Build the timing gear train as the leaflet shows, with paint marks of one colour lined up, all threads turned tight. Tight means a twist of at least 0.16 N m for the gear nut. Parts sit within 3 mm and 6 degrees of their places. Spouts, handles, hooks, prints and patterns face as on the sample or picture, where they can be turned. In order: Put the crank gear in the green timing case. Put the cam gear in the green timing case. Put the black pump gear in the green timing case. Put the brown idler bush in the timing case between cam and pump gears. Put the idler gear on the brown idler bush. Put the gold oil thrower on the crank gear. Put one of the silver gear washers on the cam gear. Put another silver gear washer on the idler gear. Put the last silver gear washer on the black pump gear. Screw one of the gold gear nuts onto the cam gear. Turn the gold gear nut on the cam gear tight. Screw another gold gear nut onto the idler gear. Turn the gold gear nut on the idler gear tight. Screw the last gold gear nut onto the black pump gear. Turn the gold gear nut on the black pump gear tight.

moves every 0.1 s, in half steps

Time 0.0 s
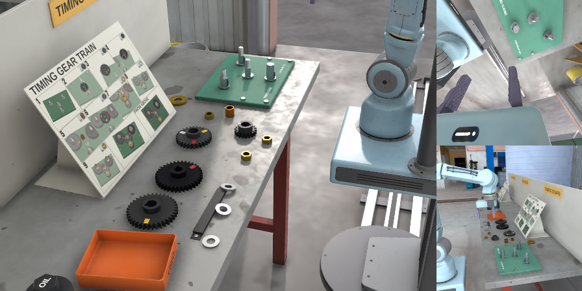C533 R545631648491600497414494550072e620573609

R500500500500500500481
R498504495500502500500
R492508486497504501500
R484516470495506502500
R474526451495512502500
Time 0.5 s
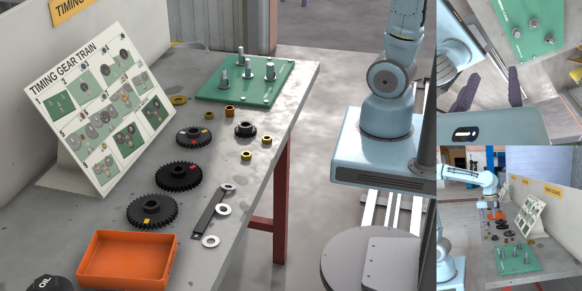C533 R542633644490599495416494554053e620573609

R465536435492516503500
R459542424490520505500
R455544418490522505500
R453546417491520505500
R454546415491520507500
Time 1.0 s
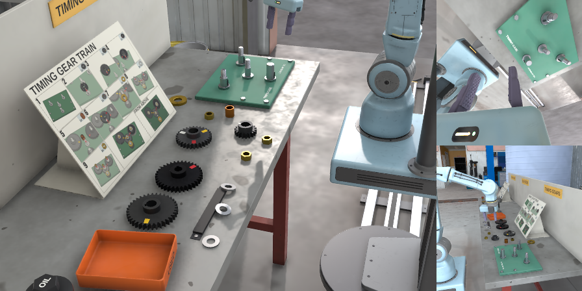C533 R531645622485598490428496569053e616573609

R455544418489522506500
R454544415491522507500
R454546415491522507500
R454548415491522507500
R454550420493520508500
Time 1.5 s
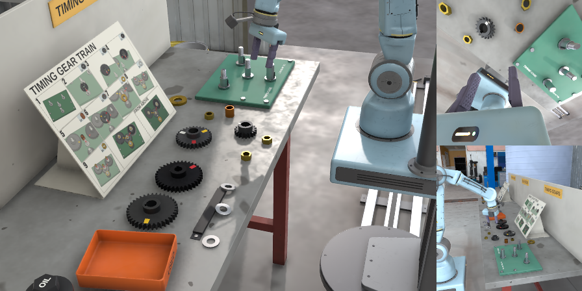C533 R518658600477596486444499583053e606573611

R456556425493518508500
R459564428493518506500
R466570439495516507500
R475572454496512505500
R484566470497506503500
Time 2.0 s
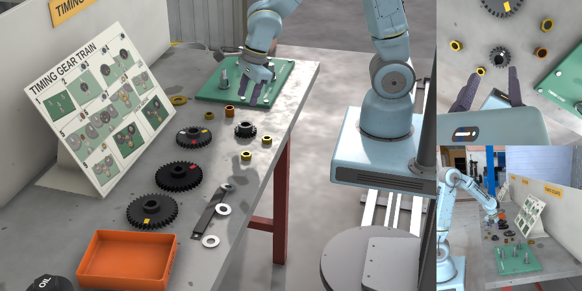C533 R510674584470594486457500590053e587577612

R489558483499504502500e456514481
R497542492499502502500e472510478
R499528497e482506486
R499516502
hold
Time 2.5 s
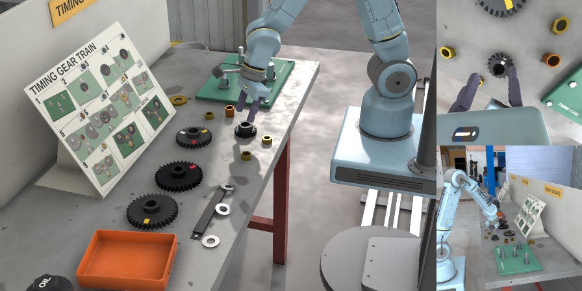C533 R508685582469594486458500591053e579579608

R500500500
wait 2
R500502500500500500495
R500510500
R500520500
R501530498e481510488
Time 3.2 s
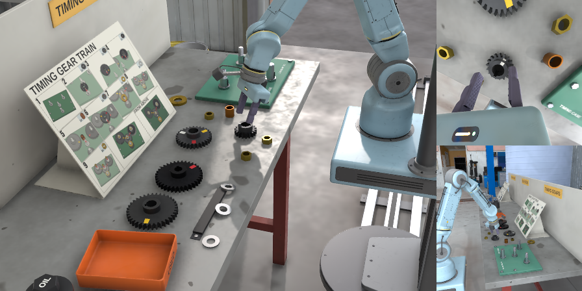C533 R508687582469594486458500591048e578580608

R503536499e478510485
R503530499e479510488
R501520498498500499481e486506492
R501510496
R501504496
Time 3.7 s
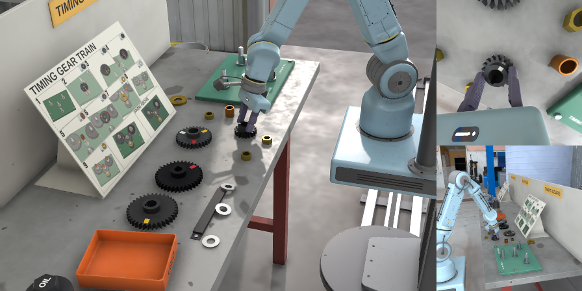C533 R509694582469594485458501591042e573582605

R501500498
hold
hold
hold
R500488500
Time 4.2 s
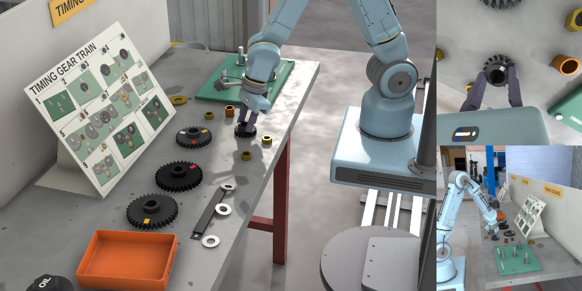C533 R509694581469594485458501591039e573582605

R501470503e527490491
R503444510e548480497
R507420520500500500500e564476512
R515416544
R519422566
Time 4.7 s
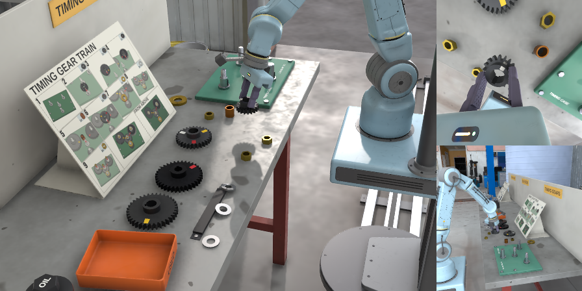C533 R511677588469594485458501591039e587577607

R525440585
R529460595
R532478600
R530488604502500501500
R531492607
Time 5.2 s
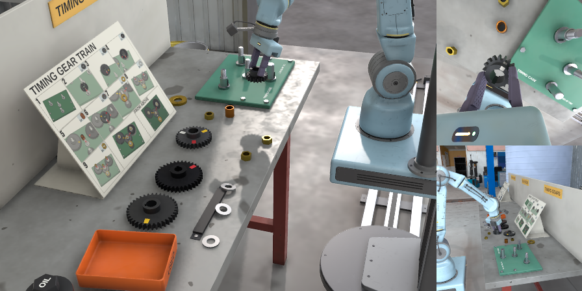C533 R519668615469594485458500591039e601574613

R532492605
R533492603
R532494605
R530500600
R525506589
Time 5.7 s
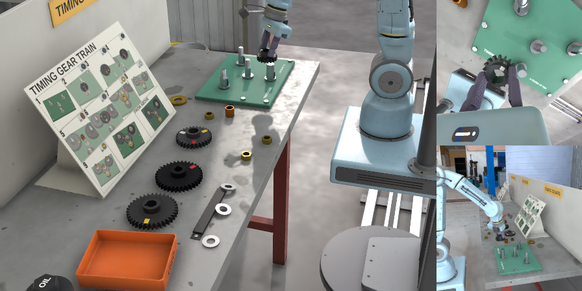C533 R528668643469594485458500591039e604574617

R521512573
R517518554
R510520530
R504516512
R502510505
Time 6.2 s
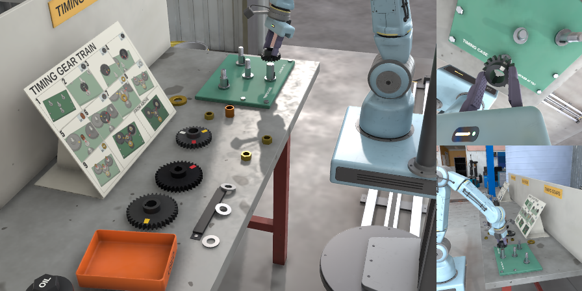C533 R531672653469594485458500591039e599575621

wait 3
R501498498500498500500
hold
R500498500
hold
hold
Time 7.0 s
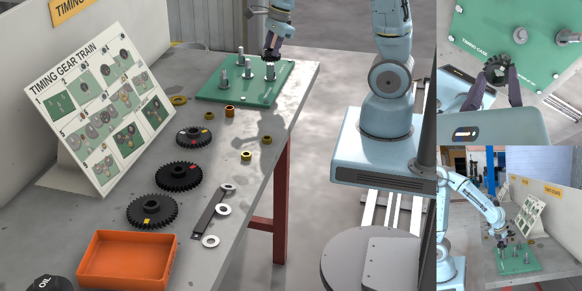C533 R531672653469594485457500590039e598575621

R498506499
R498514499498500499500
R497518501
R500518500
R501520498
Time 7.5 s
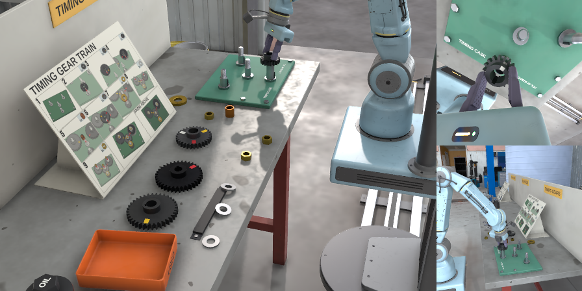C533 R530676653469594485457501590039e595575622

R501520498
R500520500
R500520500
R500520500
R502520501
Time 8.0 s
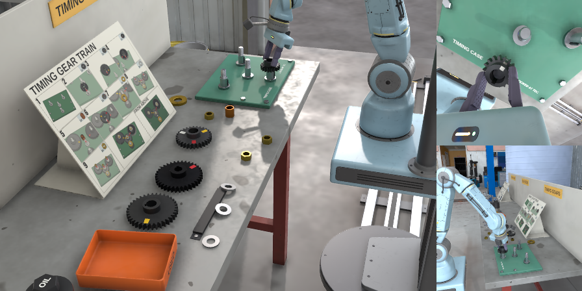C533 R530681653469594485457501590039e592576624

R502530501
R503538499
R501544498
R501548498
R501546498
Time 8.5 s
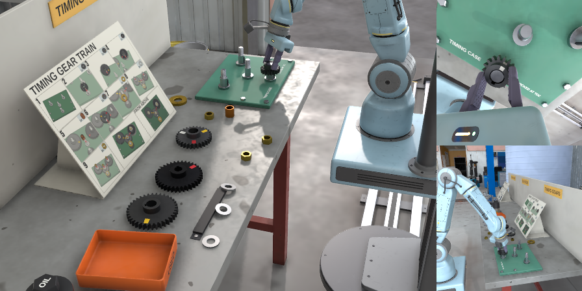C533 R530684653468593483458502591039e589577626

R501542498
R501536498
hold
hold
hold
R501528498
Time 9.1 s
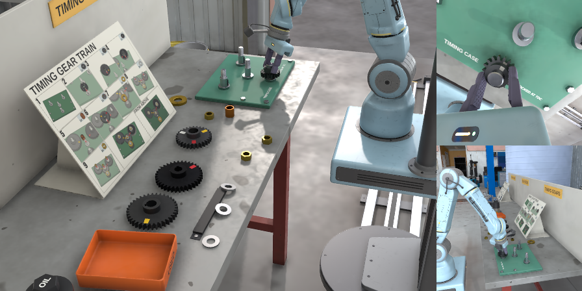C533 R530687653468593483458502591039e588578627

R501532498
R501536498
R501536498
hold
hold
hold
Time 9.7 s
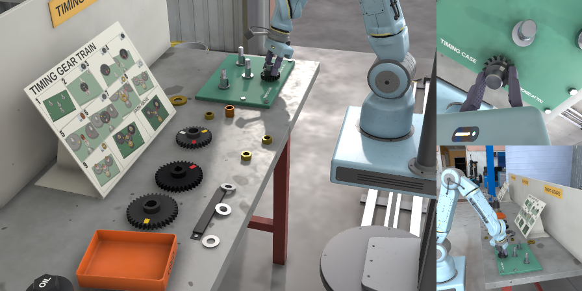C533 R530689653468593483458502591039e586578628

R501514498503500499510
R501502498
R501500498
hold
R501500498503498499500
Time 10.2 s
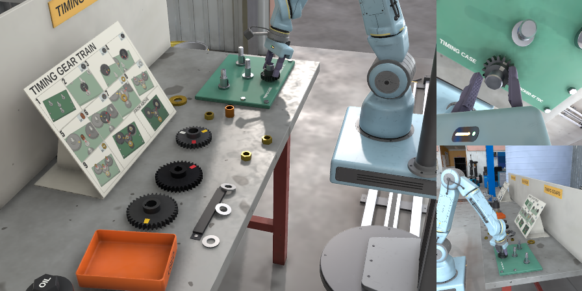C533 R530689653468593484458501591049e587578627

hold
hold
hold
R498488499
R497472501
R494448493
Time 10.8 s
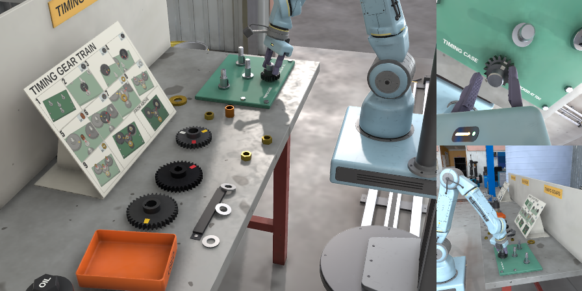C533 R530686653469594484457501590049e589577626

R488432480499500502505
R479434455499498502500
R467448436499496502500
R456470416499496504500
R450488408499494504500
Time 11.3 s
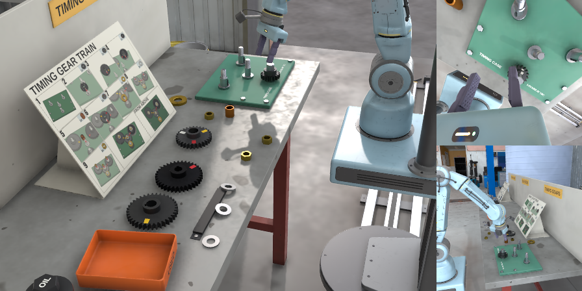C533 R523671639467593483455500589054e598574618

R450500403499494504500
R451506401499494504500
R451506401497494503500
R450506403497494503500
R449506400499494504500
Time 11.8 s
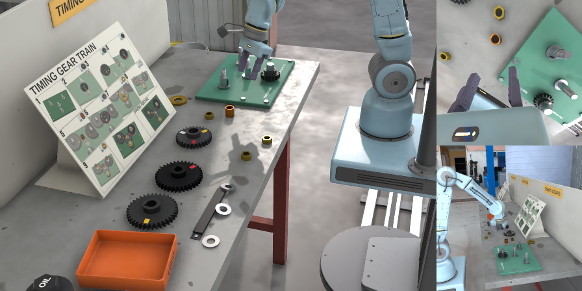C533 R509672613466592480450501587054e591576614

R451506401498494506500
R450504403498494506500
R450504403499494504500
R450504403497494503500
R450506403497494503500
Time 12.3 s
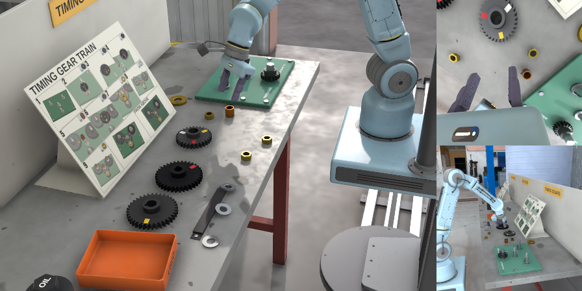C533 R495673585464590476446501584054e580579606

R452506404499494504500
R452504404499494504500
R452504404496496505500
R450506403496494505500
R452506404499494504500
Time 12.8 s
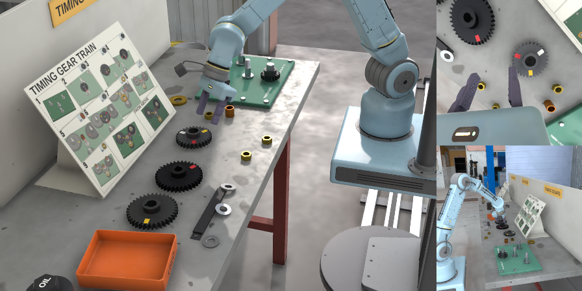C533 R482675559463589472441501581054e568586594

R450504403499494504500
R451504401499494504500e457542451
R450504403497494503500
R450506403497494503500
R451506401498494506500
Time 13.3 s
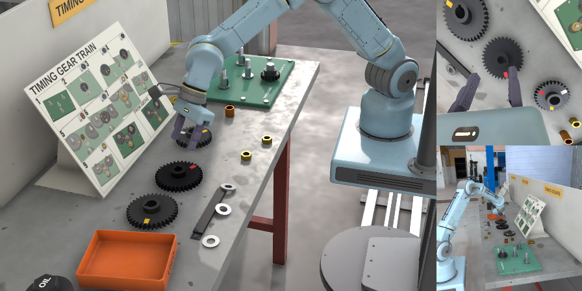C533 R468676532462587469437501578054e556599579

R451508401498494506500
R451508406497494503500
R454514409497496503500
R457520419499496504500
R467526436499496504500
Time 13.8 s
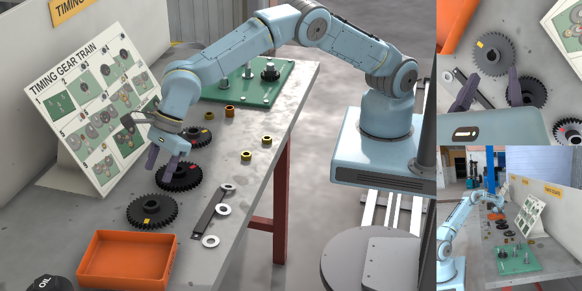C533 R457679508461586466434500575054e545619563

R477532454
R486526475
R493520491
R498510499
hold
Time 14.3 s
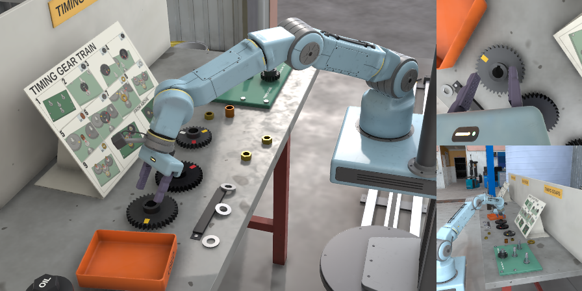C533 R452686500461585465433500574054e542628559

R500500500500498500500
hold
hold
hold
R500510500498500499495
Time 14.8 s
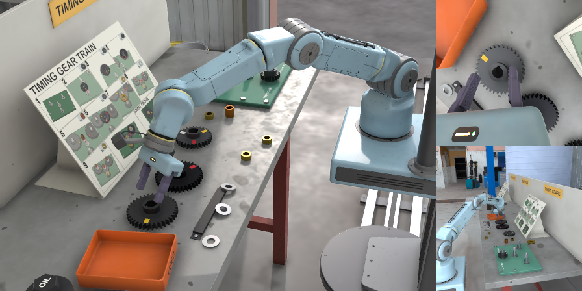C533 R452686500461585464432500574054e541628559

R503520499
R504528500
R508532497
R505528498
R503520497500500500481
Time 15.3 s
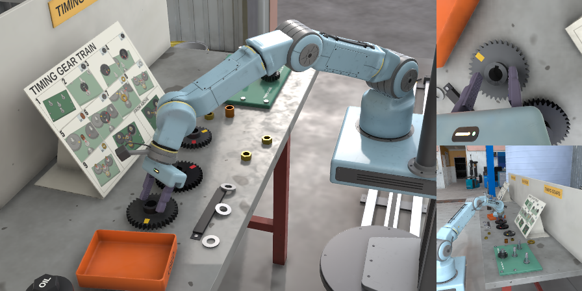C533 R453693499461585464433501574047e541629559

hold
R501502496
R500502500
hold
hold
R500488500
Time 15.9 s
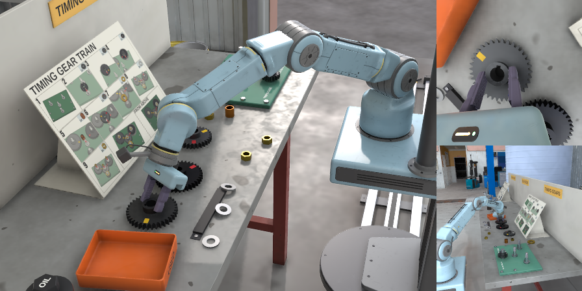C533 R454694499462585464432501574038e541629558

R501472503
R502440507497496501500
R507410516497492501500
R514396536497482501500
R521406556498472499500
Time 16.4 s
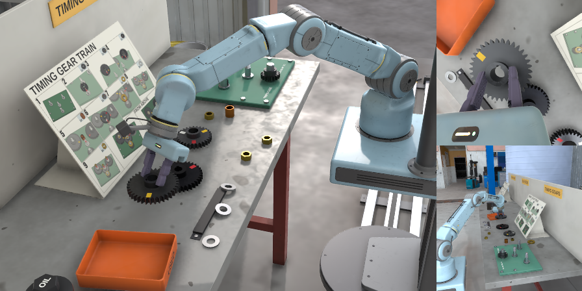C533 R456677504465585460425500566038e543621563

R525432579498460499500
R530460593498452499500e493440607
R535476602498448499500
R538484605498444499500
R539488603498444499500
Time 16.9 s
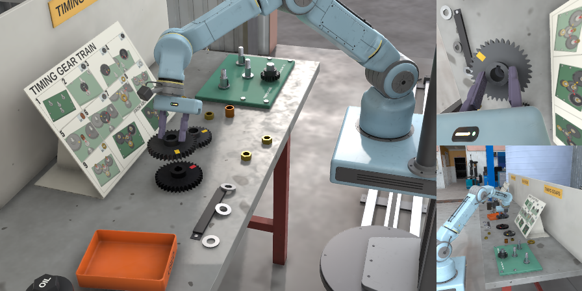C533 R465670530488585449403500524038e542607589

R538490605498444499500
R539488603498446499500
R538490605498446499500
R538490607499446497500
R538490607499444497500
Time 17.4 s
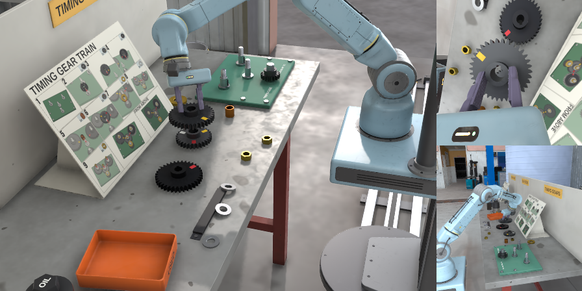C533 R475669559515585449404500472038e542604610

R536490604499444497500e494506564
R536490604499446497500
R536490606498446499500
R537490609498444499500
R535490608499446497500
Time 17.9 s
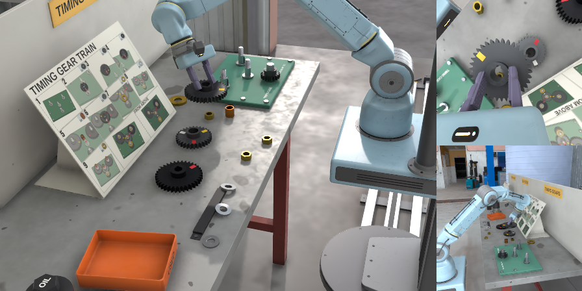C533 R484668588538585463431499428038e542605625

R536490611501444498500
R536490611501444498500
R535490608501444498500
R532492605501448498500
R530494598501450498500
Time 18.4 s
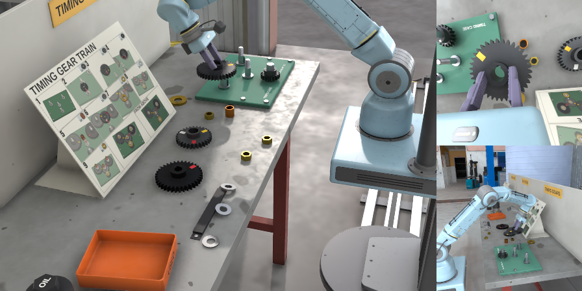C533 R493667617551585486475499403038e546604634

R528498588501456498500e514496529
R522504575501462498500
R517512560501470498500
R512516541501478498500
R508516523501488498500
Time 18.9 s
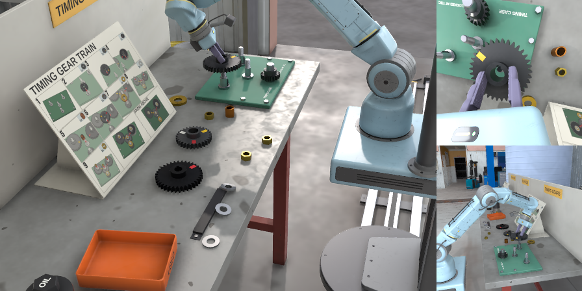C533 R498671633553585500503498400038e549603641

R505512510
R502504501502498501500
hold
hold
R499494502503500499500
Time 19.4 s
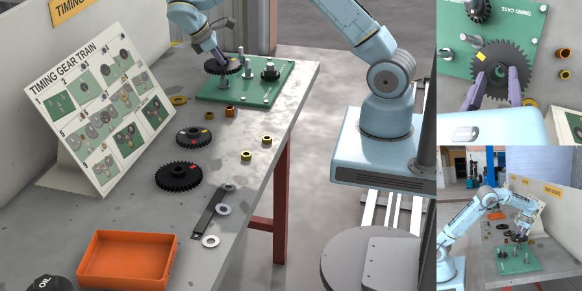C533 R498673634553585501505498400038e549603641

hold
hold
hold
R500504500503500499500
R502518501
R502528501
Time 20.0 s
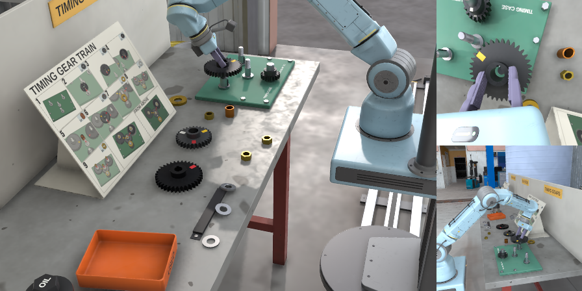C533 R498675634553585502505499400038e548604642

R499528502503498499500
R500524500
R501520498
R500514500
R500520500
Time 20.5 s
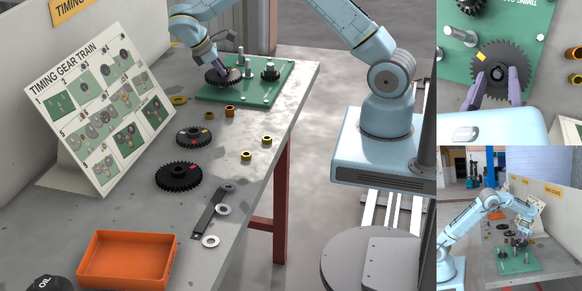C533 R498682634553585503506500400038e546607643

R500526500
R500532500498500499500
R501534503
R501532503
hold
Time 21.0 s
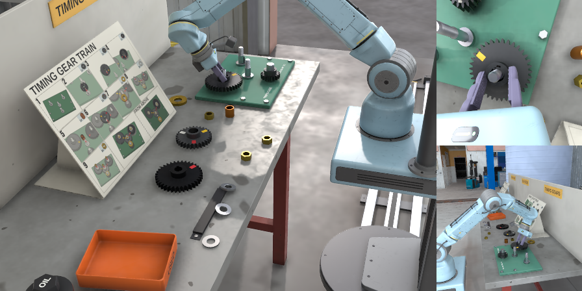C533 R498687634554584504505501400038e544609643

hold
hold
R502516501
R502518501
R501518503
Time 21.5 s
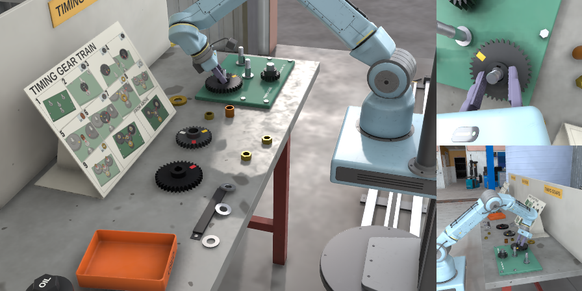C533 R498688634554584504505501400038e544609643

R501518503
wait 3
R502512501496500500510
R502502501
R502498501
R502496501
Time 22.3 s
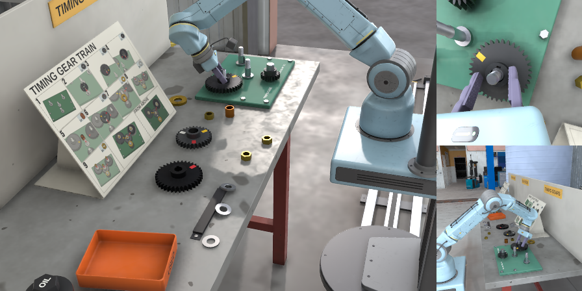C533 R499688634554584502505500400049e544609644

hold
hold
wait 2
R501486498
R500470496
R497446486502504501500
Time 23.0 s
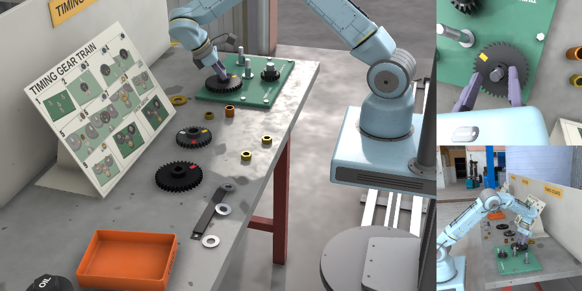C533 R499683633553584502505499400049e545607643

R492432476502510501505e515480484
R486436454499518502500
R479452432499530504500
R474478408501540503500
R469496393500544504500
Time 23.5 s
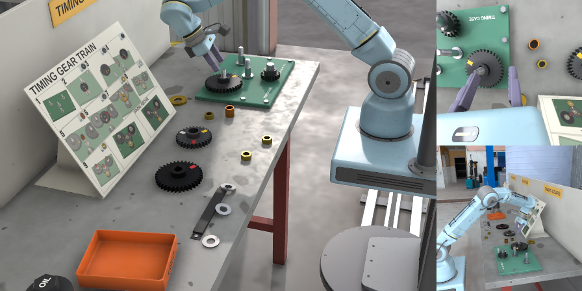C533 R493671615550586489478500402054e546604636

R465508392500546504500
R465510392502548505500
R466512390502548505500
R464510389502548505500e482510463
R464510389502548505500
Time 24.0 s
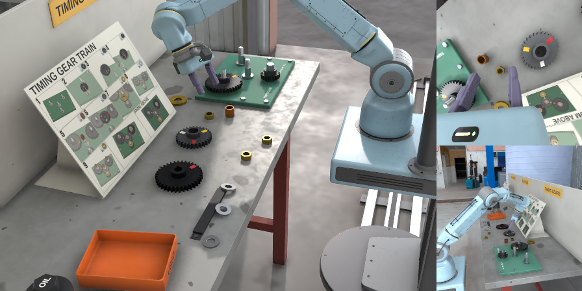C533 R484673585537588471438501421054e540607625

R463512391502548505500
R463510391502548505500
R462510393502548505500
R464510394503548503500
R464510394503548503500
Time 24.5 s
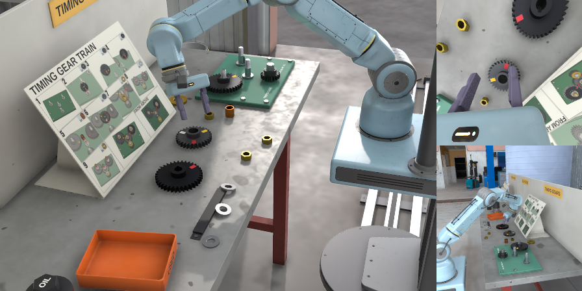C533 R474676555519590462410501457054e537610610

R462512393503548503500
R465514398503544503500
R468518412503540503500
R473524425504536501500
R480530443504526501500
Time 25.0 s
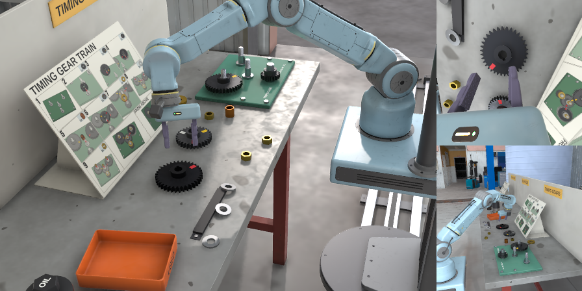C533 R466681531504592461400501493054e534616591

R484534459501518503500
R491530479499510502500e491518490
R497522492500504500500e494512500
R498510499e497504501
hold
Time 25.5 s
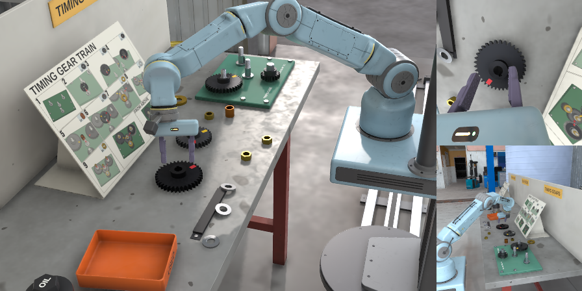C533 R464686527501592461400500500054e532620587

hold
R500502500
hold
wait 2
R500508500500500500495
R502518501
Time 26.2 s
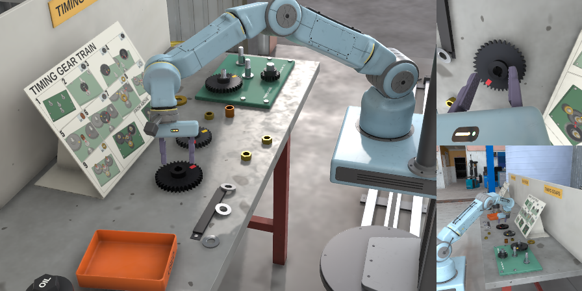C533 R464687527501592461400500500053e532621587

R504528501
R504530500
R503526499498500499500
R503518499498500499481
R504510501
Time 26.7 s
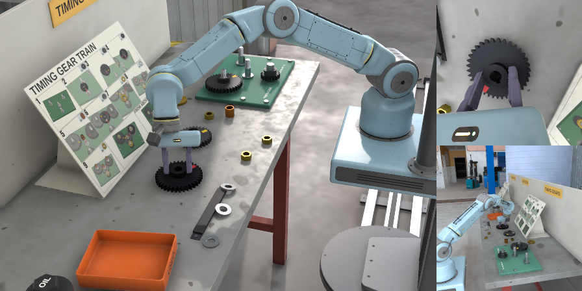C533 R465694527501592460400501500039e531622588

R504502500
hold
hold
R502488501
R501472503
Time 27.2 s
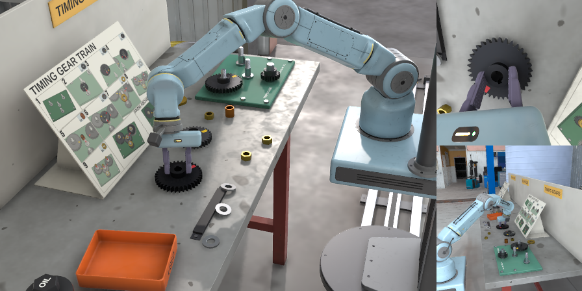C533 R465694527501592461400501500039e531622588

R503440508500504500500
R506412517500508500500
R513398539498514499500
R517408560499522497500
R524430580499530497500
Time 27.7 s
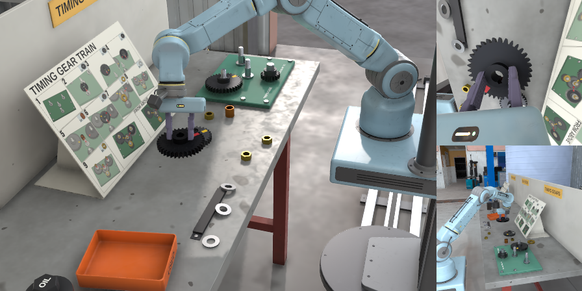C533 R468673537495592461401501514039e540609592

R528456593500536500500
R532476600500538500500e556438554
R535484604499538497500
R532488605499538497500
R533488603500538500500
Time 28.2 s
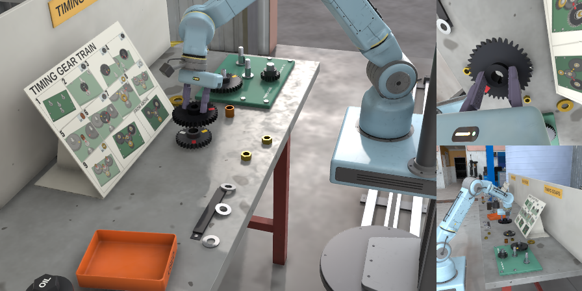C533 R476670564481592466412500548039e556592605

R534488606500540500500
R534488606499540497500
R533488603499538497500
R532490605498540499500
R535490604498540499500
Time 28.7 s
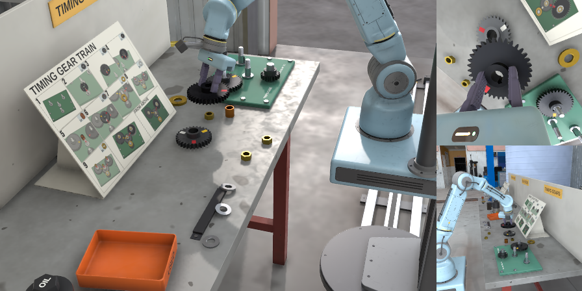C533 R485669592470592475436500577039e571583612

R535490604498538499500
R535488604498538499500
R534488606498540499500
R533490603500540500500
R533490601500538500500
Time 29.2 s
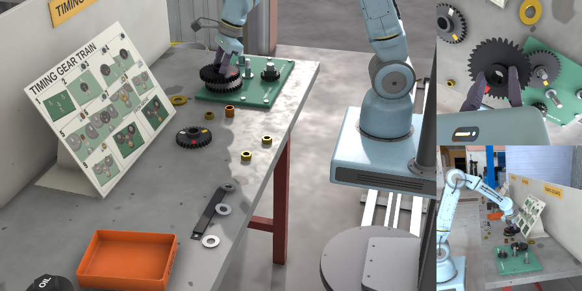C533 R494668621463592489469499595039e581579616

R535488602498538499500
R535488602498538499500
R533490601500538500500
R535490604499540502500
R533488601497538501500
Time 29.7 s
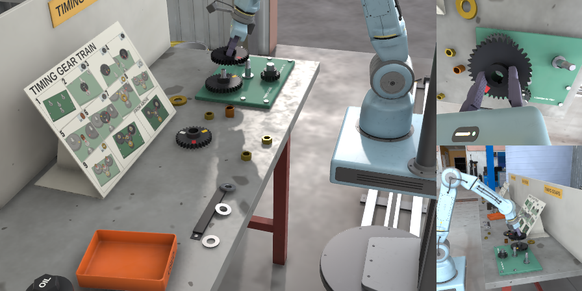C533 R503667650461592503506499600039e586577619

R535488602498538499500
R533490601500538500500
R534494599499538502500
R530498587499534502500
R527502573499528502500e491506524
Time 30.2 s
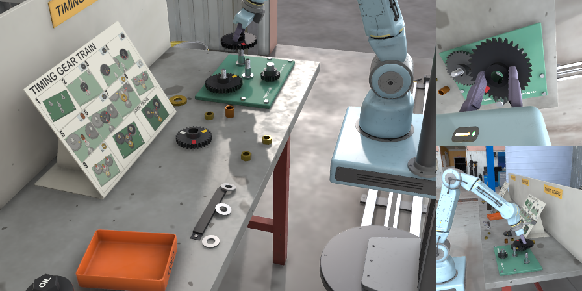C533 R511668676465592516540499592039e585578624

R519508555499522502500e488506525
R514514540499516502500
R509514521
R506510507499502502500
R503500499
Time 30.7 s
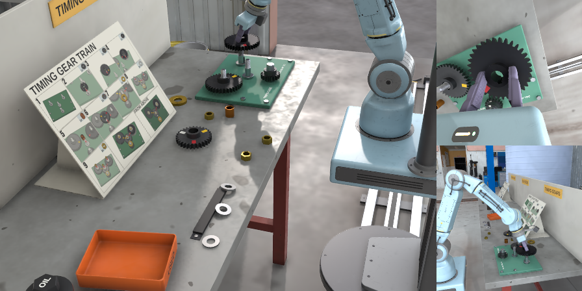C533 R514673684467592520549499587039e582580628

hold
R501492498497500501500
hold
hold
hold
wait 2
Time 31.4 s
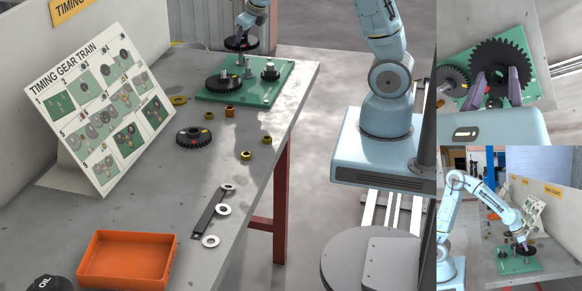C533 R514673684467592519549499587039e581580628

R498498499
R494506498499498504500
R496518499
R501528498
R501526496
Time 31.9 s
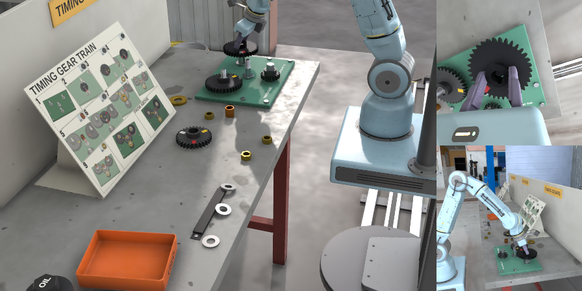C533 R513679684465592519548500587039e579581631

R503518497
R503514497
R503516499
R503524499
R503534497
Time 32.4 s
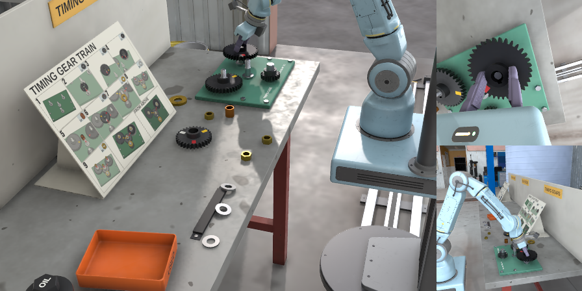C533 R513682684463591519548502587039e578582633

R503542497
R505546498
R503550497
R501552496
R501554498
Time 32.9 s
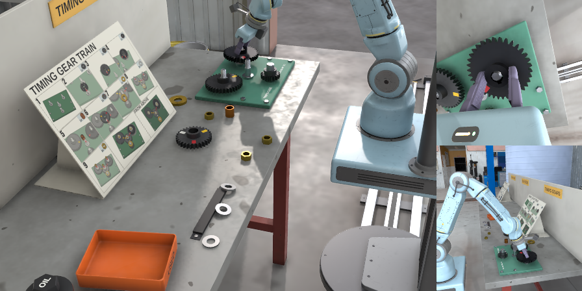C533 R513685684462591518549503587039e578582635

hold
R501530498
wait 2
R501530498
hold
R501532498
R501534498
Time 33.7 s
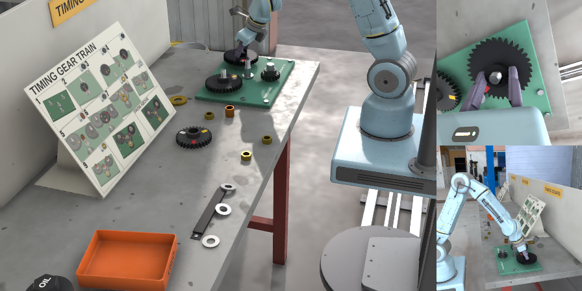C533 R513686684462591518548502587039e577583636

hold
hold
hold
R501528498501500492500
R500524500502500490500
R498520499502498490500
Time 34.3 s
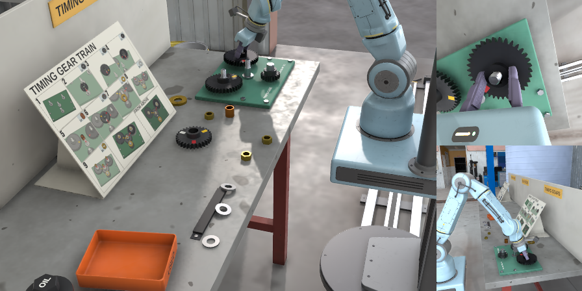C533 R513687684464592518549501587039e575584635

R497516501504498491500
R497518501
R497522501
R499526502501500496500
R497528501
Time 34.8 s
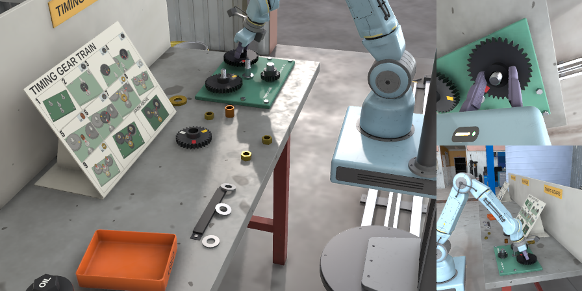C533 R513687684467592519548499588039e574584634

R497532501
R497534501
hold
hold
hold
R499534502
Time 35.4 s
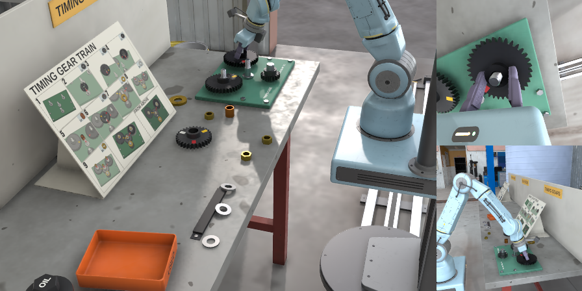C533 R513687684466592519548500588039e574584634

R499536502
R499540502500500494500
R499540502
R499540502
R499538502
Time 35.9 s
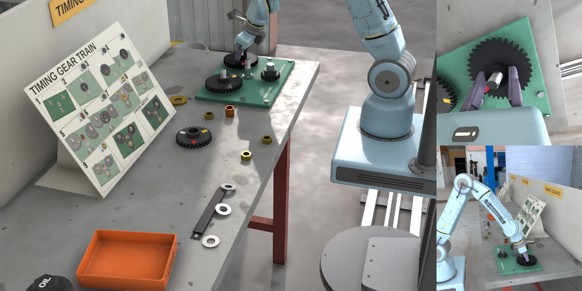C533 R513689684466593518547500588039e573585635

hold
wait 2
R499522502501500496510
R500504500500500500500
R501500498
R501500498
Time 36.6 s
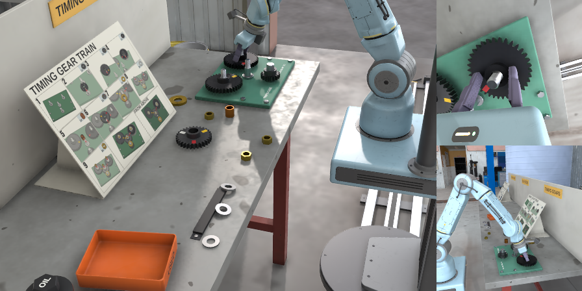C533 R513689684466592518547501588049e574585635

hold
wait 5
R501502498
hold
hold
R502490501
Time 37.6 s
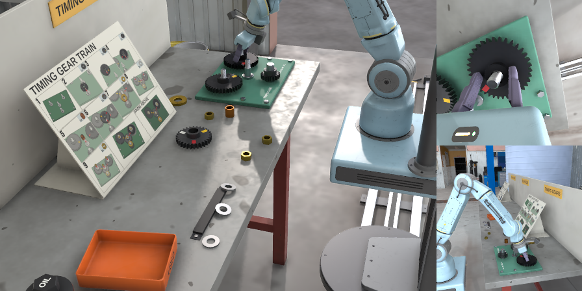C533 R513689684467593518547500588049e574585635

R502476501
R501452496
R498434484500496500490
R494434461500490500500
R489448440500484500500
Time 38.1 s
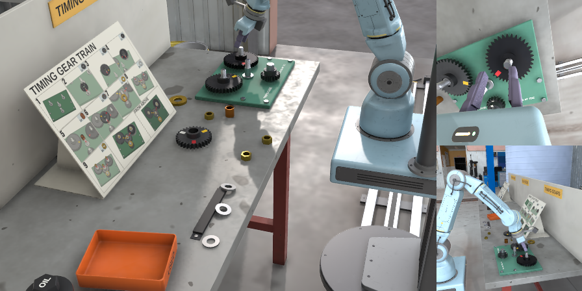C533 R512674678465592516543500590039e580580628

R485470419501480498500e532486472
R482490403499476497500
R481506396499474497500
R479512395498474499500
R482512398498474499500
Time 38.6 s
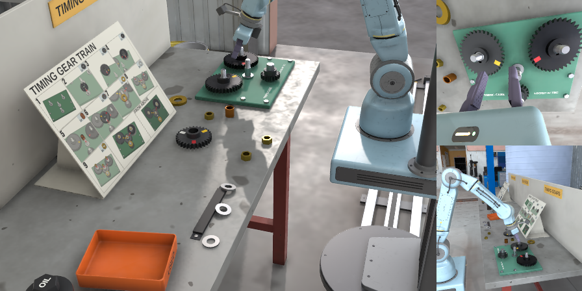C533 R507673652464593507521500598039e586577620

R483512397501474498500
R481512396501474498500
R481514396498474499500
R483516397498474499500
R483518401501474498500
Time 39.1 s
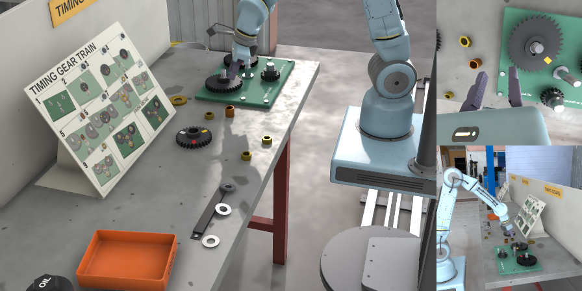C533 R503677626464593499499500600039e584578614

R484522410501476498500
R487526424500480500500
R491530441498486499500
R495532459498490499500
R497528480500494500500
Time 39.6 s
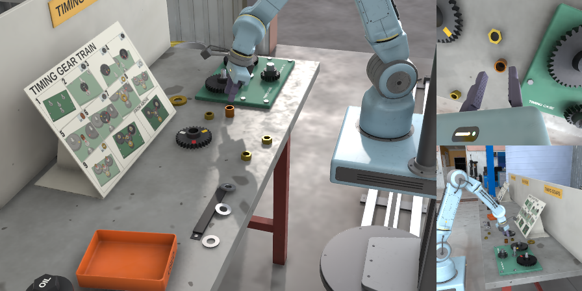C533 R500685606466594493481500598039e577580610

R498518493
R499508497
hold
R500500500
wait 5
R499500502
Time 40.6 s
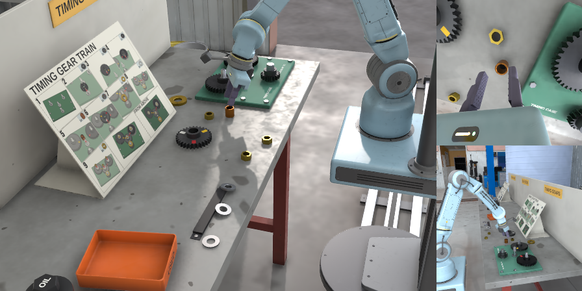C533 R500687606466594493481500598039e575581609

hold
hold
hold
R500510500500500500495
R501520498
R501530496
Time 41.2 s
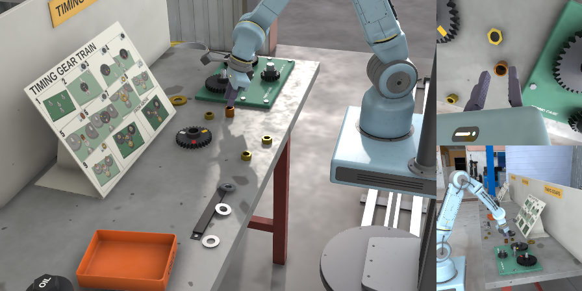C533 R500689606466594493481500598034e574582609

R501534496
R499530497
R499520497500500500481
R501510496
hold
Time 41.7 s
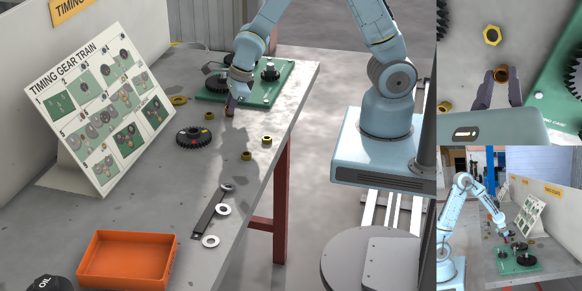C533 R500695605466594493481500598025e569584609

R501502498
R501502498
hold
hold
R500492500
R499476502
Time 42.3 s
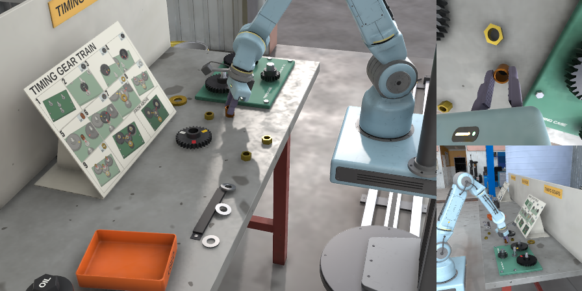C533 R500694604466594493481500598025e570583609

R502452507
R505432515
R510422534500498500500
R516424553498496499500
R519438572498494499500
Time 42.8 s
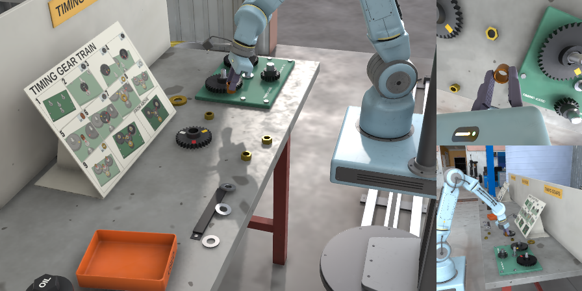C533 R502677612466594492479500598025e583578612

R521456583500494500500
R524474591501494498500
R525484596501494498500
R526492598500494500500
R526496598500494500500
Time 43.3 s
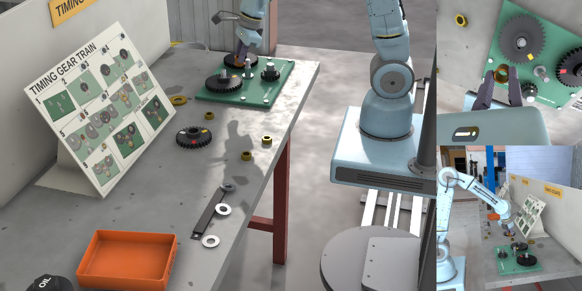C533 R509669636467594490473501596025e590576619

R524502591500494500500
R521508579501494498500
R516516564503496499500
R513520548
R508520524500498500500
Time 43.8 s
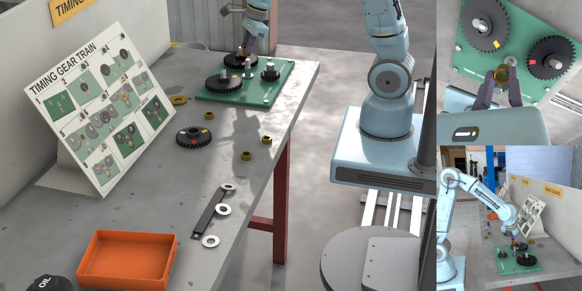C533 R514672656468594489469500595025e587578625

R503516510
R501508503
hold
R500500500
hold
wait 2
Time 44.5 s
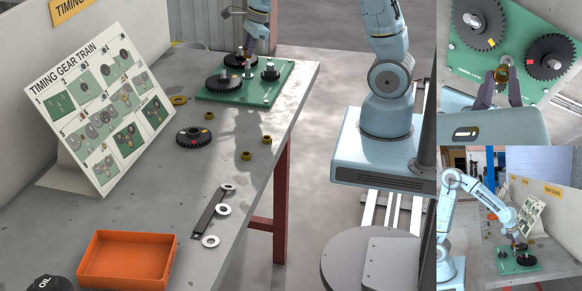C533 R514674658468594489469501595025e586578627

R501512498
R501524498502500501500
R500532500
R500534500
R500532500
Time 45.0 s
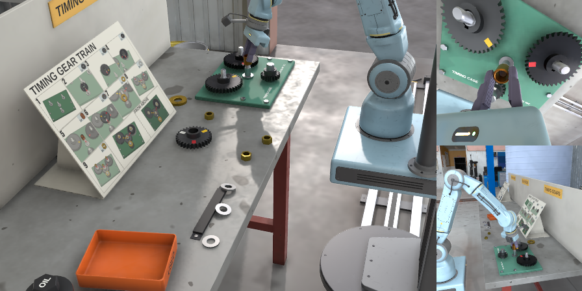C533 R514680658467594489469500595025e583579628

R500526500
R500522500
R501520498
R501520498
R501520498
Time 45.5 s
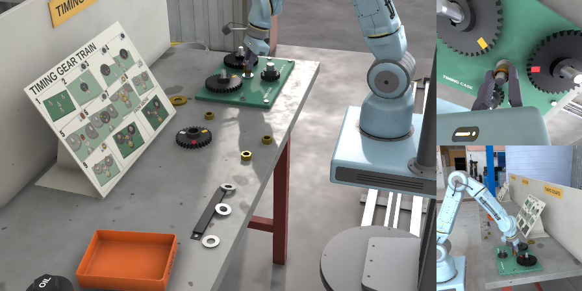C533 R514687658467594490469500595025e579581631

R501520498
R501518498
hold
R501512498
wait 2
R501506498501500498510
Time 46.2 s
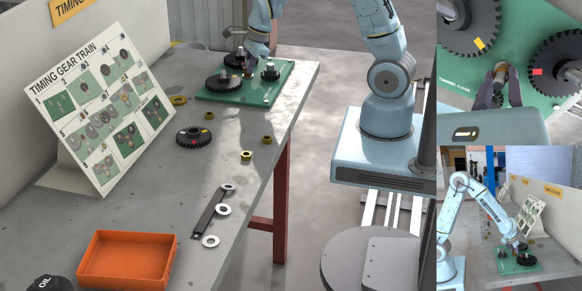C533 R514689658467594489469500595025e578582632

R501502498
R501500498
hold
hold
hold
hold
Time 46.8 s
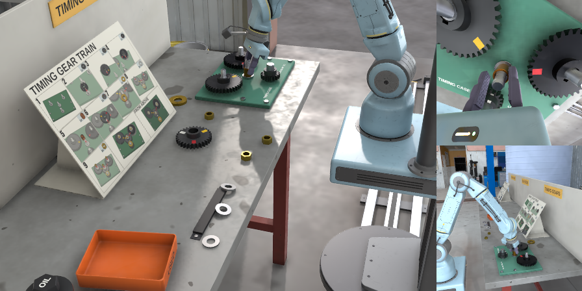C533 R514689658468594490469500595035e578582632

R500486500
R499470502
R496444494500494500500
R491426484500488500519
R486432464500476500500
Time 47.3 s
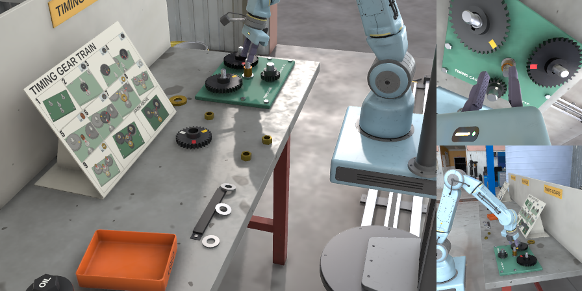C533 R513676655468594487462500593040e583579627

R476448446500464500500
R465474424500450500500
R459494407500438500500
R459508402500432500500
R458510400498430499500
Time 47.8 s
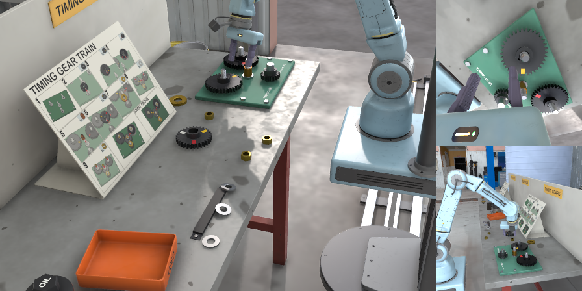C533 R503672632480594473419500559054e581580624

R458510400498432499500
R457510402500432500500
R457510402500432500500
R457510402500430500500
R459510402500430500500e435538492
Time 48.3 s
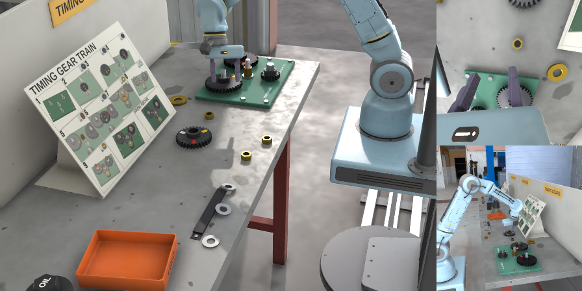C533 R491675604501594466400500496054e565587622

R459510402500432500500
R459510402500432500500
R458510404500432500500
R460510409500434500500
R464514417500440500500
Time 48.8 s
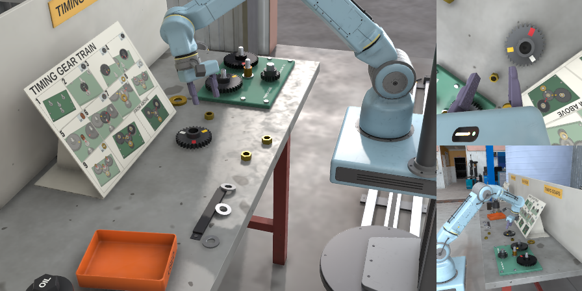C533 R481677581520594472419500441054e545601615

R468518427500450500500
R472522440500458500500
R480528458500468500500
R486532471499478502500
R492528482499488502500
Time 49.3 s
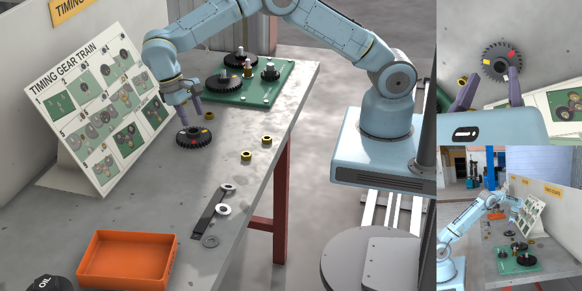C533 R474685566529594482447500415054e533614605

R497520492500496500500
R501510498
R500504500500500500500
hold
hold
hold
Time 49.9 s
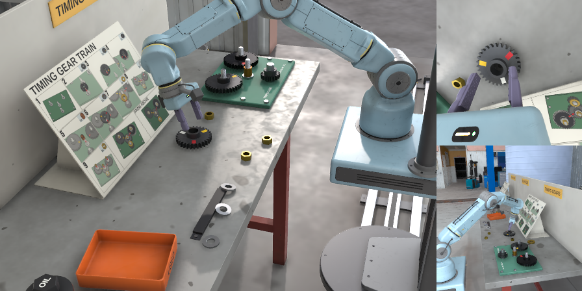C533 R474687565529594482448500415054e532616604

R501508503500500500495
R501518503
R503526503
R503530503
R503526503501500498500
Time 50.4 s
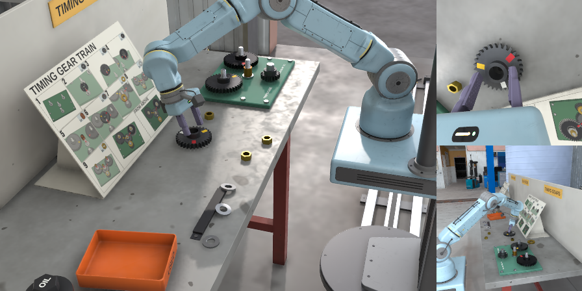C533 R475692566529594482448500415049e531617605

R501516503501500498481
R503508503
hold
R502502501
hold
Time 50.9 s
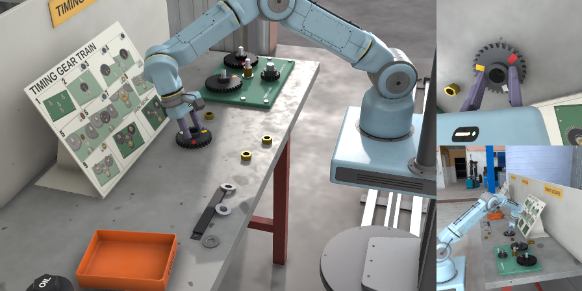C533 R475694566530594482448501415039e531618605

hold
R502490501
R501474503
R502442505500506500500
R505416510500512500500
R512404524500524500500
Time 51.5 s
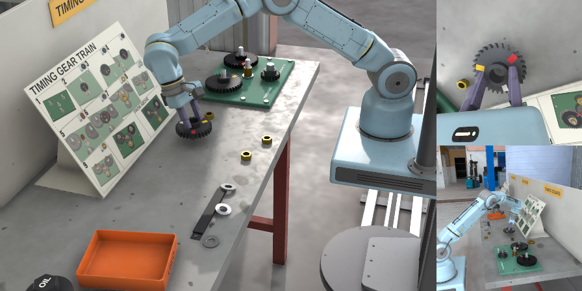C533 R476684567529594481444500417039e534613606

R519412540500538500500
R526438555500550500500e555438541
R529464563500560500500e559442542
R531480568501564498500e563444536
R532486571501566498500
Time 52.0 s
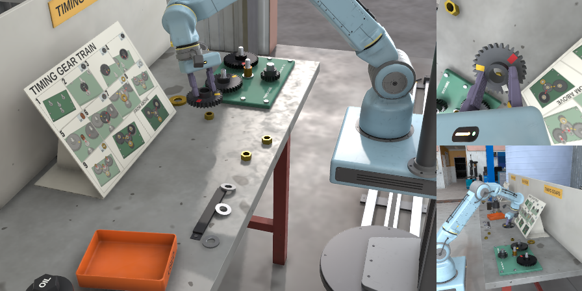C533 R483670582516594469411500454039e550596616

R531492570501566498500
R532492573501566498500
R534490571500566500500
R534490573500566500500
R532490571501566498500
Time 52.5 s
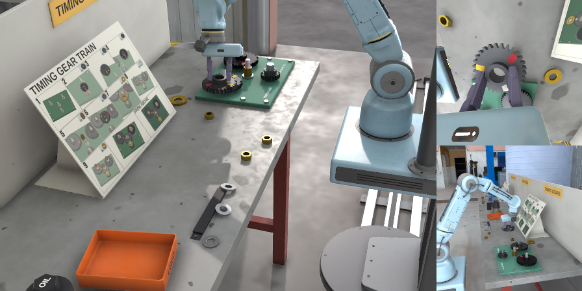C533 R491669601494594466401500516039e568585619

R531490574501568498500
R532492573498566499500
R534492573498566499500
R535490574499566497500
R535490574499566497500
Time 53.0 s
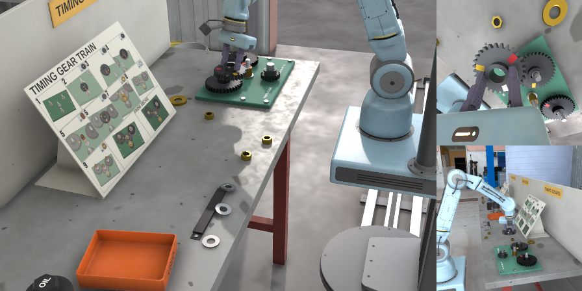C533 R500668622475594476431500573039e582579619

R534492573500566500500
R534492573500566500500
R534490573498566499500
R535490574498566499500
R535492570500562500500
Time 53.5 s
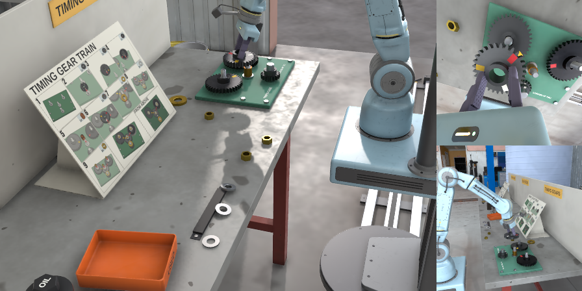C533 R508667640467594493482500598039e591576618

R534496567500560500500
R529500558497552501500
R525506551497546501500
R520512538500536500500
R514518525500526500500
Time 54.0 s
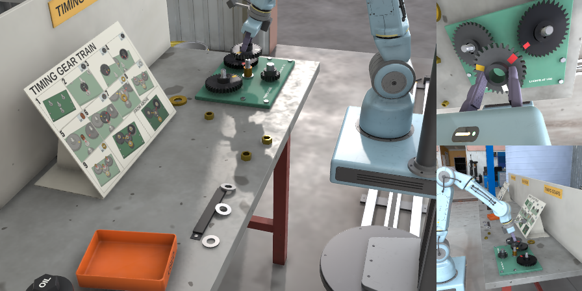C533 R516669658468594512534500594039e592576618

R509516514500514500500
R504512506497506501500
R502504501
hold
hold
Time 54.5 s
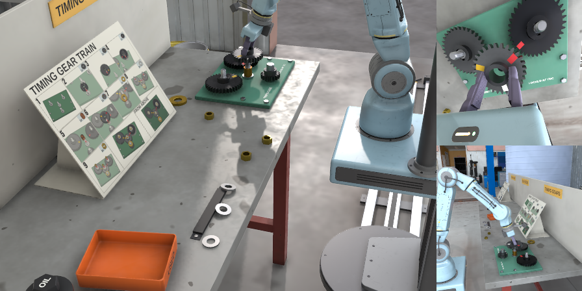C533 R517673660469594513541501591039e590576619

hold
hold
R501506498
R503518499
R503528499
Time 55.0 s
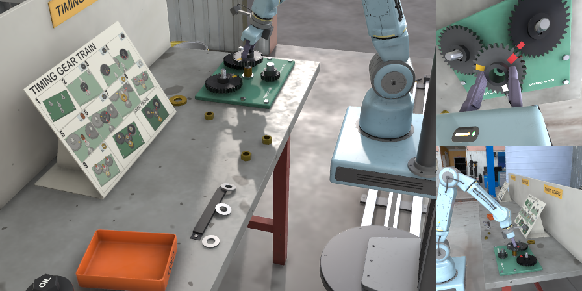C533 R518677660469594513541500591039e588577619

R501528498
R501524498
R503520499
R503514499
R500514500
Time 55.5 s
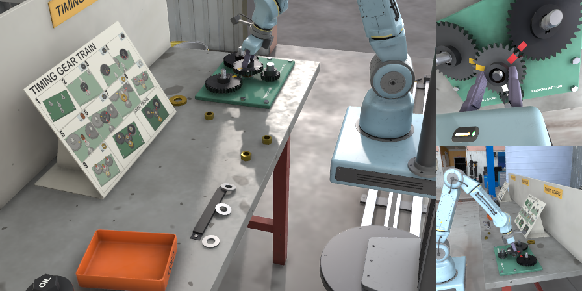C533 R518684660469594513541501591039e583578621

R500516500
R503516499
R503514497
R501510498
hold
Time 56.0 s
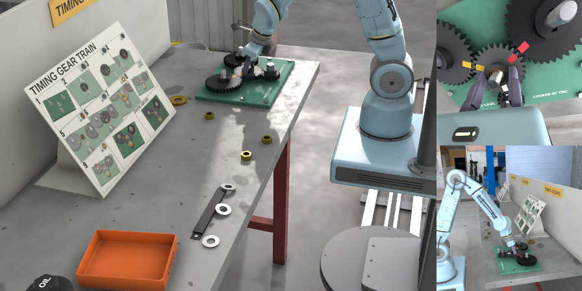C533 R518688660469594513541501591039e580580623

R501500498
hold
hold
R500502500500500500510
R500500500
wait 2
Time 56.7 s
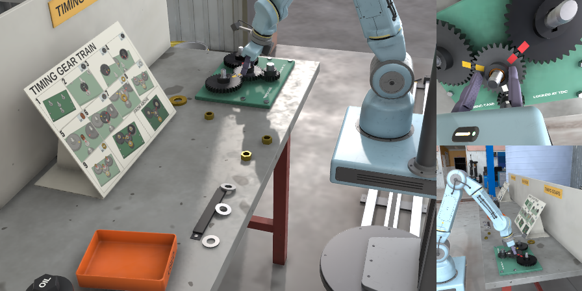C533 R518689660469594513541501591049e580580623

hold
hold
R501488503
R501476503
R496454499500498500500
R485440494500494500519
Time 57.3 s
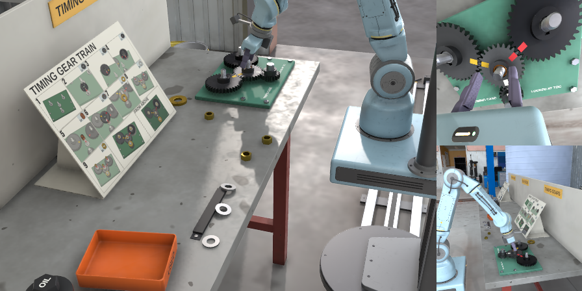C533 R517681660469594513540501592049e583578621

R467440485500490500500
R449454478500484500500
R430476466500478500500
R417496461500474500500
R407512457500470500500e439524508
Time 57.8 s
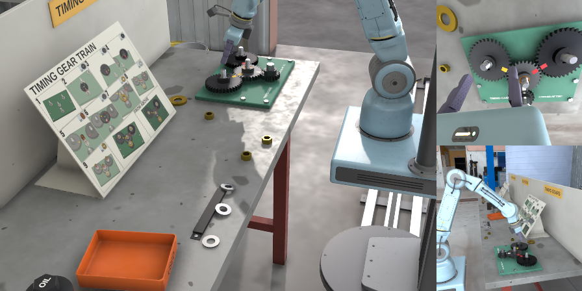C533 R499674651467594507521501598068e580579619

R409518458502470501500e437528512
R411518459502472501500
R410520456500470500500
R412522457500470500500
R415524460501472503500
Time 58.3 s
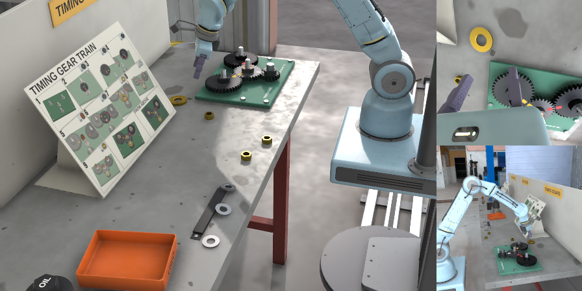C533 R474679639466594498493500600068e562589621

R424528464499476502500
R437532469500480500500
R453534477500484500500
R470532484500490500500
R483526493499494502500
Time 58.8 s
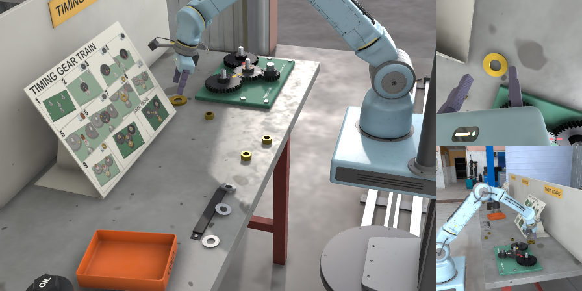C533 R461688633467594492478500598068e548599622

R493518497
R500508500
hold
hold
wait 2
R500508500500500500495
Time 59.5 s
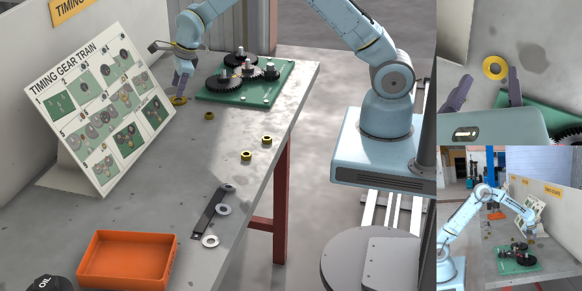C533 R461690633466594492477500597068e547600623

R500516500
R499524497
R500528496
R500528496
R501522498
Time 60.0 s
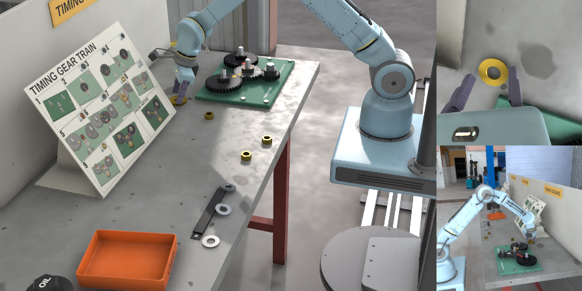C533 R461696632466594492478500597063e545602623

R500512500
R500504500501500498481
R501502498
R501502496
R501500496
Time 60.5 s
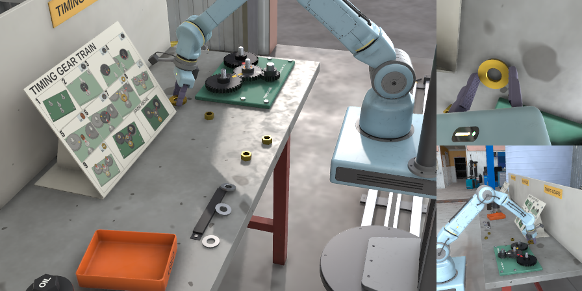C533 R461698632467594492478500597053e544603623

hold
hold
hold
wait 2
R500486500
R502470501
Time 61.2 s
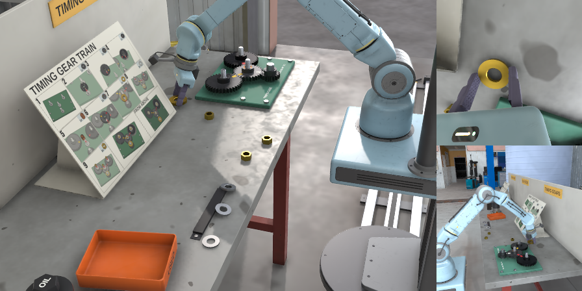C533 R461698631467594492478500597052e544602622

R509444504
R520426508500502500500e542462502
R544418515
R565424521500504500500
R582444528500506500500
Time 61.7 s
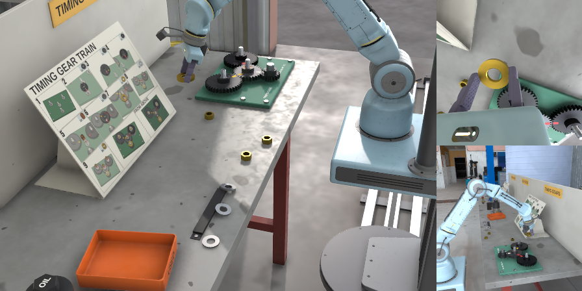C533 R470678634467594493479500598052e557591622

R595464533500506500500
R600480535498504499500
R602490536498506499500
R602494536501506498500
R603494534501506498500
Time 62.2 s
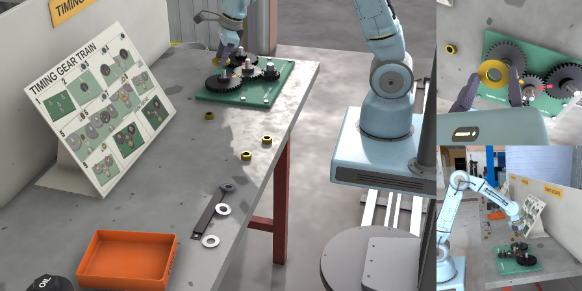C533 R497672644466594495484500599052e579580623

R605496535498506499500
R604498536498506499500
R598502534501506498500
R589506531
R572514524500504500500
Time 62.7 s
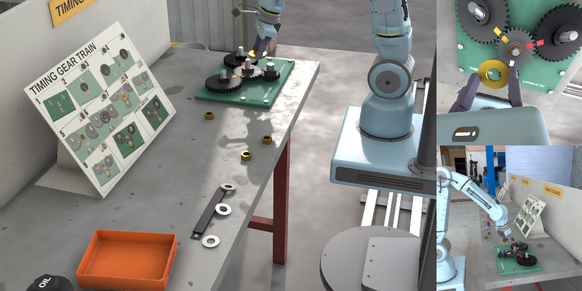C533 R524672653466594496489500599052e598575621

R553522519498504499500
R530522512
R513518505
R504510501
hold
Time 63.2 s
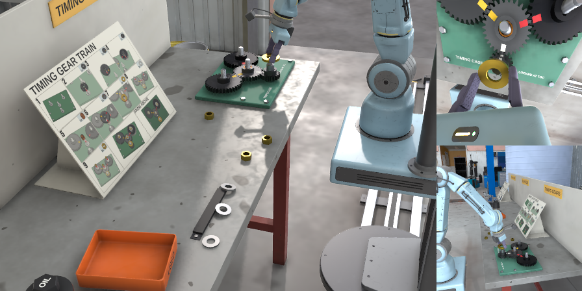C533 R532677656466594496491501600052e599575621

hold
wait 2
R498506499
R498514499
R498520499
R500522500
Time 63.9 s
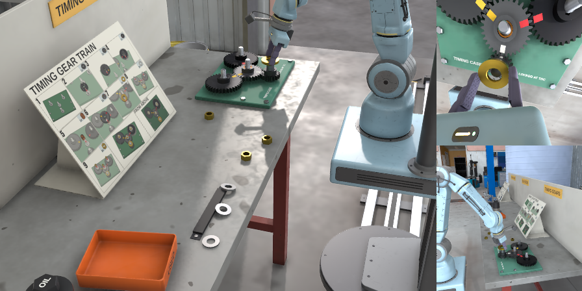C533 R532679656466594496491501600052e597575623

R500522500
R500520500
R500518500
R500516500
R500510500
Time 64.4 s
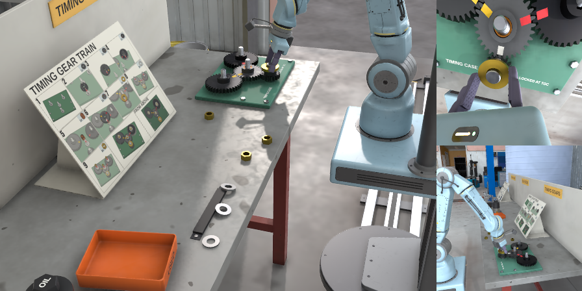C533 R532685656466594496491501600052e593576625

hold
hold
R500502500503500499511
R500500500
R500500500500500500500
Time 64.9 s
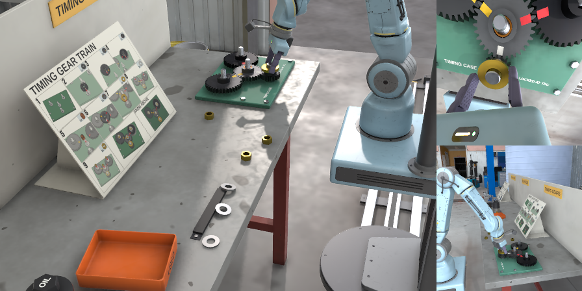C533 R532685656467594497491500600060e593576625

hold
hold
hold
hold
R499486502
R499472502
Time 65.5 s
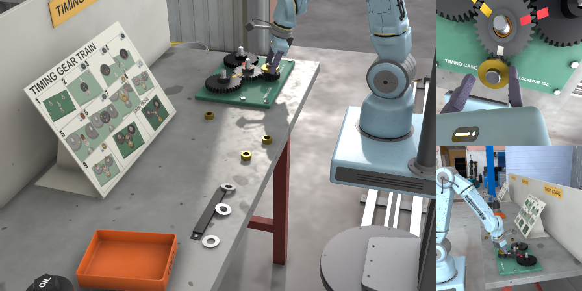C533 R532684656466594497491500600063e594576625

R496454488500498500500
R492442471498496499487
R485450440497494501500
R477468416497490501500
R474488402497486501500
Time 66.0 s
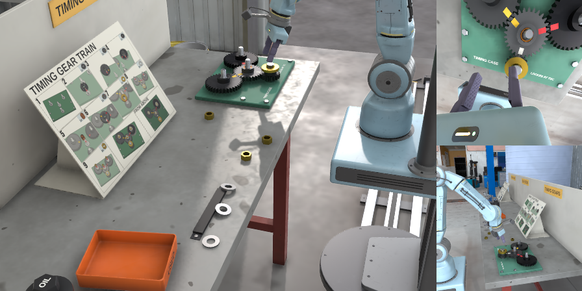C533 R528672644466594494486502599050e603574617

R472500395497486503500
R473508393497486503500
R473510393497486503500
R471510392497486503500
R472510390497486503500
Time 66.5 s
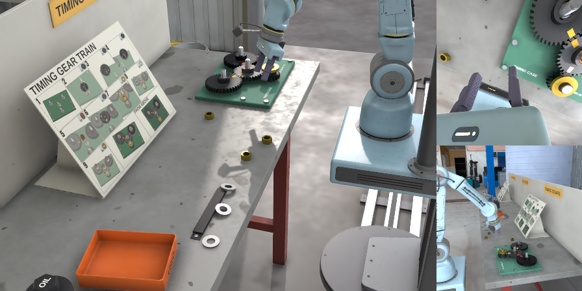C533 R522673618466593487474503596050e601574614

R473510393497486501500
R472508395497486501500
R471508392499484504500
R473508393499486504500
R473508393499486504500
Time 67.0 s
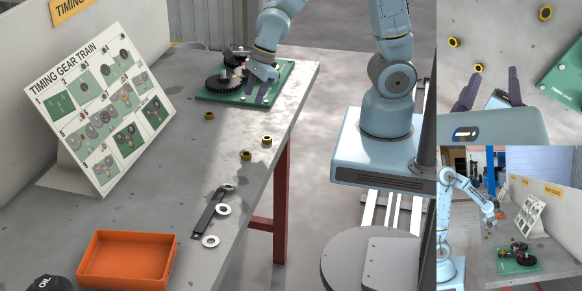C533 R514676585466592481460504592050e592576609

R471510392499486504500
R471510392499486504500
R473510393499486504500
R474508395499486504500
R471508392499486504500
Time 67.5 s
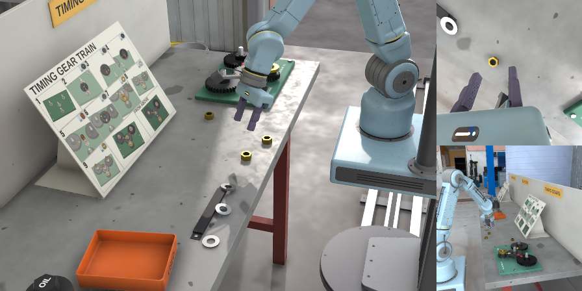C533 R506679555466591476448503585050e579580598

R472510395500486504500e472526429
R472514395500486506500e479530417
R476518402500488506500e482532420
R477524411500490504500e483534422
R483530429501490503500e484534436
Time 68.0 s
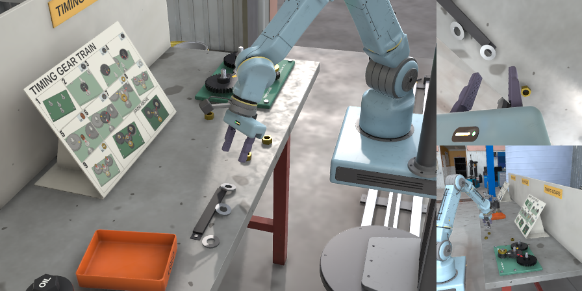C533 R499684528465590472439501579050e573589577

R488530454e486528454
R492526477499498502500e489518472
R497520490499498502500e494510487
Re498506495
R500502500
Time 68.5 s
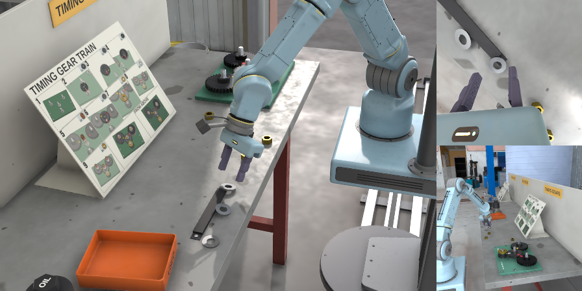C533 R497690521465589471436500577050e570594569

hold
R500500500
hold
hold
R499502497500496500500
R497506497498490499500
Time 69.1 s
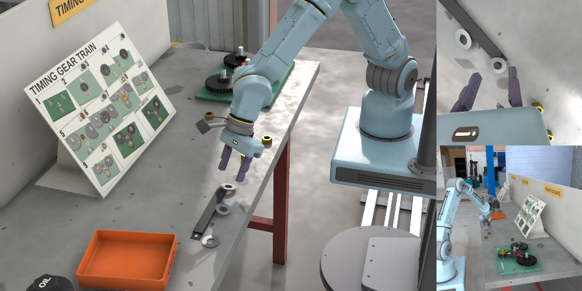C533 R497690521466589471435500576050e570594569

R495510496499480497500
R494512493500474496495
R495518491499476497500
R495522491498482499500
R497522490
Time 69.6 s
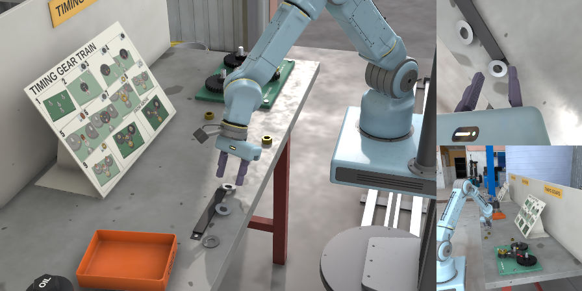C533 R496694519474589464422502562045e561597575

R499520491
R500514494
R499508497501500498481
R501502498
R503500499
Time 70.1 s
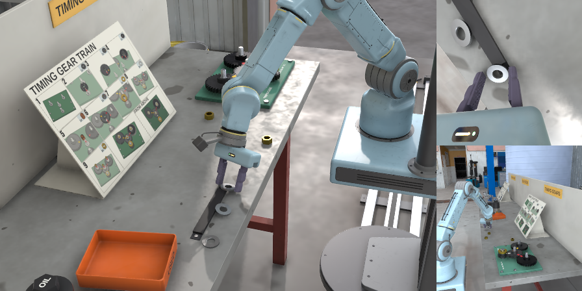C533 R496697517475590464421503561043e559599573

R503500499
hold
hold
hold
R500500500500500500490
hold
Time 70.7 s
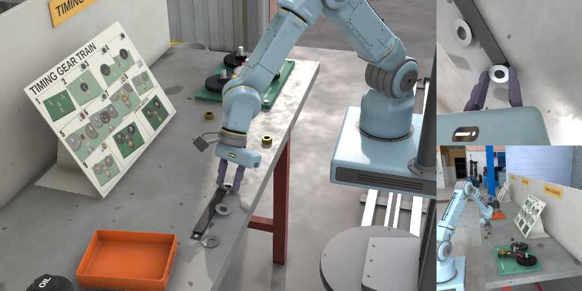C533 R496697517475590464421503561034e559599573

hold
R500488500
R501470503
R500446511
R499428525
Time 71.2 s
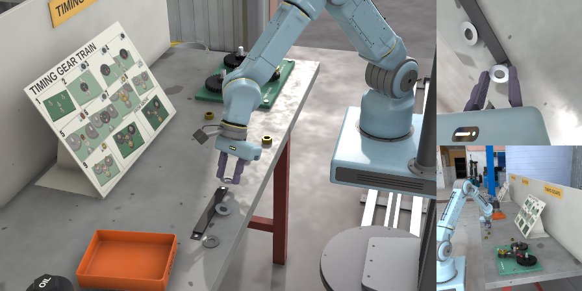C533 R496691518475590464421503561034e563596575

R498422549503500499500
R500430571503500497500
R498448592506500496500
R497470602506500496500
R497486606506500496500
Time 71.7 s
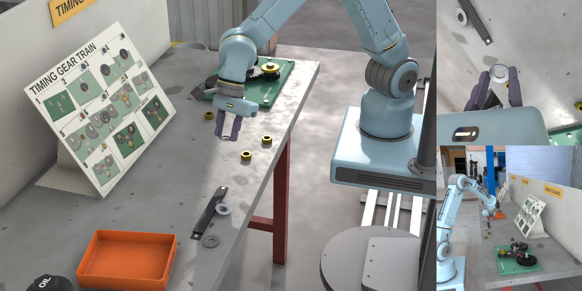C533 R496675539477591467421502561034e571587587

R498494609506500496500
R498496609507500494500
R498498609509500495500
R498496609508500497500
R499496607506500496500
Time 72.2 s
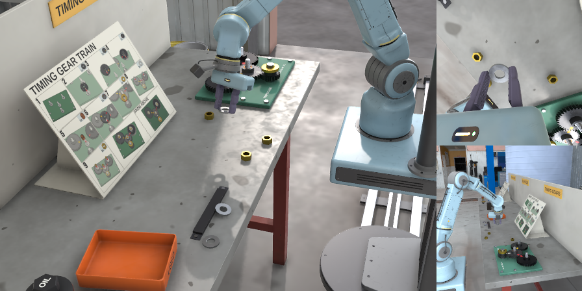C533 R495673569480594472421502561034e573583599

R496496610506500496500
R496496608506500496500
R499496607506500496500
R497496611506500496500
R497496611509500495500
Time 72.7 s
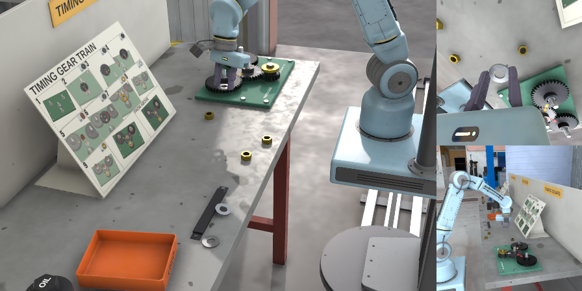C533 R494672596484596476421501561034e574582609

R498498609509500495500e490504537
R497498611506500496500
R498500609506500496500
R497504600506500496500
R498508592506500496500
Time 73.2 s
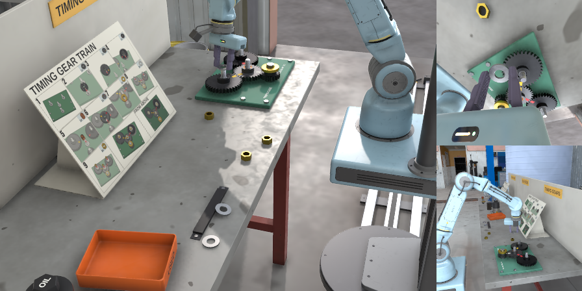C533 R494672628488598483420501561034e570584618

R498516577505500498500
R499522553
R498522532503500499500
R499516514
R500510504
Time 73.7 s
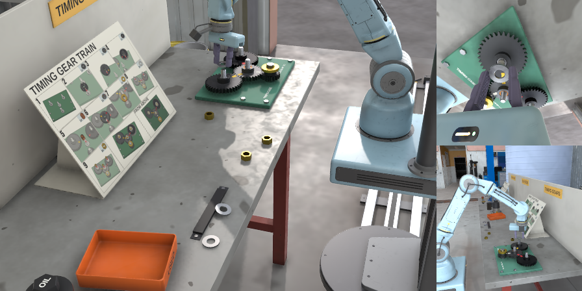C533 R493677641490598485420501560034e566587623

hold
hold
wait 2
R501506496
R502512494
R501516496
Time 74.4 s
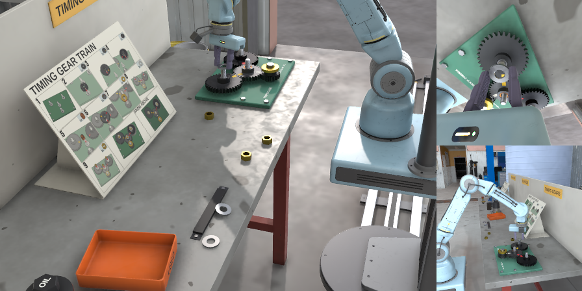C533 R494679641490598485420501561034e565587623

R501518498
R500518500
R500518500
R500520500
R500518500
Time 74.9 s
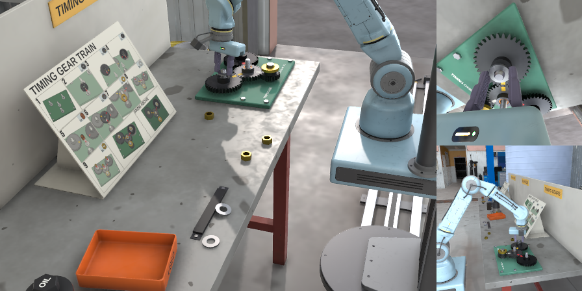C533 R494684641490598485420501561034e563588623

R500516500
R500514500
R500508500
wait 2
R500508500
R500510500
R500512500
R500514500
hold
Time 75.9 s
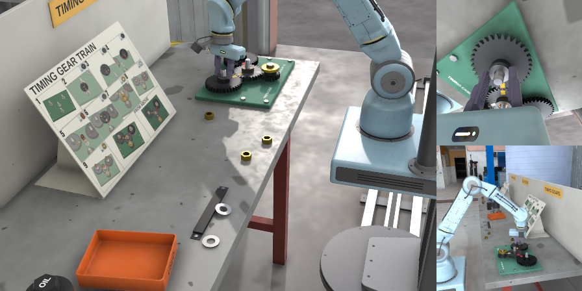C533 R494686641490598485420501561034e562589624

hold
hold
R500506500500500500511
R500500500
hold
hold
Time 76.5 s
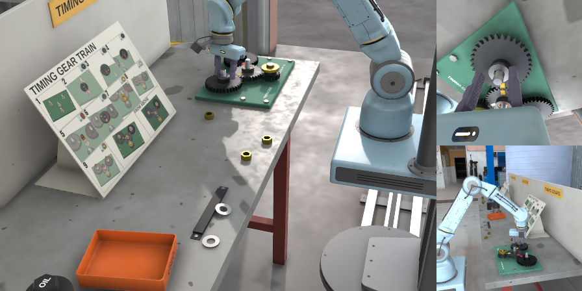C533 R494686641490598485421501561045e562589624

hold
hold
R499488502
R498472499500498500500
R498452489500496500500
R499442476502492501505
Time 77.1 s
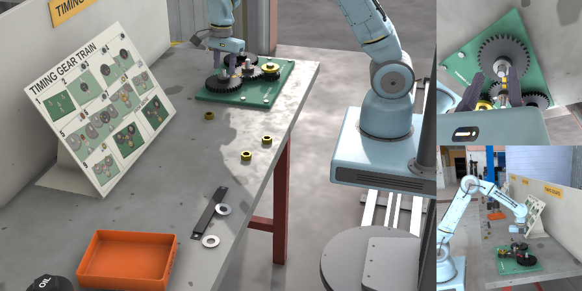C533 R493678639490598485419501559045e564587623

R501448449503482503500
R502462423503474503500
R502484406506468502500
R503500398507464503500
R502508396507464505500
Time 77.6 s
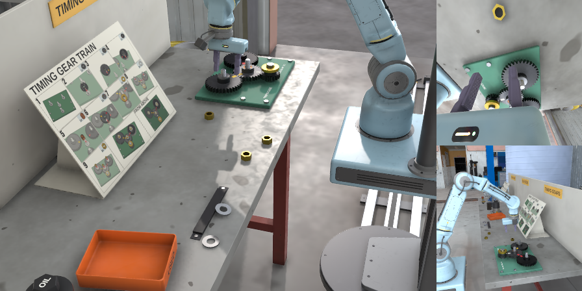C533 R494672616491599488406495534050e571583614

R502508396507464505500
R503508394507464503500
R503508394507464503500
R502508396509464506500
R502508396509464506500
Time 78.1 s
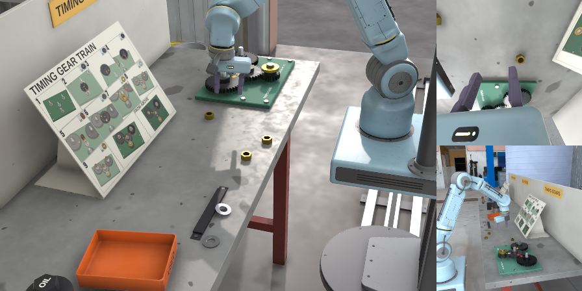C533 R495674587490599492401490499050e571583605

R503508394509464504500
R503510394509464504500
R503508394509464506500
R501508397510466506500
R500508395511464504500
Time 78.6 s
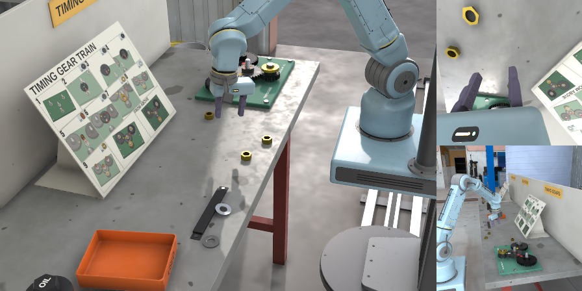C533 R495676561488599497406487468050e568587593

R504508392511464504500
R501508393510464506500
R502508396510464506500
R502508396513464505500
R503508394513466505500
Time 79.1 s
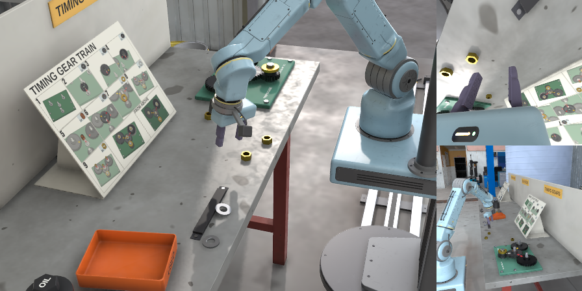C533 R496679529483598504425490434050e563594577

R502508391513466505500
R500508395512464507500
R501510397510466506500
R501512397511466504500
R500518408511470504500
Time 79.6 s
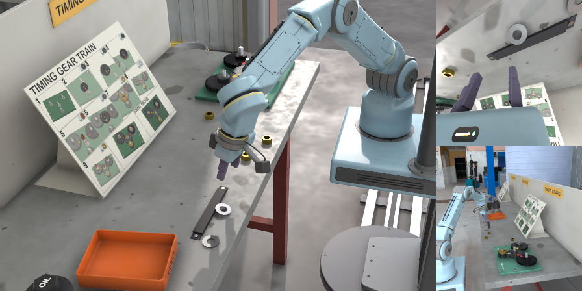C533 R497682500476597508451496413050e560608558

R499522425509474506500
R501528442507480505500
R501532460506486502500
R501528477504492501500
R499520491
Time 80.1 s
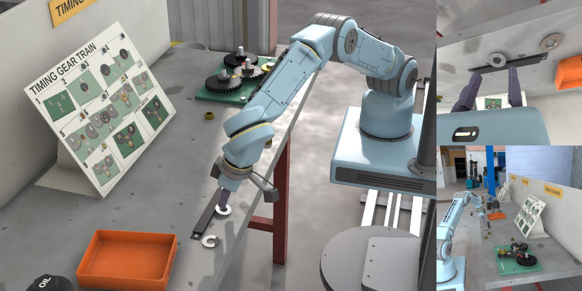C533 R497689488473596510464500407050e559620547

R498510499
hold
hold
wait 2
R499506502499500497495
R497514503e484506507
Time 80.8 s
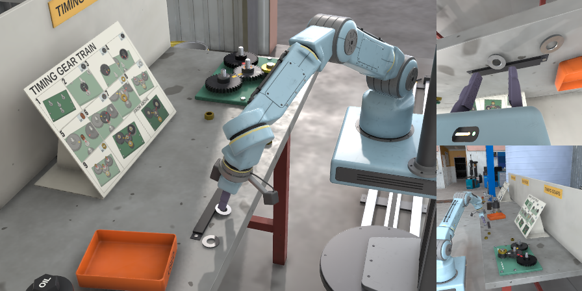C533 R497690488473596510464499407050e558621547

R493522506498500495500e479510509
R493528508497500492500
R495526507498500493500
R496522505500500496500
R497514503
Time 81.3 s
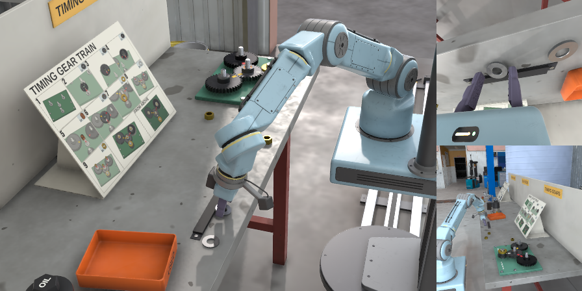C533 R495697490478597508464500407045e554624548

R499508504500500500481
R501502503
R501500503
hold
hold
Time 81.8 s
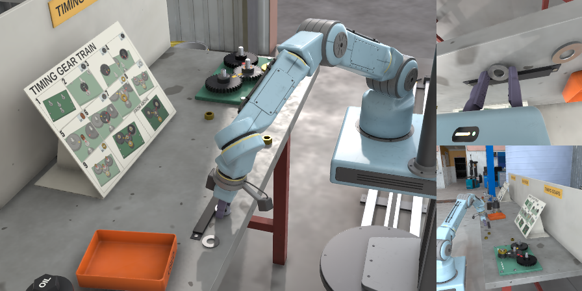C533 R495698491478597508464500407035e554623549

hold
R499488502
R501472503
R503446510500498500500
R503428520501494498500
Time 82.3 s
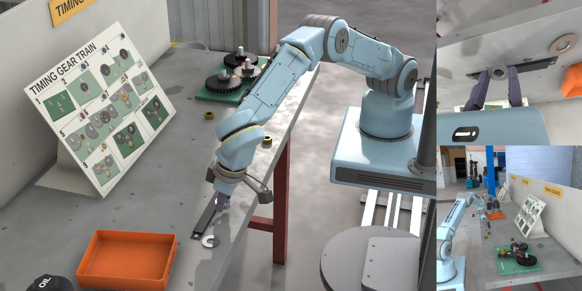C533 R495692491478597508464500407034e555620550

R507422543501488496500
R511430565504484495500
R514448585504478495500
R516470596505474493500
R517486605505472493500
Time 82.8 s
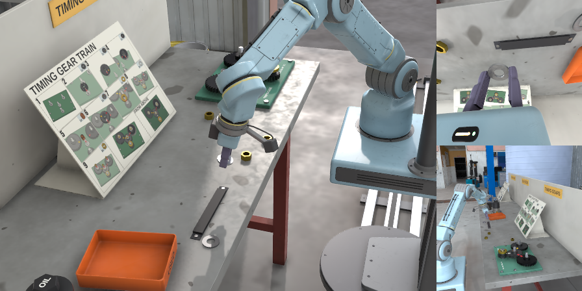C533 R498676511481598507481503402034e560602566

R517494603505474493500
R516498607505474493500
R516498607503472493500
R516496603503472493500
R516496603504472495500
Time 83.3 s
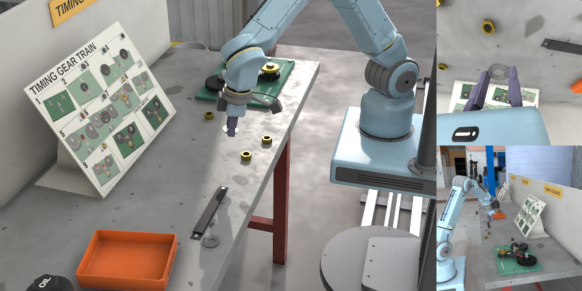C533 R503674539485599505508506401034e566589587

R516496603504472495500
R517498603503472493500
R517498603503474493500
R517496603502474494500
R516496603501472496500
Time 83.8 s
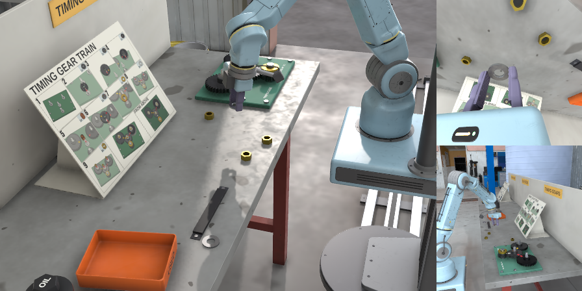C533 R507673568489599504534508406034e574582603

R515498605502472494500
R517498605502472494500
R517496603502472494500
R517496603502472494500
R516498603502472494500
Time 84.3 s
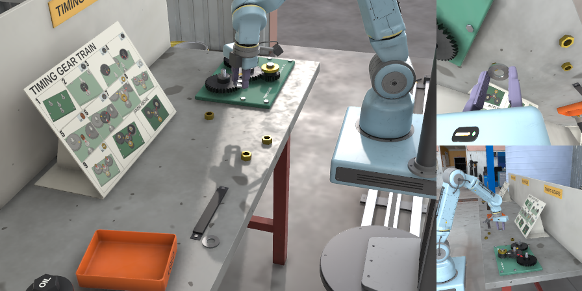C533 R512673597493600502558506419034e583578613

R516498603500472496500
R516496603500472496500
R517496605501470496500
R516498603500472496500
R517498605500472496500
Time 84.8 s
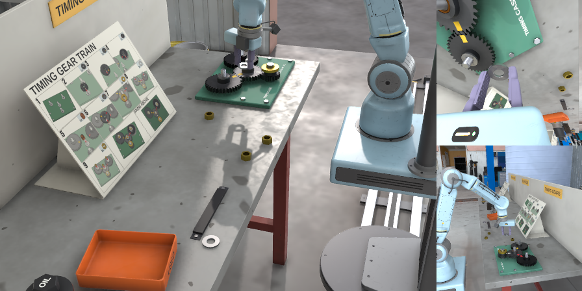C533 R516672625496600500578503437034e588577621

R517500605500472496500
R515506594500474496500
R512512580500476496500
R511518566501482496500
R508520546501488498500e490508531
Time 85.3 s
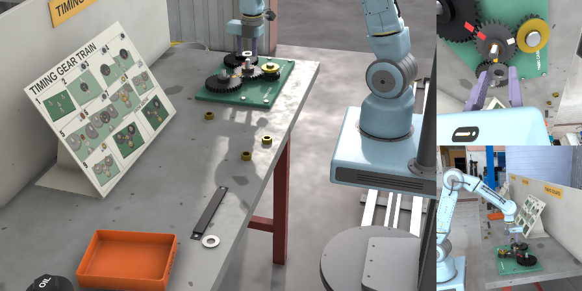C533 R520674650500600499590500456034e586579630

R503520525500492500500
R502518511
R501510503
R500502500
hold
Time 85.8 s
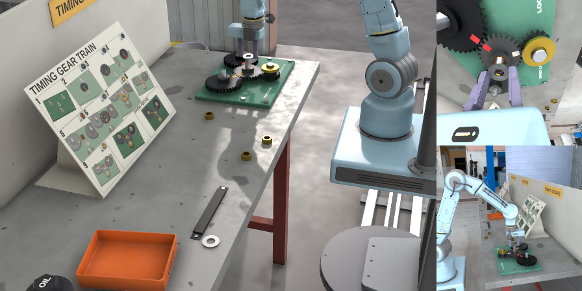C533 R521678653500600499591499459034e585580633

hold
hold
R497506501
R496512500
R496518500
R500520500
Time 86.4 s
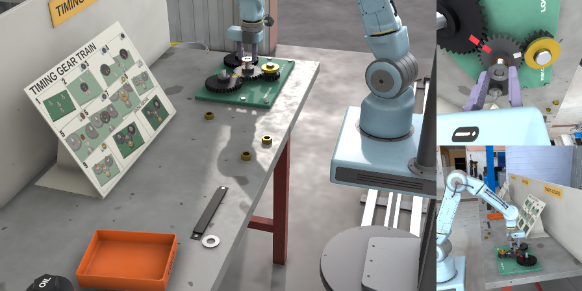C533 R520681653500600499591500459034e583581634

R500522500
R501520498
R501520498
R500518500
hold
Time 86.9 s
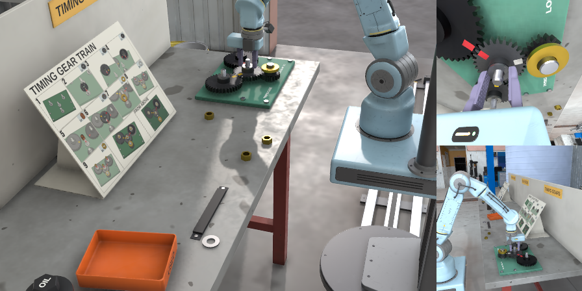C533 R520686653500600499591500459035e580582636

R500502500
hold
hold
R500502500500500500510
hold
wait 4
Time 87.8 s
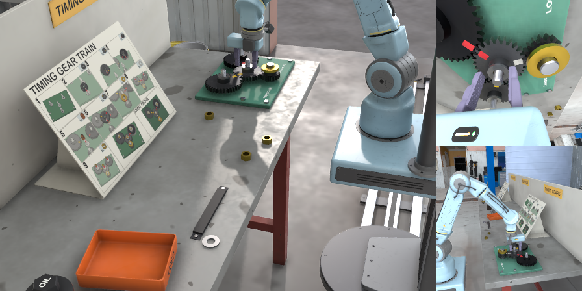C533 R520686653500600499591500459045e580582636

R503490499
R504474495
R503452488500496500500
R497438475503492499505
R492446450505486498500
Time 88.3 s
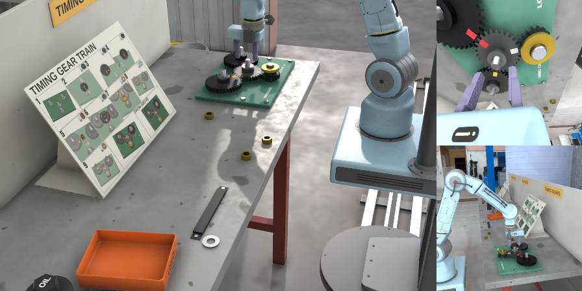C533 R520677650500600500593500462048e585579631

R488462427505478498500
R484480408507472498500
R486496400510470497500
R484506397510470497500
R483508397507470498500
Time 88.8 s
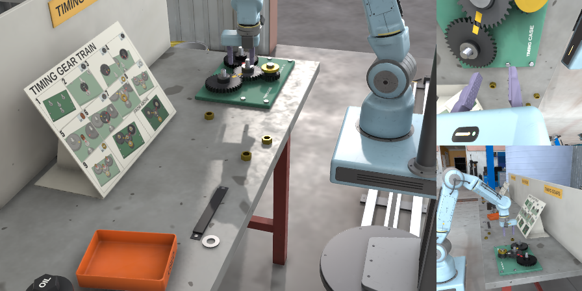C533 R517672626501600508599500486050e586578622

R483508397506470500500
R483508397508468501500
R483508397508470501500
R483508395508470501500
R483508397508470501500
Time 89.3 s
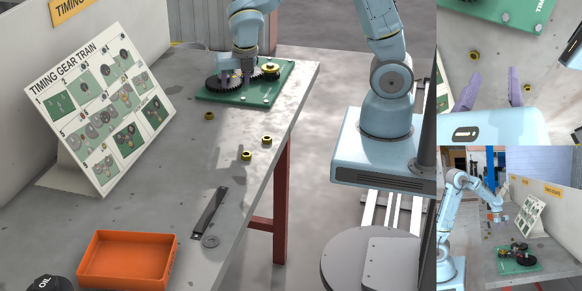C533 R512674597498599516599500516050e578580615

R483506395508468501500
R483508395507468503500
R481508396507470503500
R480506398507470503500
R481506396509470506500
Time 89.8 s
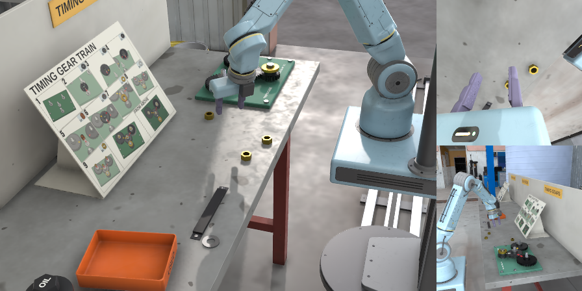C533 R507676568490597522590499544050e566586604

R484508393509468506500
R483508395507468505500
R481508394506470507500
R481506394506470507500
R481506396506470507500
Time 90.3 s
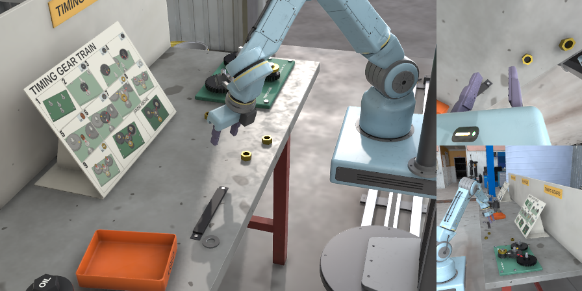C533 R502678539478595524573500568050e557595587

R479508395506468507500
R480508393506468507500
R483506397503470508500
R483506395503470508500
R481506394505470509500
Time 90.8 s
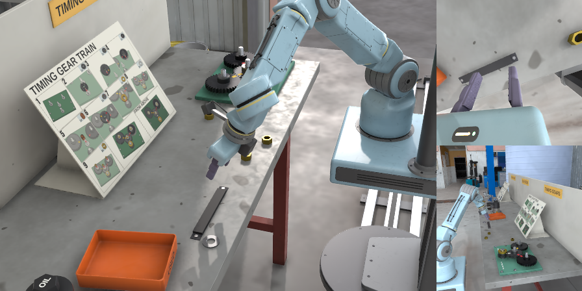C533 R497680510466592520551500586050e552608568

R480510391503468508500
R483512397503470510500
R483516405503472510500
R486522415502476507500
R488526437500482504500
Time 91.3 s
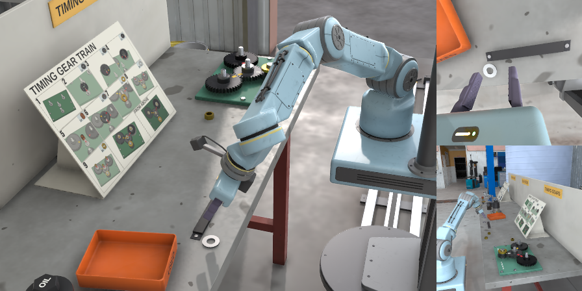C533 R493684483455588513526500597050e553625548

R491530458500488504500
R494526478499492502500
R497520490
R498510499
hold
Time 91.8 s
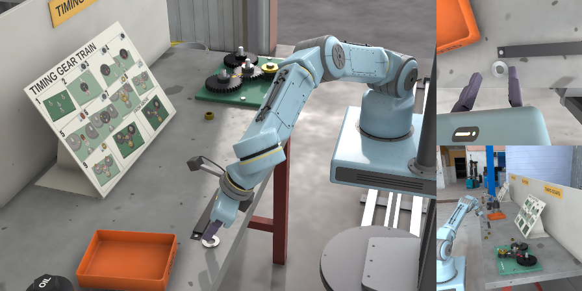C533 R491690477453588510520500598050e552632544

hold
hold
hold
R498506499499500502495
R499514497
R499524497
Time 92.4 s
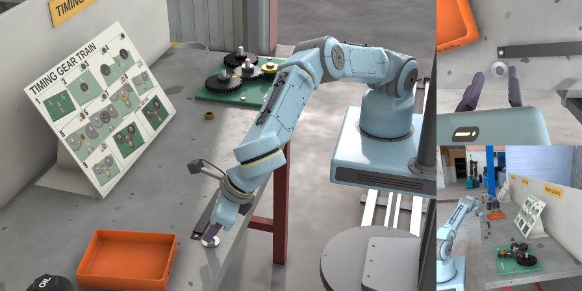C533 R491692477452587509520500598045e552632544

R497528497e490518498
R497526497
R496520499
R501512498
R501508498500500500481
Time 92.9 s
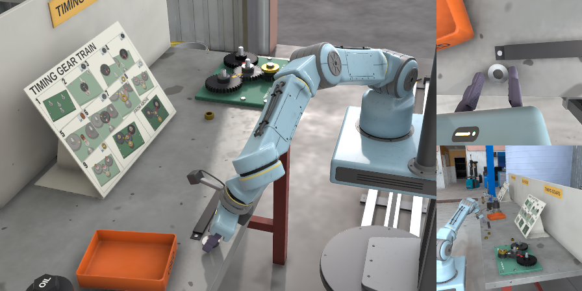C533 R490698476452587509520500598044e551636543

R501502498
R500500496
hold
hold
hold
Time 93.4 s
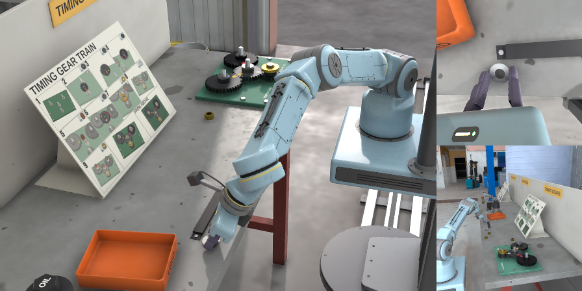C533 R490698475452587509520500598034e551637542

R500486500
R499470502
R500444511
R502426522500502500500
R506420545500506500500
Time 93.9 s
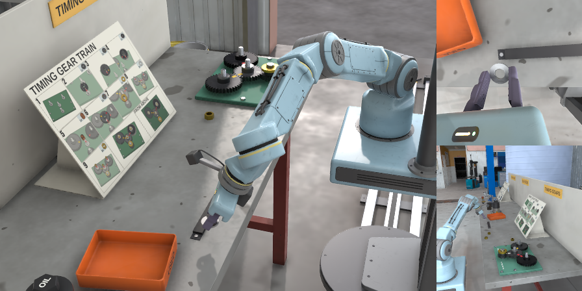C533 R491685479452587510521500598034e552630545

R510426568501508498500
R510446590501508498500
R511466603500510500500e500416588
R512484608500510500500
R513494610500512500500
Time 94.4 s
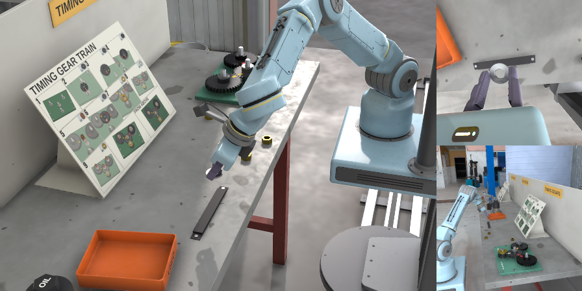C533 R493674502453587513528500596034e554608565

R513498610501512498500
R512498608501510498500
R512498608500510500500
R513498610500512500500
R513498608501512498500
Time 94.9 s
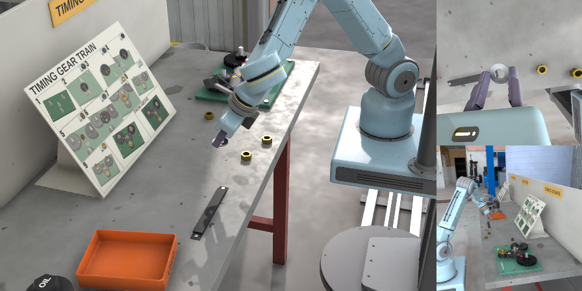C533 R497673535455587519539500592034e560593585

R513498610501510498500
R513498610500510500500
R512498608500512500500
R513498610500512500500
R512496606500510500500
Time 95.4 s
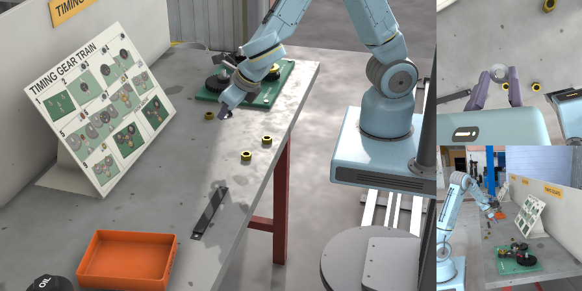C533 R500673562457587523547501588034e571584600

R513498608500510500500
R513498610501510498500
R513498610501512498500
R513498608500512500500
R513498608500510500500
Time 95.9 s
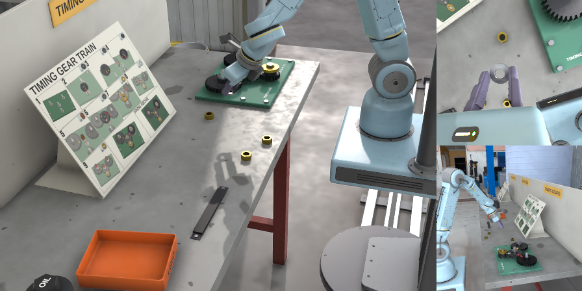C533 R504672595460588527557500582034e582578610

R512496608500510500500
R512498608500510500500
R513498610500510500500
R513496610500512500500
R514498606500512500500
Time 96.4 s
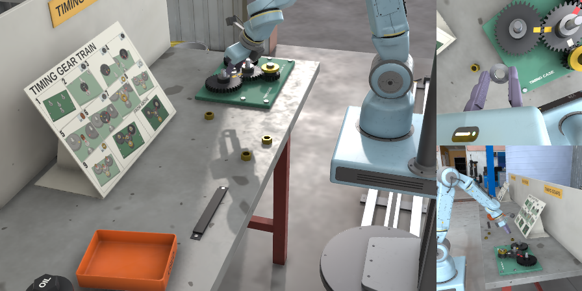C533 R507671622463588530564501577034e590576616

R513498608500510500500
R513496608500510500500
R513496608500510500500
R512498606502510501500
R511500609503512499500
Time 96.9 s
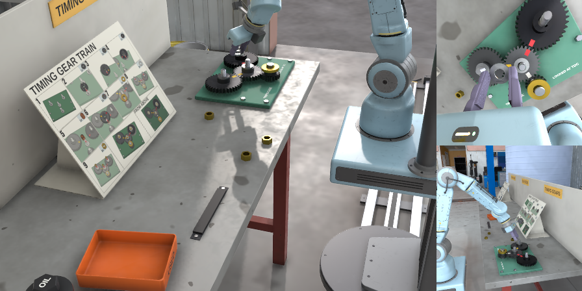C533 R511671655466588534572501570034e592576622

R512500606501510498500
R512504601500510500500
R511510592500510500500
R508518574500508500500
R507522554e488512536
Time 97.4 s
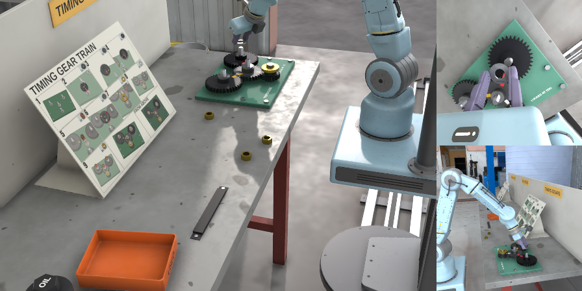C533 R514674680470588537578500563034e589578632

R505522530500502500500
R503516514
R501510503
hold
hold
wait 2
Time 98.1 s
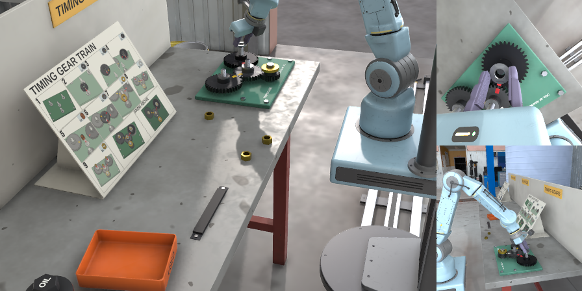C533 R515677683470588537578500563034e587580636

R497506501
R496514500501500503500
R496518500
R500520500
R500522500
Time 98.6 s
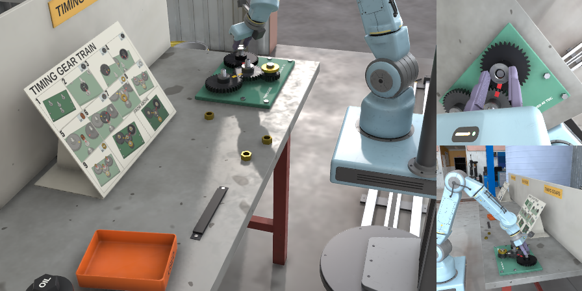C533 R514680683469587537578501563034e584581636

R500522500
R500520500
R500518500
hold
hold
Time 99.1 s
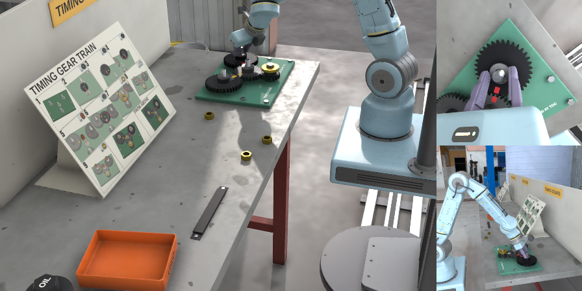C533 R514685683469587537578501563034e581582637

hold
R500500500500500500511
hold
hold
hold
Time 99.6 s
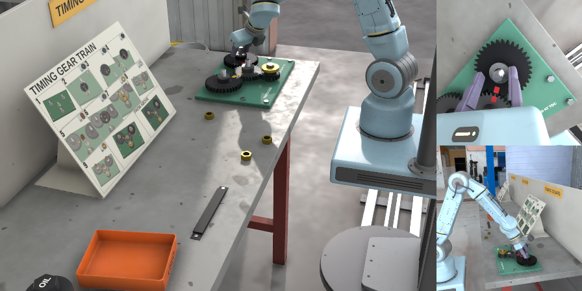C533 R514685683469587538578501563045e581582637

hold
hold
R501488503
R502472501
R499452491499500497500
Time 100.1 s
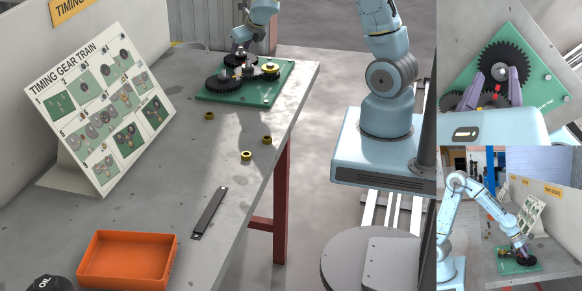C533 R515681683469587537578501563045e583581636

R494438476497500497493
R487444452493500495500
R478464429490500492500
R470486411487500489500
R468504400485498488500
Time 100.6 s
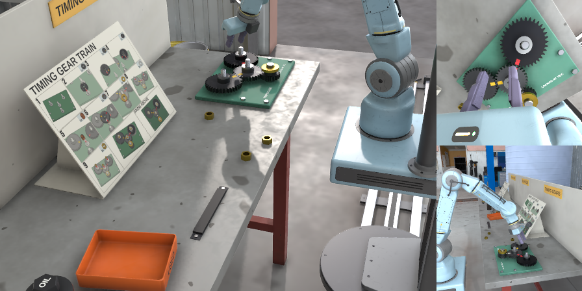C533 R509671665475592530578500563038e588579631

R467514397485498488500
R467518397485500488500
R469518398485500488500
R468518395485498488500
R468516395485498488500
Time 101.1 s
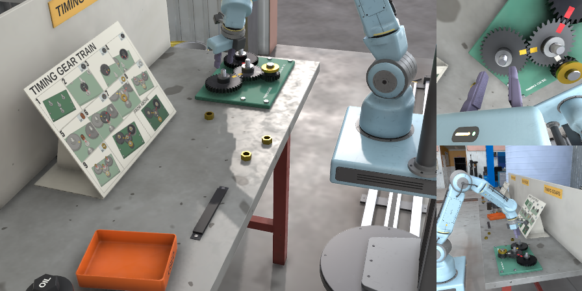C533 R500675636486598517577500564038e578581629

R469516398485500488500
R469520398485500488500
R470524402487498490500
R472530407487498490500
R476534420488500491500
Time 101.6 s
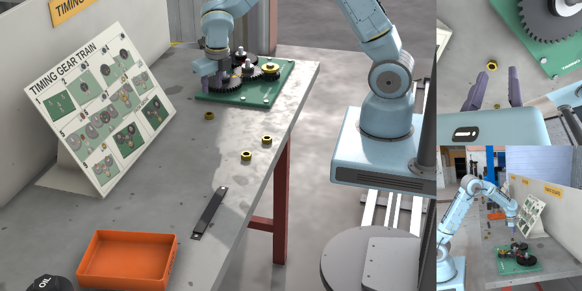C533 R492682609497600504576500565038e564588627

R481538443492500493500
R489538461495500496500
R495532481496500499500
R498522493
R500510500
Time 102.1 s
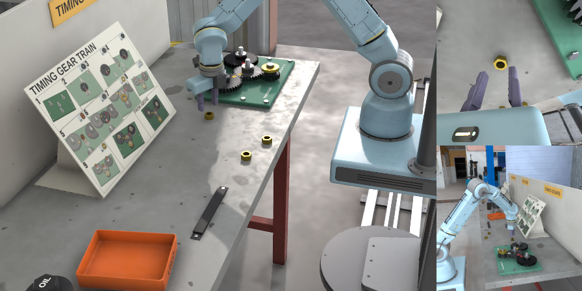C533 R490690602500600500576500565038e555594626

R500502500
hold
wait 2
R500508500500500500495
R498518499
R499528497
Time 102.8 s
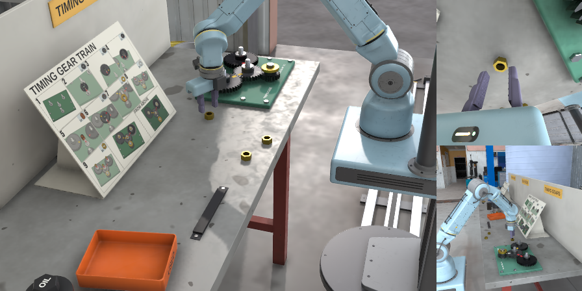C533 R490692602500600500576500565033e554595626

R499532497500498500500
R499526497
R499518497500500500481
R497510497
hold
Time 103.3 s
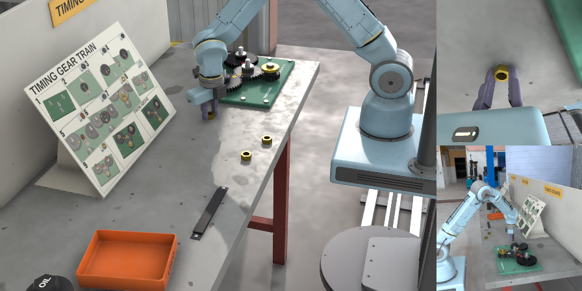C533 R490698601500600500576500565024e550597625

hold
R498500499
hold
hold
R500490500
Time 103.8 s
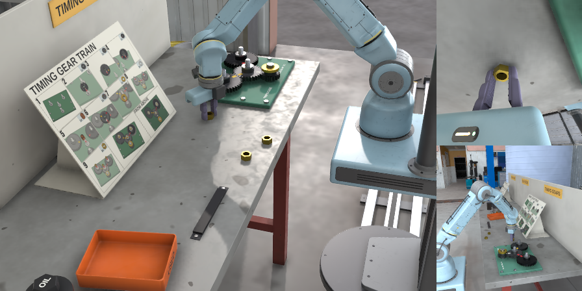C533 R489698601500600500576500565023e550597625

R501476503
R502452507500498500500
R503434514500496500500
R507420531500492500500
R511420549498486499500
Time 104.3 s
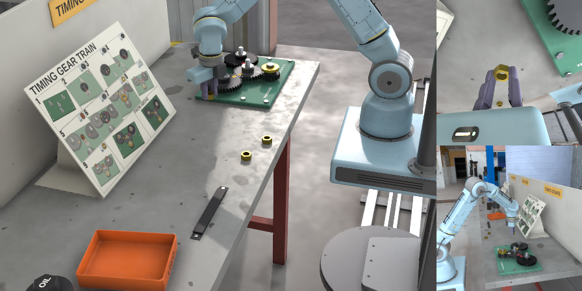C533 R490681606499600500573501569023e558592627

R516434569499480497500
R519454583501478498500
R520474592500476500500
R521488594500474500500
R520498587501476498500
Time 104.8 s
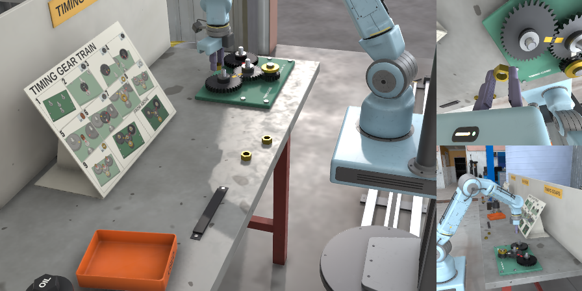C533 R496672630500600499555501583023e569587636

R516506573501480498500
R514514557500484500500
R509520542500488500500
R505520521
R501516509
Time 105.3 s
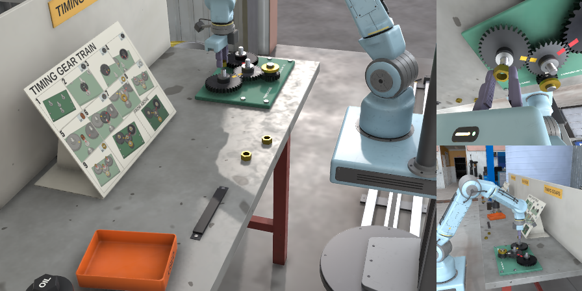C533 R498677642500600499546501589023e571588642

R501508503
hold
hold
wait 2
R503504499
R503508497501498503500
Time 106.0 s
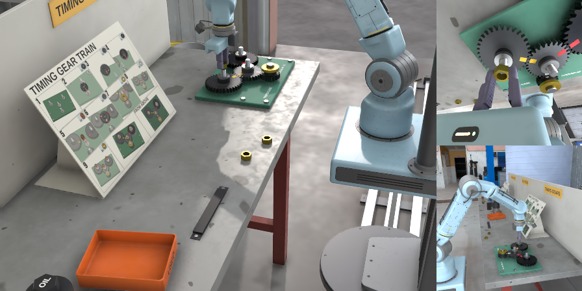C533 R499678642500600499546500589023e571588643

R503514499
R502516501
R500518500
R500516500
R500516500
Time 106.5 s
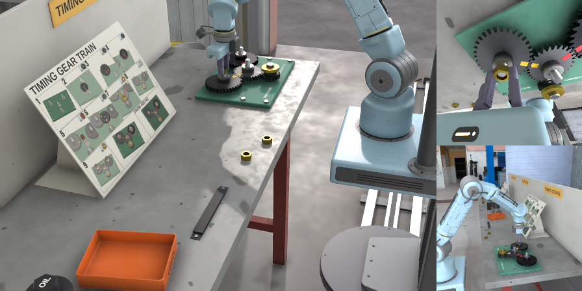C533 R499682641499600500545501589023e570589643

R500514500
hold
hold
R503504499500526500500
R506504496499554497500
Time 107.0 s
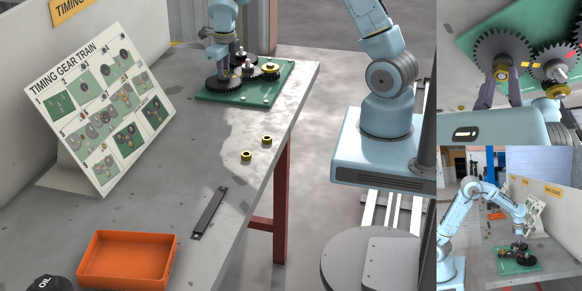C533 R499683641499600500557501582023e570589643

R507504494498578499500
R507504492498598499500
R506504490498608499500
R504504491498608499500
R500504489498610499500
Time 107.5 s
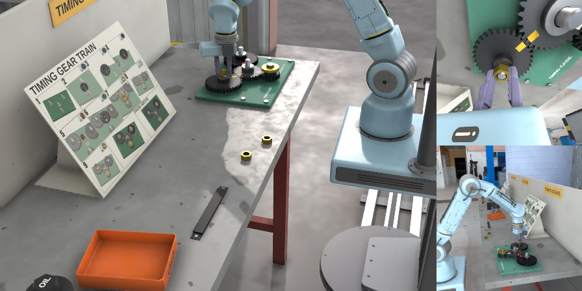C533 R500683639500600500600500503023e569587635

R500504489497610501500
R497504490497608501500
R495504491498606499500
R492504493498610499500
R491504494497610501500
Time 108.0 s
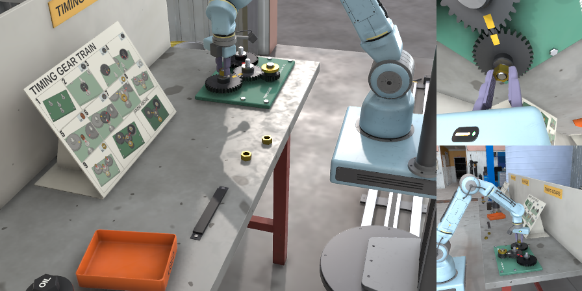C533 R499683637500600500564500423023e567587628

R491504496497610501500
R489504500497610501500
R490504503497614501500
R490504505499614502500
R491504507500614500500
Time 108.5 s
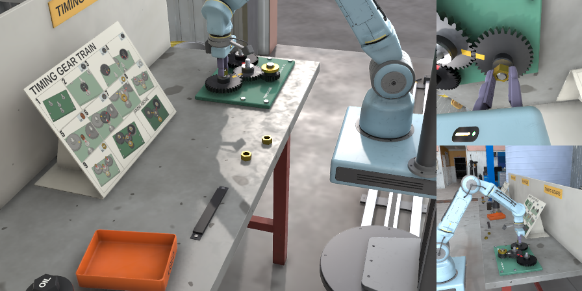C533 R496683636500600500455500411023e563587621

R493504508497618501500
R494504510499618502500
R497504512500620500500
R499504513497622501500
R501504513499618502500
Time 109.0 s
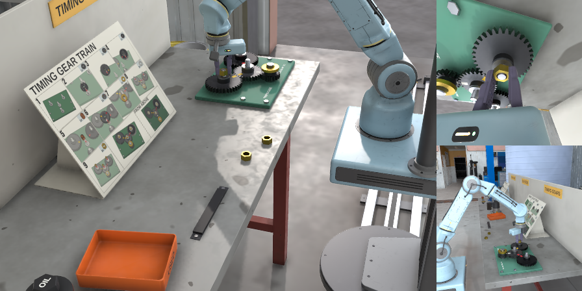C533 R495683639500600500400500501023e560589614

R506504513500620500500
R508504512499620502500e489510463
R509504510499620502500
R512504509500618500500
R512504507499620502500
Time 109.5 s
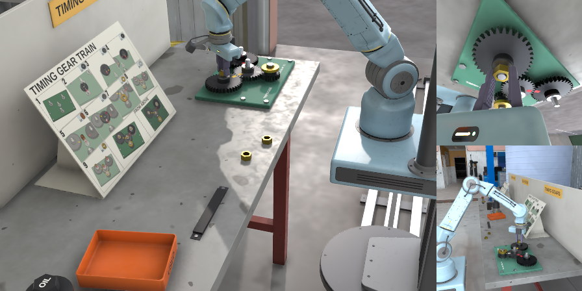C533 R496684641500600500457500590023e556592604

R514504503499622502500
R514504501500618500500
R511504500500598500500
R509502499500574500500
R506502500500544500500
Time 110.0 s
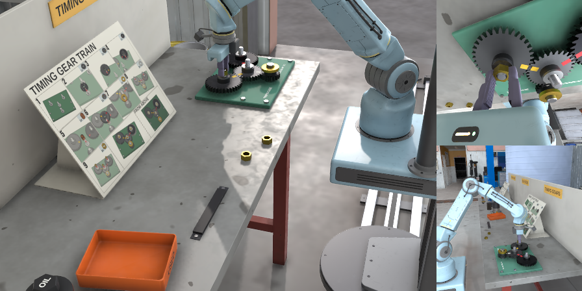C533 R499684641500600500543500590023e554596594

hold
R502502501500504500500
hold
R502502501500500500514
R503502503
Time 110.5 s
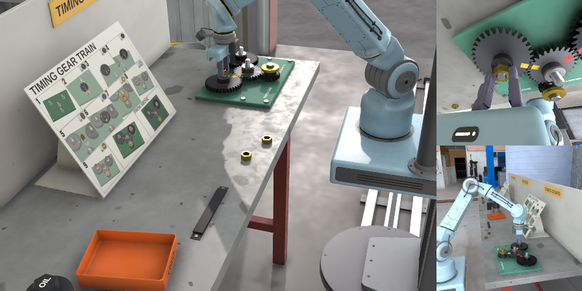C533 R499684641500600500546500589024e553596593

R502502505
R500500506499480502500
R496498509500454500500
R490498509500424500500
R483500504500398500500
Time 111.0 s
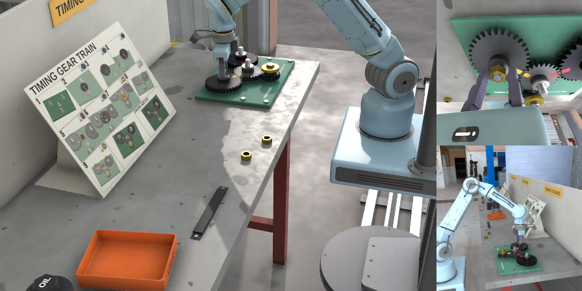C533 R498684643500600499503501600037e554594598

R483498500500386500500
R483498495500382500500
R485500490500380500500
R486500486500382500500
R489500483500384500500
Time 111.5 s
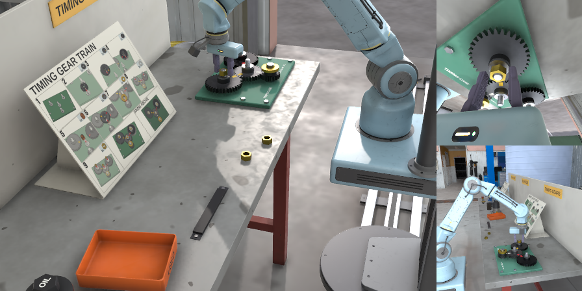C533 R494684641500600499411500546037e557592609

R494500483500384500500
R498500482500382500500
R501500481502382501500
R507500483502382501500
R510500485500384500500
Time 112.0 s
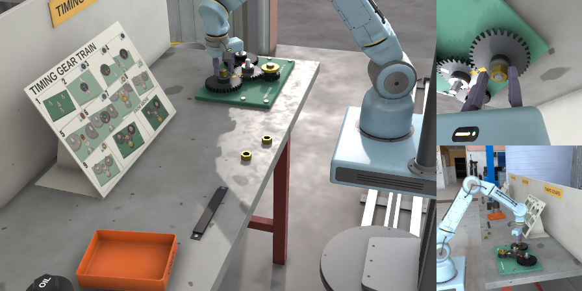C533 R494684636500600500420500440037e560589616

R511500487500384500500
R514500491500386500500
R517500494500386500500
R518500498500390500500
R517500500500390500500
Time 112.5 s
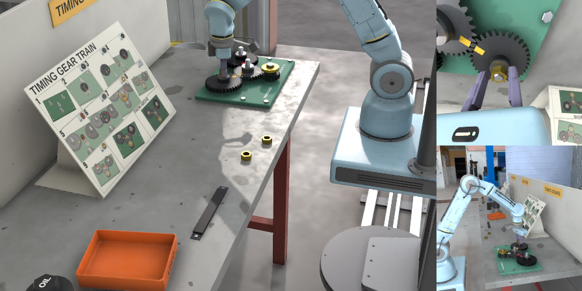C533 R498683635500600499515499401037e565587623

R516498504502392501500
R514500508502394501500
R513500510500394500500
R510500513500394500500
R507500516500394500500
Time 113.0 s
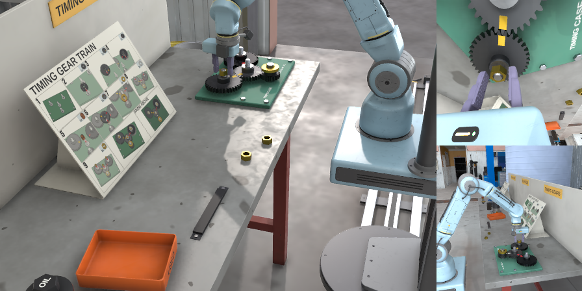C533 R501683637500600499587500451037e569586630

R504500517500392500500
R502500518500394500500
R500500517500392500500
R494500515500394500500
R490500513502394501500
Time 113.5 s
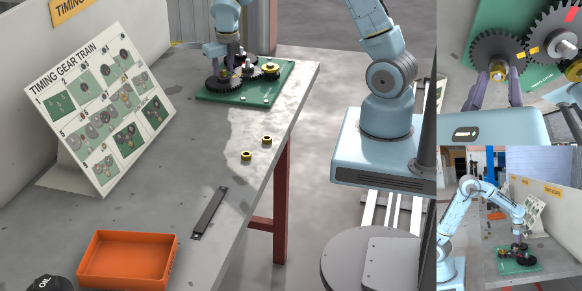C533 R501683642500600499582500558037e570588639

R490500509500404500500
R490500505500426500477
R490500498500454500500
R494500493
R497500497
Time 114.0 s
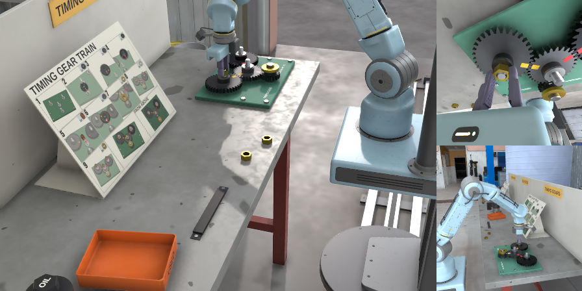C533 R499683641500600499545501589023e569590644

R500500500
hold
R500500500500500500500
hold
R500500500500516500500
R503500499500540500500
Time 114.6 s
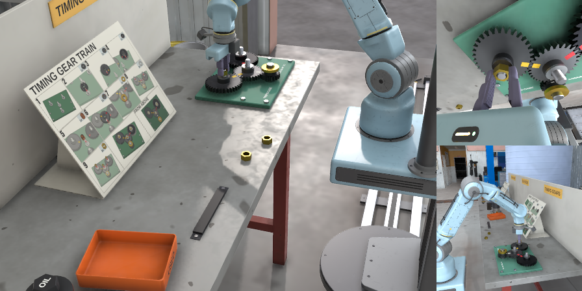C533 R499683641500600499553501585023e569590644

R506500496500568500500
R507500494500592500500
R506500491500602500500
R504500491500606500500
R502500490500608500500
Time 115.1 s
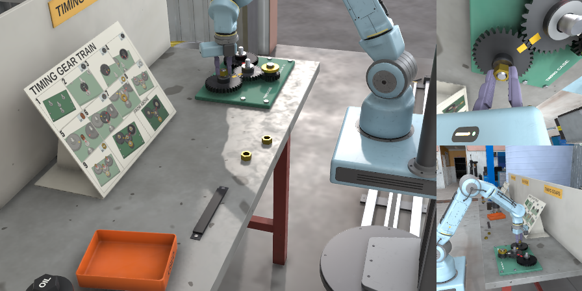C533 R500683639500600500599500511023e569587636

R499500491500606500500
R499500491500608500500
R497500492500606500500
R494500493498606499500
R493500495499610502500
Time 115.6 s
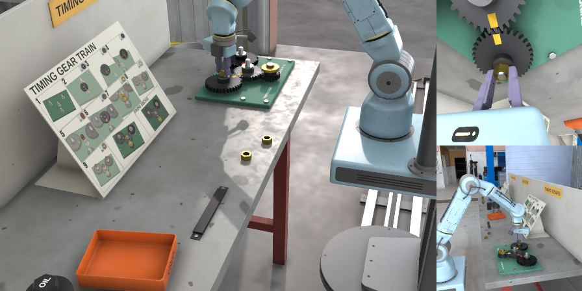C533 R499683636500600500562500421023e567587628

R493500497499610502500
R492500499498610499500
R491500501498612499500
R492500503499612502500
R491500505499614502500
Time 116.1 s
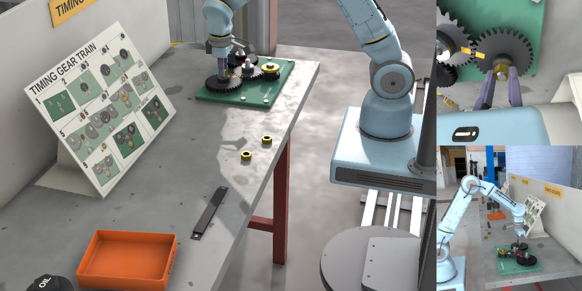C533 R496683636500600500462500407023e564587621

R493500508498614499500
R494500509498614499500
R496500511499616502500
R497500512499618502500e487506467
R502500511497618501500
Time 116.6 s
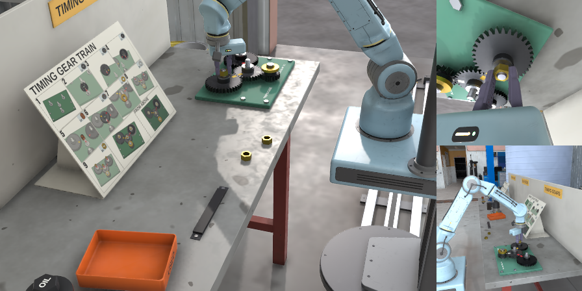C533 R494684639500600500400500491023e560589614

R504500512497618501500
R506500511499620502500
R509500510500618500500
R510500508500618500500
R510500506499618502500
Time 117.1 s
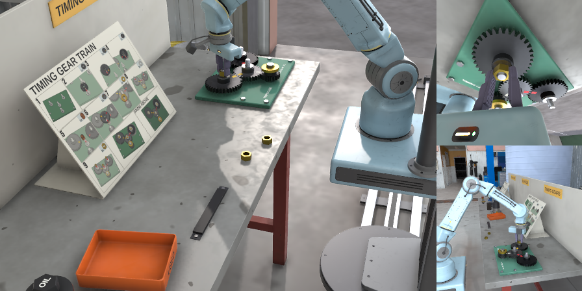C533 R496684641500600500450500587023e557592605

R513500505499618502500
R512500503500616500500
R513500501500608500500
R509498499499582502500
R506498500500552500500
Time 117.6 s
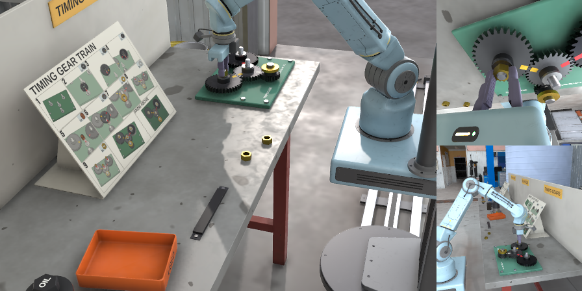C533 R498684641500600500536500593023e554595595

R504498501500524500500
hold
hold
R502498505500500500514
R502498507500494500500
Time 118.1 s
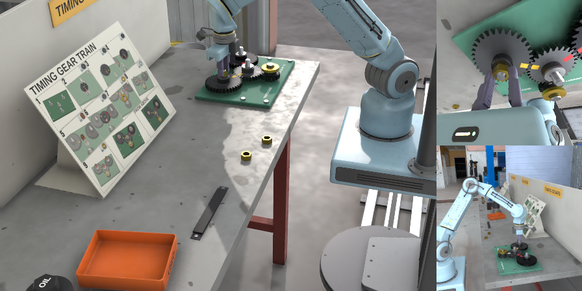C533 R499683642500600500546500589029e554596593

R501498509500474500500
R496500509500448500500
R491500507500416500500
R484500502500394500500
R482500497500384500500
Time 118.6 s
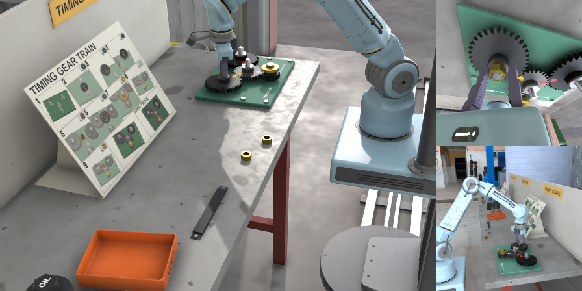C533 R497683643500600500477500597037e555593601

R481500493500382500500
R485500490500382500500
R488500487500384500500
R491500484500384500500
R494500483500384500500
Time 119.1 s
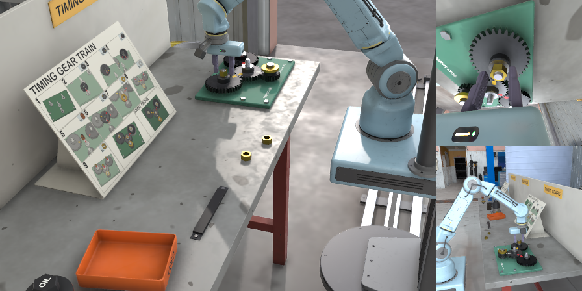C533 R493683640500600499402500521037e558591611

R498500482500384500500
R503500482502382501500
R507500483502384501500
R510500485500382500500
R513500488500386500500
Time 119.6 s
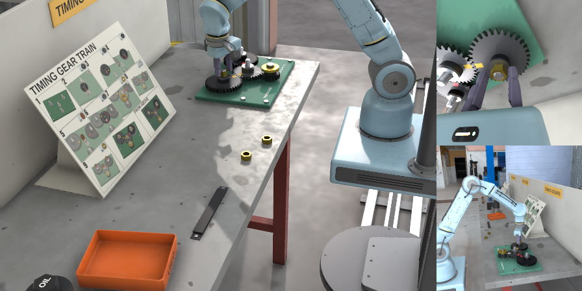C533 R495683635500600499438499422037e561588618

R516500491500386500500
R517502494500386500500
R516500498502390501500
R517500500502388501500
R517500505500390500500
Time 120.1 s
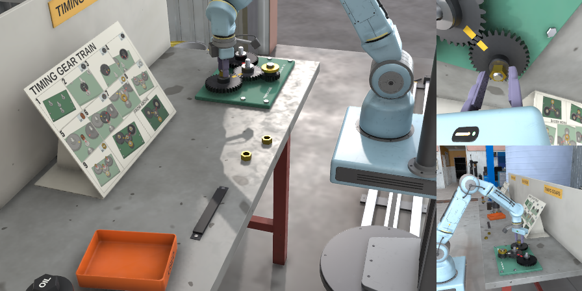C533 R499683635500600499538500408037e566586625

R515502510500394500500
R513500511500394500500
R508500512502394501500
R507500516502392501500
R504500517500394500500
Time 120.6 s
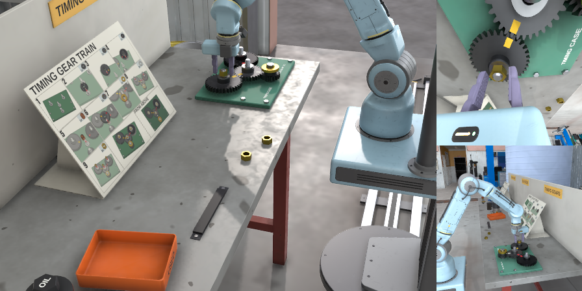C533 R502683638500600500599500485037e570586632

R500502517501394498500
R496502516500394500500
R494500515500396500500
R492500514500396500500
R488500508500408500500
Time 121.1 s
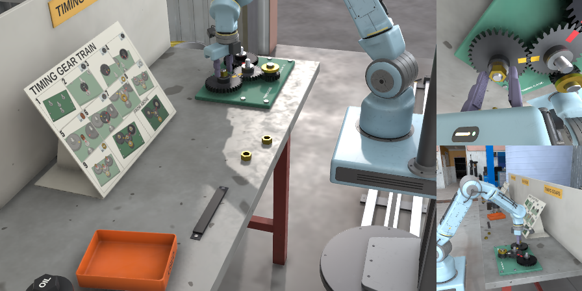C533 R501684642500600500567501574037e570588642

R489500502500430500477
R491500496500458500500
R493500495
hold
R500500500
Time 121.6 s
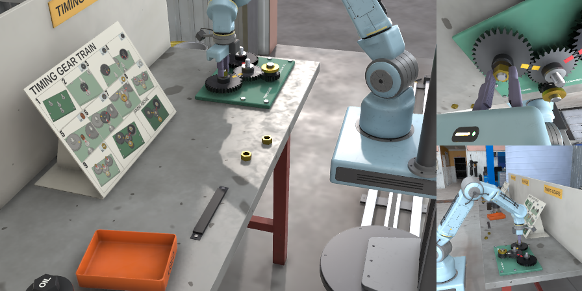C533 R499684641500600499545501589023e569590645

hold
hold
R503500499500526500500
R505500498500554500500
R506500496500578500500
R507500494500596500500
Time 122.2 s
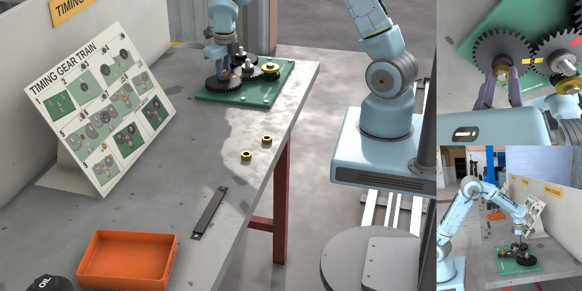C533 R500684641500600500574501567023e569589641

R506500491500606500500
R504500491498608499500
R502500490498608499500
R499500491500606500500
R497500490500608500500
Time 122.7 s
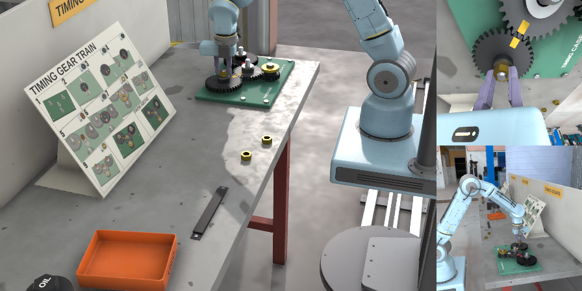C533 R500684638500600500596500473023e568587633

R497498492500608500500
R494498493499608502500
R493498495499606502500
R493498497499608502500
R492498499499608502500
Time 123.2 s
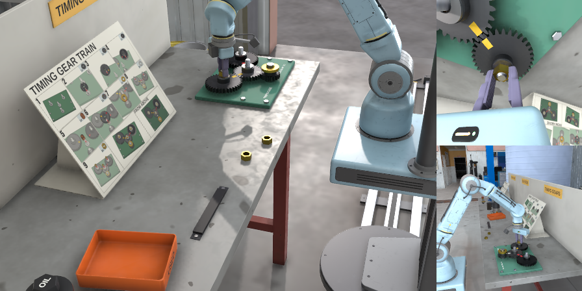C533 R498684636500600500527500404023e565587625

R491498501499610502500
R490498503499614502500
R491498505499614502500
R493498508499616502500
R494498510497616501500
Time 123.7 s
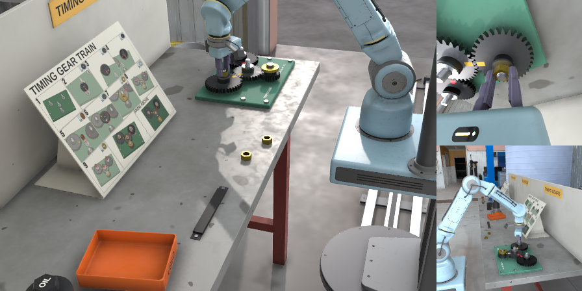C533 R495684637500600500428500431023e562588618

R497498512497616501500
R499498513499620502500e487506467
R502498511500618500500
R504498512500618500500
R506498511499618502500
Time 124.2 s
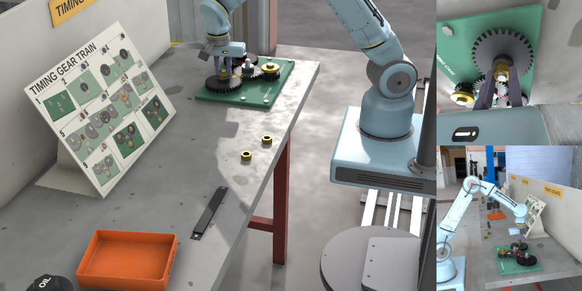C533 R495684640500600500406500535023e558590610

R509498510499616502500
R510498508500618500500
R512498507499618502500
R513498505499616502500
R513498501500618500500
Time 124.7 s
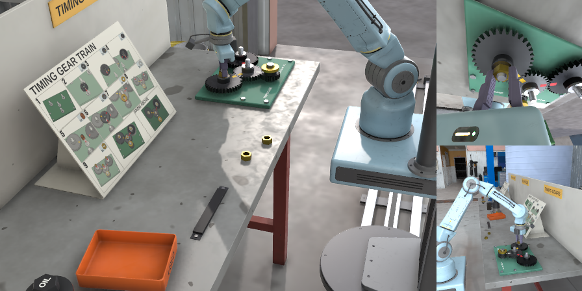C533 R497684642500600500490500599023e555593600

R511498500500598500500
R509498499499570502500
R504498500499542502500
hold
hold
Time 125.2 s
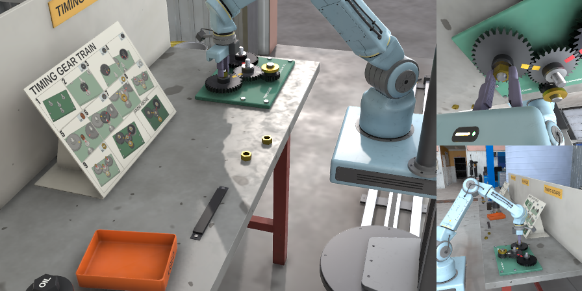C533 R499684641500600500546500589023e553596593

R503498503500498500514
R503498508500494500500
R501498509499474502500
R494498509500448500500
R489498506500418500500
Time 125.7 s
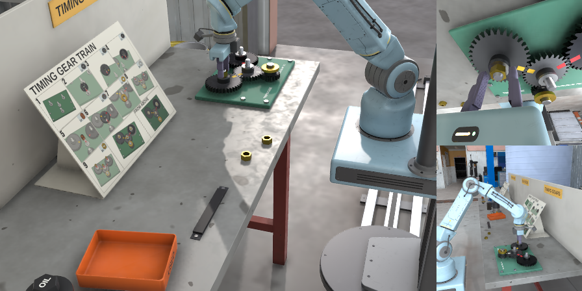C533 R499684643500600500534500594037e554594597

R484500502500394500500
R484500498500384500500
R481500493500382500500
R485500490500384500500
R488500487500382500500
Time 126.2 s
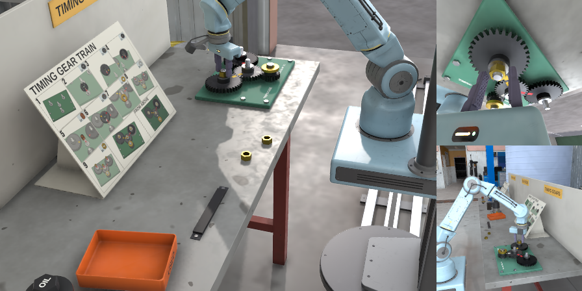C533 R494684642500600499429500570037e556592608

R491500484500382500500
R494500483500384500500
R498500482502382501500
R503500482502382501500
R507500483500384500500
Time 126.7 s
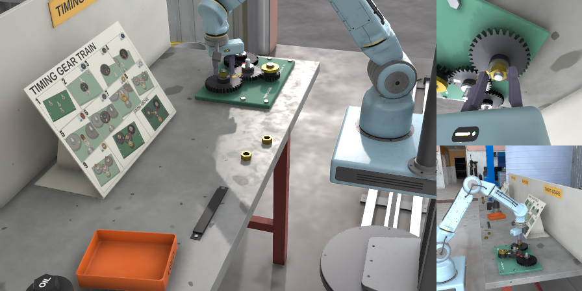C533 R493684637500600500406500466037e560589615

R510502485500382500500
R513500488500386500500
R516500491502388501500
R517500496502388501500
R516500498501390498500
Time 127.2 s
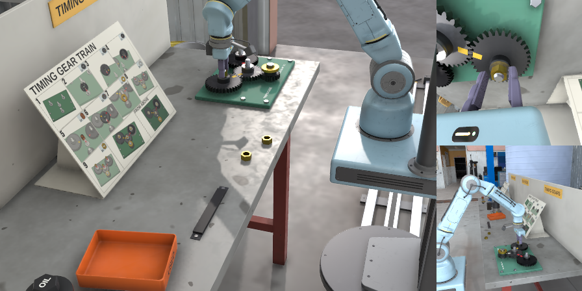C533 R497684635500600500487499401037e564587622

R516500502501390498500
R517500505500392500500
R516500508500394500500
R513502511500392500500
R508502514500394500500
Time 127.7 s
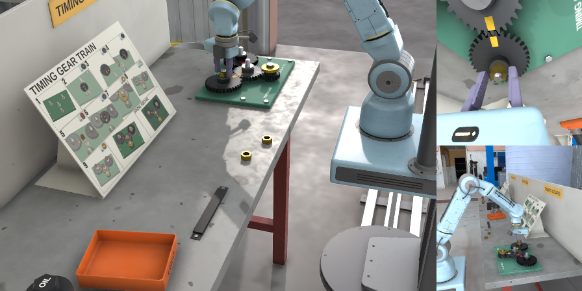C533 R501684636500600500579500438037e568586629

R508500514500394500500
R505500515500392500500
R500500517500392500500
R495500517500394500500
R494500515500392500500
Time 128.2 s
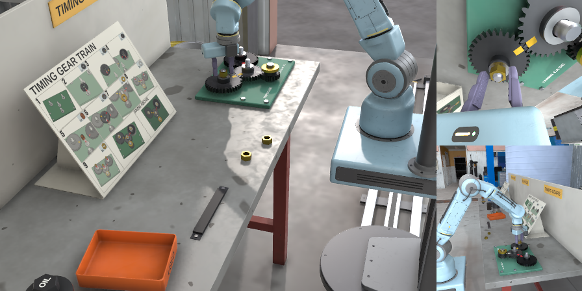C533 R502684640500600500594500534037e570587638

R492500514500394500500
R488502508500408500500
R489502502500428500477
R491500496500458500500
R495498496
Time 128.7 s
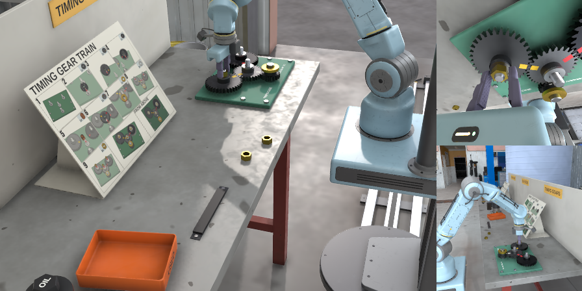C533 R499684642500600500546500589026e569590645

R498500495
hold
hold
R503500499500526500500
R505500498500554500500
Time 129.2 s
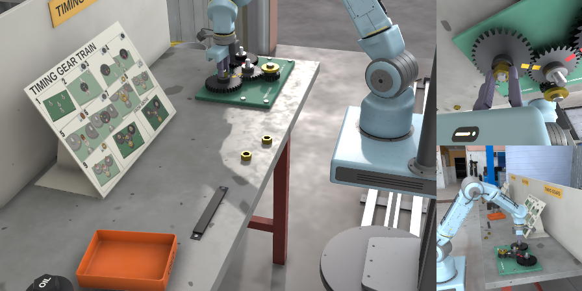C533 R499684641500600500553500585023e569590644

R506500496500578500500
R507500494500596500500
R506500491500606500500
R504500491500608500500
R501500492499606502500
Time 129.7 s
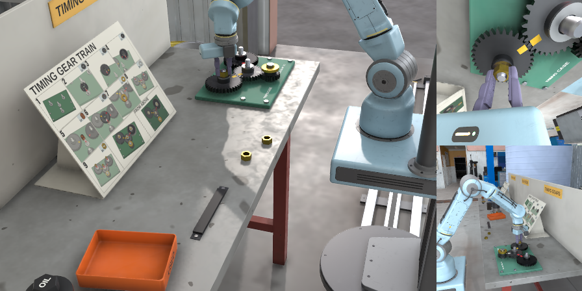C533 R500684639500600500599500512023e568587636

R499500491499606502500
R497500492499608502500
R497498492499608502500
R494498493499606502500
R493498495499608502500
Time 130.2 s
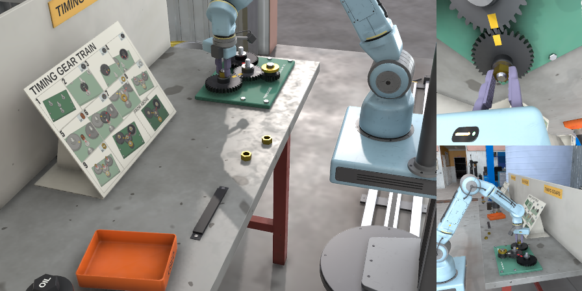C533 R499684636500600500563500422023e566587628

R493498497499608502500
R492498499499610502500
R491498501500612500500
R492498503500612500500
R491498505500614500500
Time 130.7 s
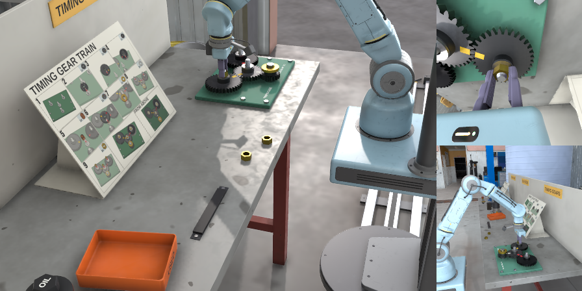C533 R496684636500600500465500406023e563588621

R493498508499614502500
R494498510499618502500
R497498512500618500500
R499498513499618502500e487506467
R502498511499618502500
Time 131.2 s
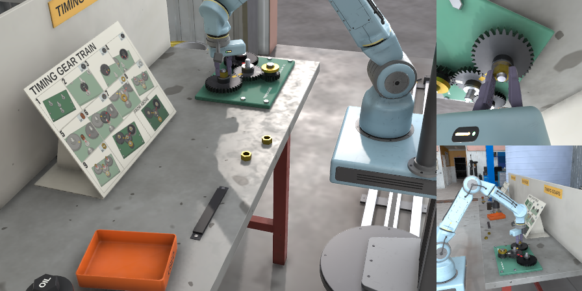C533 R495684639500600500401500489023e559589614

R504498512499618502500
R506498511499616502500
R509498510499618502500
R510498508499618502500
R512498507500620500500
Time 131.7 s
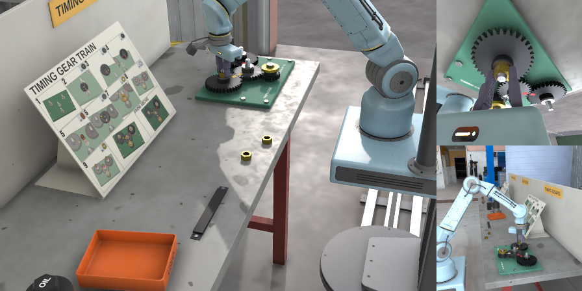C533 R496685641500600500447500585023e556592605

R513498505500620500500
R513498501499616502500
R511498500499598502500
R507498498500570500500
R504498500500546500500
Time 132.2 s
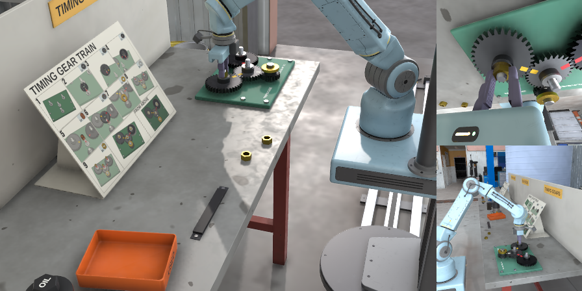C533 R499685641500600500538500592023e553595594

R504498501500528500500
R502498501500516500500
hold
hold
R501498503500504500510
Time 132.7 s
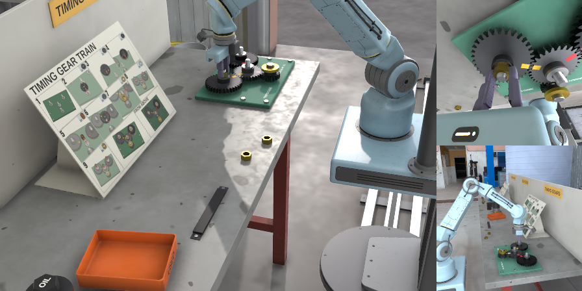C533 R499685641500600500549500587023e553596593

hold
R500498500
hold
hold
hold
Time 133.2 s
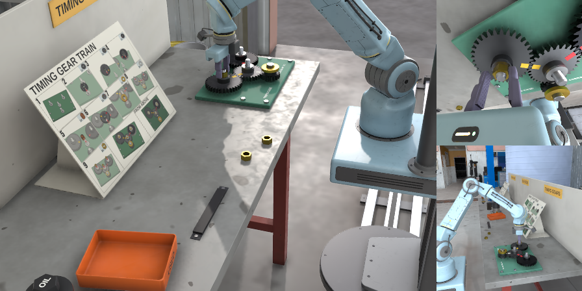C533 R499684641500600500550500586033e553596593

R502488501
R504474501500498500500
R505456493499492502500
R505446481500484500505
R511456461500468500500
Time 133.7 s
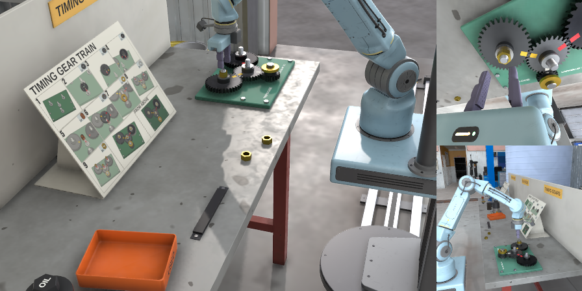C533 R500674639500600500542500591036e559592593

R515474446500452500500
R521492431500442500500
R522506423500436500500
R521514420501434498500
R521514420501432498500
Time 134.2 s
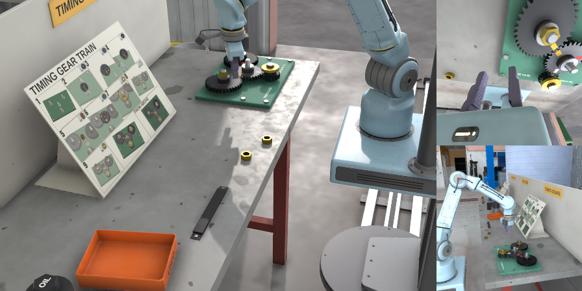C533 R506674619500600500485500599038e571585591

R521512420500434500500
R523512419500432500500
R522512421500434500500
R521512420500434500500
R521512420500434500500
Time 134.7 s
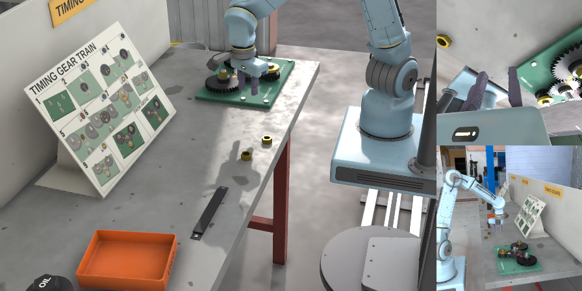C533 R512677597500600500428500570038e580581590

R522514423500434500500
R522514423500434500500
R521512420500434500500
R520514422501436498500
R519516430501442498500
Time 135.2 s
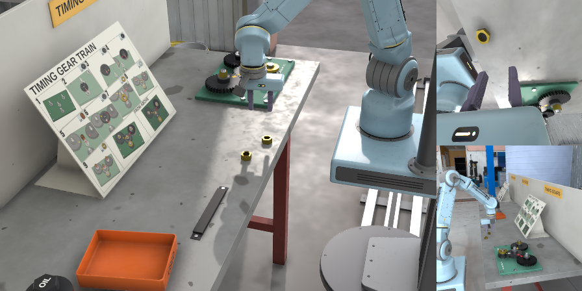C533 R518681575500600500401500515038e583581587

R517520440500450500500
R515524450500458500500
R510530463500468500500
R506532474500478500500
R503528486498488499500
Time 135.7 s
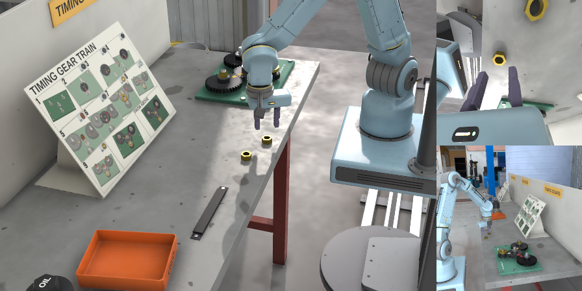C533 R521689564500600501402500482038e580583582

R502520494
R500510500500500500500
hold
hold
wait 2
R501506498500496500495
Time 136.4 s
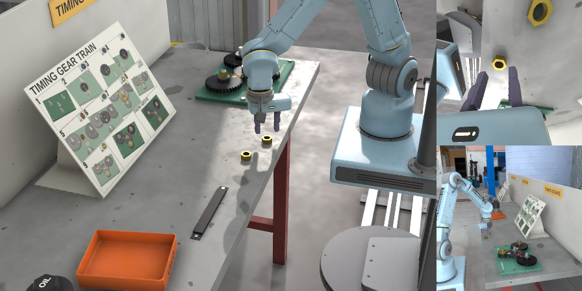C533 R521691564500600500402500481038e579584581

R503516499500492500500
R505526498500490500500
R505528498500490500500
R503526499500492500500
R502518501500496500481
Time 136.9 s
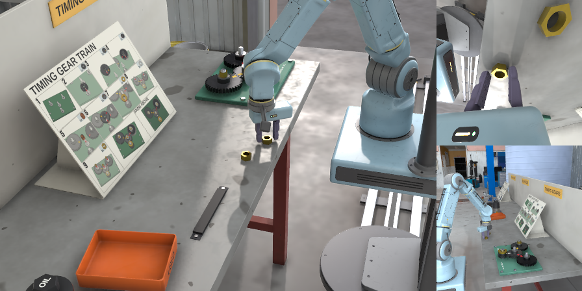C533 R522697564500600500403500474033e576586580

R504510501
R504502500
hold
R502502501
hold
hold
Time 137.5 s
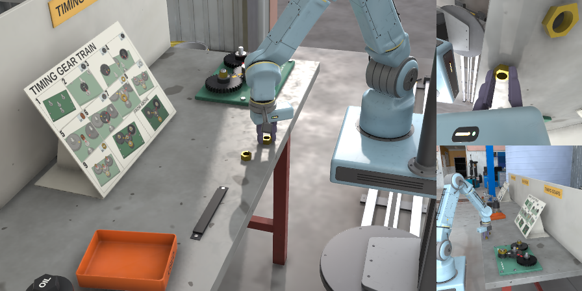C533 R522698564500600500404500473023e575586580

R500488500
R499472502500498500500
R500444506500494500500
R500422511500486500500
R499414525500470500500
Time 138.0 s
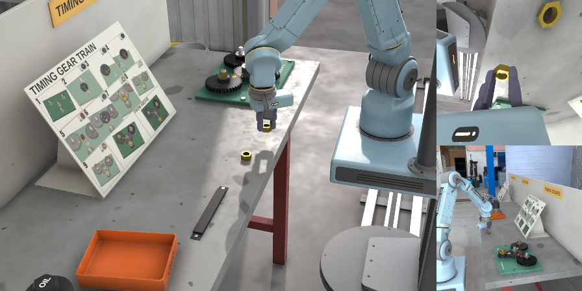C533 R522687565500600500405500468023e582582585

R499424540501454498500
R497450551501442498500
R497474557500434500500
R497490561500430500500
R497496561502430501500
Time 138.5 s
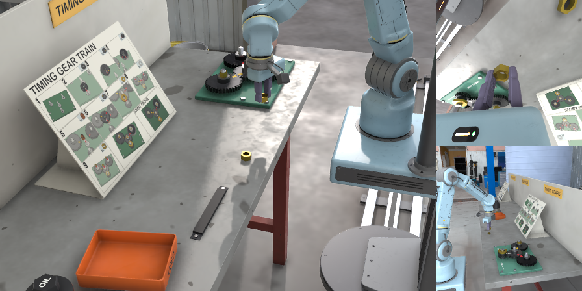C533 R522674579500600500436500423023e587578597

R496498559502430501500
R499498558500430500500
R498498559500430500500
R497496561500430500500
R496496559502430501500
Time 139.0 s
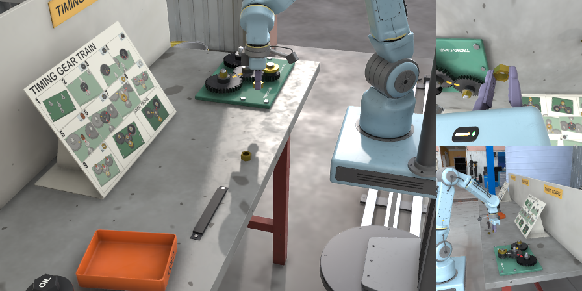C533 R521674595500600500498500400023e588577604

R498496559502428501500
R498498559500430500500
R497498561500430500500
R498498559500430500500
R498496559502428501500
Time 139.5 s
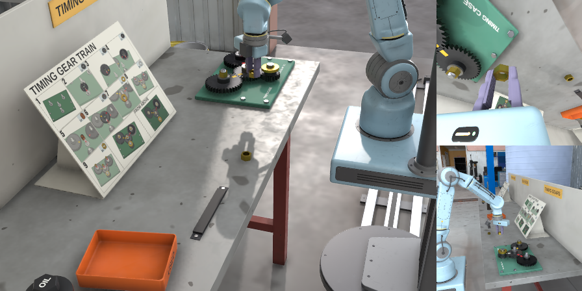C533 R520673612500600499560499420023e589576610

R498496559502430501500
R496498559500430500500
R496498561500430500500
R497496561500430500500
R498496559502430501500
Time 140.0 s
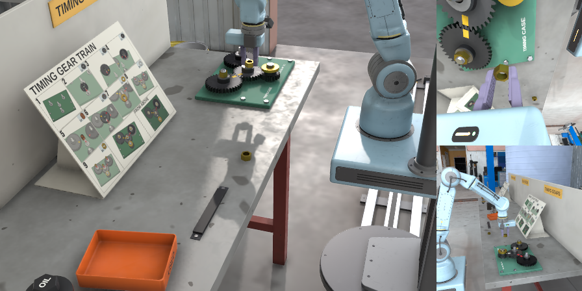C533 R520672629500600499597500475023e587577615

R498498559502430501500
R498496559500428500500e490506515
R498496559500430500500
R496498559500432500500
R497500557500434500500
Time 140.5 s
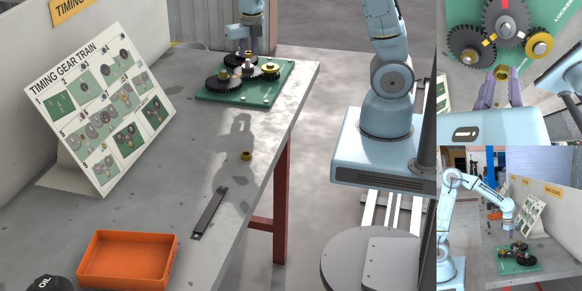C533 R519671645500600500592500540023e585578620

R497502540500452500500
R498502521500472500500
R499504513500482500500
R501504513500484500500
R500504515500484500500e502502527
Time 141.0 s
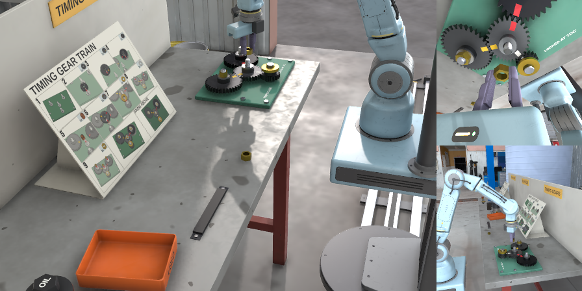C533 R519672652500600499576501565023e583579623

R499504514500484500500e509504542
R500508517500482500500e511506549
R499514514500480500500e507508552
R498518516500480500500e507510554
R499518513500488500500e502510537
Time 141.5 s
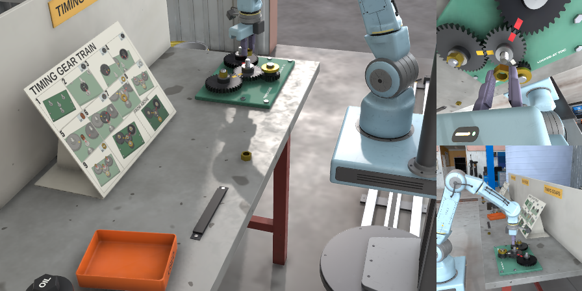C533 R518675657500600499563501577023e585581637

R500516504500494500500e497506518
R498510499
R500504500
hold
hold
hold
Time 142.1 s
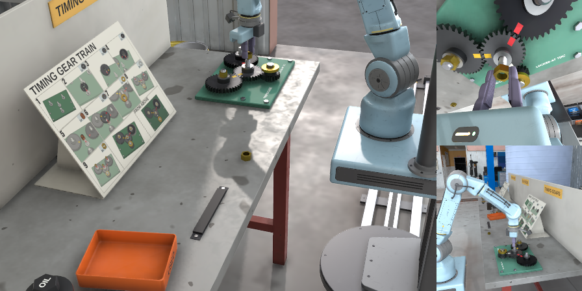C533 R518677657500600499561501579023e585581639

R498508499
R497514501
R497520501
R500520500
R501518498
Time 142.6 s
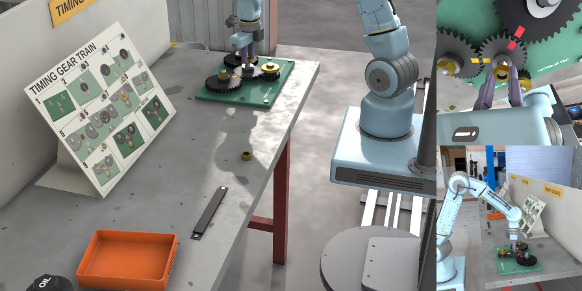C533 R518681657500600499561501579023e583583641

R500516500
R500510500
hold
hold
R503506497500524500500
R504506495500552500500
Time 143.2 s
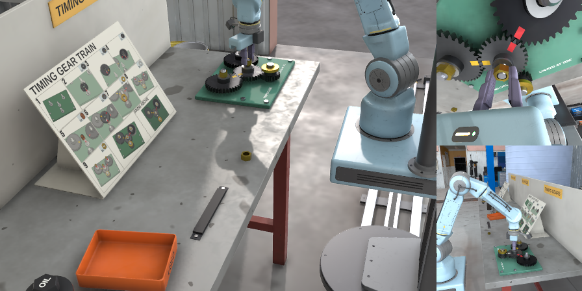C533 R518683657500600499567500574023e582583641

R505506493500578500500
R506506491500598500500
R504506489500604500500
R502506490500604500500
R500506489500604500500
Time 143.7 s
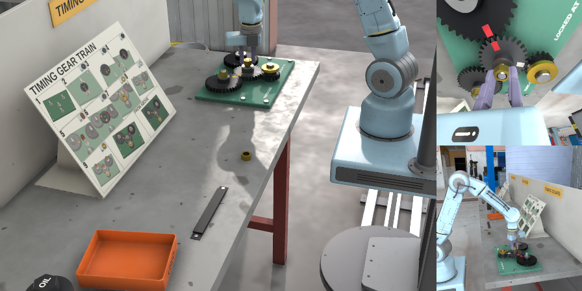C533 R519683655500600499600500496023e581582635

R497504490500604500500
R497504490500604500500
R495504491500604500500
R494504493500606500500
R493504495500608500500
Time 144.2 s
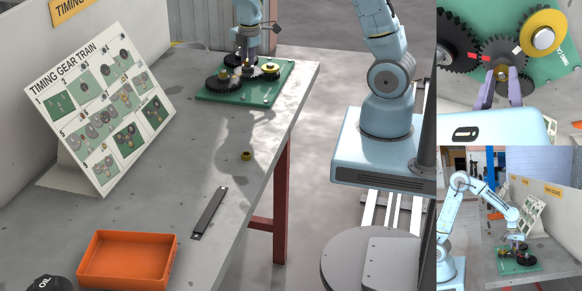C533 R518683653500600500553500415023e578582630

R491504496500608500500
R492504499500608500500
R491504501500610500500
R492504503500610500500
R493504506500614500500
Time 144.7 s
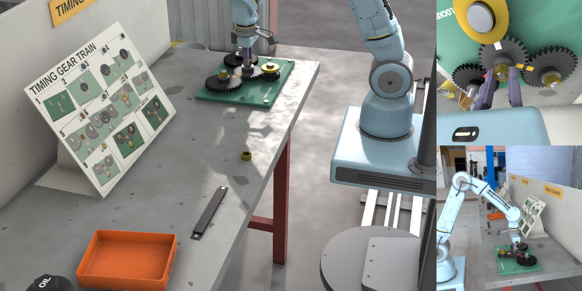C533 R515683652500600500457500410023e574582625

R494504509499616502500
R496504509500614500500
R498504510500614500500
R500504511500616500500
R504504512500618500500e480508473
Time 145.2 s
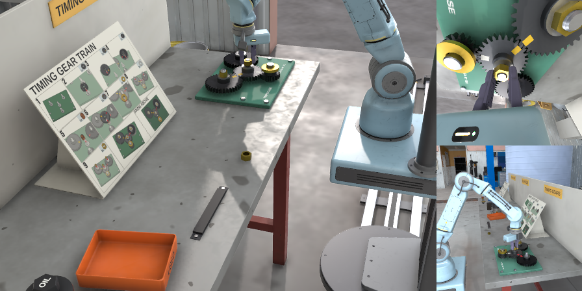C533 R513683655500600500400500496023e570584620

R506504511499622502500
R509504510500622500500
R510504508500620500500
R512504507499620502500
R513504505499622502500
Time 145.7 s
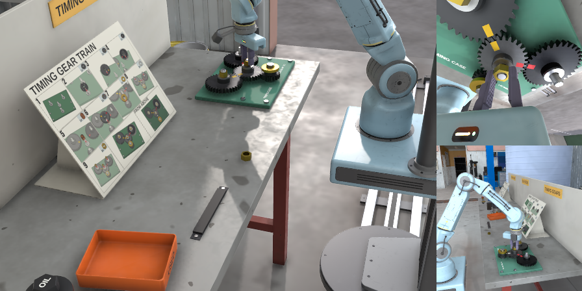C533 R515683658500600500453500588023e565586612

R514504501500622500500
R513504499500620500500
R514504497499610502500
R510504495500586500500
R508504497500560500500
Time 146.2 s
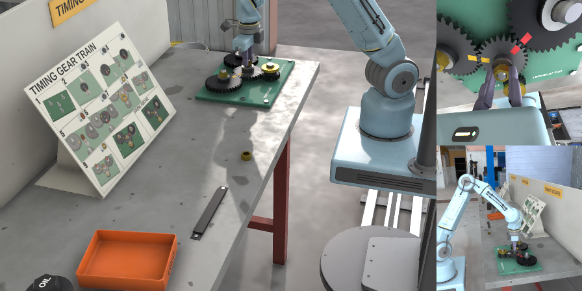C533 R517683658500600500544500590023e560589603

R505504498500530500500
hold
hold
R504504501500500500514
R505504504500496500500
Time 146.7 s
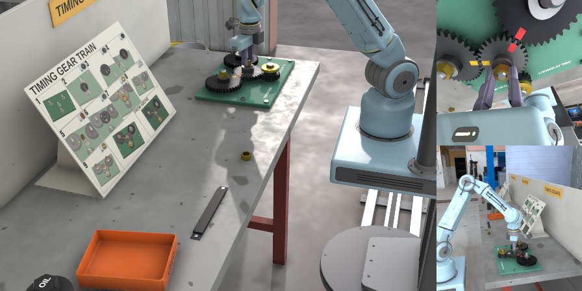C533 R518683657500600500561500579025e559590601

R503502508500474500500
R498498510500448500500
R492498510500418500500
R484500507500394500500
R480498501500384500500
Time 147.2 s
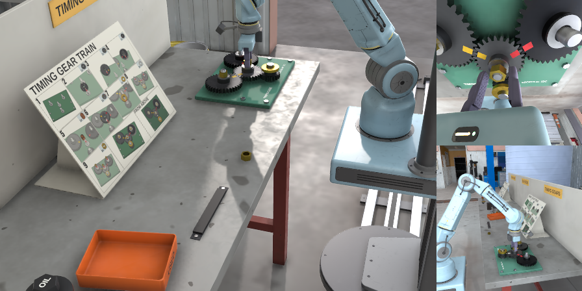C533 R517684659500600500506500600037e562588609

R482498497500382500500
R483498493500382500500
R485500490500384500500
R487500484500382500500
R491500484500384500500
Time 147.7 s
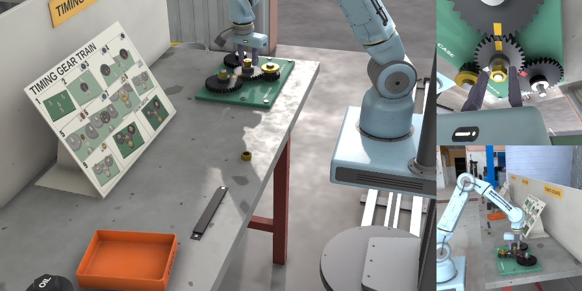C533 R512683657500600500412500548037e566585617

R496500483500384500500
R500500483500384500500
R505500483500382500500
R507502481500384500500
R510500485500384500500
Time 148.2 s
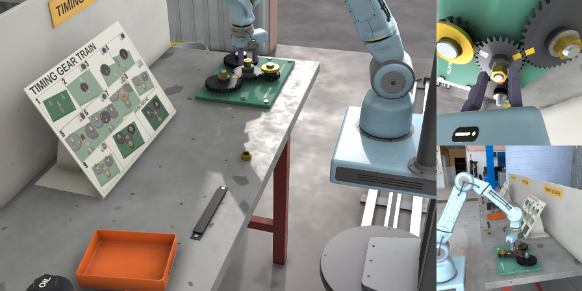C533 R513684652500600499418500443037e571583623

R513498488502386501500
R516500493502388501500
R515500495500394500500
R515500500500394500500
R516500502500396500500
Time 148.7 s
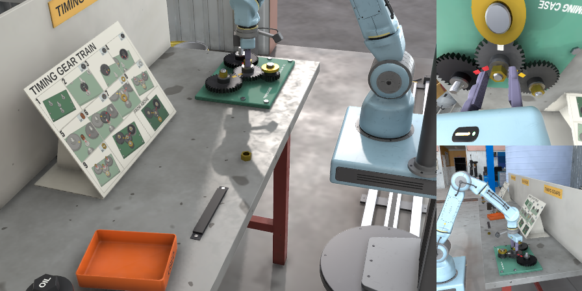C533 R517683651500600499508499400037e577582627

R516500504500398500500
R514500508500400500500
R513500510500398500500
R510500513500396500500
R508500514502398501500
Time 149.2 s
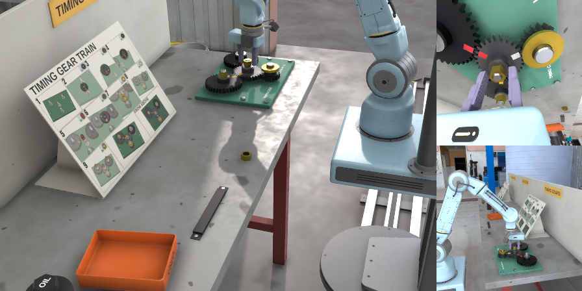C533 R520683653500600499587500451037e581581632

R505500515500398500500
R502500516500396500500
R498500516500398500500
R494500515500398500500
R492500514500404500500
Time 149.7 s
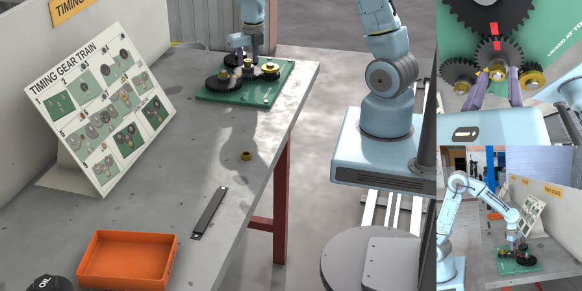C533 R520683657500600500589500545037e583582638

R491500507500422500500
R489500500500444500477
R491502496500470500500
R495502496
R499500497500498500500
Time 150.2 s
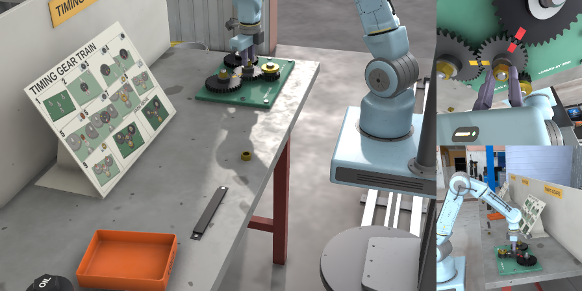C533 R518683657500600500561500579023e582583642

hold
hold
hold
hold
R503500499500526500500
R504500495500554500500
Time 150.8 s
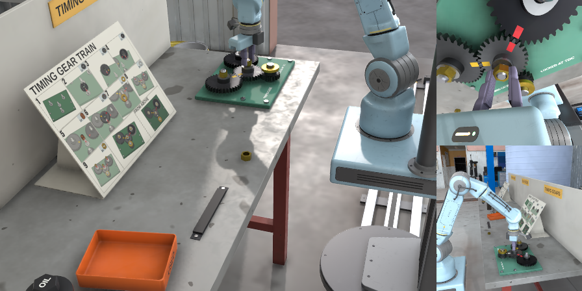C533 R518683657500600500571500570023e582583641

R505500493500580500500
R506500491500598500500
R504500491500604500500
R502500490500602500500
R499500491500604500500
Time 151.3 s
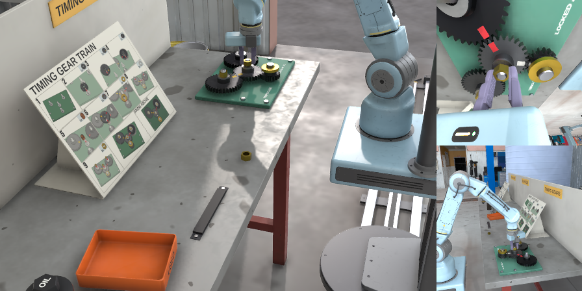C533 R519683654500600500599500486023e581582635

R499500491500602500500
R497500492500602500500
R496500494500602500500
R494500493499604502500
R493500495499604502500
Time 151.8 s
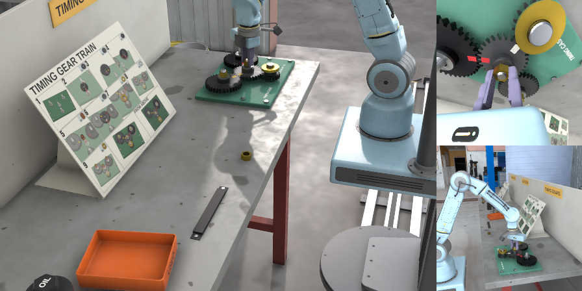C533 R517683652500600500544500410023e578582630

R493500497500606500500
R494498500500608500500
R493498502500610500500
R494498504500608500500
R493498506500612500500
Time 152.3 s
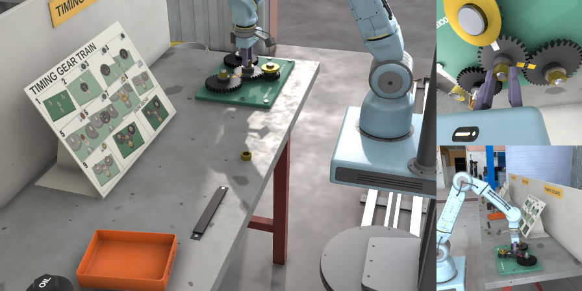C533 R514684653500600500447500415023e574583625

R495498507500612500500
R496498509499614502500
R498498510499616502500
R500498511500616500500
R503498510500616500500
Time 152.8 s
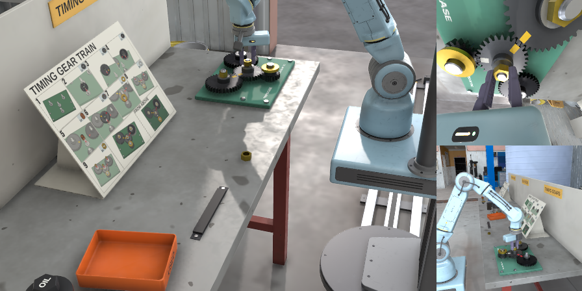C533 R513684655500600500400500508023e570584621

R505498510499618502500
R507498509499618502500
R510498508500618500500
R510498506500618500500
R512498503500618500500
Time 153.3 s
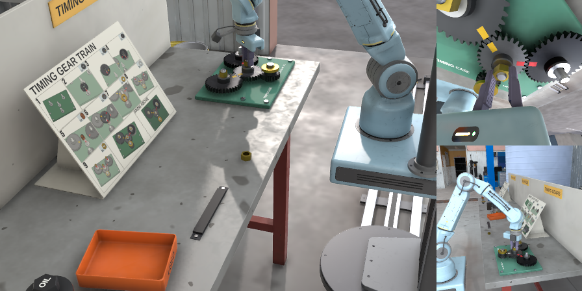C533 R515684658500600500464500593023e566586614

R513498501500618500500
R513498499500618500500
R511498498500608500500
R510498497500584500500
R505498498500558500500
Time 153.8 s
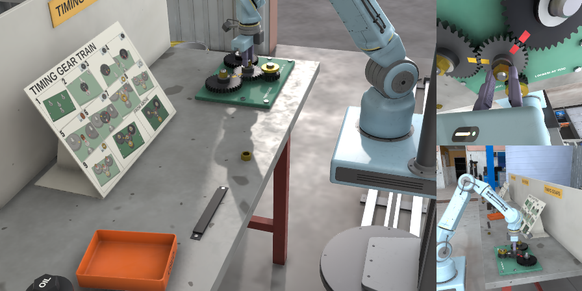C533 R518684657500600500555500583023e562588605

R504498500500528500500
R502498501
R502498501500500500500
hold
R502498501500500500514
R503498503
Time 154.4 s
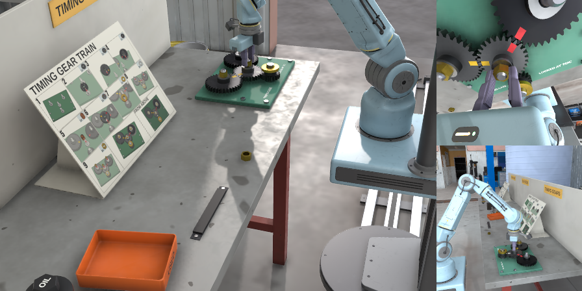C533 R518684657500600500562500579026e561589603

R502498505500490500500
R501500509500466500500
R496500509500438500500
R488500508500408500500
R483500504500390500500
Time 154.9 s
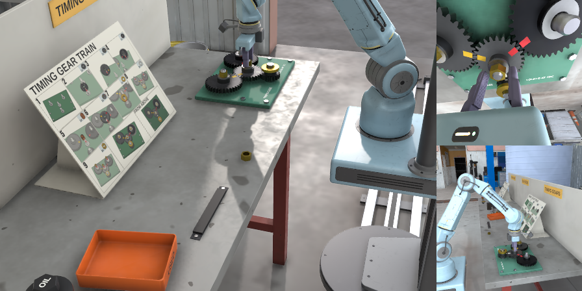C533 R518683659500600500532500595037e563587609

R483498500500382500500
R483498495500382500500
R482500491500384500500
R485500488500380500500
R489500485500380500500
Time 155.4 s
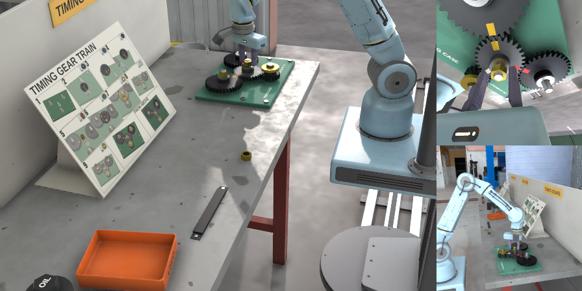C533 R513683658500600500421500562037e567585617

R491500484500384500500
R496500483500384500500
R502500484500382500500
R505502483500384500500
R509502482500382500500
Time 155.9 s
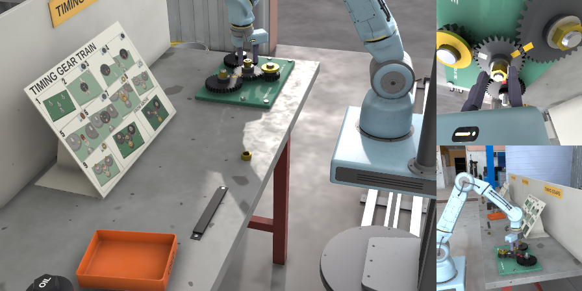C533 R512684653500600499410500456037e571584623

R512500485500386500500
R514500491500390500500
R516500493500392500500
R517500496502392501500
R515500500502396501500
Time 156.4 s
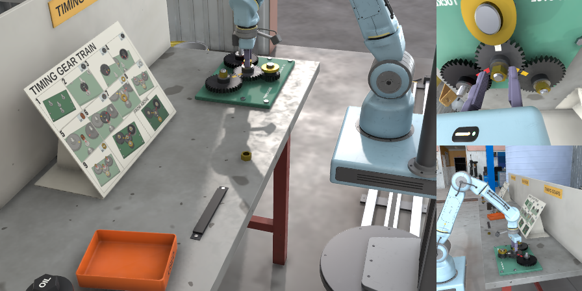C533 R516684651500600500494500400037e576582627

R514500501500398500500
R515500506500398500500
R514500508500396500500
R513500511500398500500
R509500514500398500500
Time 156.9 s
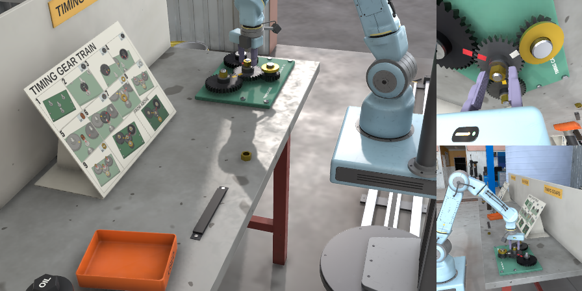C533 R520684652500600499580500439037e581581632

R507500516500398500500
R502500516500398500500
R500500515500398500500
R497500514500398500500
R494500515500396500500
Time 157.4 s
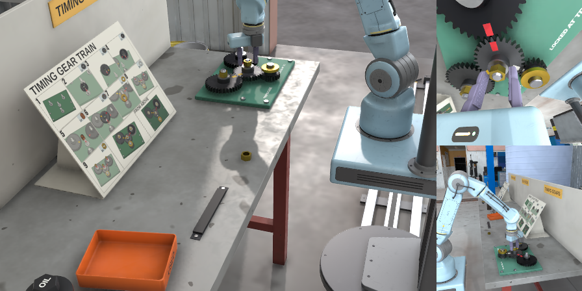C533 R521683656500600499595500532037e583582638

R493502512500408500500
R491502507500426500500
R489500500500450500477
R491500494500480500500
hold
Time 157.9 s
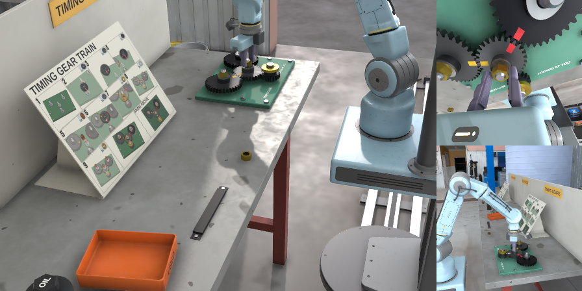C533 R518684657500600499561500579024e582584643

hold
R500500500
hold
hold
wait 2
R503500499500524500500
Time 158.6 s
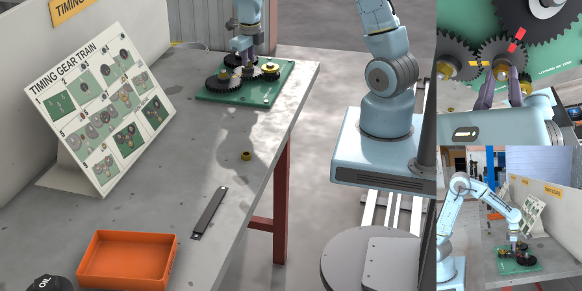C533 R518684657500600499561500579023e582584643

R503500497500552500500
R505500493500578500500
R506500491500598500500
R504500491500606500500
R502500490500604500500
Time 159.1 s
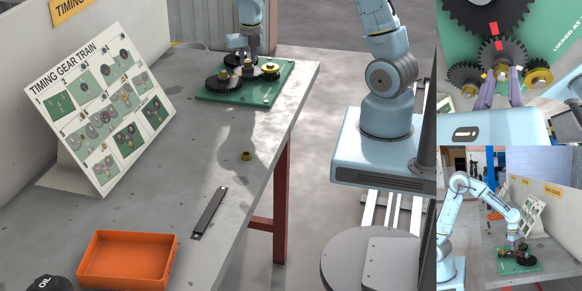C533 R519684655500600500599500516023e581582638

R499500491500604500500
R499500491500602500500
R497500492500602500500
R496500494500602500500
R496500494500604500500
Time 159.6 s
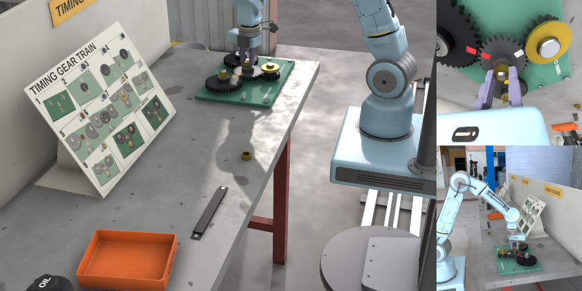C533 R518684653500600499569499427023e579582632

R493500495500606500500
R494500498500606500500
R494500500500608500500
R493500502500608500500
R494500504500608500500
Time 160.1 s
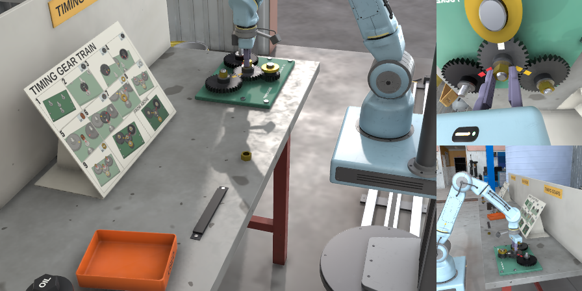C533 R515684652500600499474499403023e575582627

R494500504500610500500
R495500507500614500500
R497500507500612500500
R499500508500614500500
R501498509500616500500e482504474
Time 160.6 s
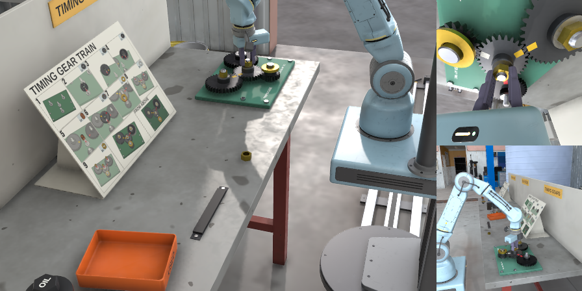C533 R513684655500600500403500475023e571584622

R503498510500618500500e483506472
R505498509500618500500
R507498509500618500500
R510498508500618500500
R510498506500620500500
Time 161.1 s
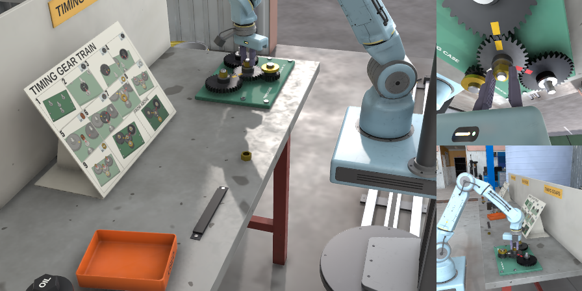C533 R514684657500600500427500568023e566585615

R512498503500618500500
R513498501500620500500
R513498499500618500500
R511498498500610500500
R508498497500586500500
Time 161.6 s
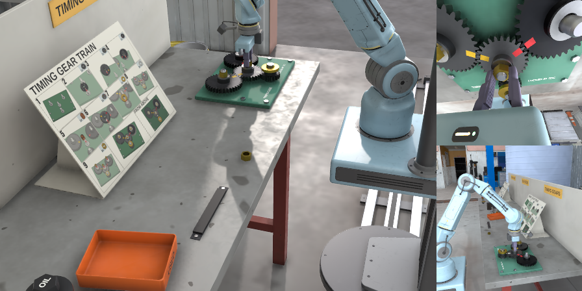C533 R517684658500600500539500592023e562588606

R505498498499556502500
R503498499499526502500
hold
R502498501500500500500
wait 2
R503498503500500500514
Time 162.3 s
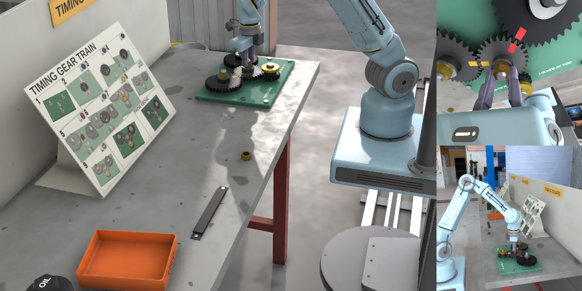C533 R518684657500600500561500579023e560589603

R504498506500496500500
R503498510500476500500
R498500510500448500500
R490500509500416500500
R485498505500394500500
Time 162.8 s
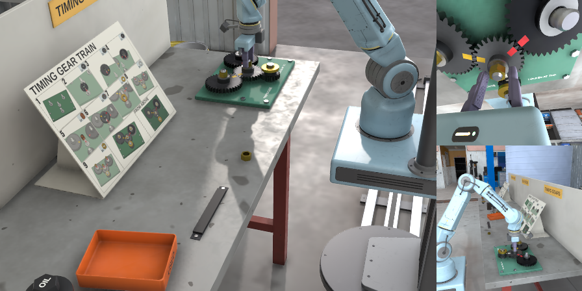C533 R518684659500600500528500596037e562588608

R480500501500384500500
R482500497500382500500
R483500493500380500500
R485498488500384500500
R487500484500380500500
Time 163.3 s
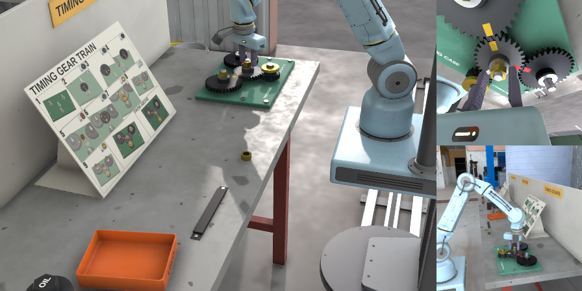C533 R513684658500600500426500567037e566586617

R491502484500384500500
R496500483500384500500
R500500483500384500500
R505500483500382500500
R507500483500382500500
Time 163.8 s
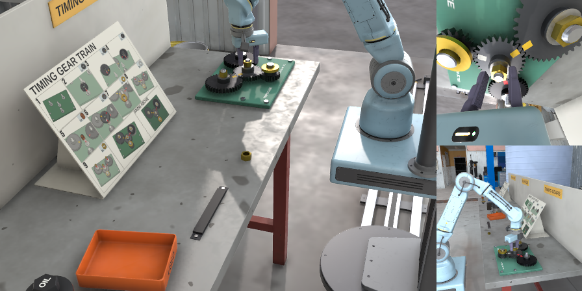C533 R512684653500600499407500463037e570584623

R510500485500384500500
R513500488502388501500
R516500491502390501500
R517500496500390500500
R515500500501394498500
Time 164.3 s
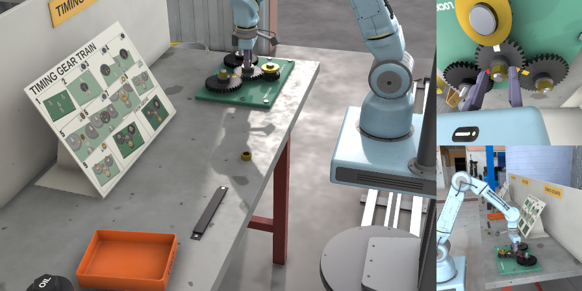C533 R516684651500600499488499401037e576582627

R516500502500394500500
R516500504500394500500
R514500508500394500500
R512500509500396500500
R510500513500400500500
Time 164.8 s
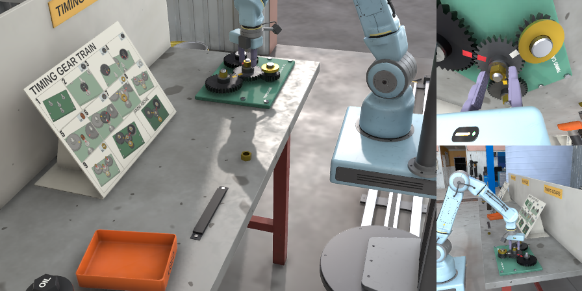C533 R520684652500600499577499437037e580581632

R507500516500398500500
R504500517500396500500
R502500516500398500500
R498502516500398500500
R494502515500396500500
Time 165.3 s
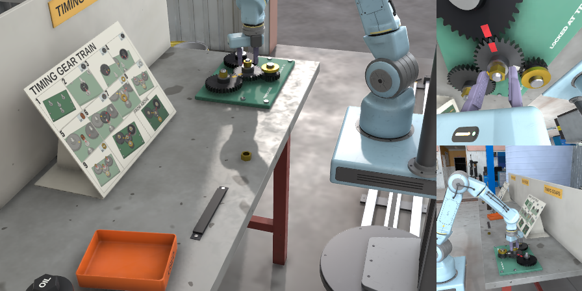C533 R521684656500600500596500528037e582582638

R491500512500400500500
R491500507500420500500
R491500501500448500477
R493500497500476500500
R495500496
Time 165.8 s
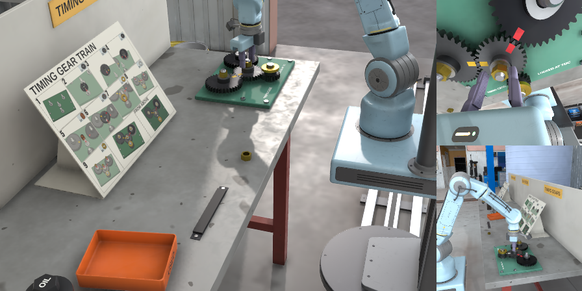C533 R518684658500600500561500579037e582584643

R497500497
hold
hold
hold
hold
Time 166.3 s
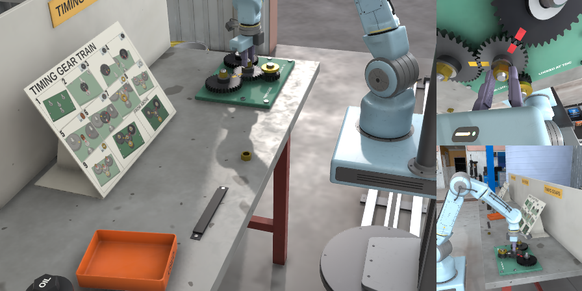C533 R518684657500600500561500579024e582584643

hold
R503500499500524500500
R504500495500554500500
R505500493500580500500
R506500491500598500500
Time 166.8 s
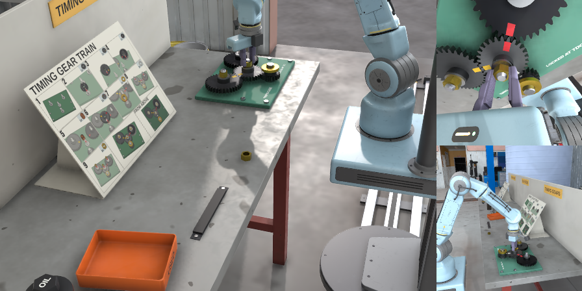C533 R519684656500600500585500552023e582583640

R504500491499606502500
R502500490499606502500
R499500491499604502500
R497500490499604502500
R497500492499604502500
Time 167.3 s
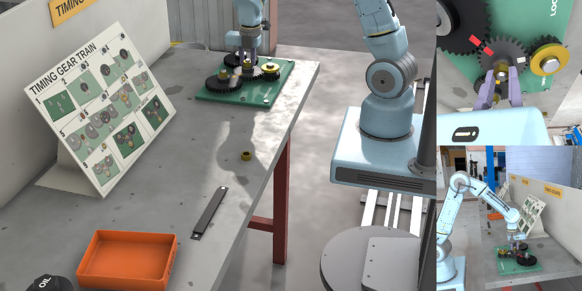C533 R519684654500600500590499457023e580582634

R494500493499606502500
R494500493500606500500
R493500495500606500500
R493500497500608500500
R494500500500608500500
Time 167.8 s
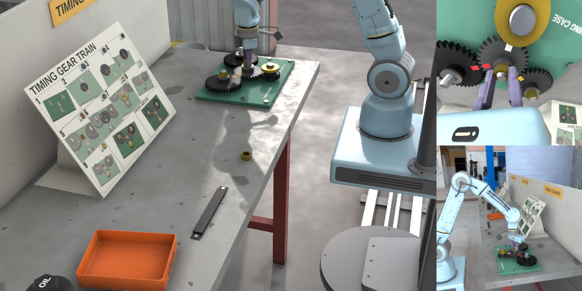C533 R516684652500600499511499401023e576582629

R493500502500608500500
R494500504500610500500
R493500506500612500500
R495500507500612500500
R496500509500614500500
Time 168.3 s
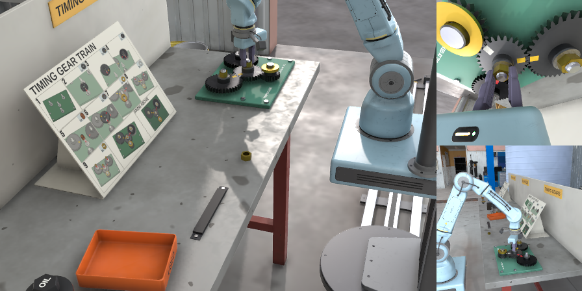C533 R514684653500600499420500440023e572583624

R498500510500614500500
R502498511500616500500
R505498510500618500500
R507498509500616500500e484506470
R507498509500620500500
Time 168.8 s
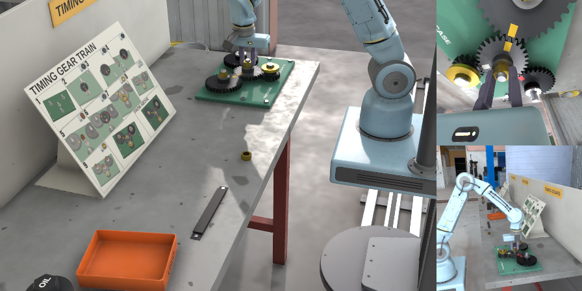C533 R514684656500600500410500544023e568585618

R510498508500618500500
R511498504500618500500
R514498503500620500500
R513498501500618500500
R513500499500618500500
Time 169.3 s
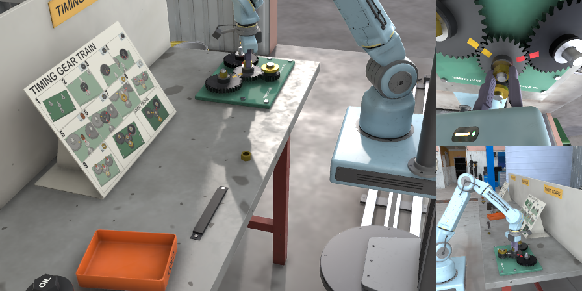C533 R516684658500600500502500600023e563587609

R511498498500602500500
R508498497500578500500
R505498498500554500500
R504498500499532502500
R503498499500518500500
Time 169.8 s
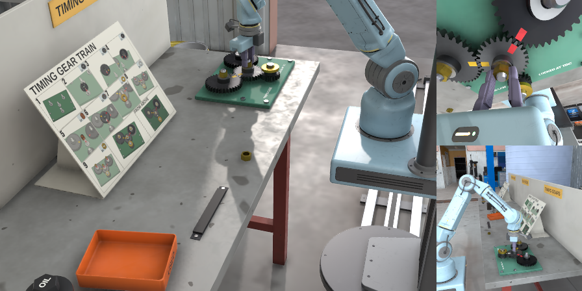C533 R518684657500600500562500579023e560590602

hold
hold
R502498501500504500510
hold
hold
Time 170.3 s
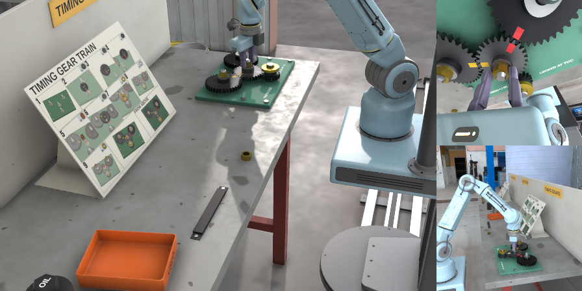C533 R518684657500600500565500576033e560590602

hold
hold
hold
R502490501
R504476501
R502456494500494500500
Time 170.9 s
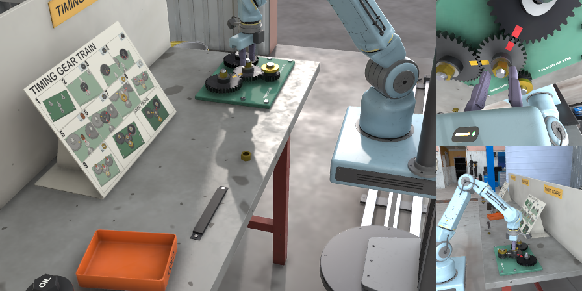C533 R519682657500600500565500576033e561589602

R499444480500484500505
R495452459500470500500
R493470441500456500500
R492490426500444500500
R494502416500436500500
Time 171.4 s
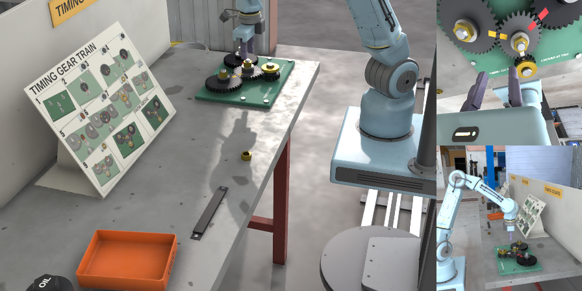C533 R518672647500600500542500591038e574582599

R492508411500434500500
R491510413500436500500
R490510415500434500500
R491510413500432500500
R492510411500434500500
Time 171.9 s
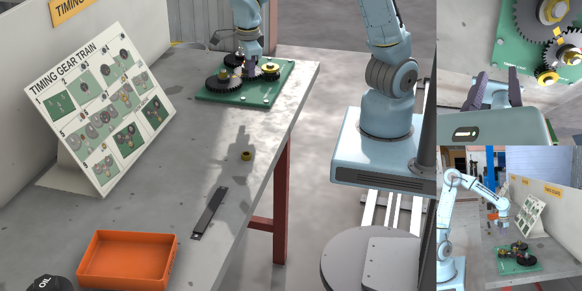C533 R515674621500600500474500596038e581580596

R492510411500434500500
R490510415500436500500
R489510412500436500500
R491510413500436500500
R491508413500434500500
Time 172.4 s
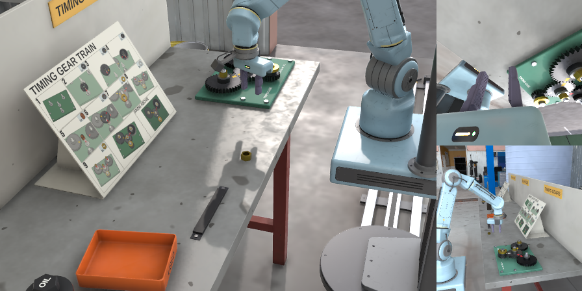C533 R513677596500600500422499563038e581581592

R491508413500434500500
R492510411501434498500
R491510413501434498500
R491510413500434500500
R491510413500434500500
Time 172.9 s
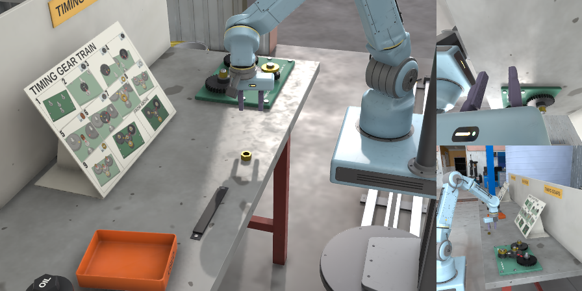C533 R511680572500600501400500504038e578584585

R491510413500434500500
R492512417500438500500
R493512424500444500500
R494518433500450500500
R494524444498458499500
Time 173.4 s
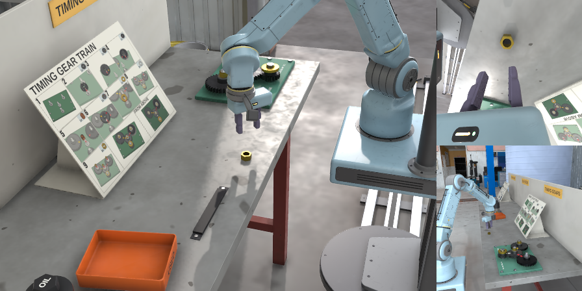C533 R509683550500600501414500450038e572589578

R496528460500470500500
R496530473500480500500
R500526485500488500500
R500520496
hold
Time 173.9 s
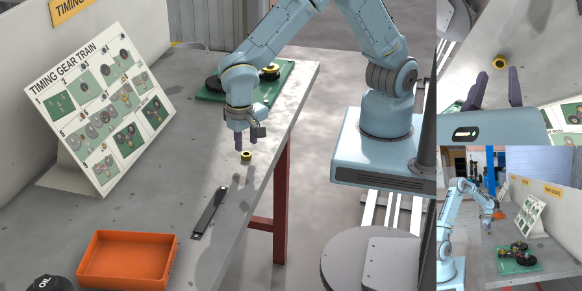C533 R508690544500600501424501435038e568593574

R500502500
hold
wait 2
R500508500500498500495
R502518501
R503528503500496500500
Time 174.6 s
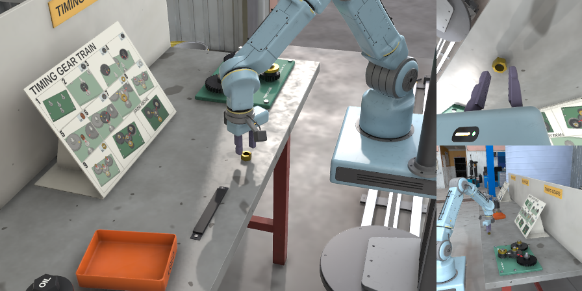C533 R508693544500600501425500434033e567593574

R503530503
R502526501
R502518501500498500481
R503508503
R503502503
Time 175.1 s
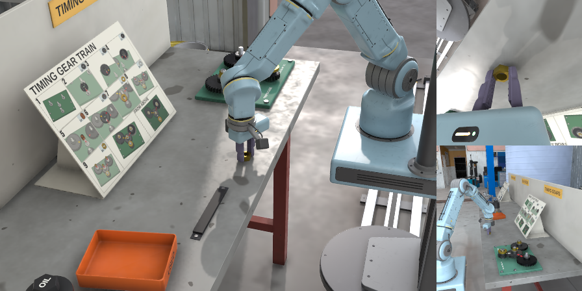C533 R509698544500600500426500433023e565595573

hold
hold
hold
R500488500
R499472502
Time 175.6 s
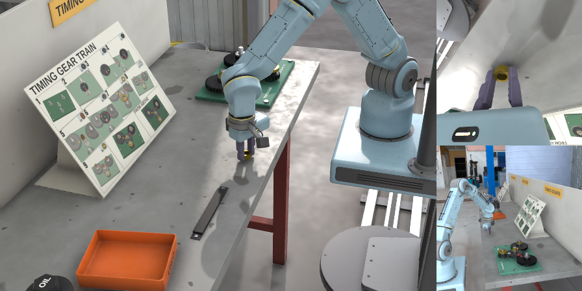C533 R509697544500600500426500433023e566594573

R500448506500496500500
R500428515500490500500
R502418533500480500500
R502424550500468500500
R503444570500454500500
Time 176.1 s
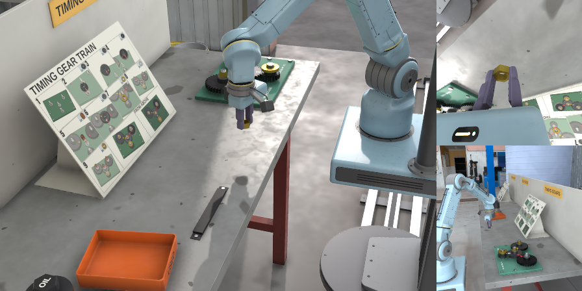C533 R509679551500600500437500422023e573587583

R505468586500444500500
R503486596501438498500
R504494600501434498500
R504498598500434500500
R504496600502432501500
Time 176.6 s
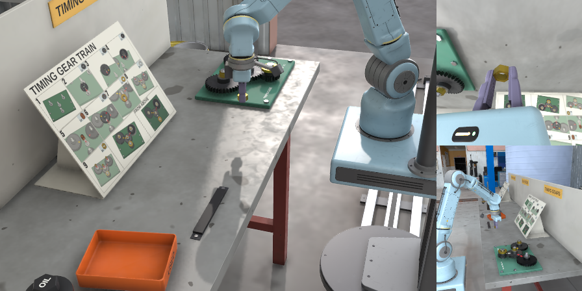C533 R510674580500600499498499400023e578581598

R504496600502434501500
R504498598500434500500
R504496598500432500500
R504496600502432501500
R504498598502434501500
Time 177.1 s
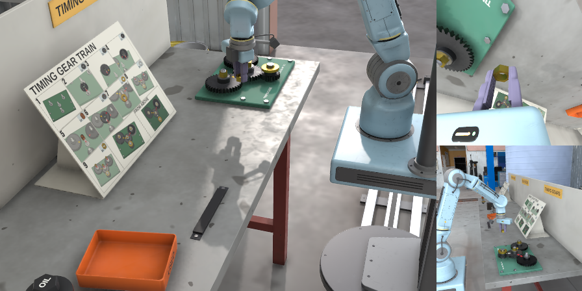C533 R511673608500600500557500418023e581579610

R503496602500434500500
R504496600500432500500
R504496598500432500500
R504496600502432501500
R504498600502434501500
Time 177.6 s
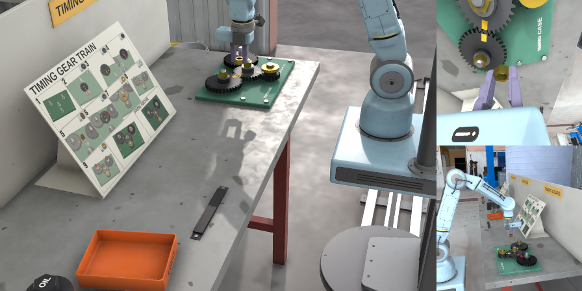C533 R512672633500600499593500462023e581579620

R504498600500434500500
R503496598500434500500
R504498600502432501500
R504496600502432501500
R503498591501438498500
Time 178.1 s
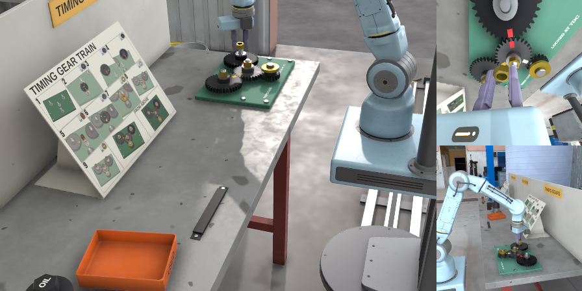C533 R513671663500600500595500530023e580581631

R502500582501444498500
R503504559500460500500
R503506542500472500500
R501508530500478500500
R500510528500480500500e510512547
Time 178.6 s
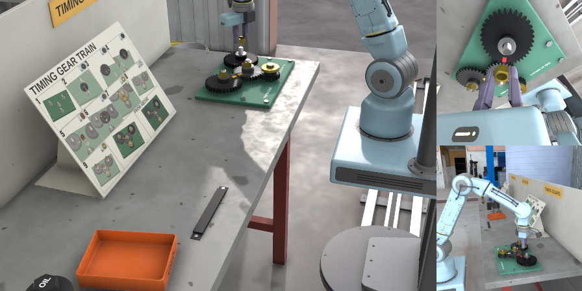C533 R514673676500600499581500559023e578584640

R501516530500480500500e519516567
R503522531500482500500e519518566
R499520514500488500500e509514542
R499514504e503508520
R499508502
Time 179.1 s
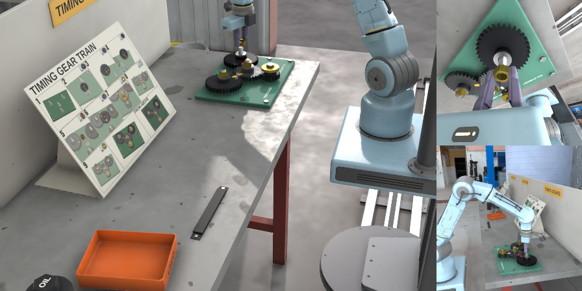C533 R514677681500600499574500568023e581588654

hold
hold
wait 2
R498508499
R496514499e500506511
R498518499e502508516
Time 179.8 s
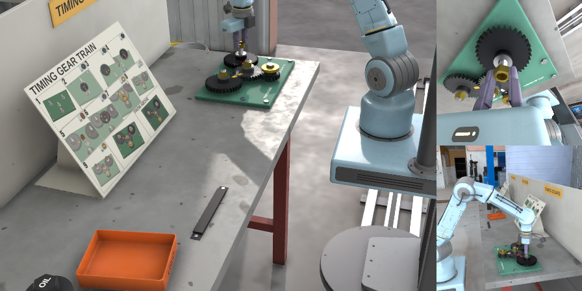C533 R514680682500600499574500568023e581589655

R501520498e500508515
R501520498
R500516500
R500508500
hold
hold
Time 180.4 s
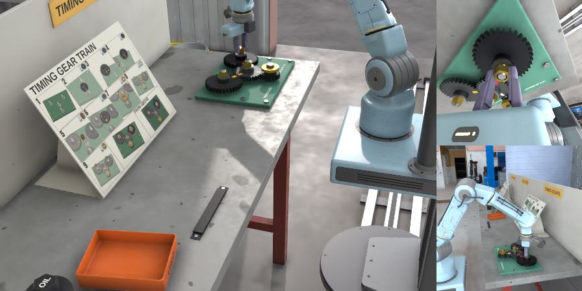C533 R514683682500600499574500567023e580591657

R501504496500524500500
R502504494500552500500
R503504493500578500500
R504504491500596500500
R503504488500606500500
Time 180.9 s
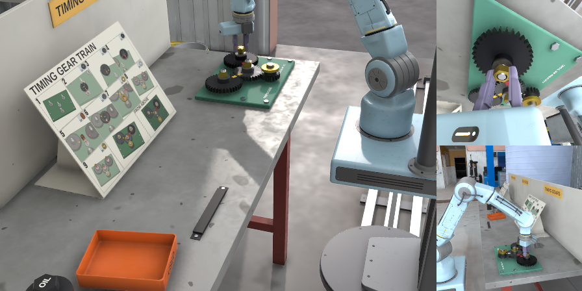C533 R514683680500600499598500520023e579589653

R500504489500610500500
R498504489500610500500
R495504490500608500500
R495504491500610500500
R492504493500608500500
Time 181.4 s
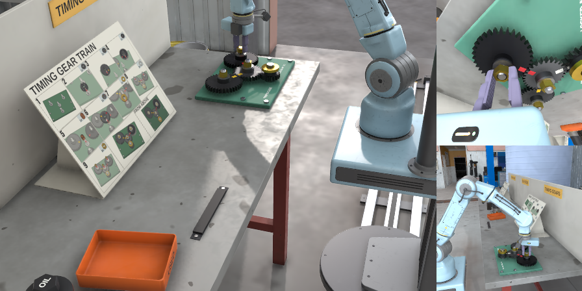C533 R513683677500600499567499426023e575588646

R491504494500608500500
R491504496500610500500
R490504498500610500500
R491504501500612500500
R490504503500614500500
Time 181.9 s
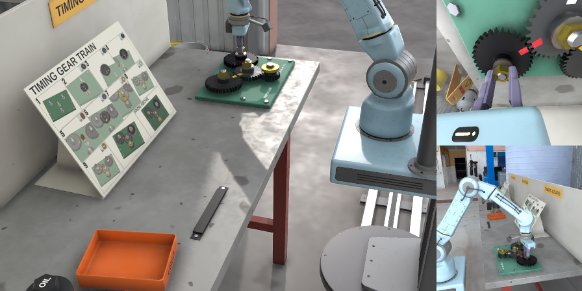C533 R511683677500600499472499404023e569588639

R491504505500614500500
R493504508500616500500
R496502509500616500500
R498502510500620500500
R500502511500620500500
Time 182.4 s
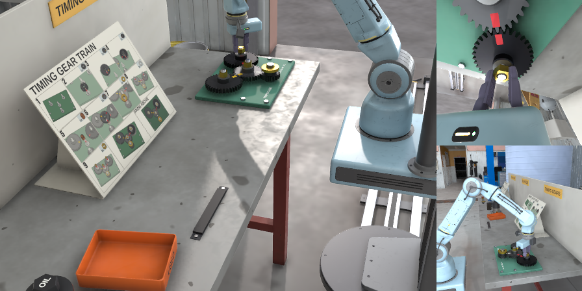C533 R509683679500600500402500480023e563590634

R503502510500618500500
R505502510500620500500
R507502509499618502500
R510502508499620502500
R510502506500622500500
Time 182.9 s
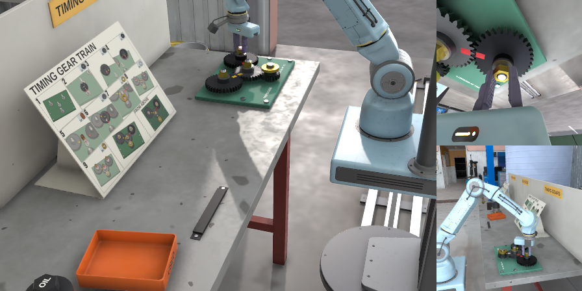C533 R510684682500600500439500579023e556593627

R514502503500620500500
R513502501499618502500
R513502499500622500500
R512502496500620500500
R510502495499596502500
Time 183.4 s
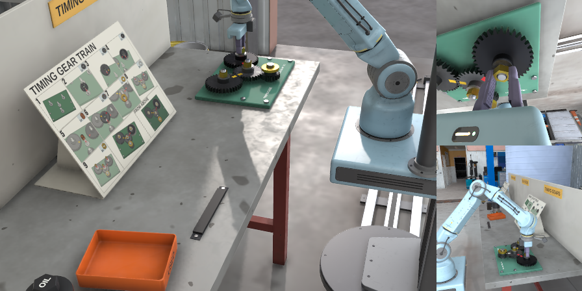C533 R513684682500600500546500589023e549598618

R509502495500572500500
R505502498500544500500
R503502499
R503502499500504500500
hold
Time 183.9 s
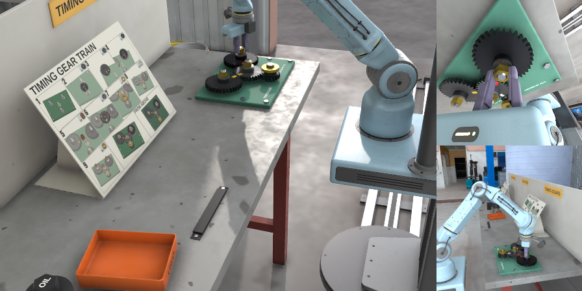C533 R513684681500600500574500568023e546600614

R502502501500500500514
hold
R503502503500498500500
R502498505500480500500
R503498510500454500500
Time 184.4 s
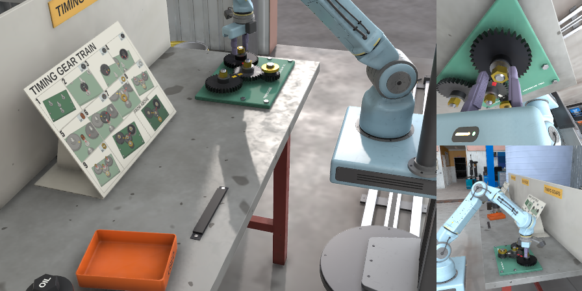C533 R514684682500600500570500572037e546600615

R496498511500422500500
R487498510500396500500
R481498503500386500500
R480500501500382500500
R482500497500382500500
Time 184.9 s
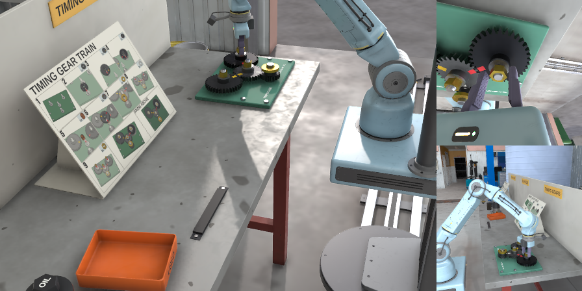C533 R511684684500600500483500599037e553595625

R483500493500382500500
R485498488500384500500
R488500487500384500500
R491500484500382500500
R497500481500382500500
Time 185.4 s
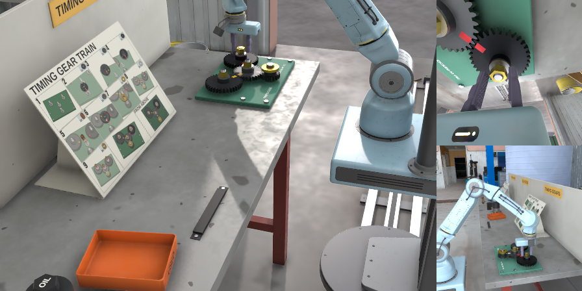C533 R507684681500600499404500527037e559592632

R499500480500384500500
R503498482500382500500
R507500483500380500500
R512500485500382500500
R515500489502384501500
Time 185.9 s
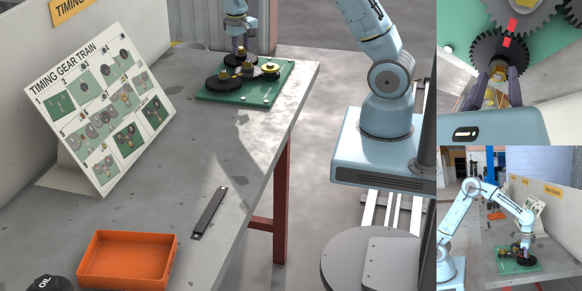C533 R509683676500600499434499425037e566589637

R516500491502388501500
R517500496500390500500
R515500500500394500500
R516500502500394500500
R517500505500394500500
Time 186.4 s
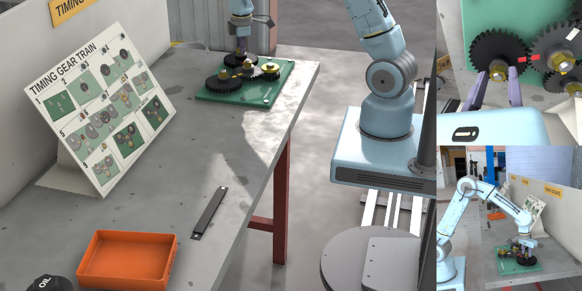C533 R513683675500600499531499405037e573587642

R513500510500392500500
R510500513500392500500
R509500514500394500500
R507500516500392500500
R504500517500392500500
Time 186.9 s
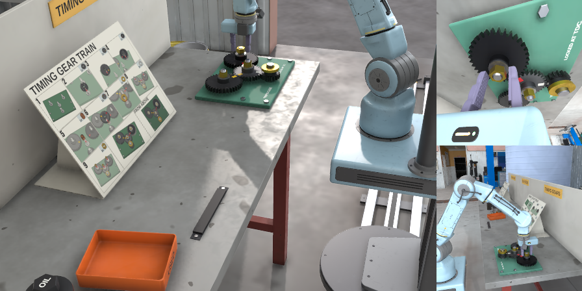C533 R516683678500600499598500478037e578588650

R500500515500394500500
R496500516500394500500
R493500512500408500500
R491500507500428500477
R489500500500454500500
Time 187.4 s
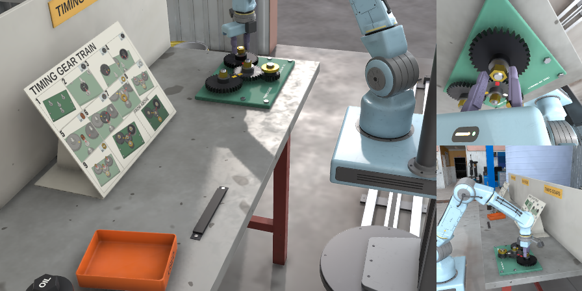C533 R515683682500600500579500562035e581590657

R491500496500482500500
hold
hold
R501500496500526500500
R502500494500554500500
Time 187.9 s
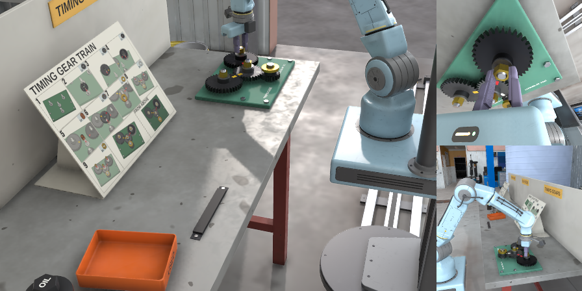C533 R514683681500600500578500562023e580590657

R503500493500580500500
R504500491500598500500
R502500490500606500500
R500500489500608500500
R497500490500606500500
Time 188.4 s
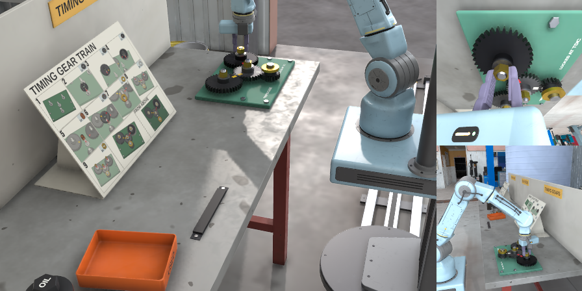C533 R514683679500600500598500478023e577588650

R495500490499608502500
R495500491499608502500
R494500493500608500500
R491500494500606500500
R493500497500606500500
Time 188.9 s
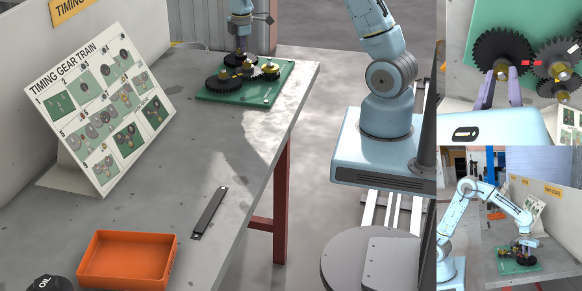C533 R512683677500600499533499405023e573588643

R492500499500608500500
R491500501500610500500
R492500503500610500500
R493500506500612500500
R495500507500612500500
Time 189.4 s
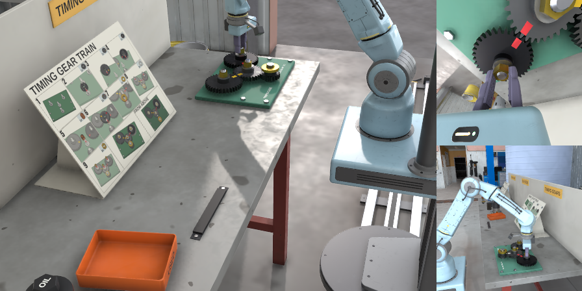C533 R510683677500600499435500424023e567589638

R496500509500616500500
R498500510500618500500
R500500511500620500500
R503500510500620500500
R505500509500616500500
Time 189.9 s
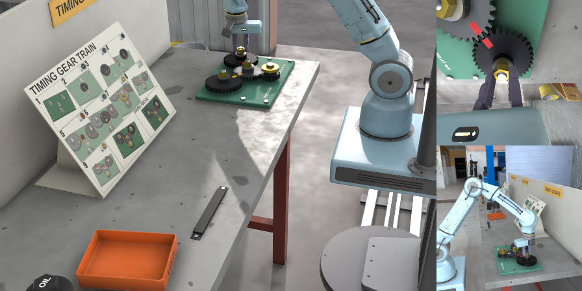C533 R509683680500600499401500514023e560591632

R507500509500620500500
R510500508500618500500
R510500506500618500500
R512500503500616500500
R513500501500616500500
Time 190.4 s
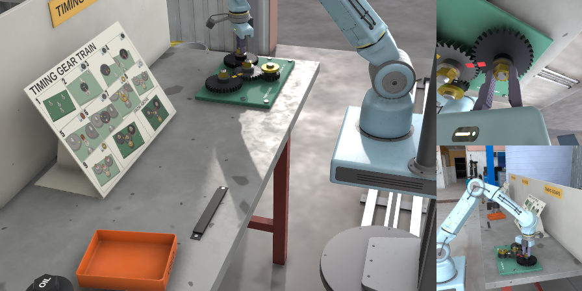C533 R511684682500600499470501595023e554594624

R513500499500618500500
R512500496500616500500
R510498495500596500500
R506498496500570500500
R505498498500542500500
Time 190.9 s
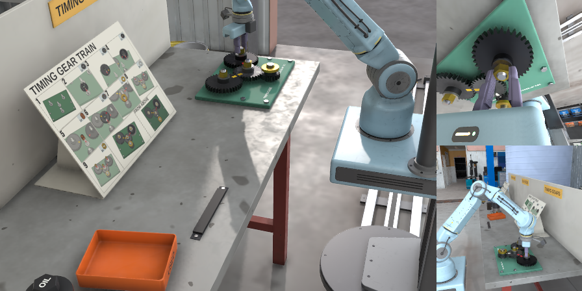C533 R513684681500600499569500573023e547599615

R503498499
hold
hold
R504498501500500500514
R505498504500496500500
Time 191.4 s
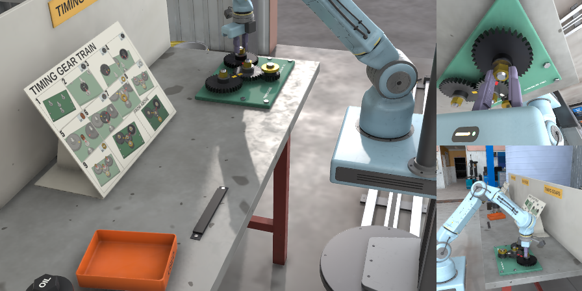C533 R514683682500600500574500568028e547599614

R503498508500474500500
R498500510500448500500
R494500510500418500500
R486500508500394500500
R481500503500384500500
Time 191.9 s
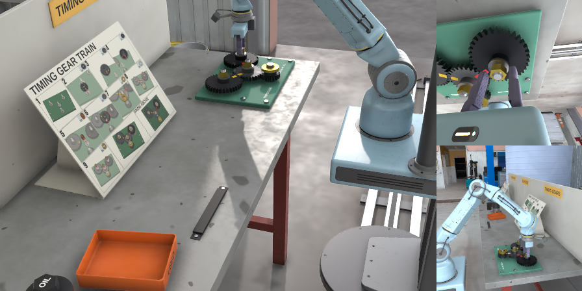C533 R512683684500600500512500599037e551596621

R480500501500384500500
R482498497500382500500
R484500492500382500500
R485500488500382500500
R489500485500382500500
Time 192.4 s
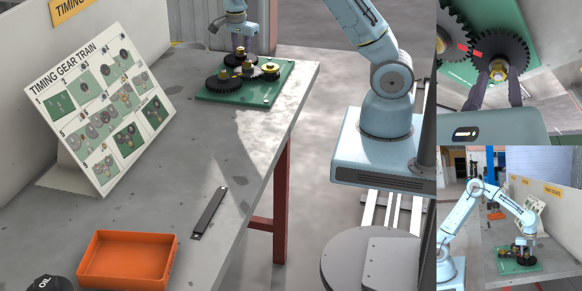C533 R508683682500600500416500554037e557593630

R494500483500384500500
R497500481500384500500
R500500483500382500500
R505500483500382500500
R508500484500384500500
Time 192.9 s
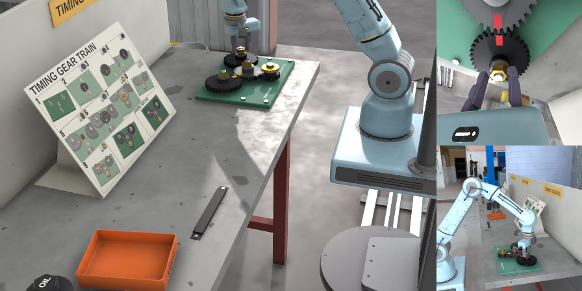C533 R508683677500600499415499447037e564590636

R512500485500384500500
R515502489500386500500
R516500493502388501500
R516500498502390501500
R518500498500392500500
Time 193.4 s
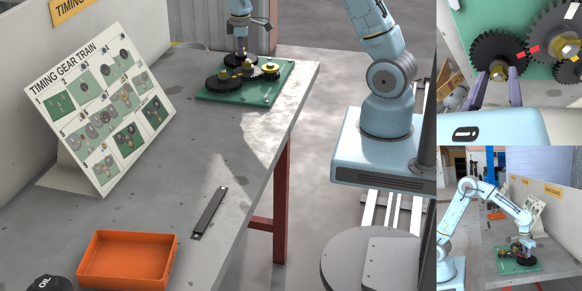C533 R512683675500600500506500400037e571588641

R516500504500392500500
R515500506500392500500
R513502510500392500500
R512500513500394500500
R509500514500394500500
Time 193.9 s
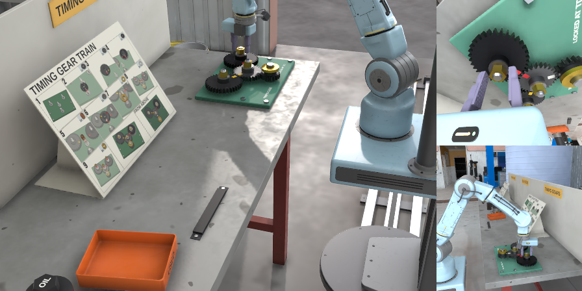C533 R515683677500600499583500444037e577587647

R505500515500392500500
R502500516500392500500
R500502517500394500500
R496502516500394500500
R492500510500412500500
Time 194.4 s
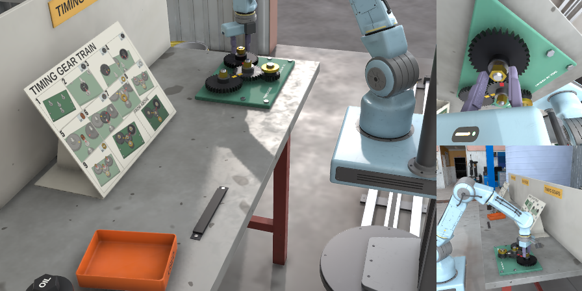C533 R516684681500600500587500549037e581589655

R490500505500434500477
R491500501500462500500
R493500497
hold
hold
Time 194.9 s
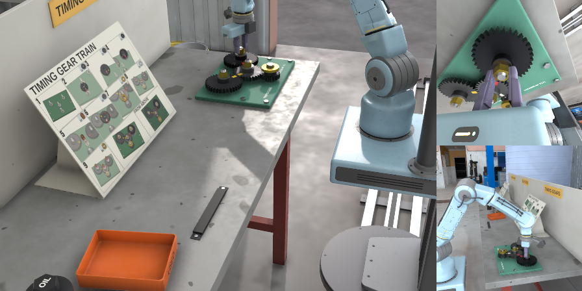C533 R514683681500600499573500568023e581591658

hold
hold
R501500498500526500500
R502500494500554500500
R503500493500578500500
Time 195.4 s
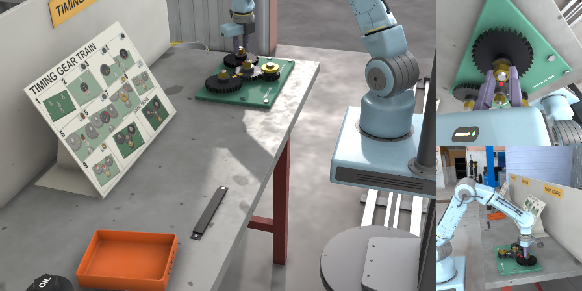C533 R514684681500600499589500546023e580590657

R504500491500596500500
R502500490500606500500
R500500489500608500500
R497500490500608500500
R495500490500606500500
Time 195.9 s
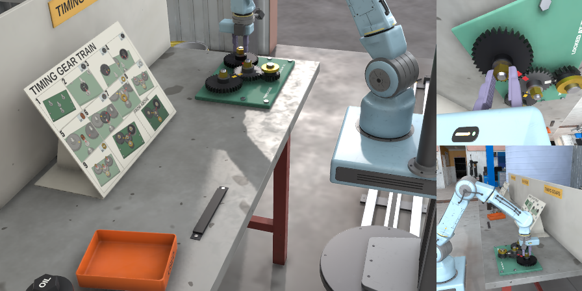C533 R514684678500600500587500450023e576588649

R495500491500610500500
R494500493499608502500
R493500495500608500500
R493500497500606500500
R492500499500608500500
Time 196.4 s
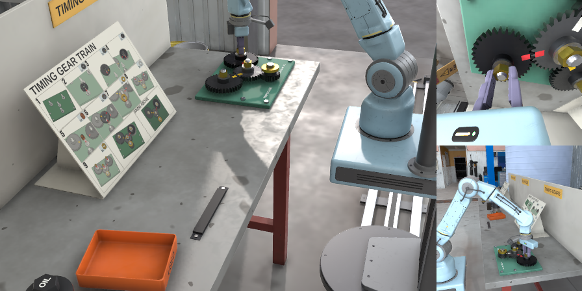C533 R511684677500600499503499400023e571588642

R491500501500610500500
R492498503500612500500
R493498506500612500500
R495498507500614500500
R496498509500614500500
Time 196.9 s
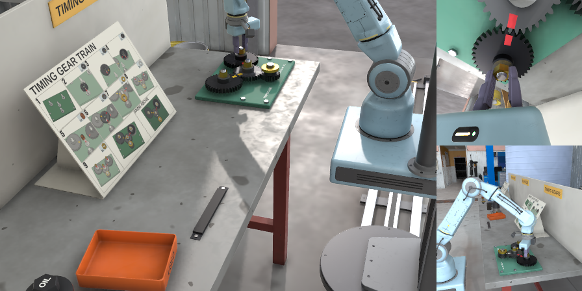C533 R509684678500600500414500449023e565589637

R498498510500616500500
R500498511500620500500
R503498510500618500500
R505498509500618500500
R507498509500620500500
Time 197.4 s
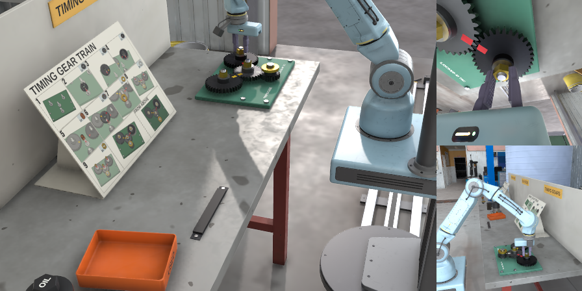C533 R509684681500600499417500555023e559592631

R510498506500618500500
R511498504499618502500
R512498503499620502500
R513498501500618500500
R511498498500618500500
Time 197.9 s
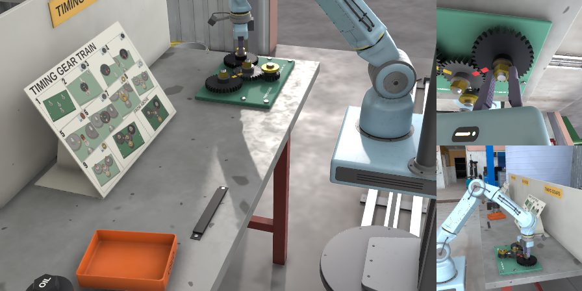C533 R512684682500600499513501599023e553595623

R512498496500618500500
R510498495500600500500
R506498496500572500500
R503498497500540500500
hold
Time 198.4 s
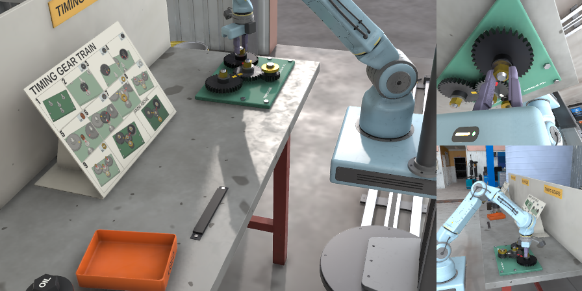C533 R514684681500600500574500568023e547599615

hold
R502498501500500500500
hold
R502498501500500500514
R504498501
R504498506500490500500
R503500510500468500500
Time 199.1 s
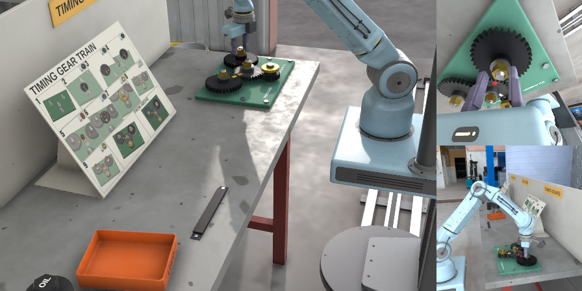C533 R514684682500600500572500570037e547599615

R498500510500440500500
R490498509500410500500
R484498507500390500500
R481500503500384500500
R481500499500382500500
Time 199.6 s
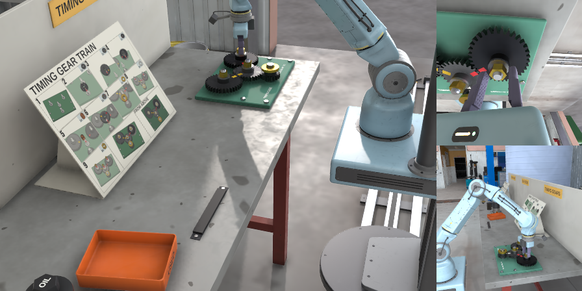C533 R512684684500600500495500600037e553595624

R481500495500382500500
R485500490500382500500
R488500487500384500500
R491500486500382500500
R493500484500380500500
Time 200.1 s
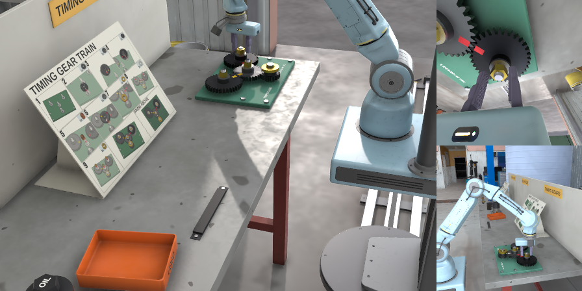C533 R508684681500600500412500548037e559592632

R497500481500382500500
R501500481500384500500
R505500483500384500500
R510500485500384500500
R514500486500384500500
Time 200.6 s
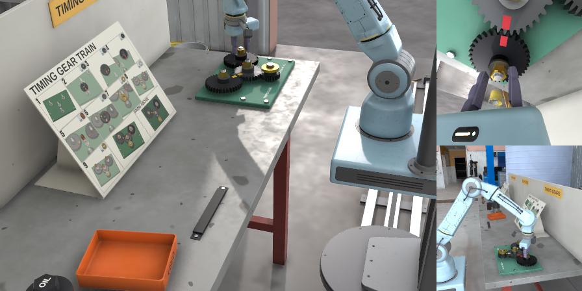C533 R508684677500600499418499442037e566589637

R515502489502384501500
R516500493502388501500
R516500498500392500500
R516500502500394500500
R516500504500394500500
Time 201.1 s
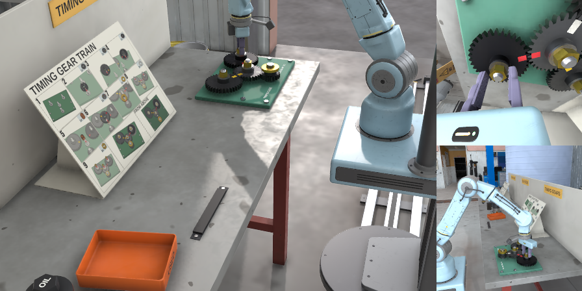C533 R513684675500600499523500403037e573587642

R515500506500394500500
R513502511500392500500
R512500513500394500500
R509500514500392500500
R505500515500392500500
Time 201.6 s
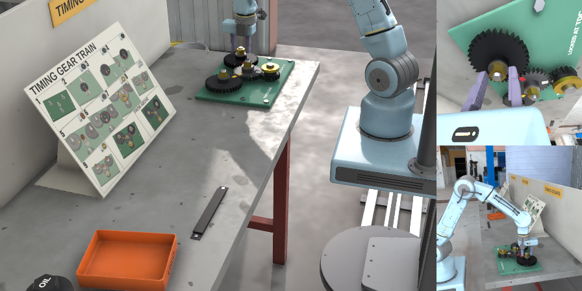C533 R516684678500600499595500468037e578588649

R500502517500394500500
R498500516500394500500
R496500516500398500500
R492502510500418500500
R489502502500442500477
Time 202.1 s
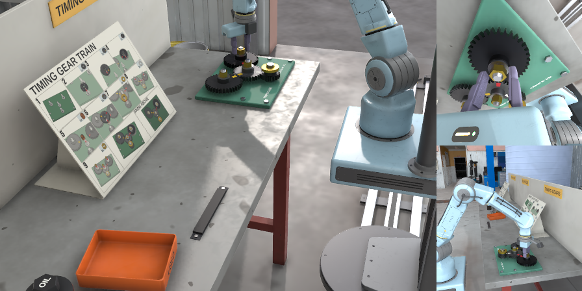C533 R515684682500600499582500558037e581590658

R491500496500472500500
R495500496500492500500
hold
R498500499
hold
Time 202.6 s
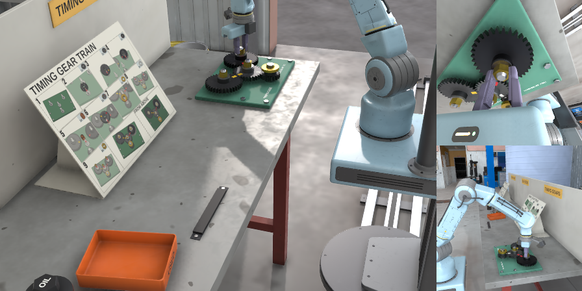C533 R514684681500600499573500568023e581591659

hold
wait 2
R501500498500526500500
R501500496500554500500
R503500493500580500500
R502500490500598500500
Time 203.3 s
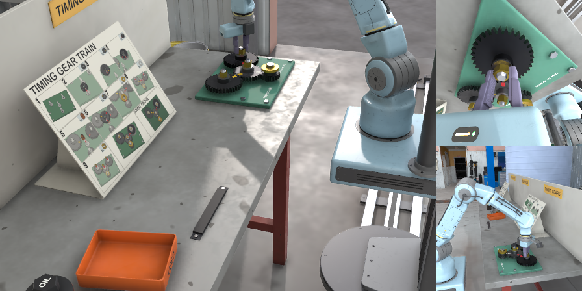C533 R514684680500600499593500537023e580590655

R502500490500604500500
R499500491500608500500
R497500490500606500500
R497500492500608500500
R494500493500608500500
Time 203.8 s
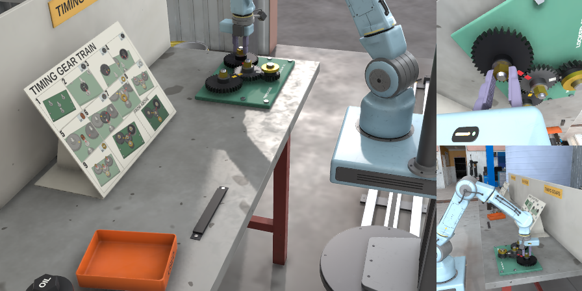C533 R514684678500600499581500441023e575588648

R494498493500608500500
R493498495500606500500
R493498497500610500500
R492498499500614500500
R493498502500612500500
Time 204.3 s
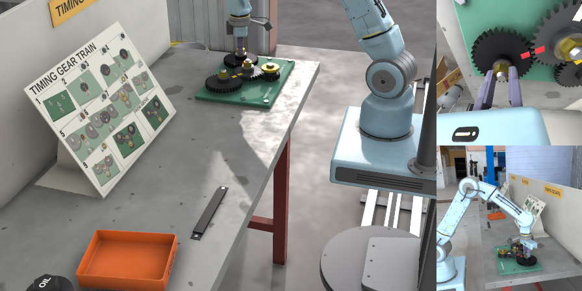C533 R511684677500600499490499401023e570588641

R492498503500610500500
R493498506500614500500
R495498507500614500500
R497498507500616500500
R499498508500616500500
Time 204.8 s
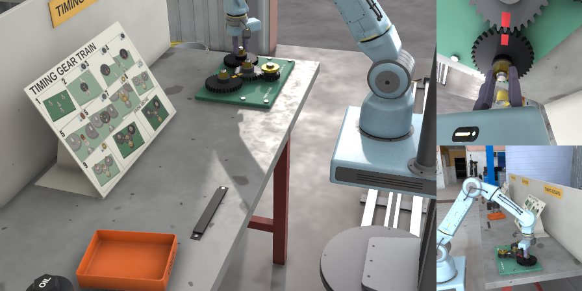C533 R509684679500600499408500460023e564590636

R501498509500620500500
R503498510500620500500
R505498509500620500500
R508498507500620500500
R510498506500620500500
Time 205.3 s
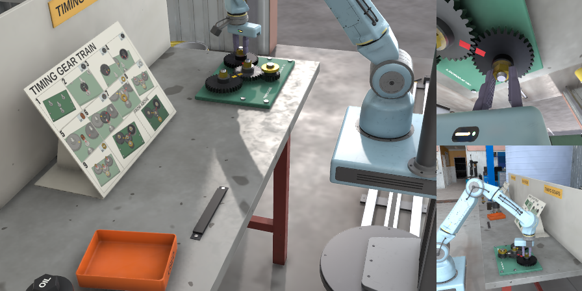C533 R509684682500600500425500566023e558593629

R511498504500618500500
R512498503500616500500
R511498500500616500500
R511498498500616500500
R510498495499614502500
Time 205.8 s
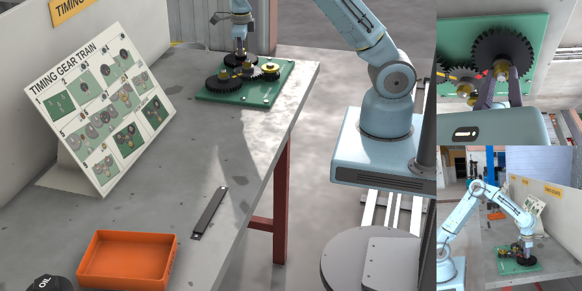C533 R512685682500600500527500596023e551596620

R509498495499594502500
R506498496500568500500
R503498497500542500500
R503498499500528500500
hold
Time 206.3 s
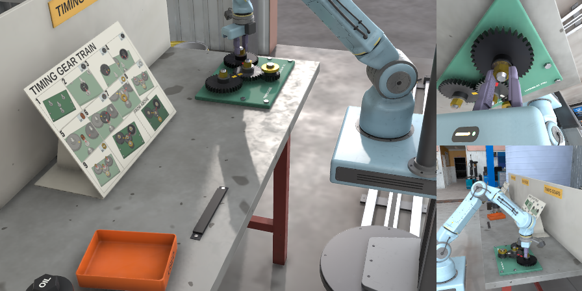C533 R514685681500600499575500566023e546600614

R502498501500506500500
hold
hold
R500498500500504500510
hold
R500498500
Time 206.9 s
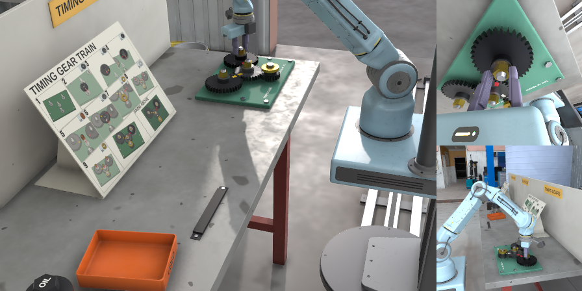C533 R514684681500600500576500565030e546600614

hold
hold
hold
R502488501
R504470501
R506444502501500503500
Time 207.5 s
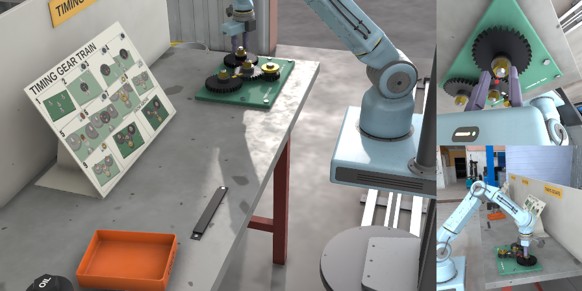C533 R514681681500600500577500564033e548598614

R504424500503496503539
R511416494510490508500
R518426488516484515500
R523444485520480521500
R522466487520480521500
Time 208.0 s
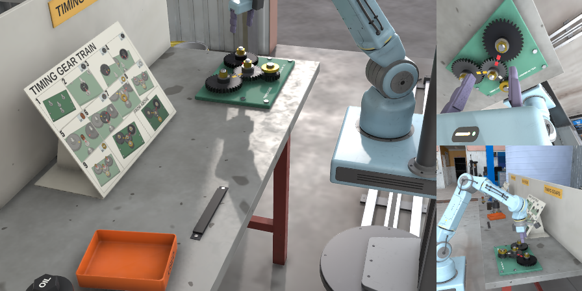C533 R518661679488599510569501572070e565586608

R518478486518480520500
R516484487515482517500
R512490492510488513500
R507494494505492509500
hold
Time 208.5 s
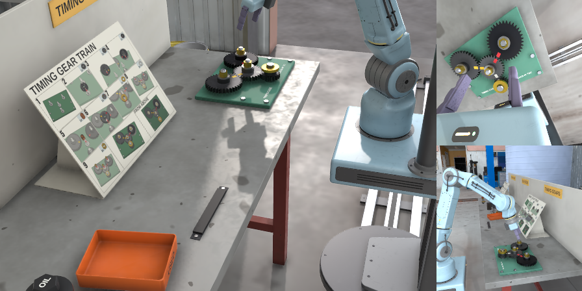C533 R522657677473594519559501581072e582579606

hold
R500500500
hold
hold
hold
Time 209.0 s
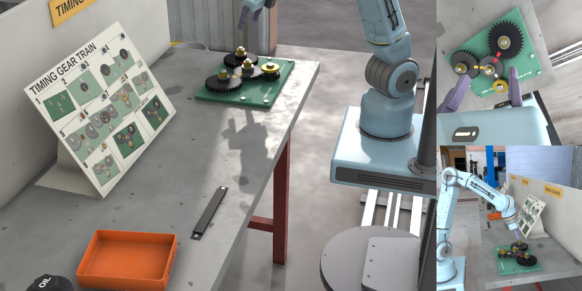C533 R522657676472594519558501582072e582578606

hold
hold
hold
hold
hold
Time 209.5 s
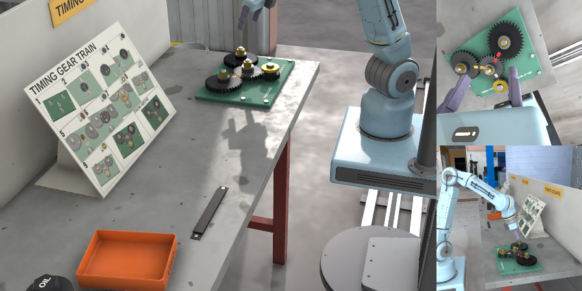C533 R522657676472594519558501582072e582578606

done
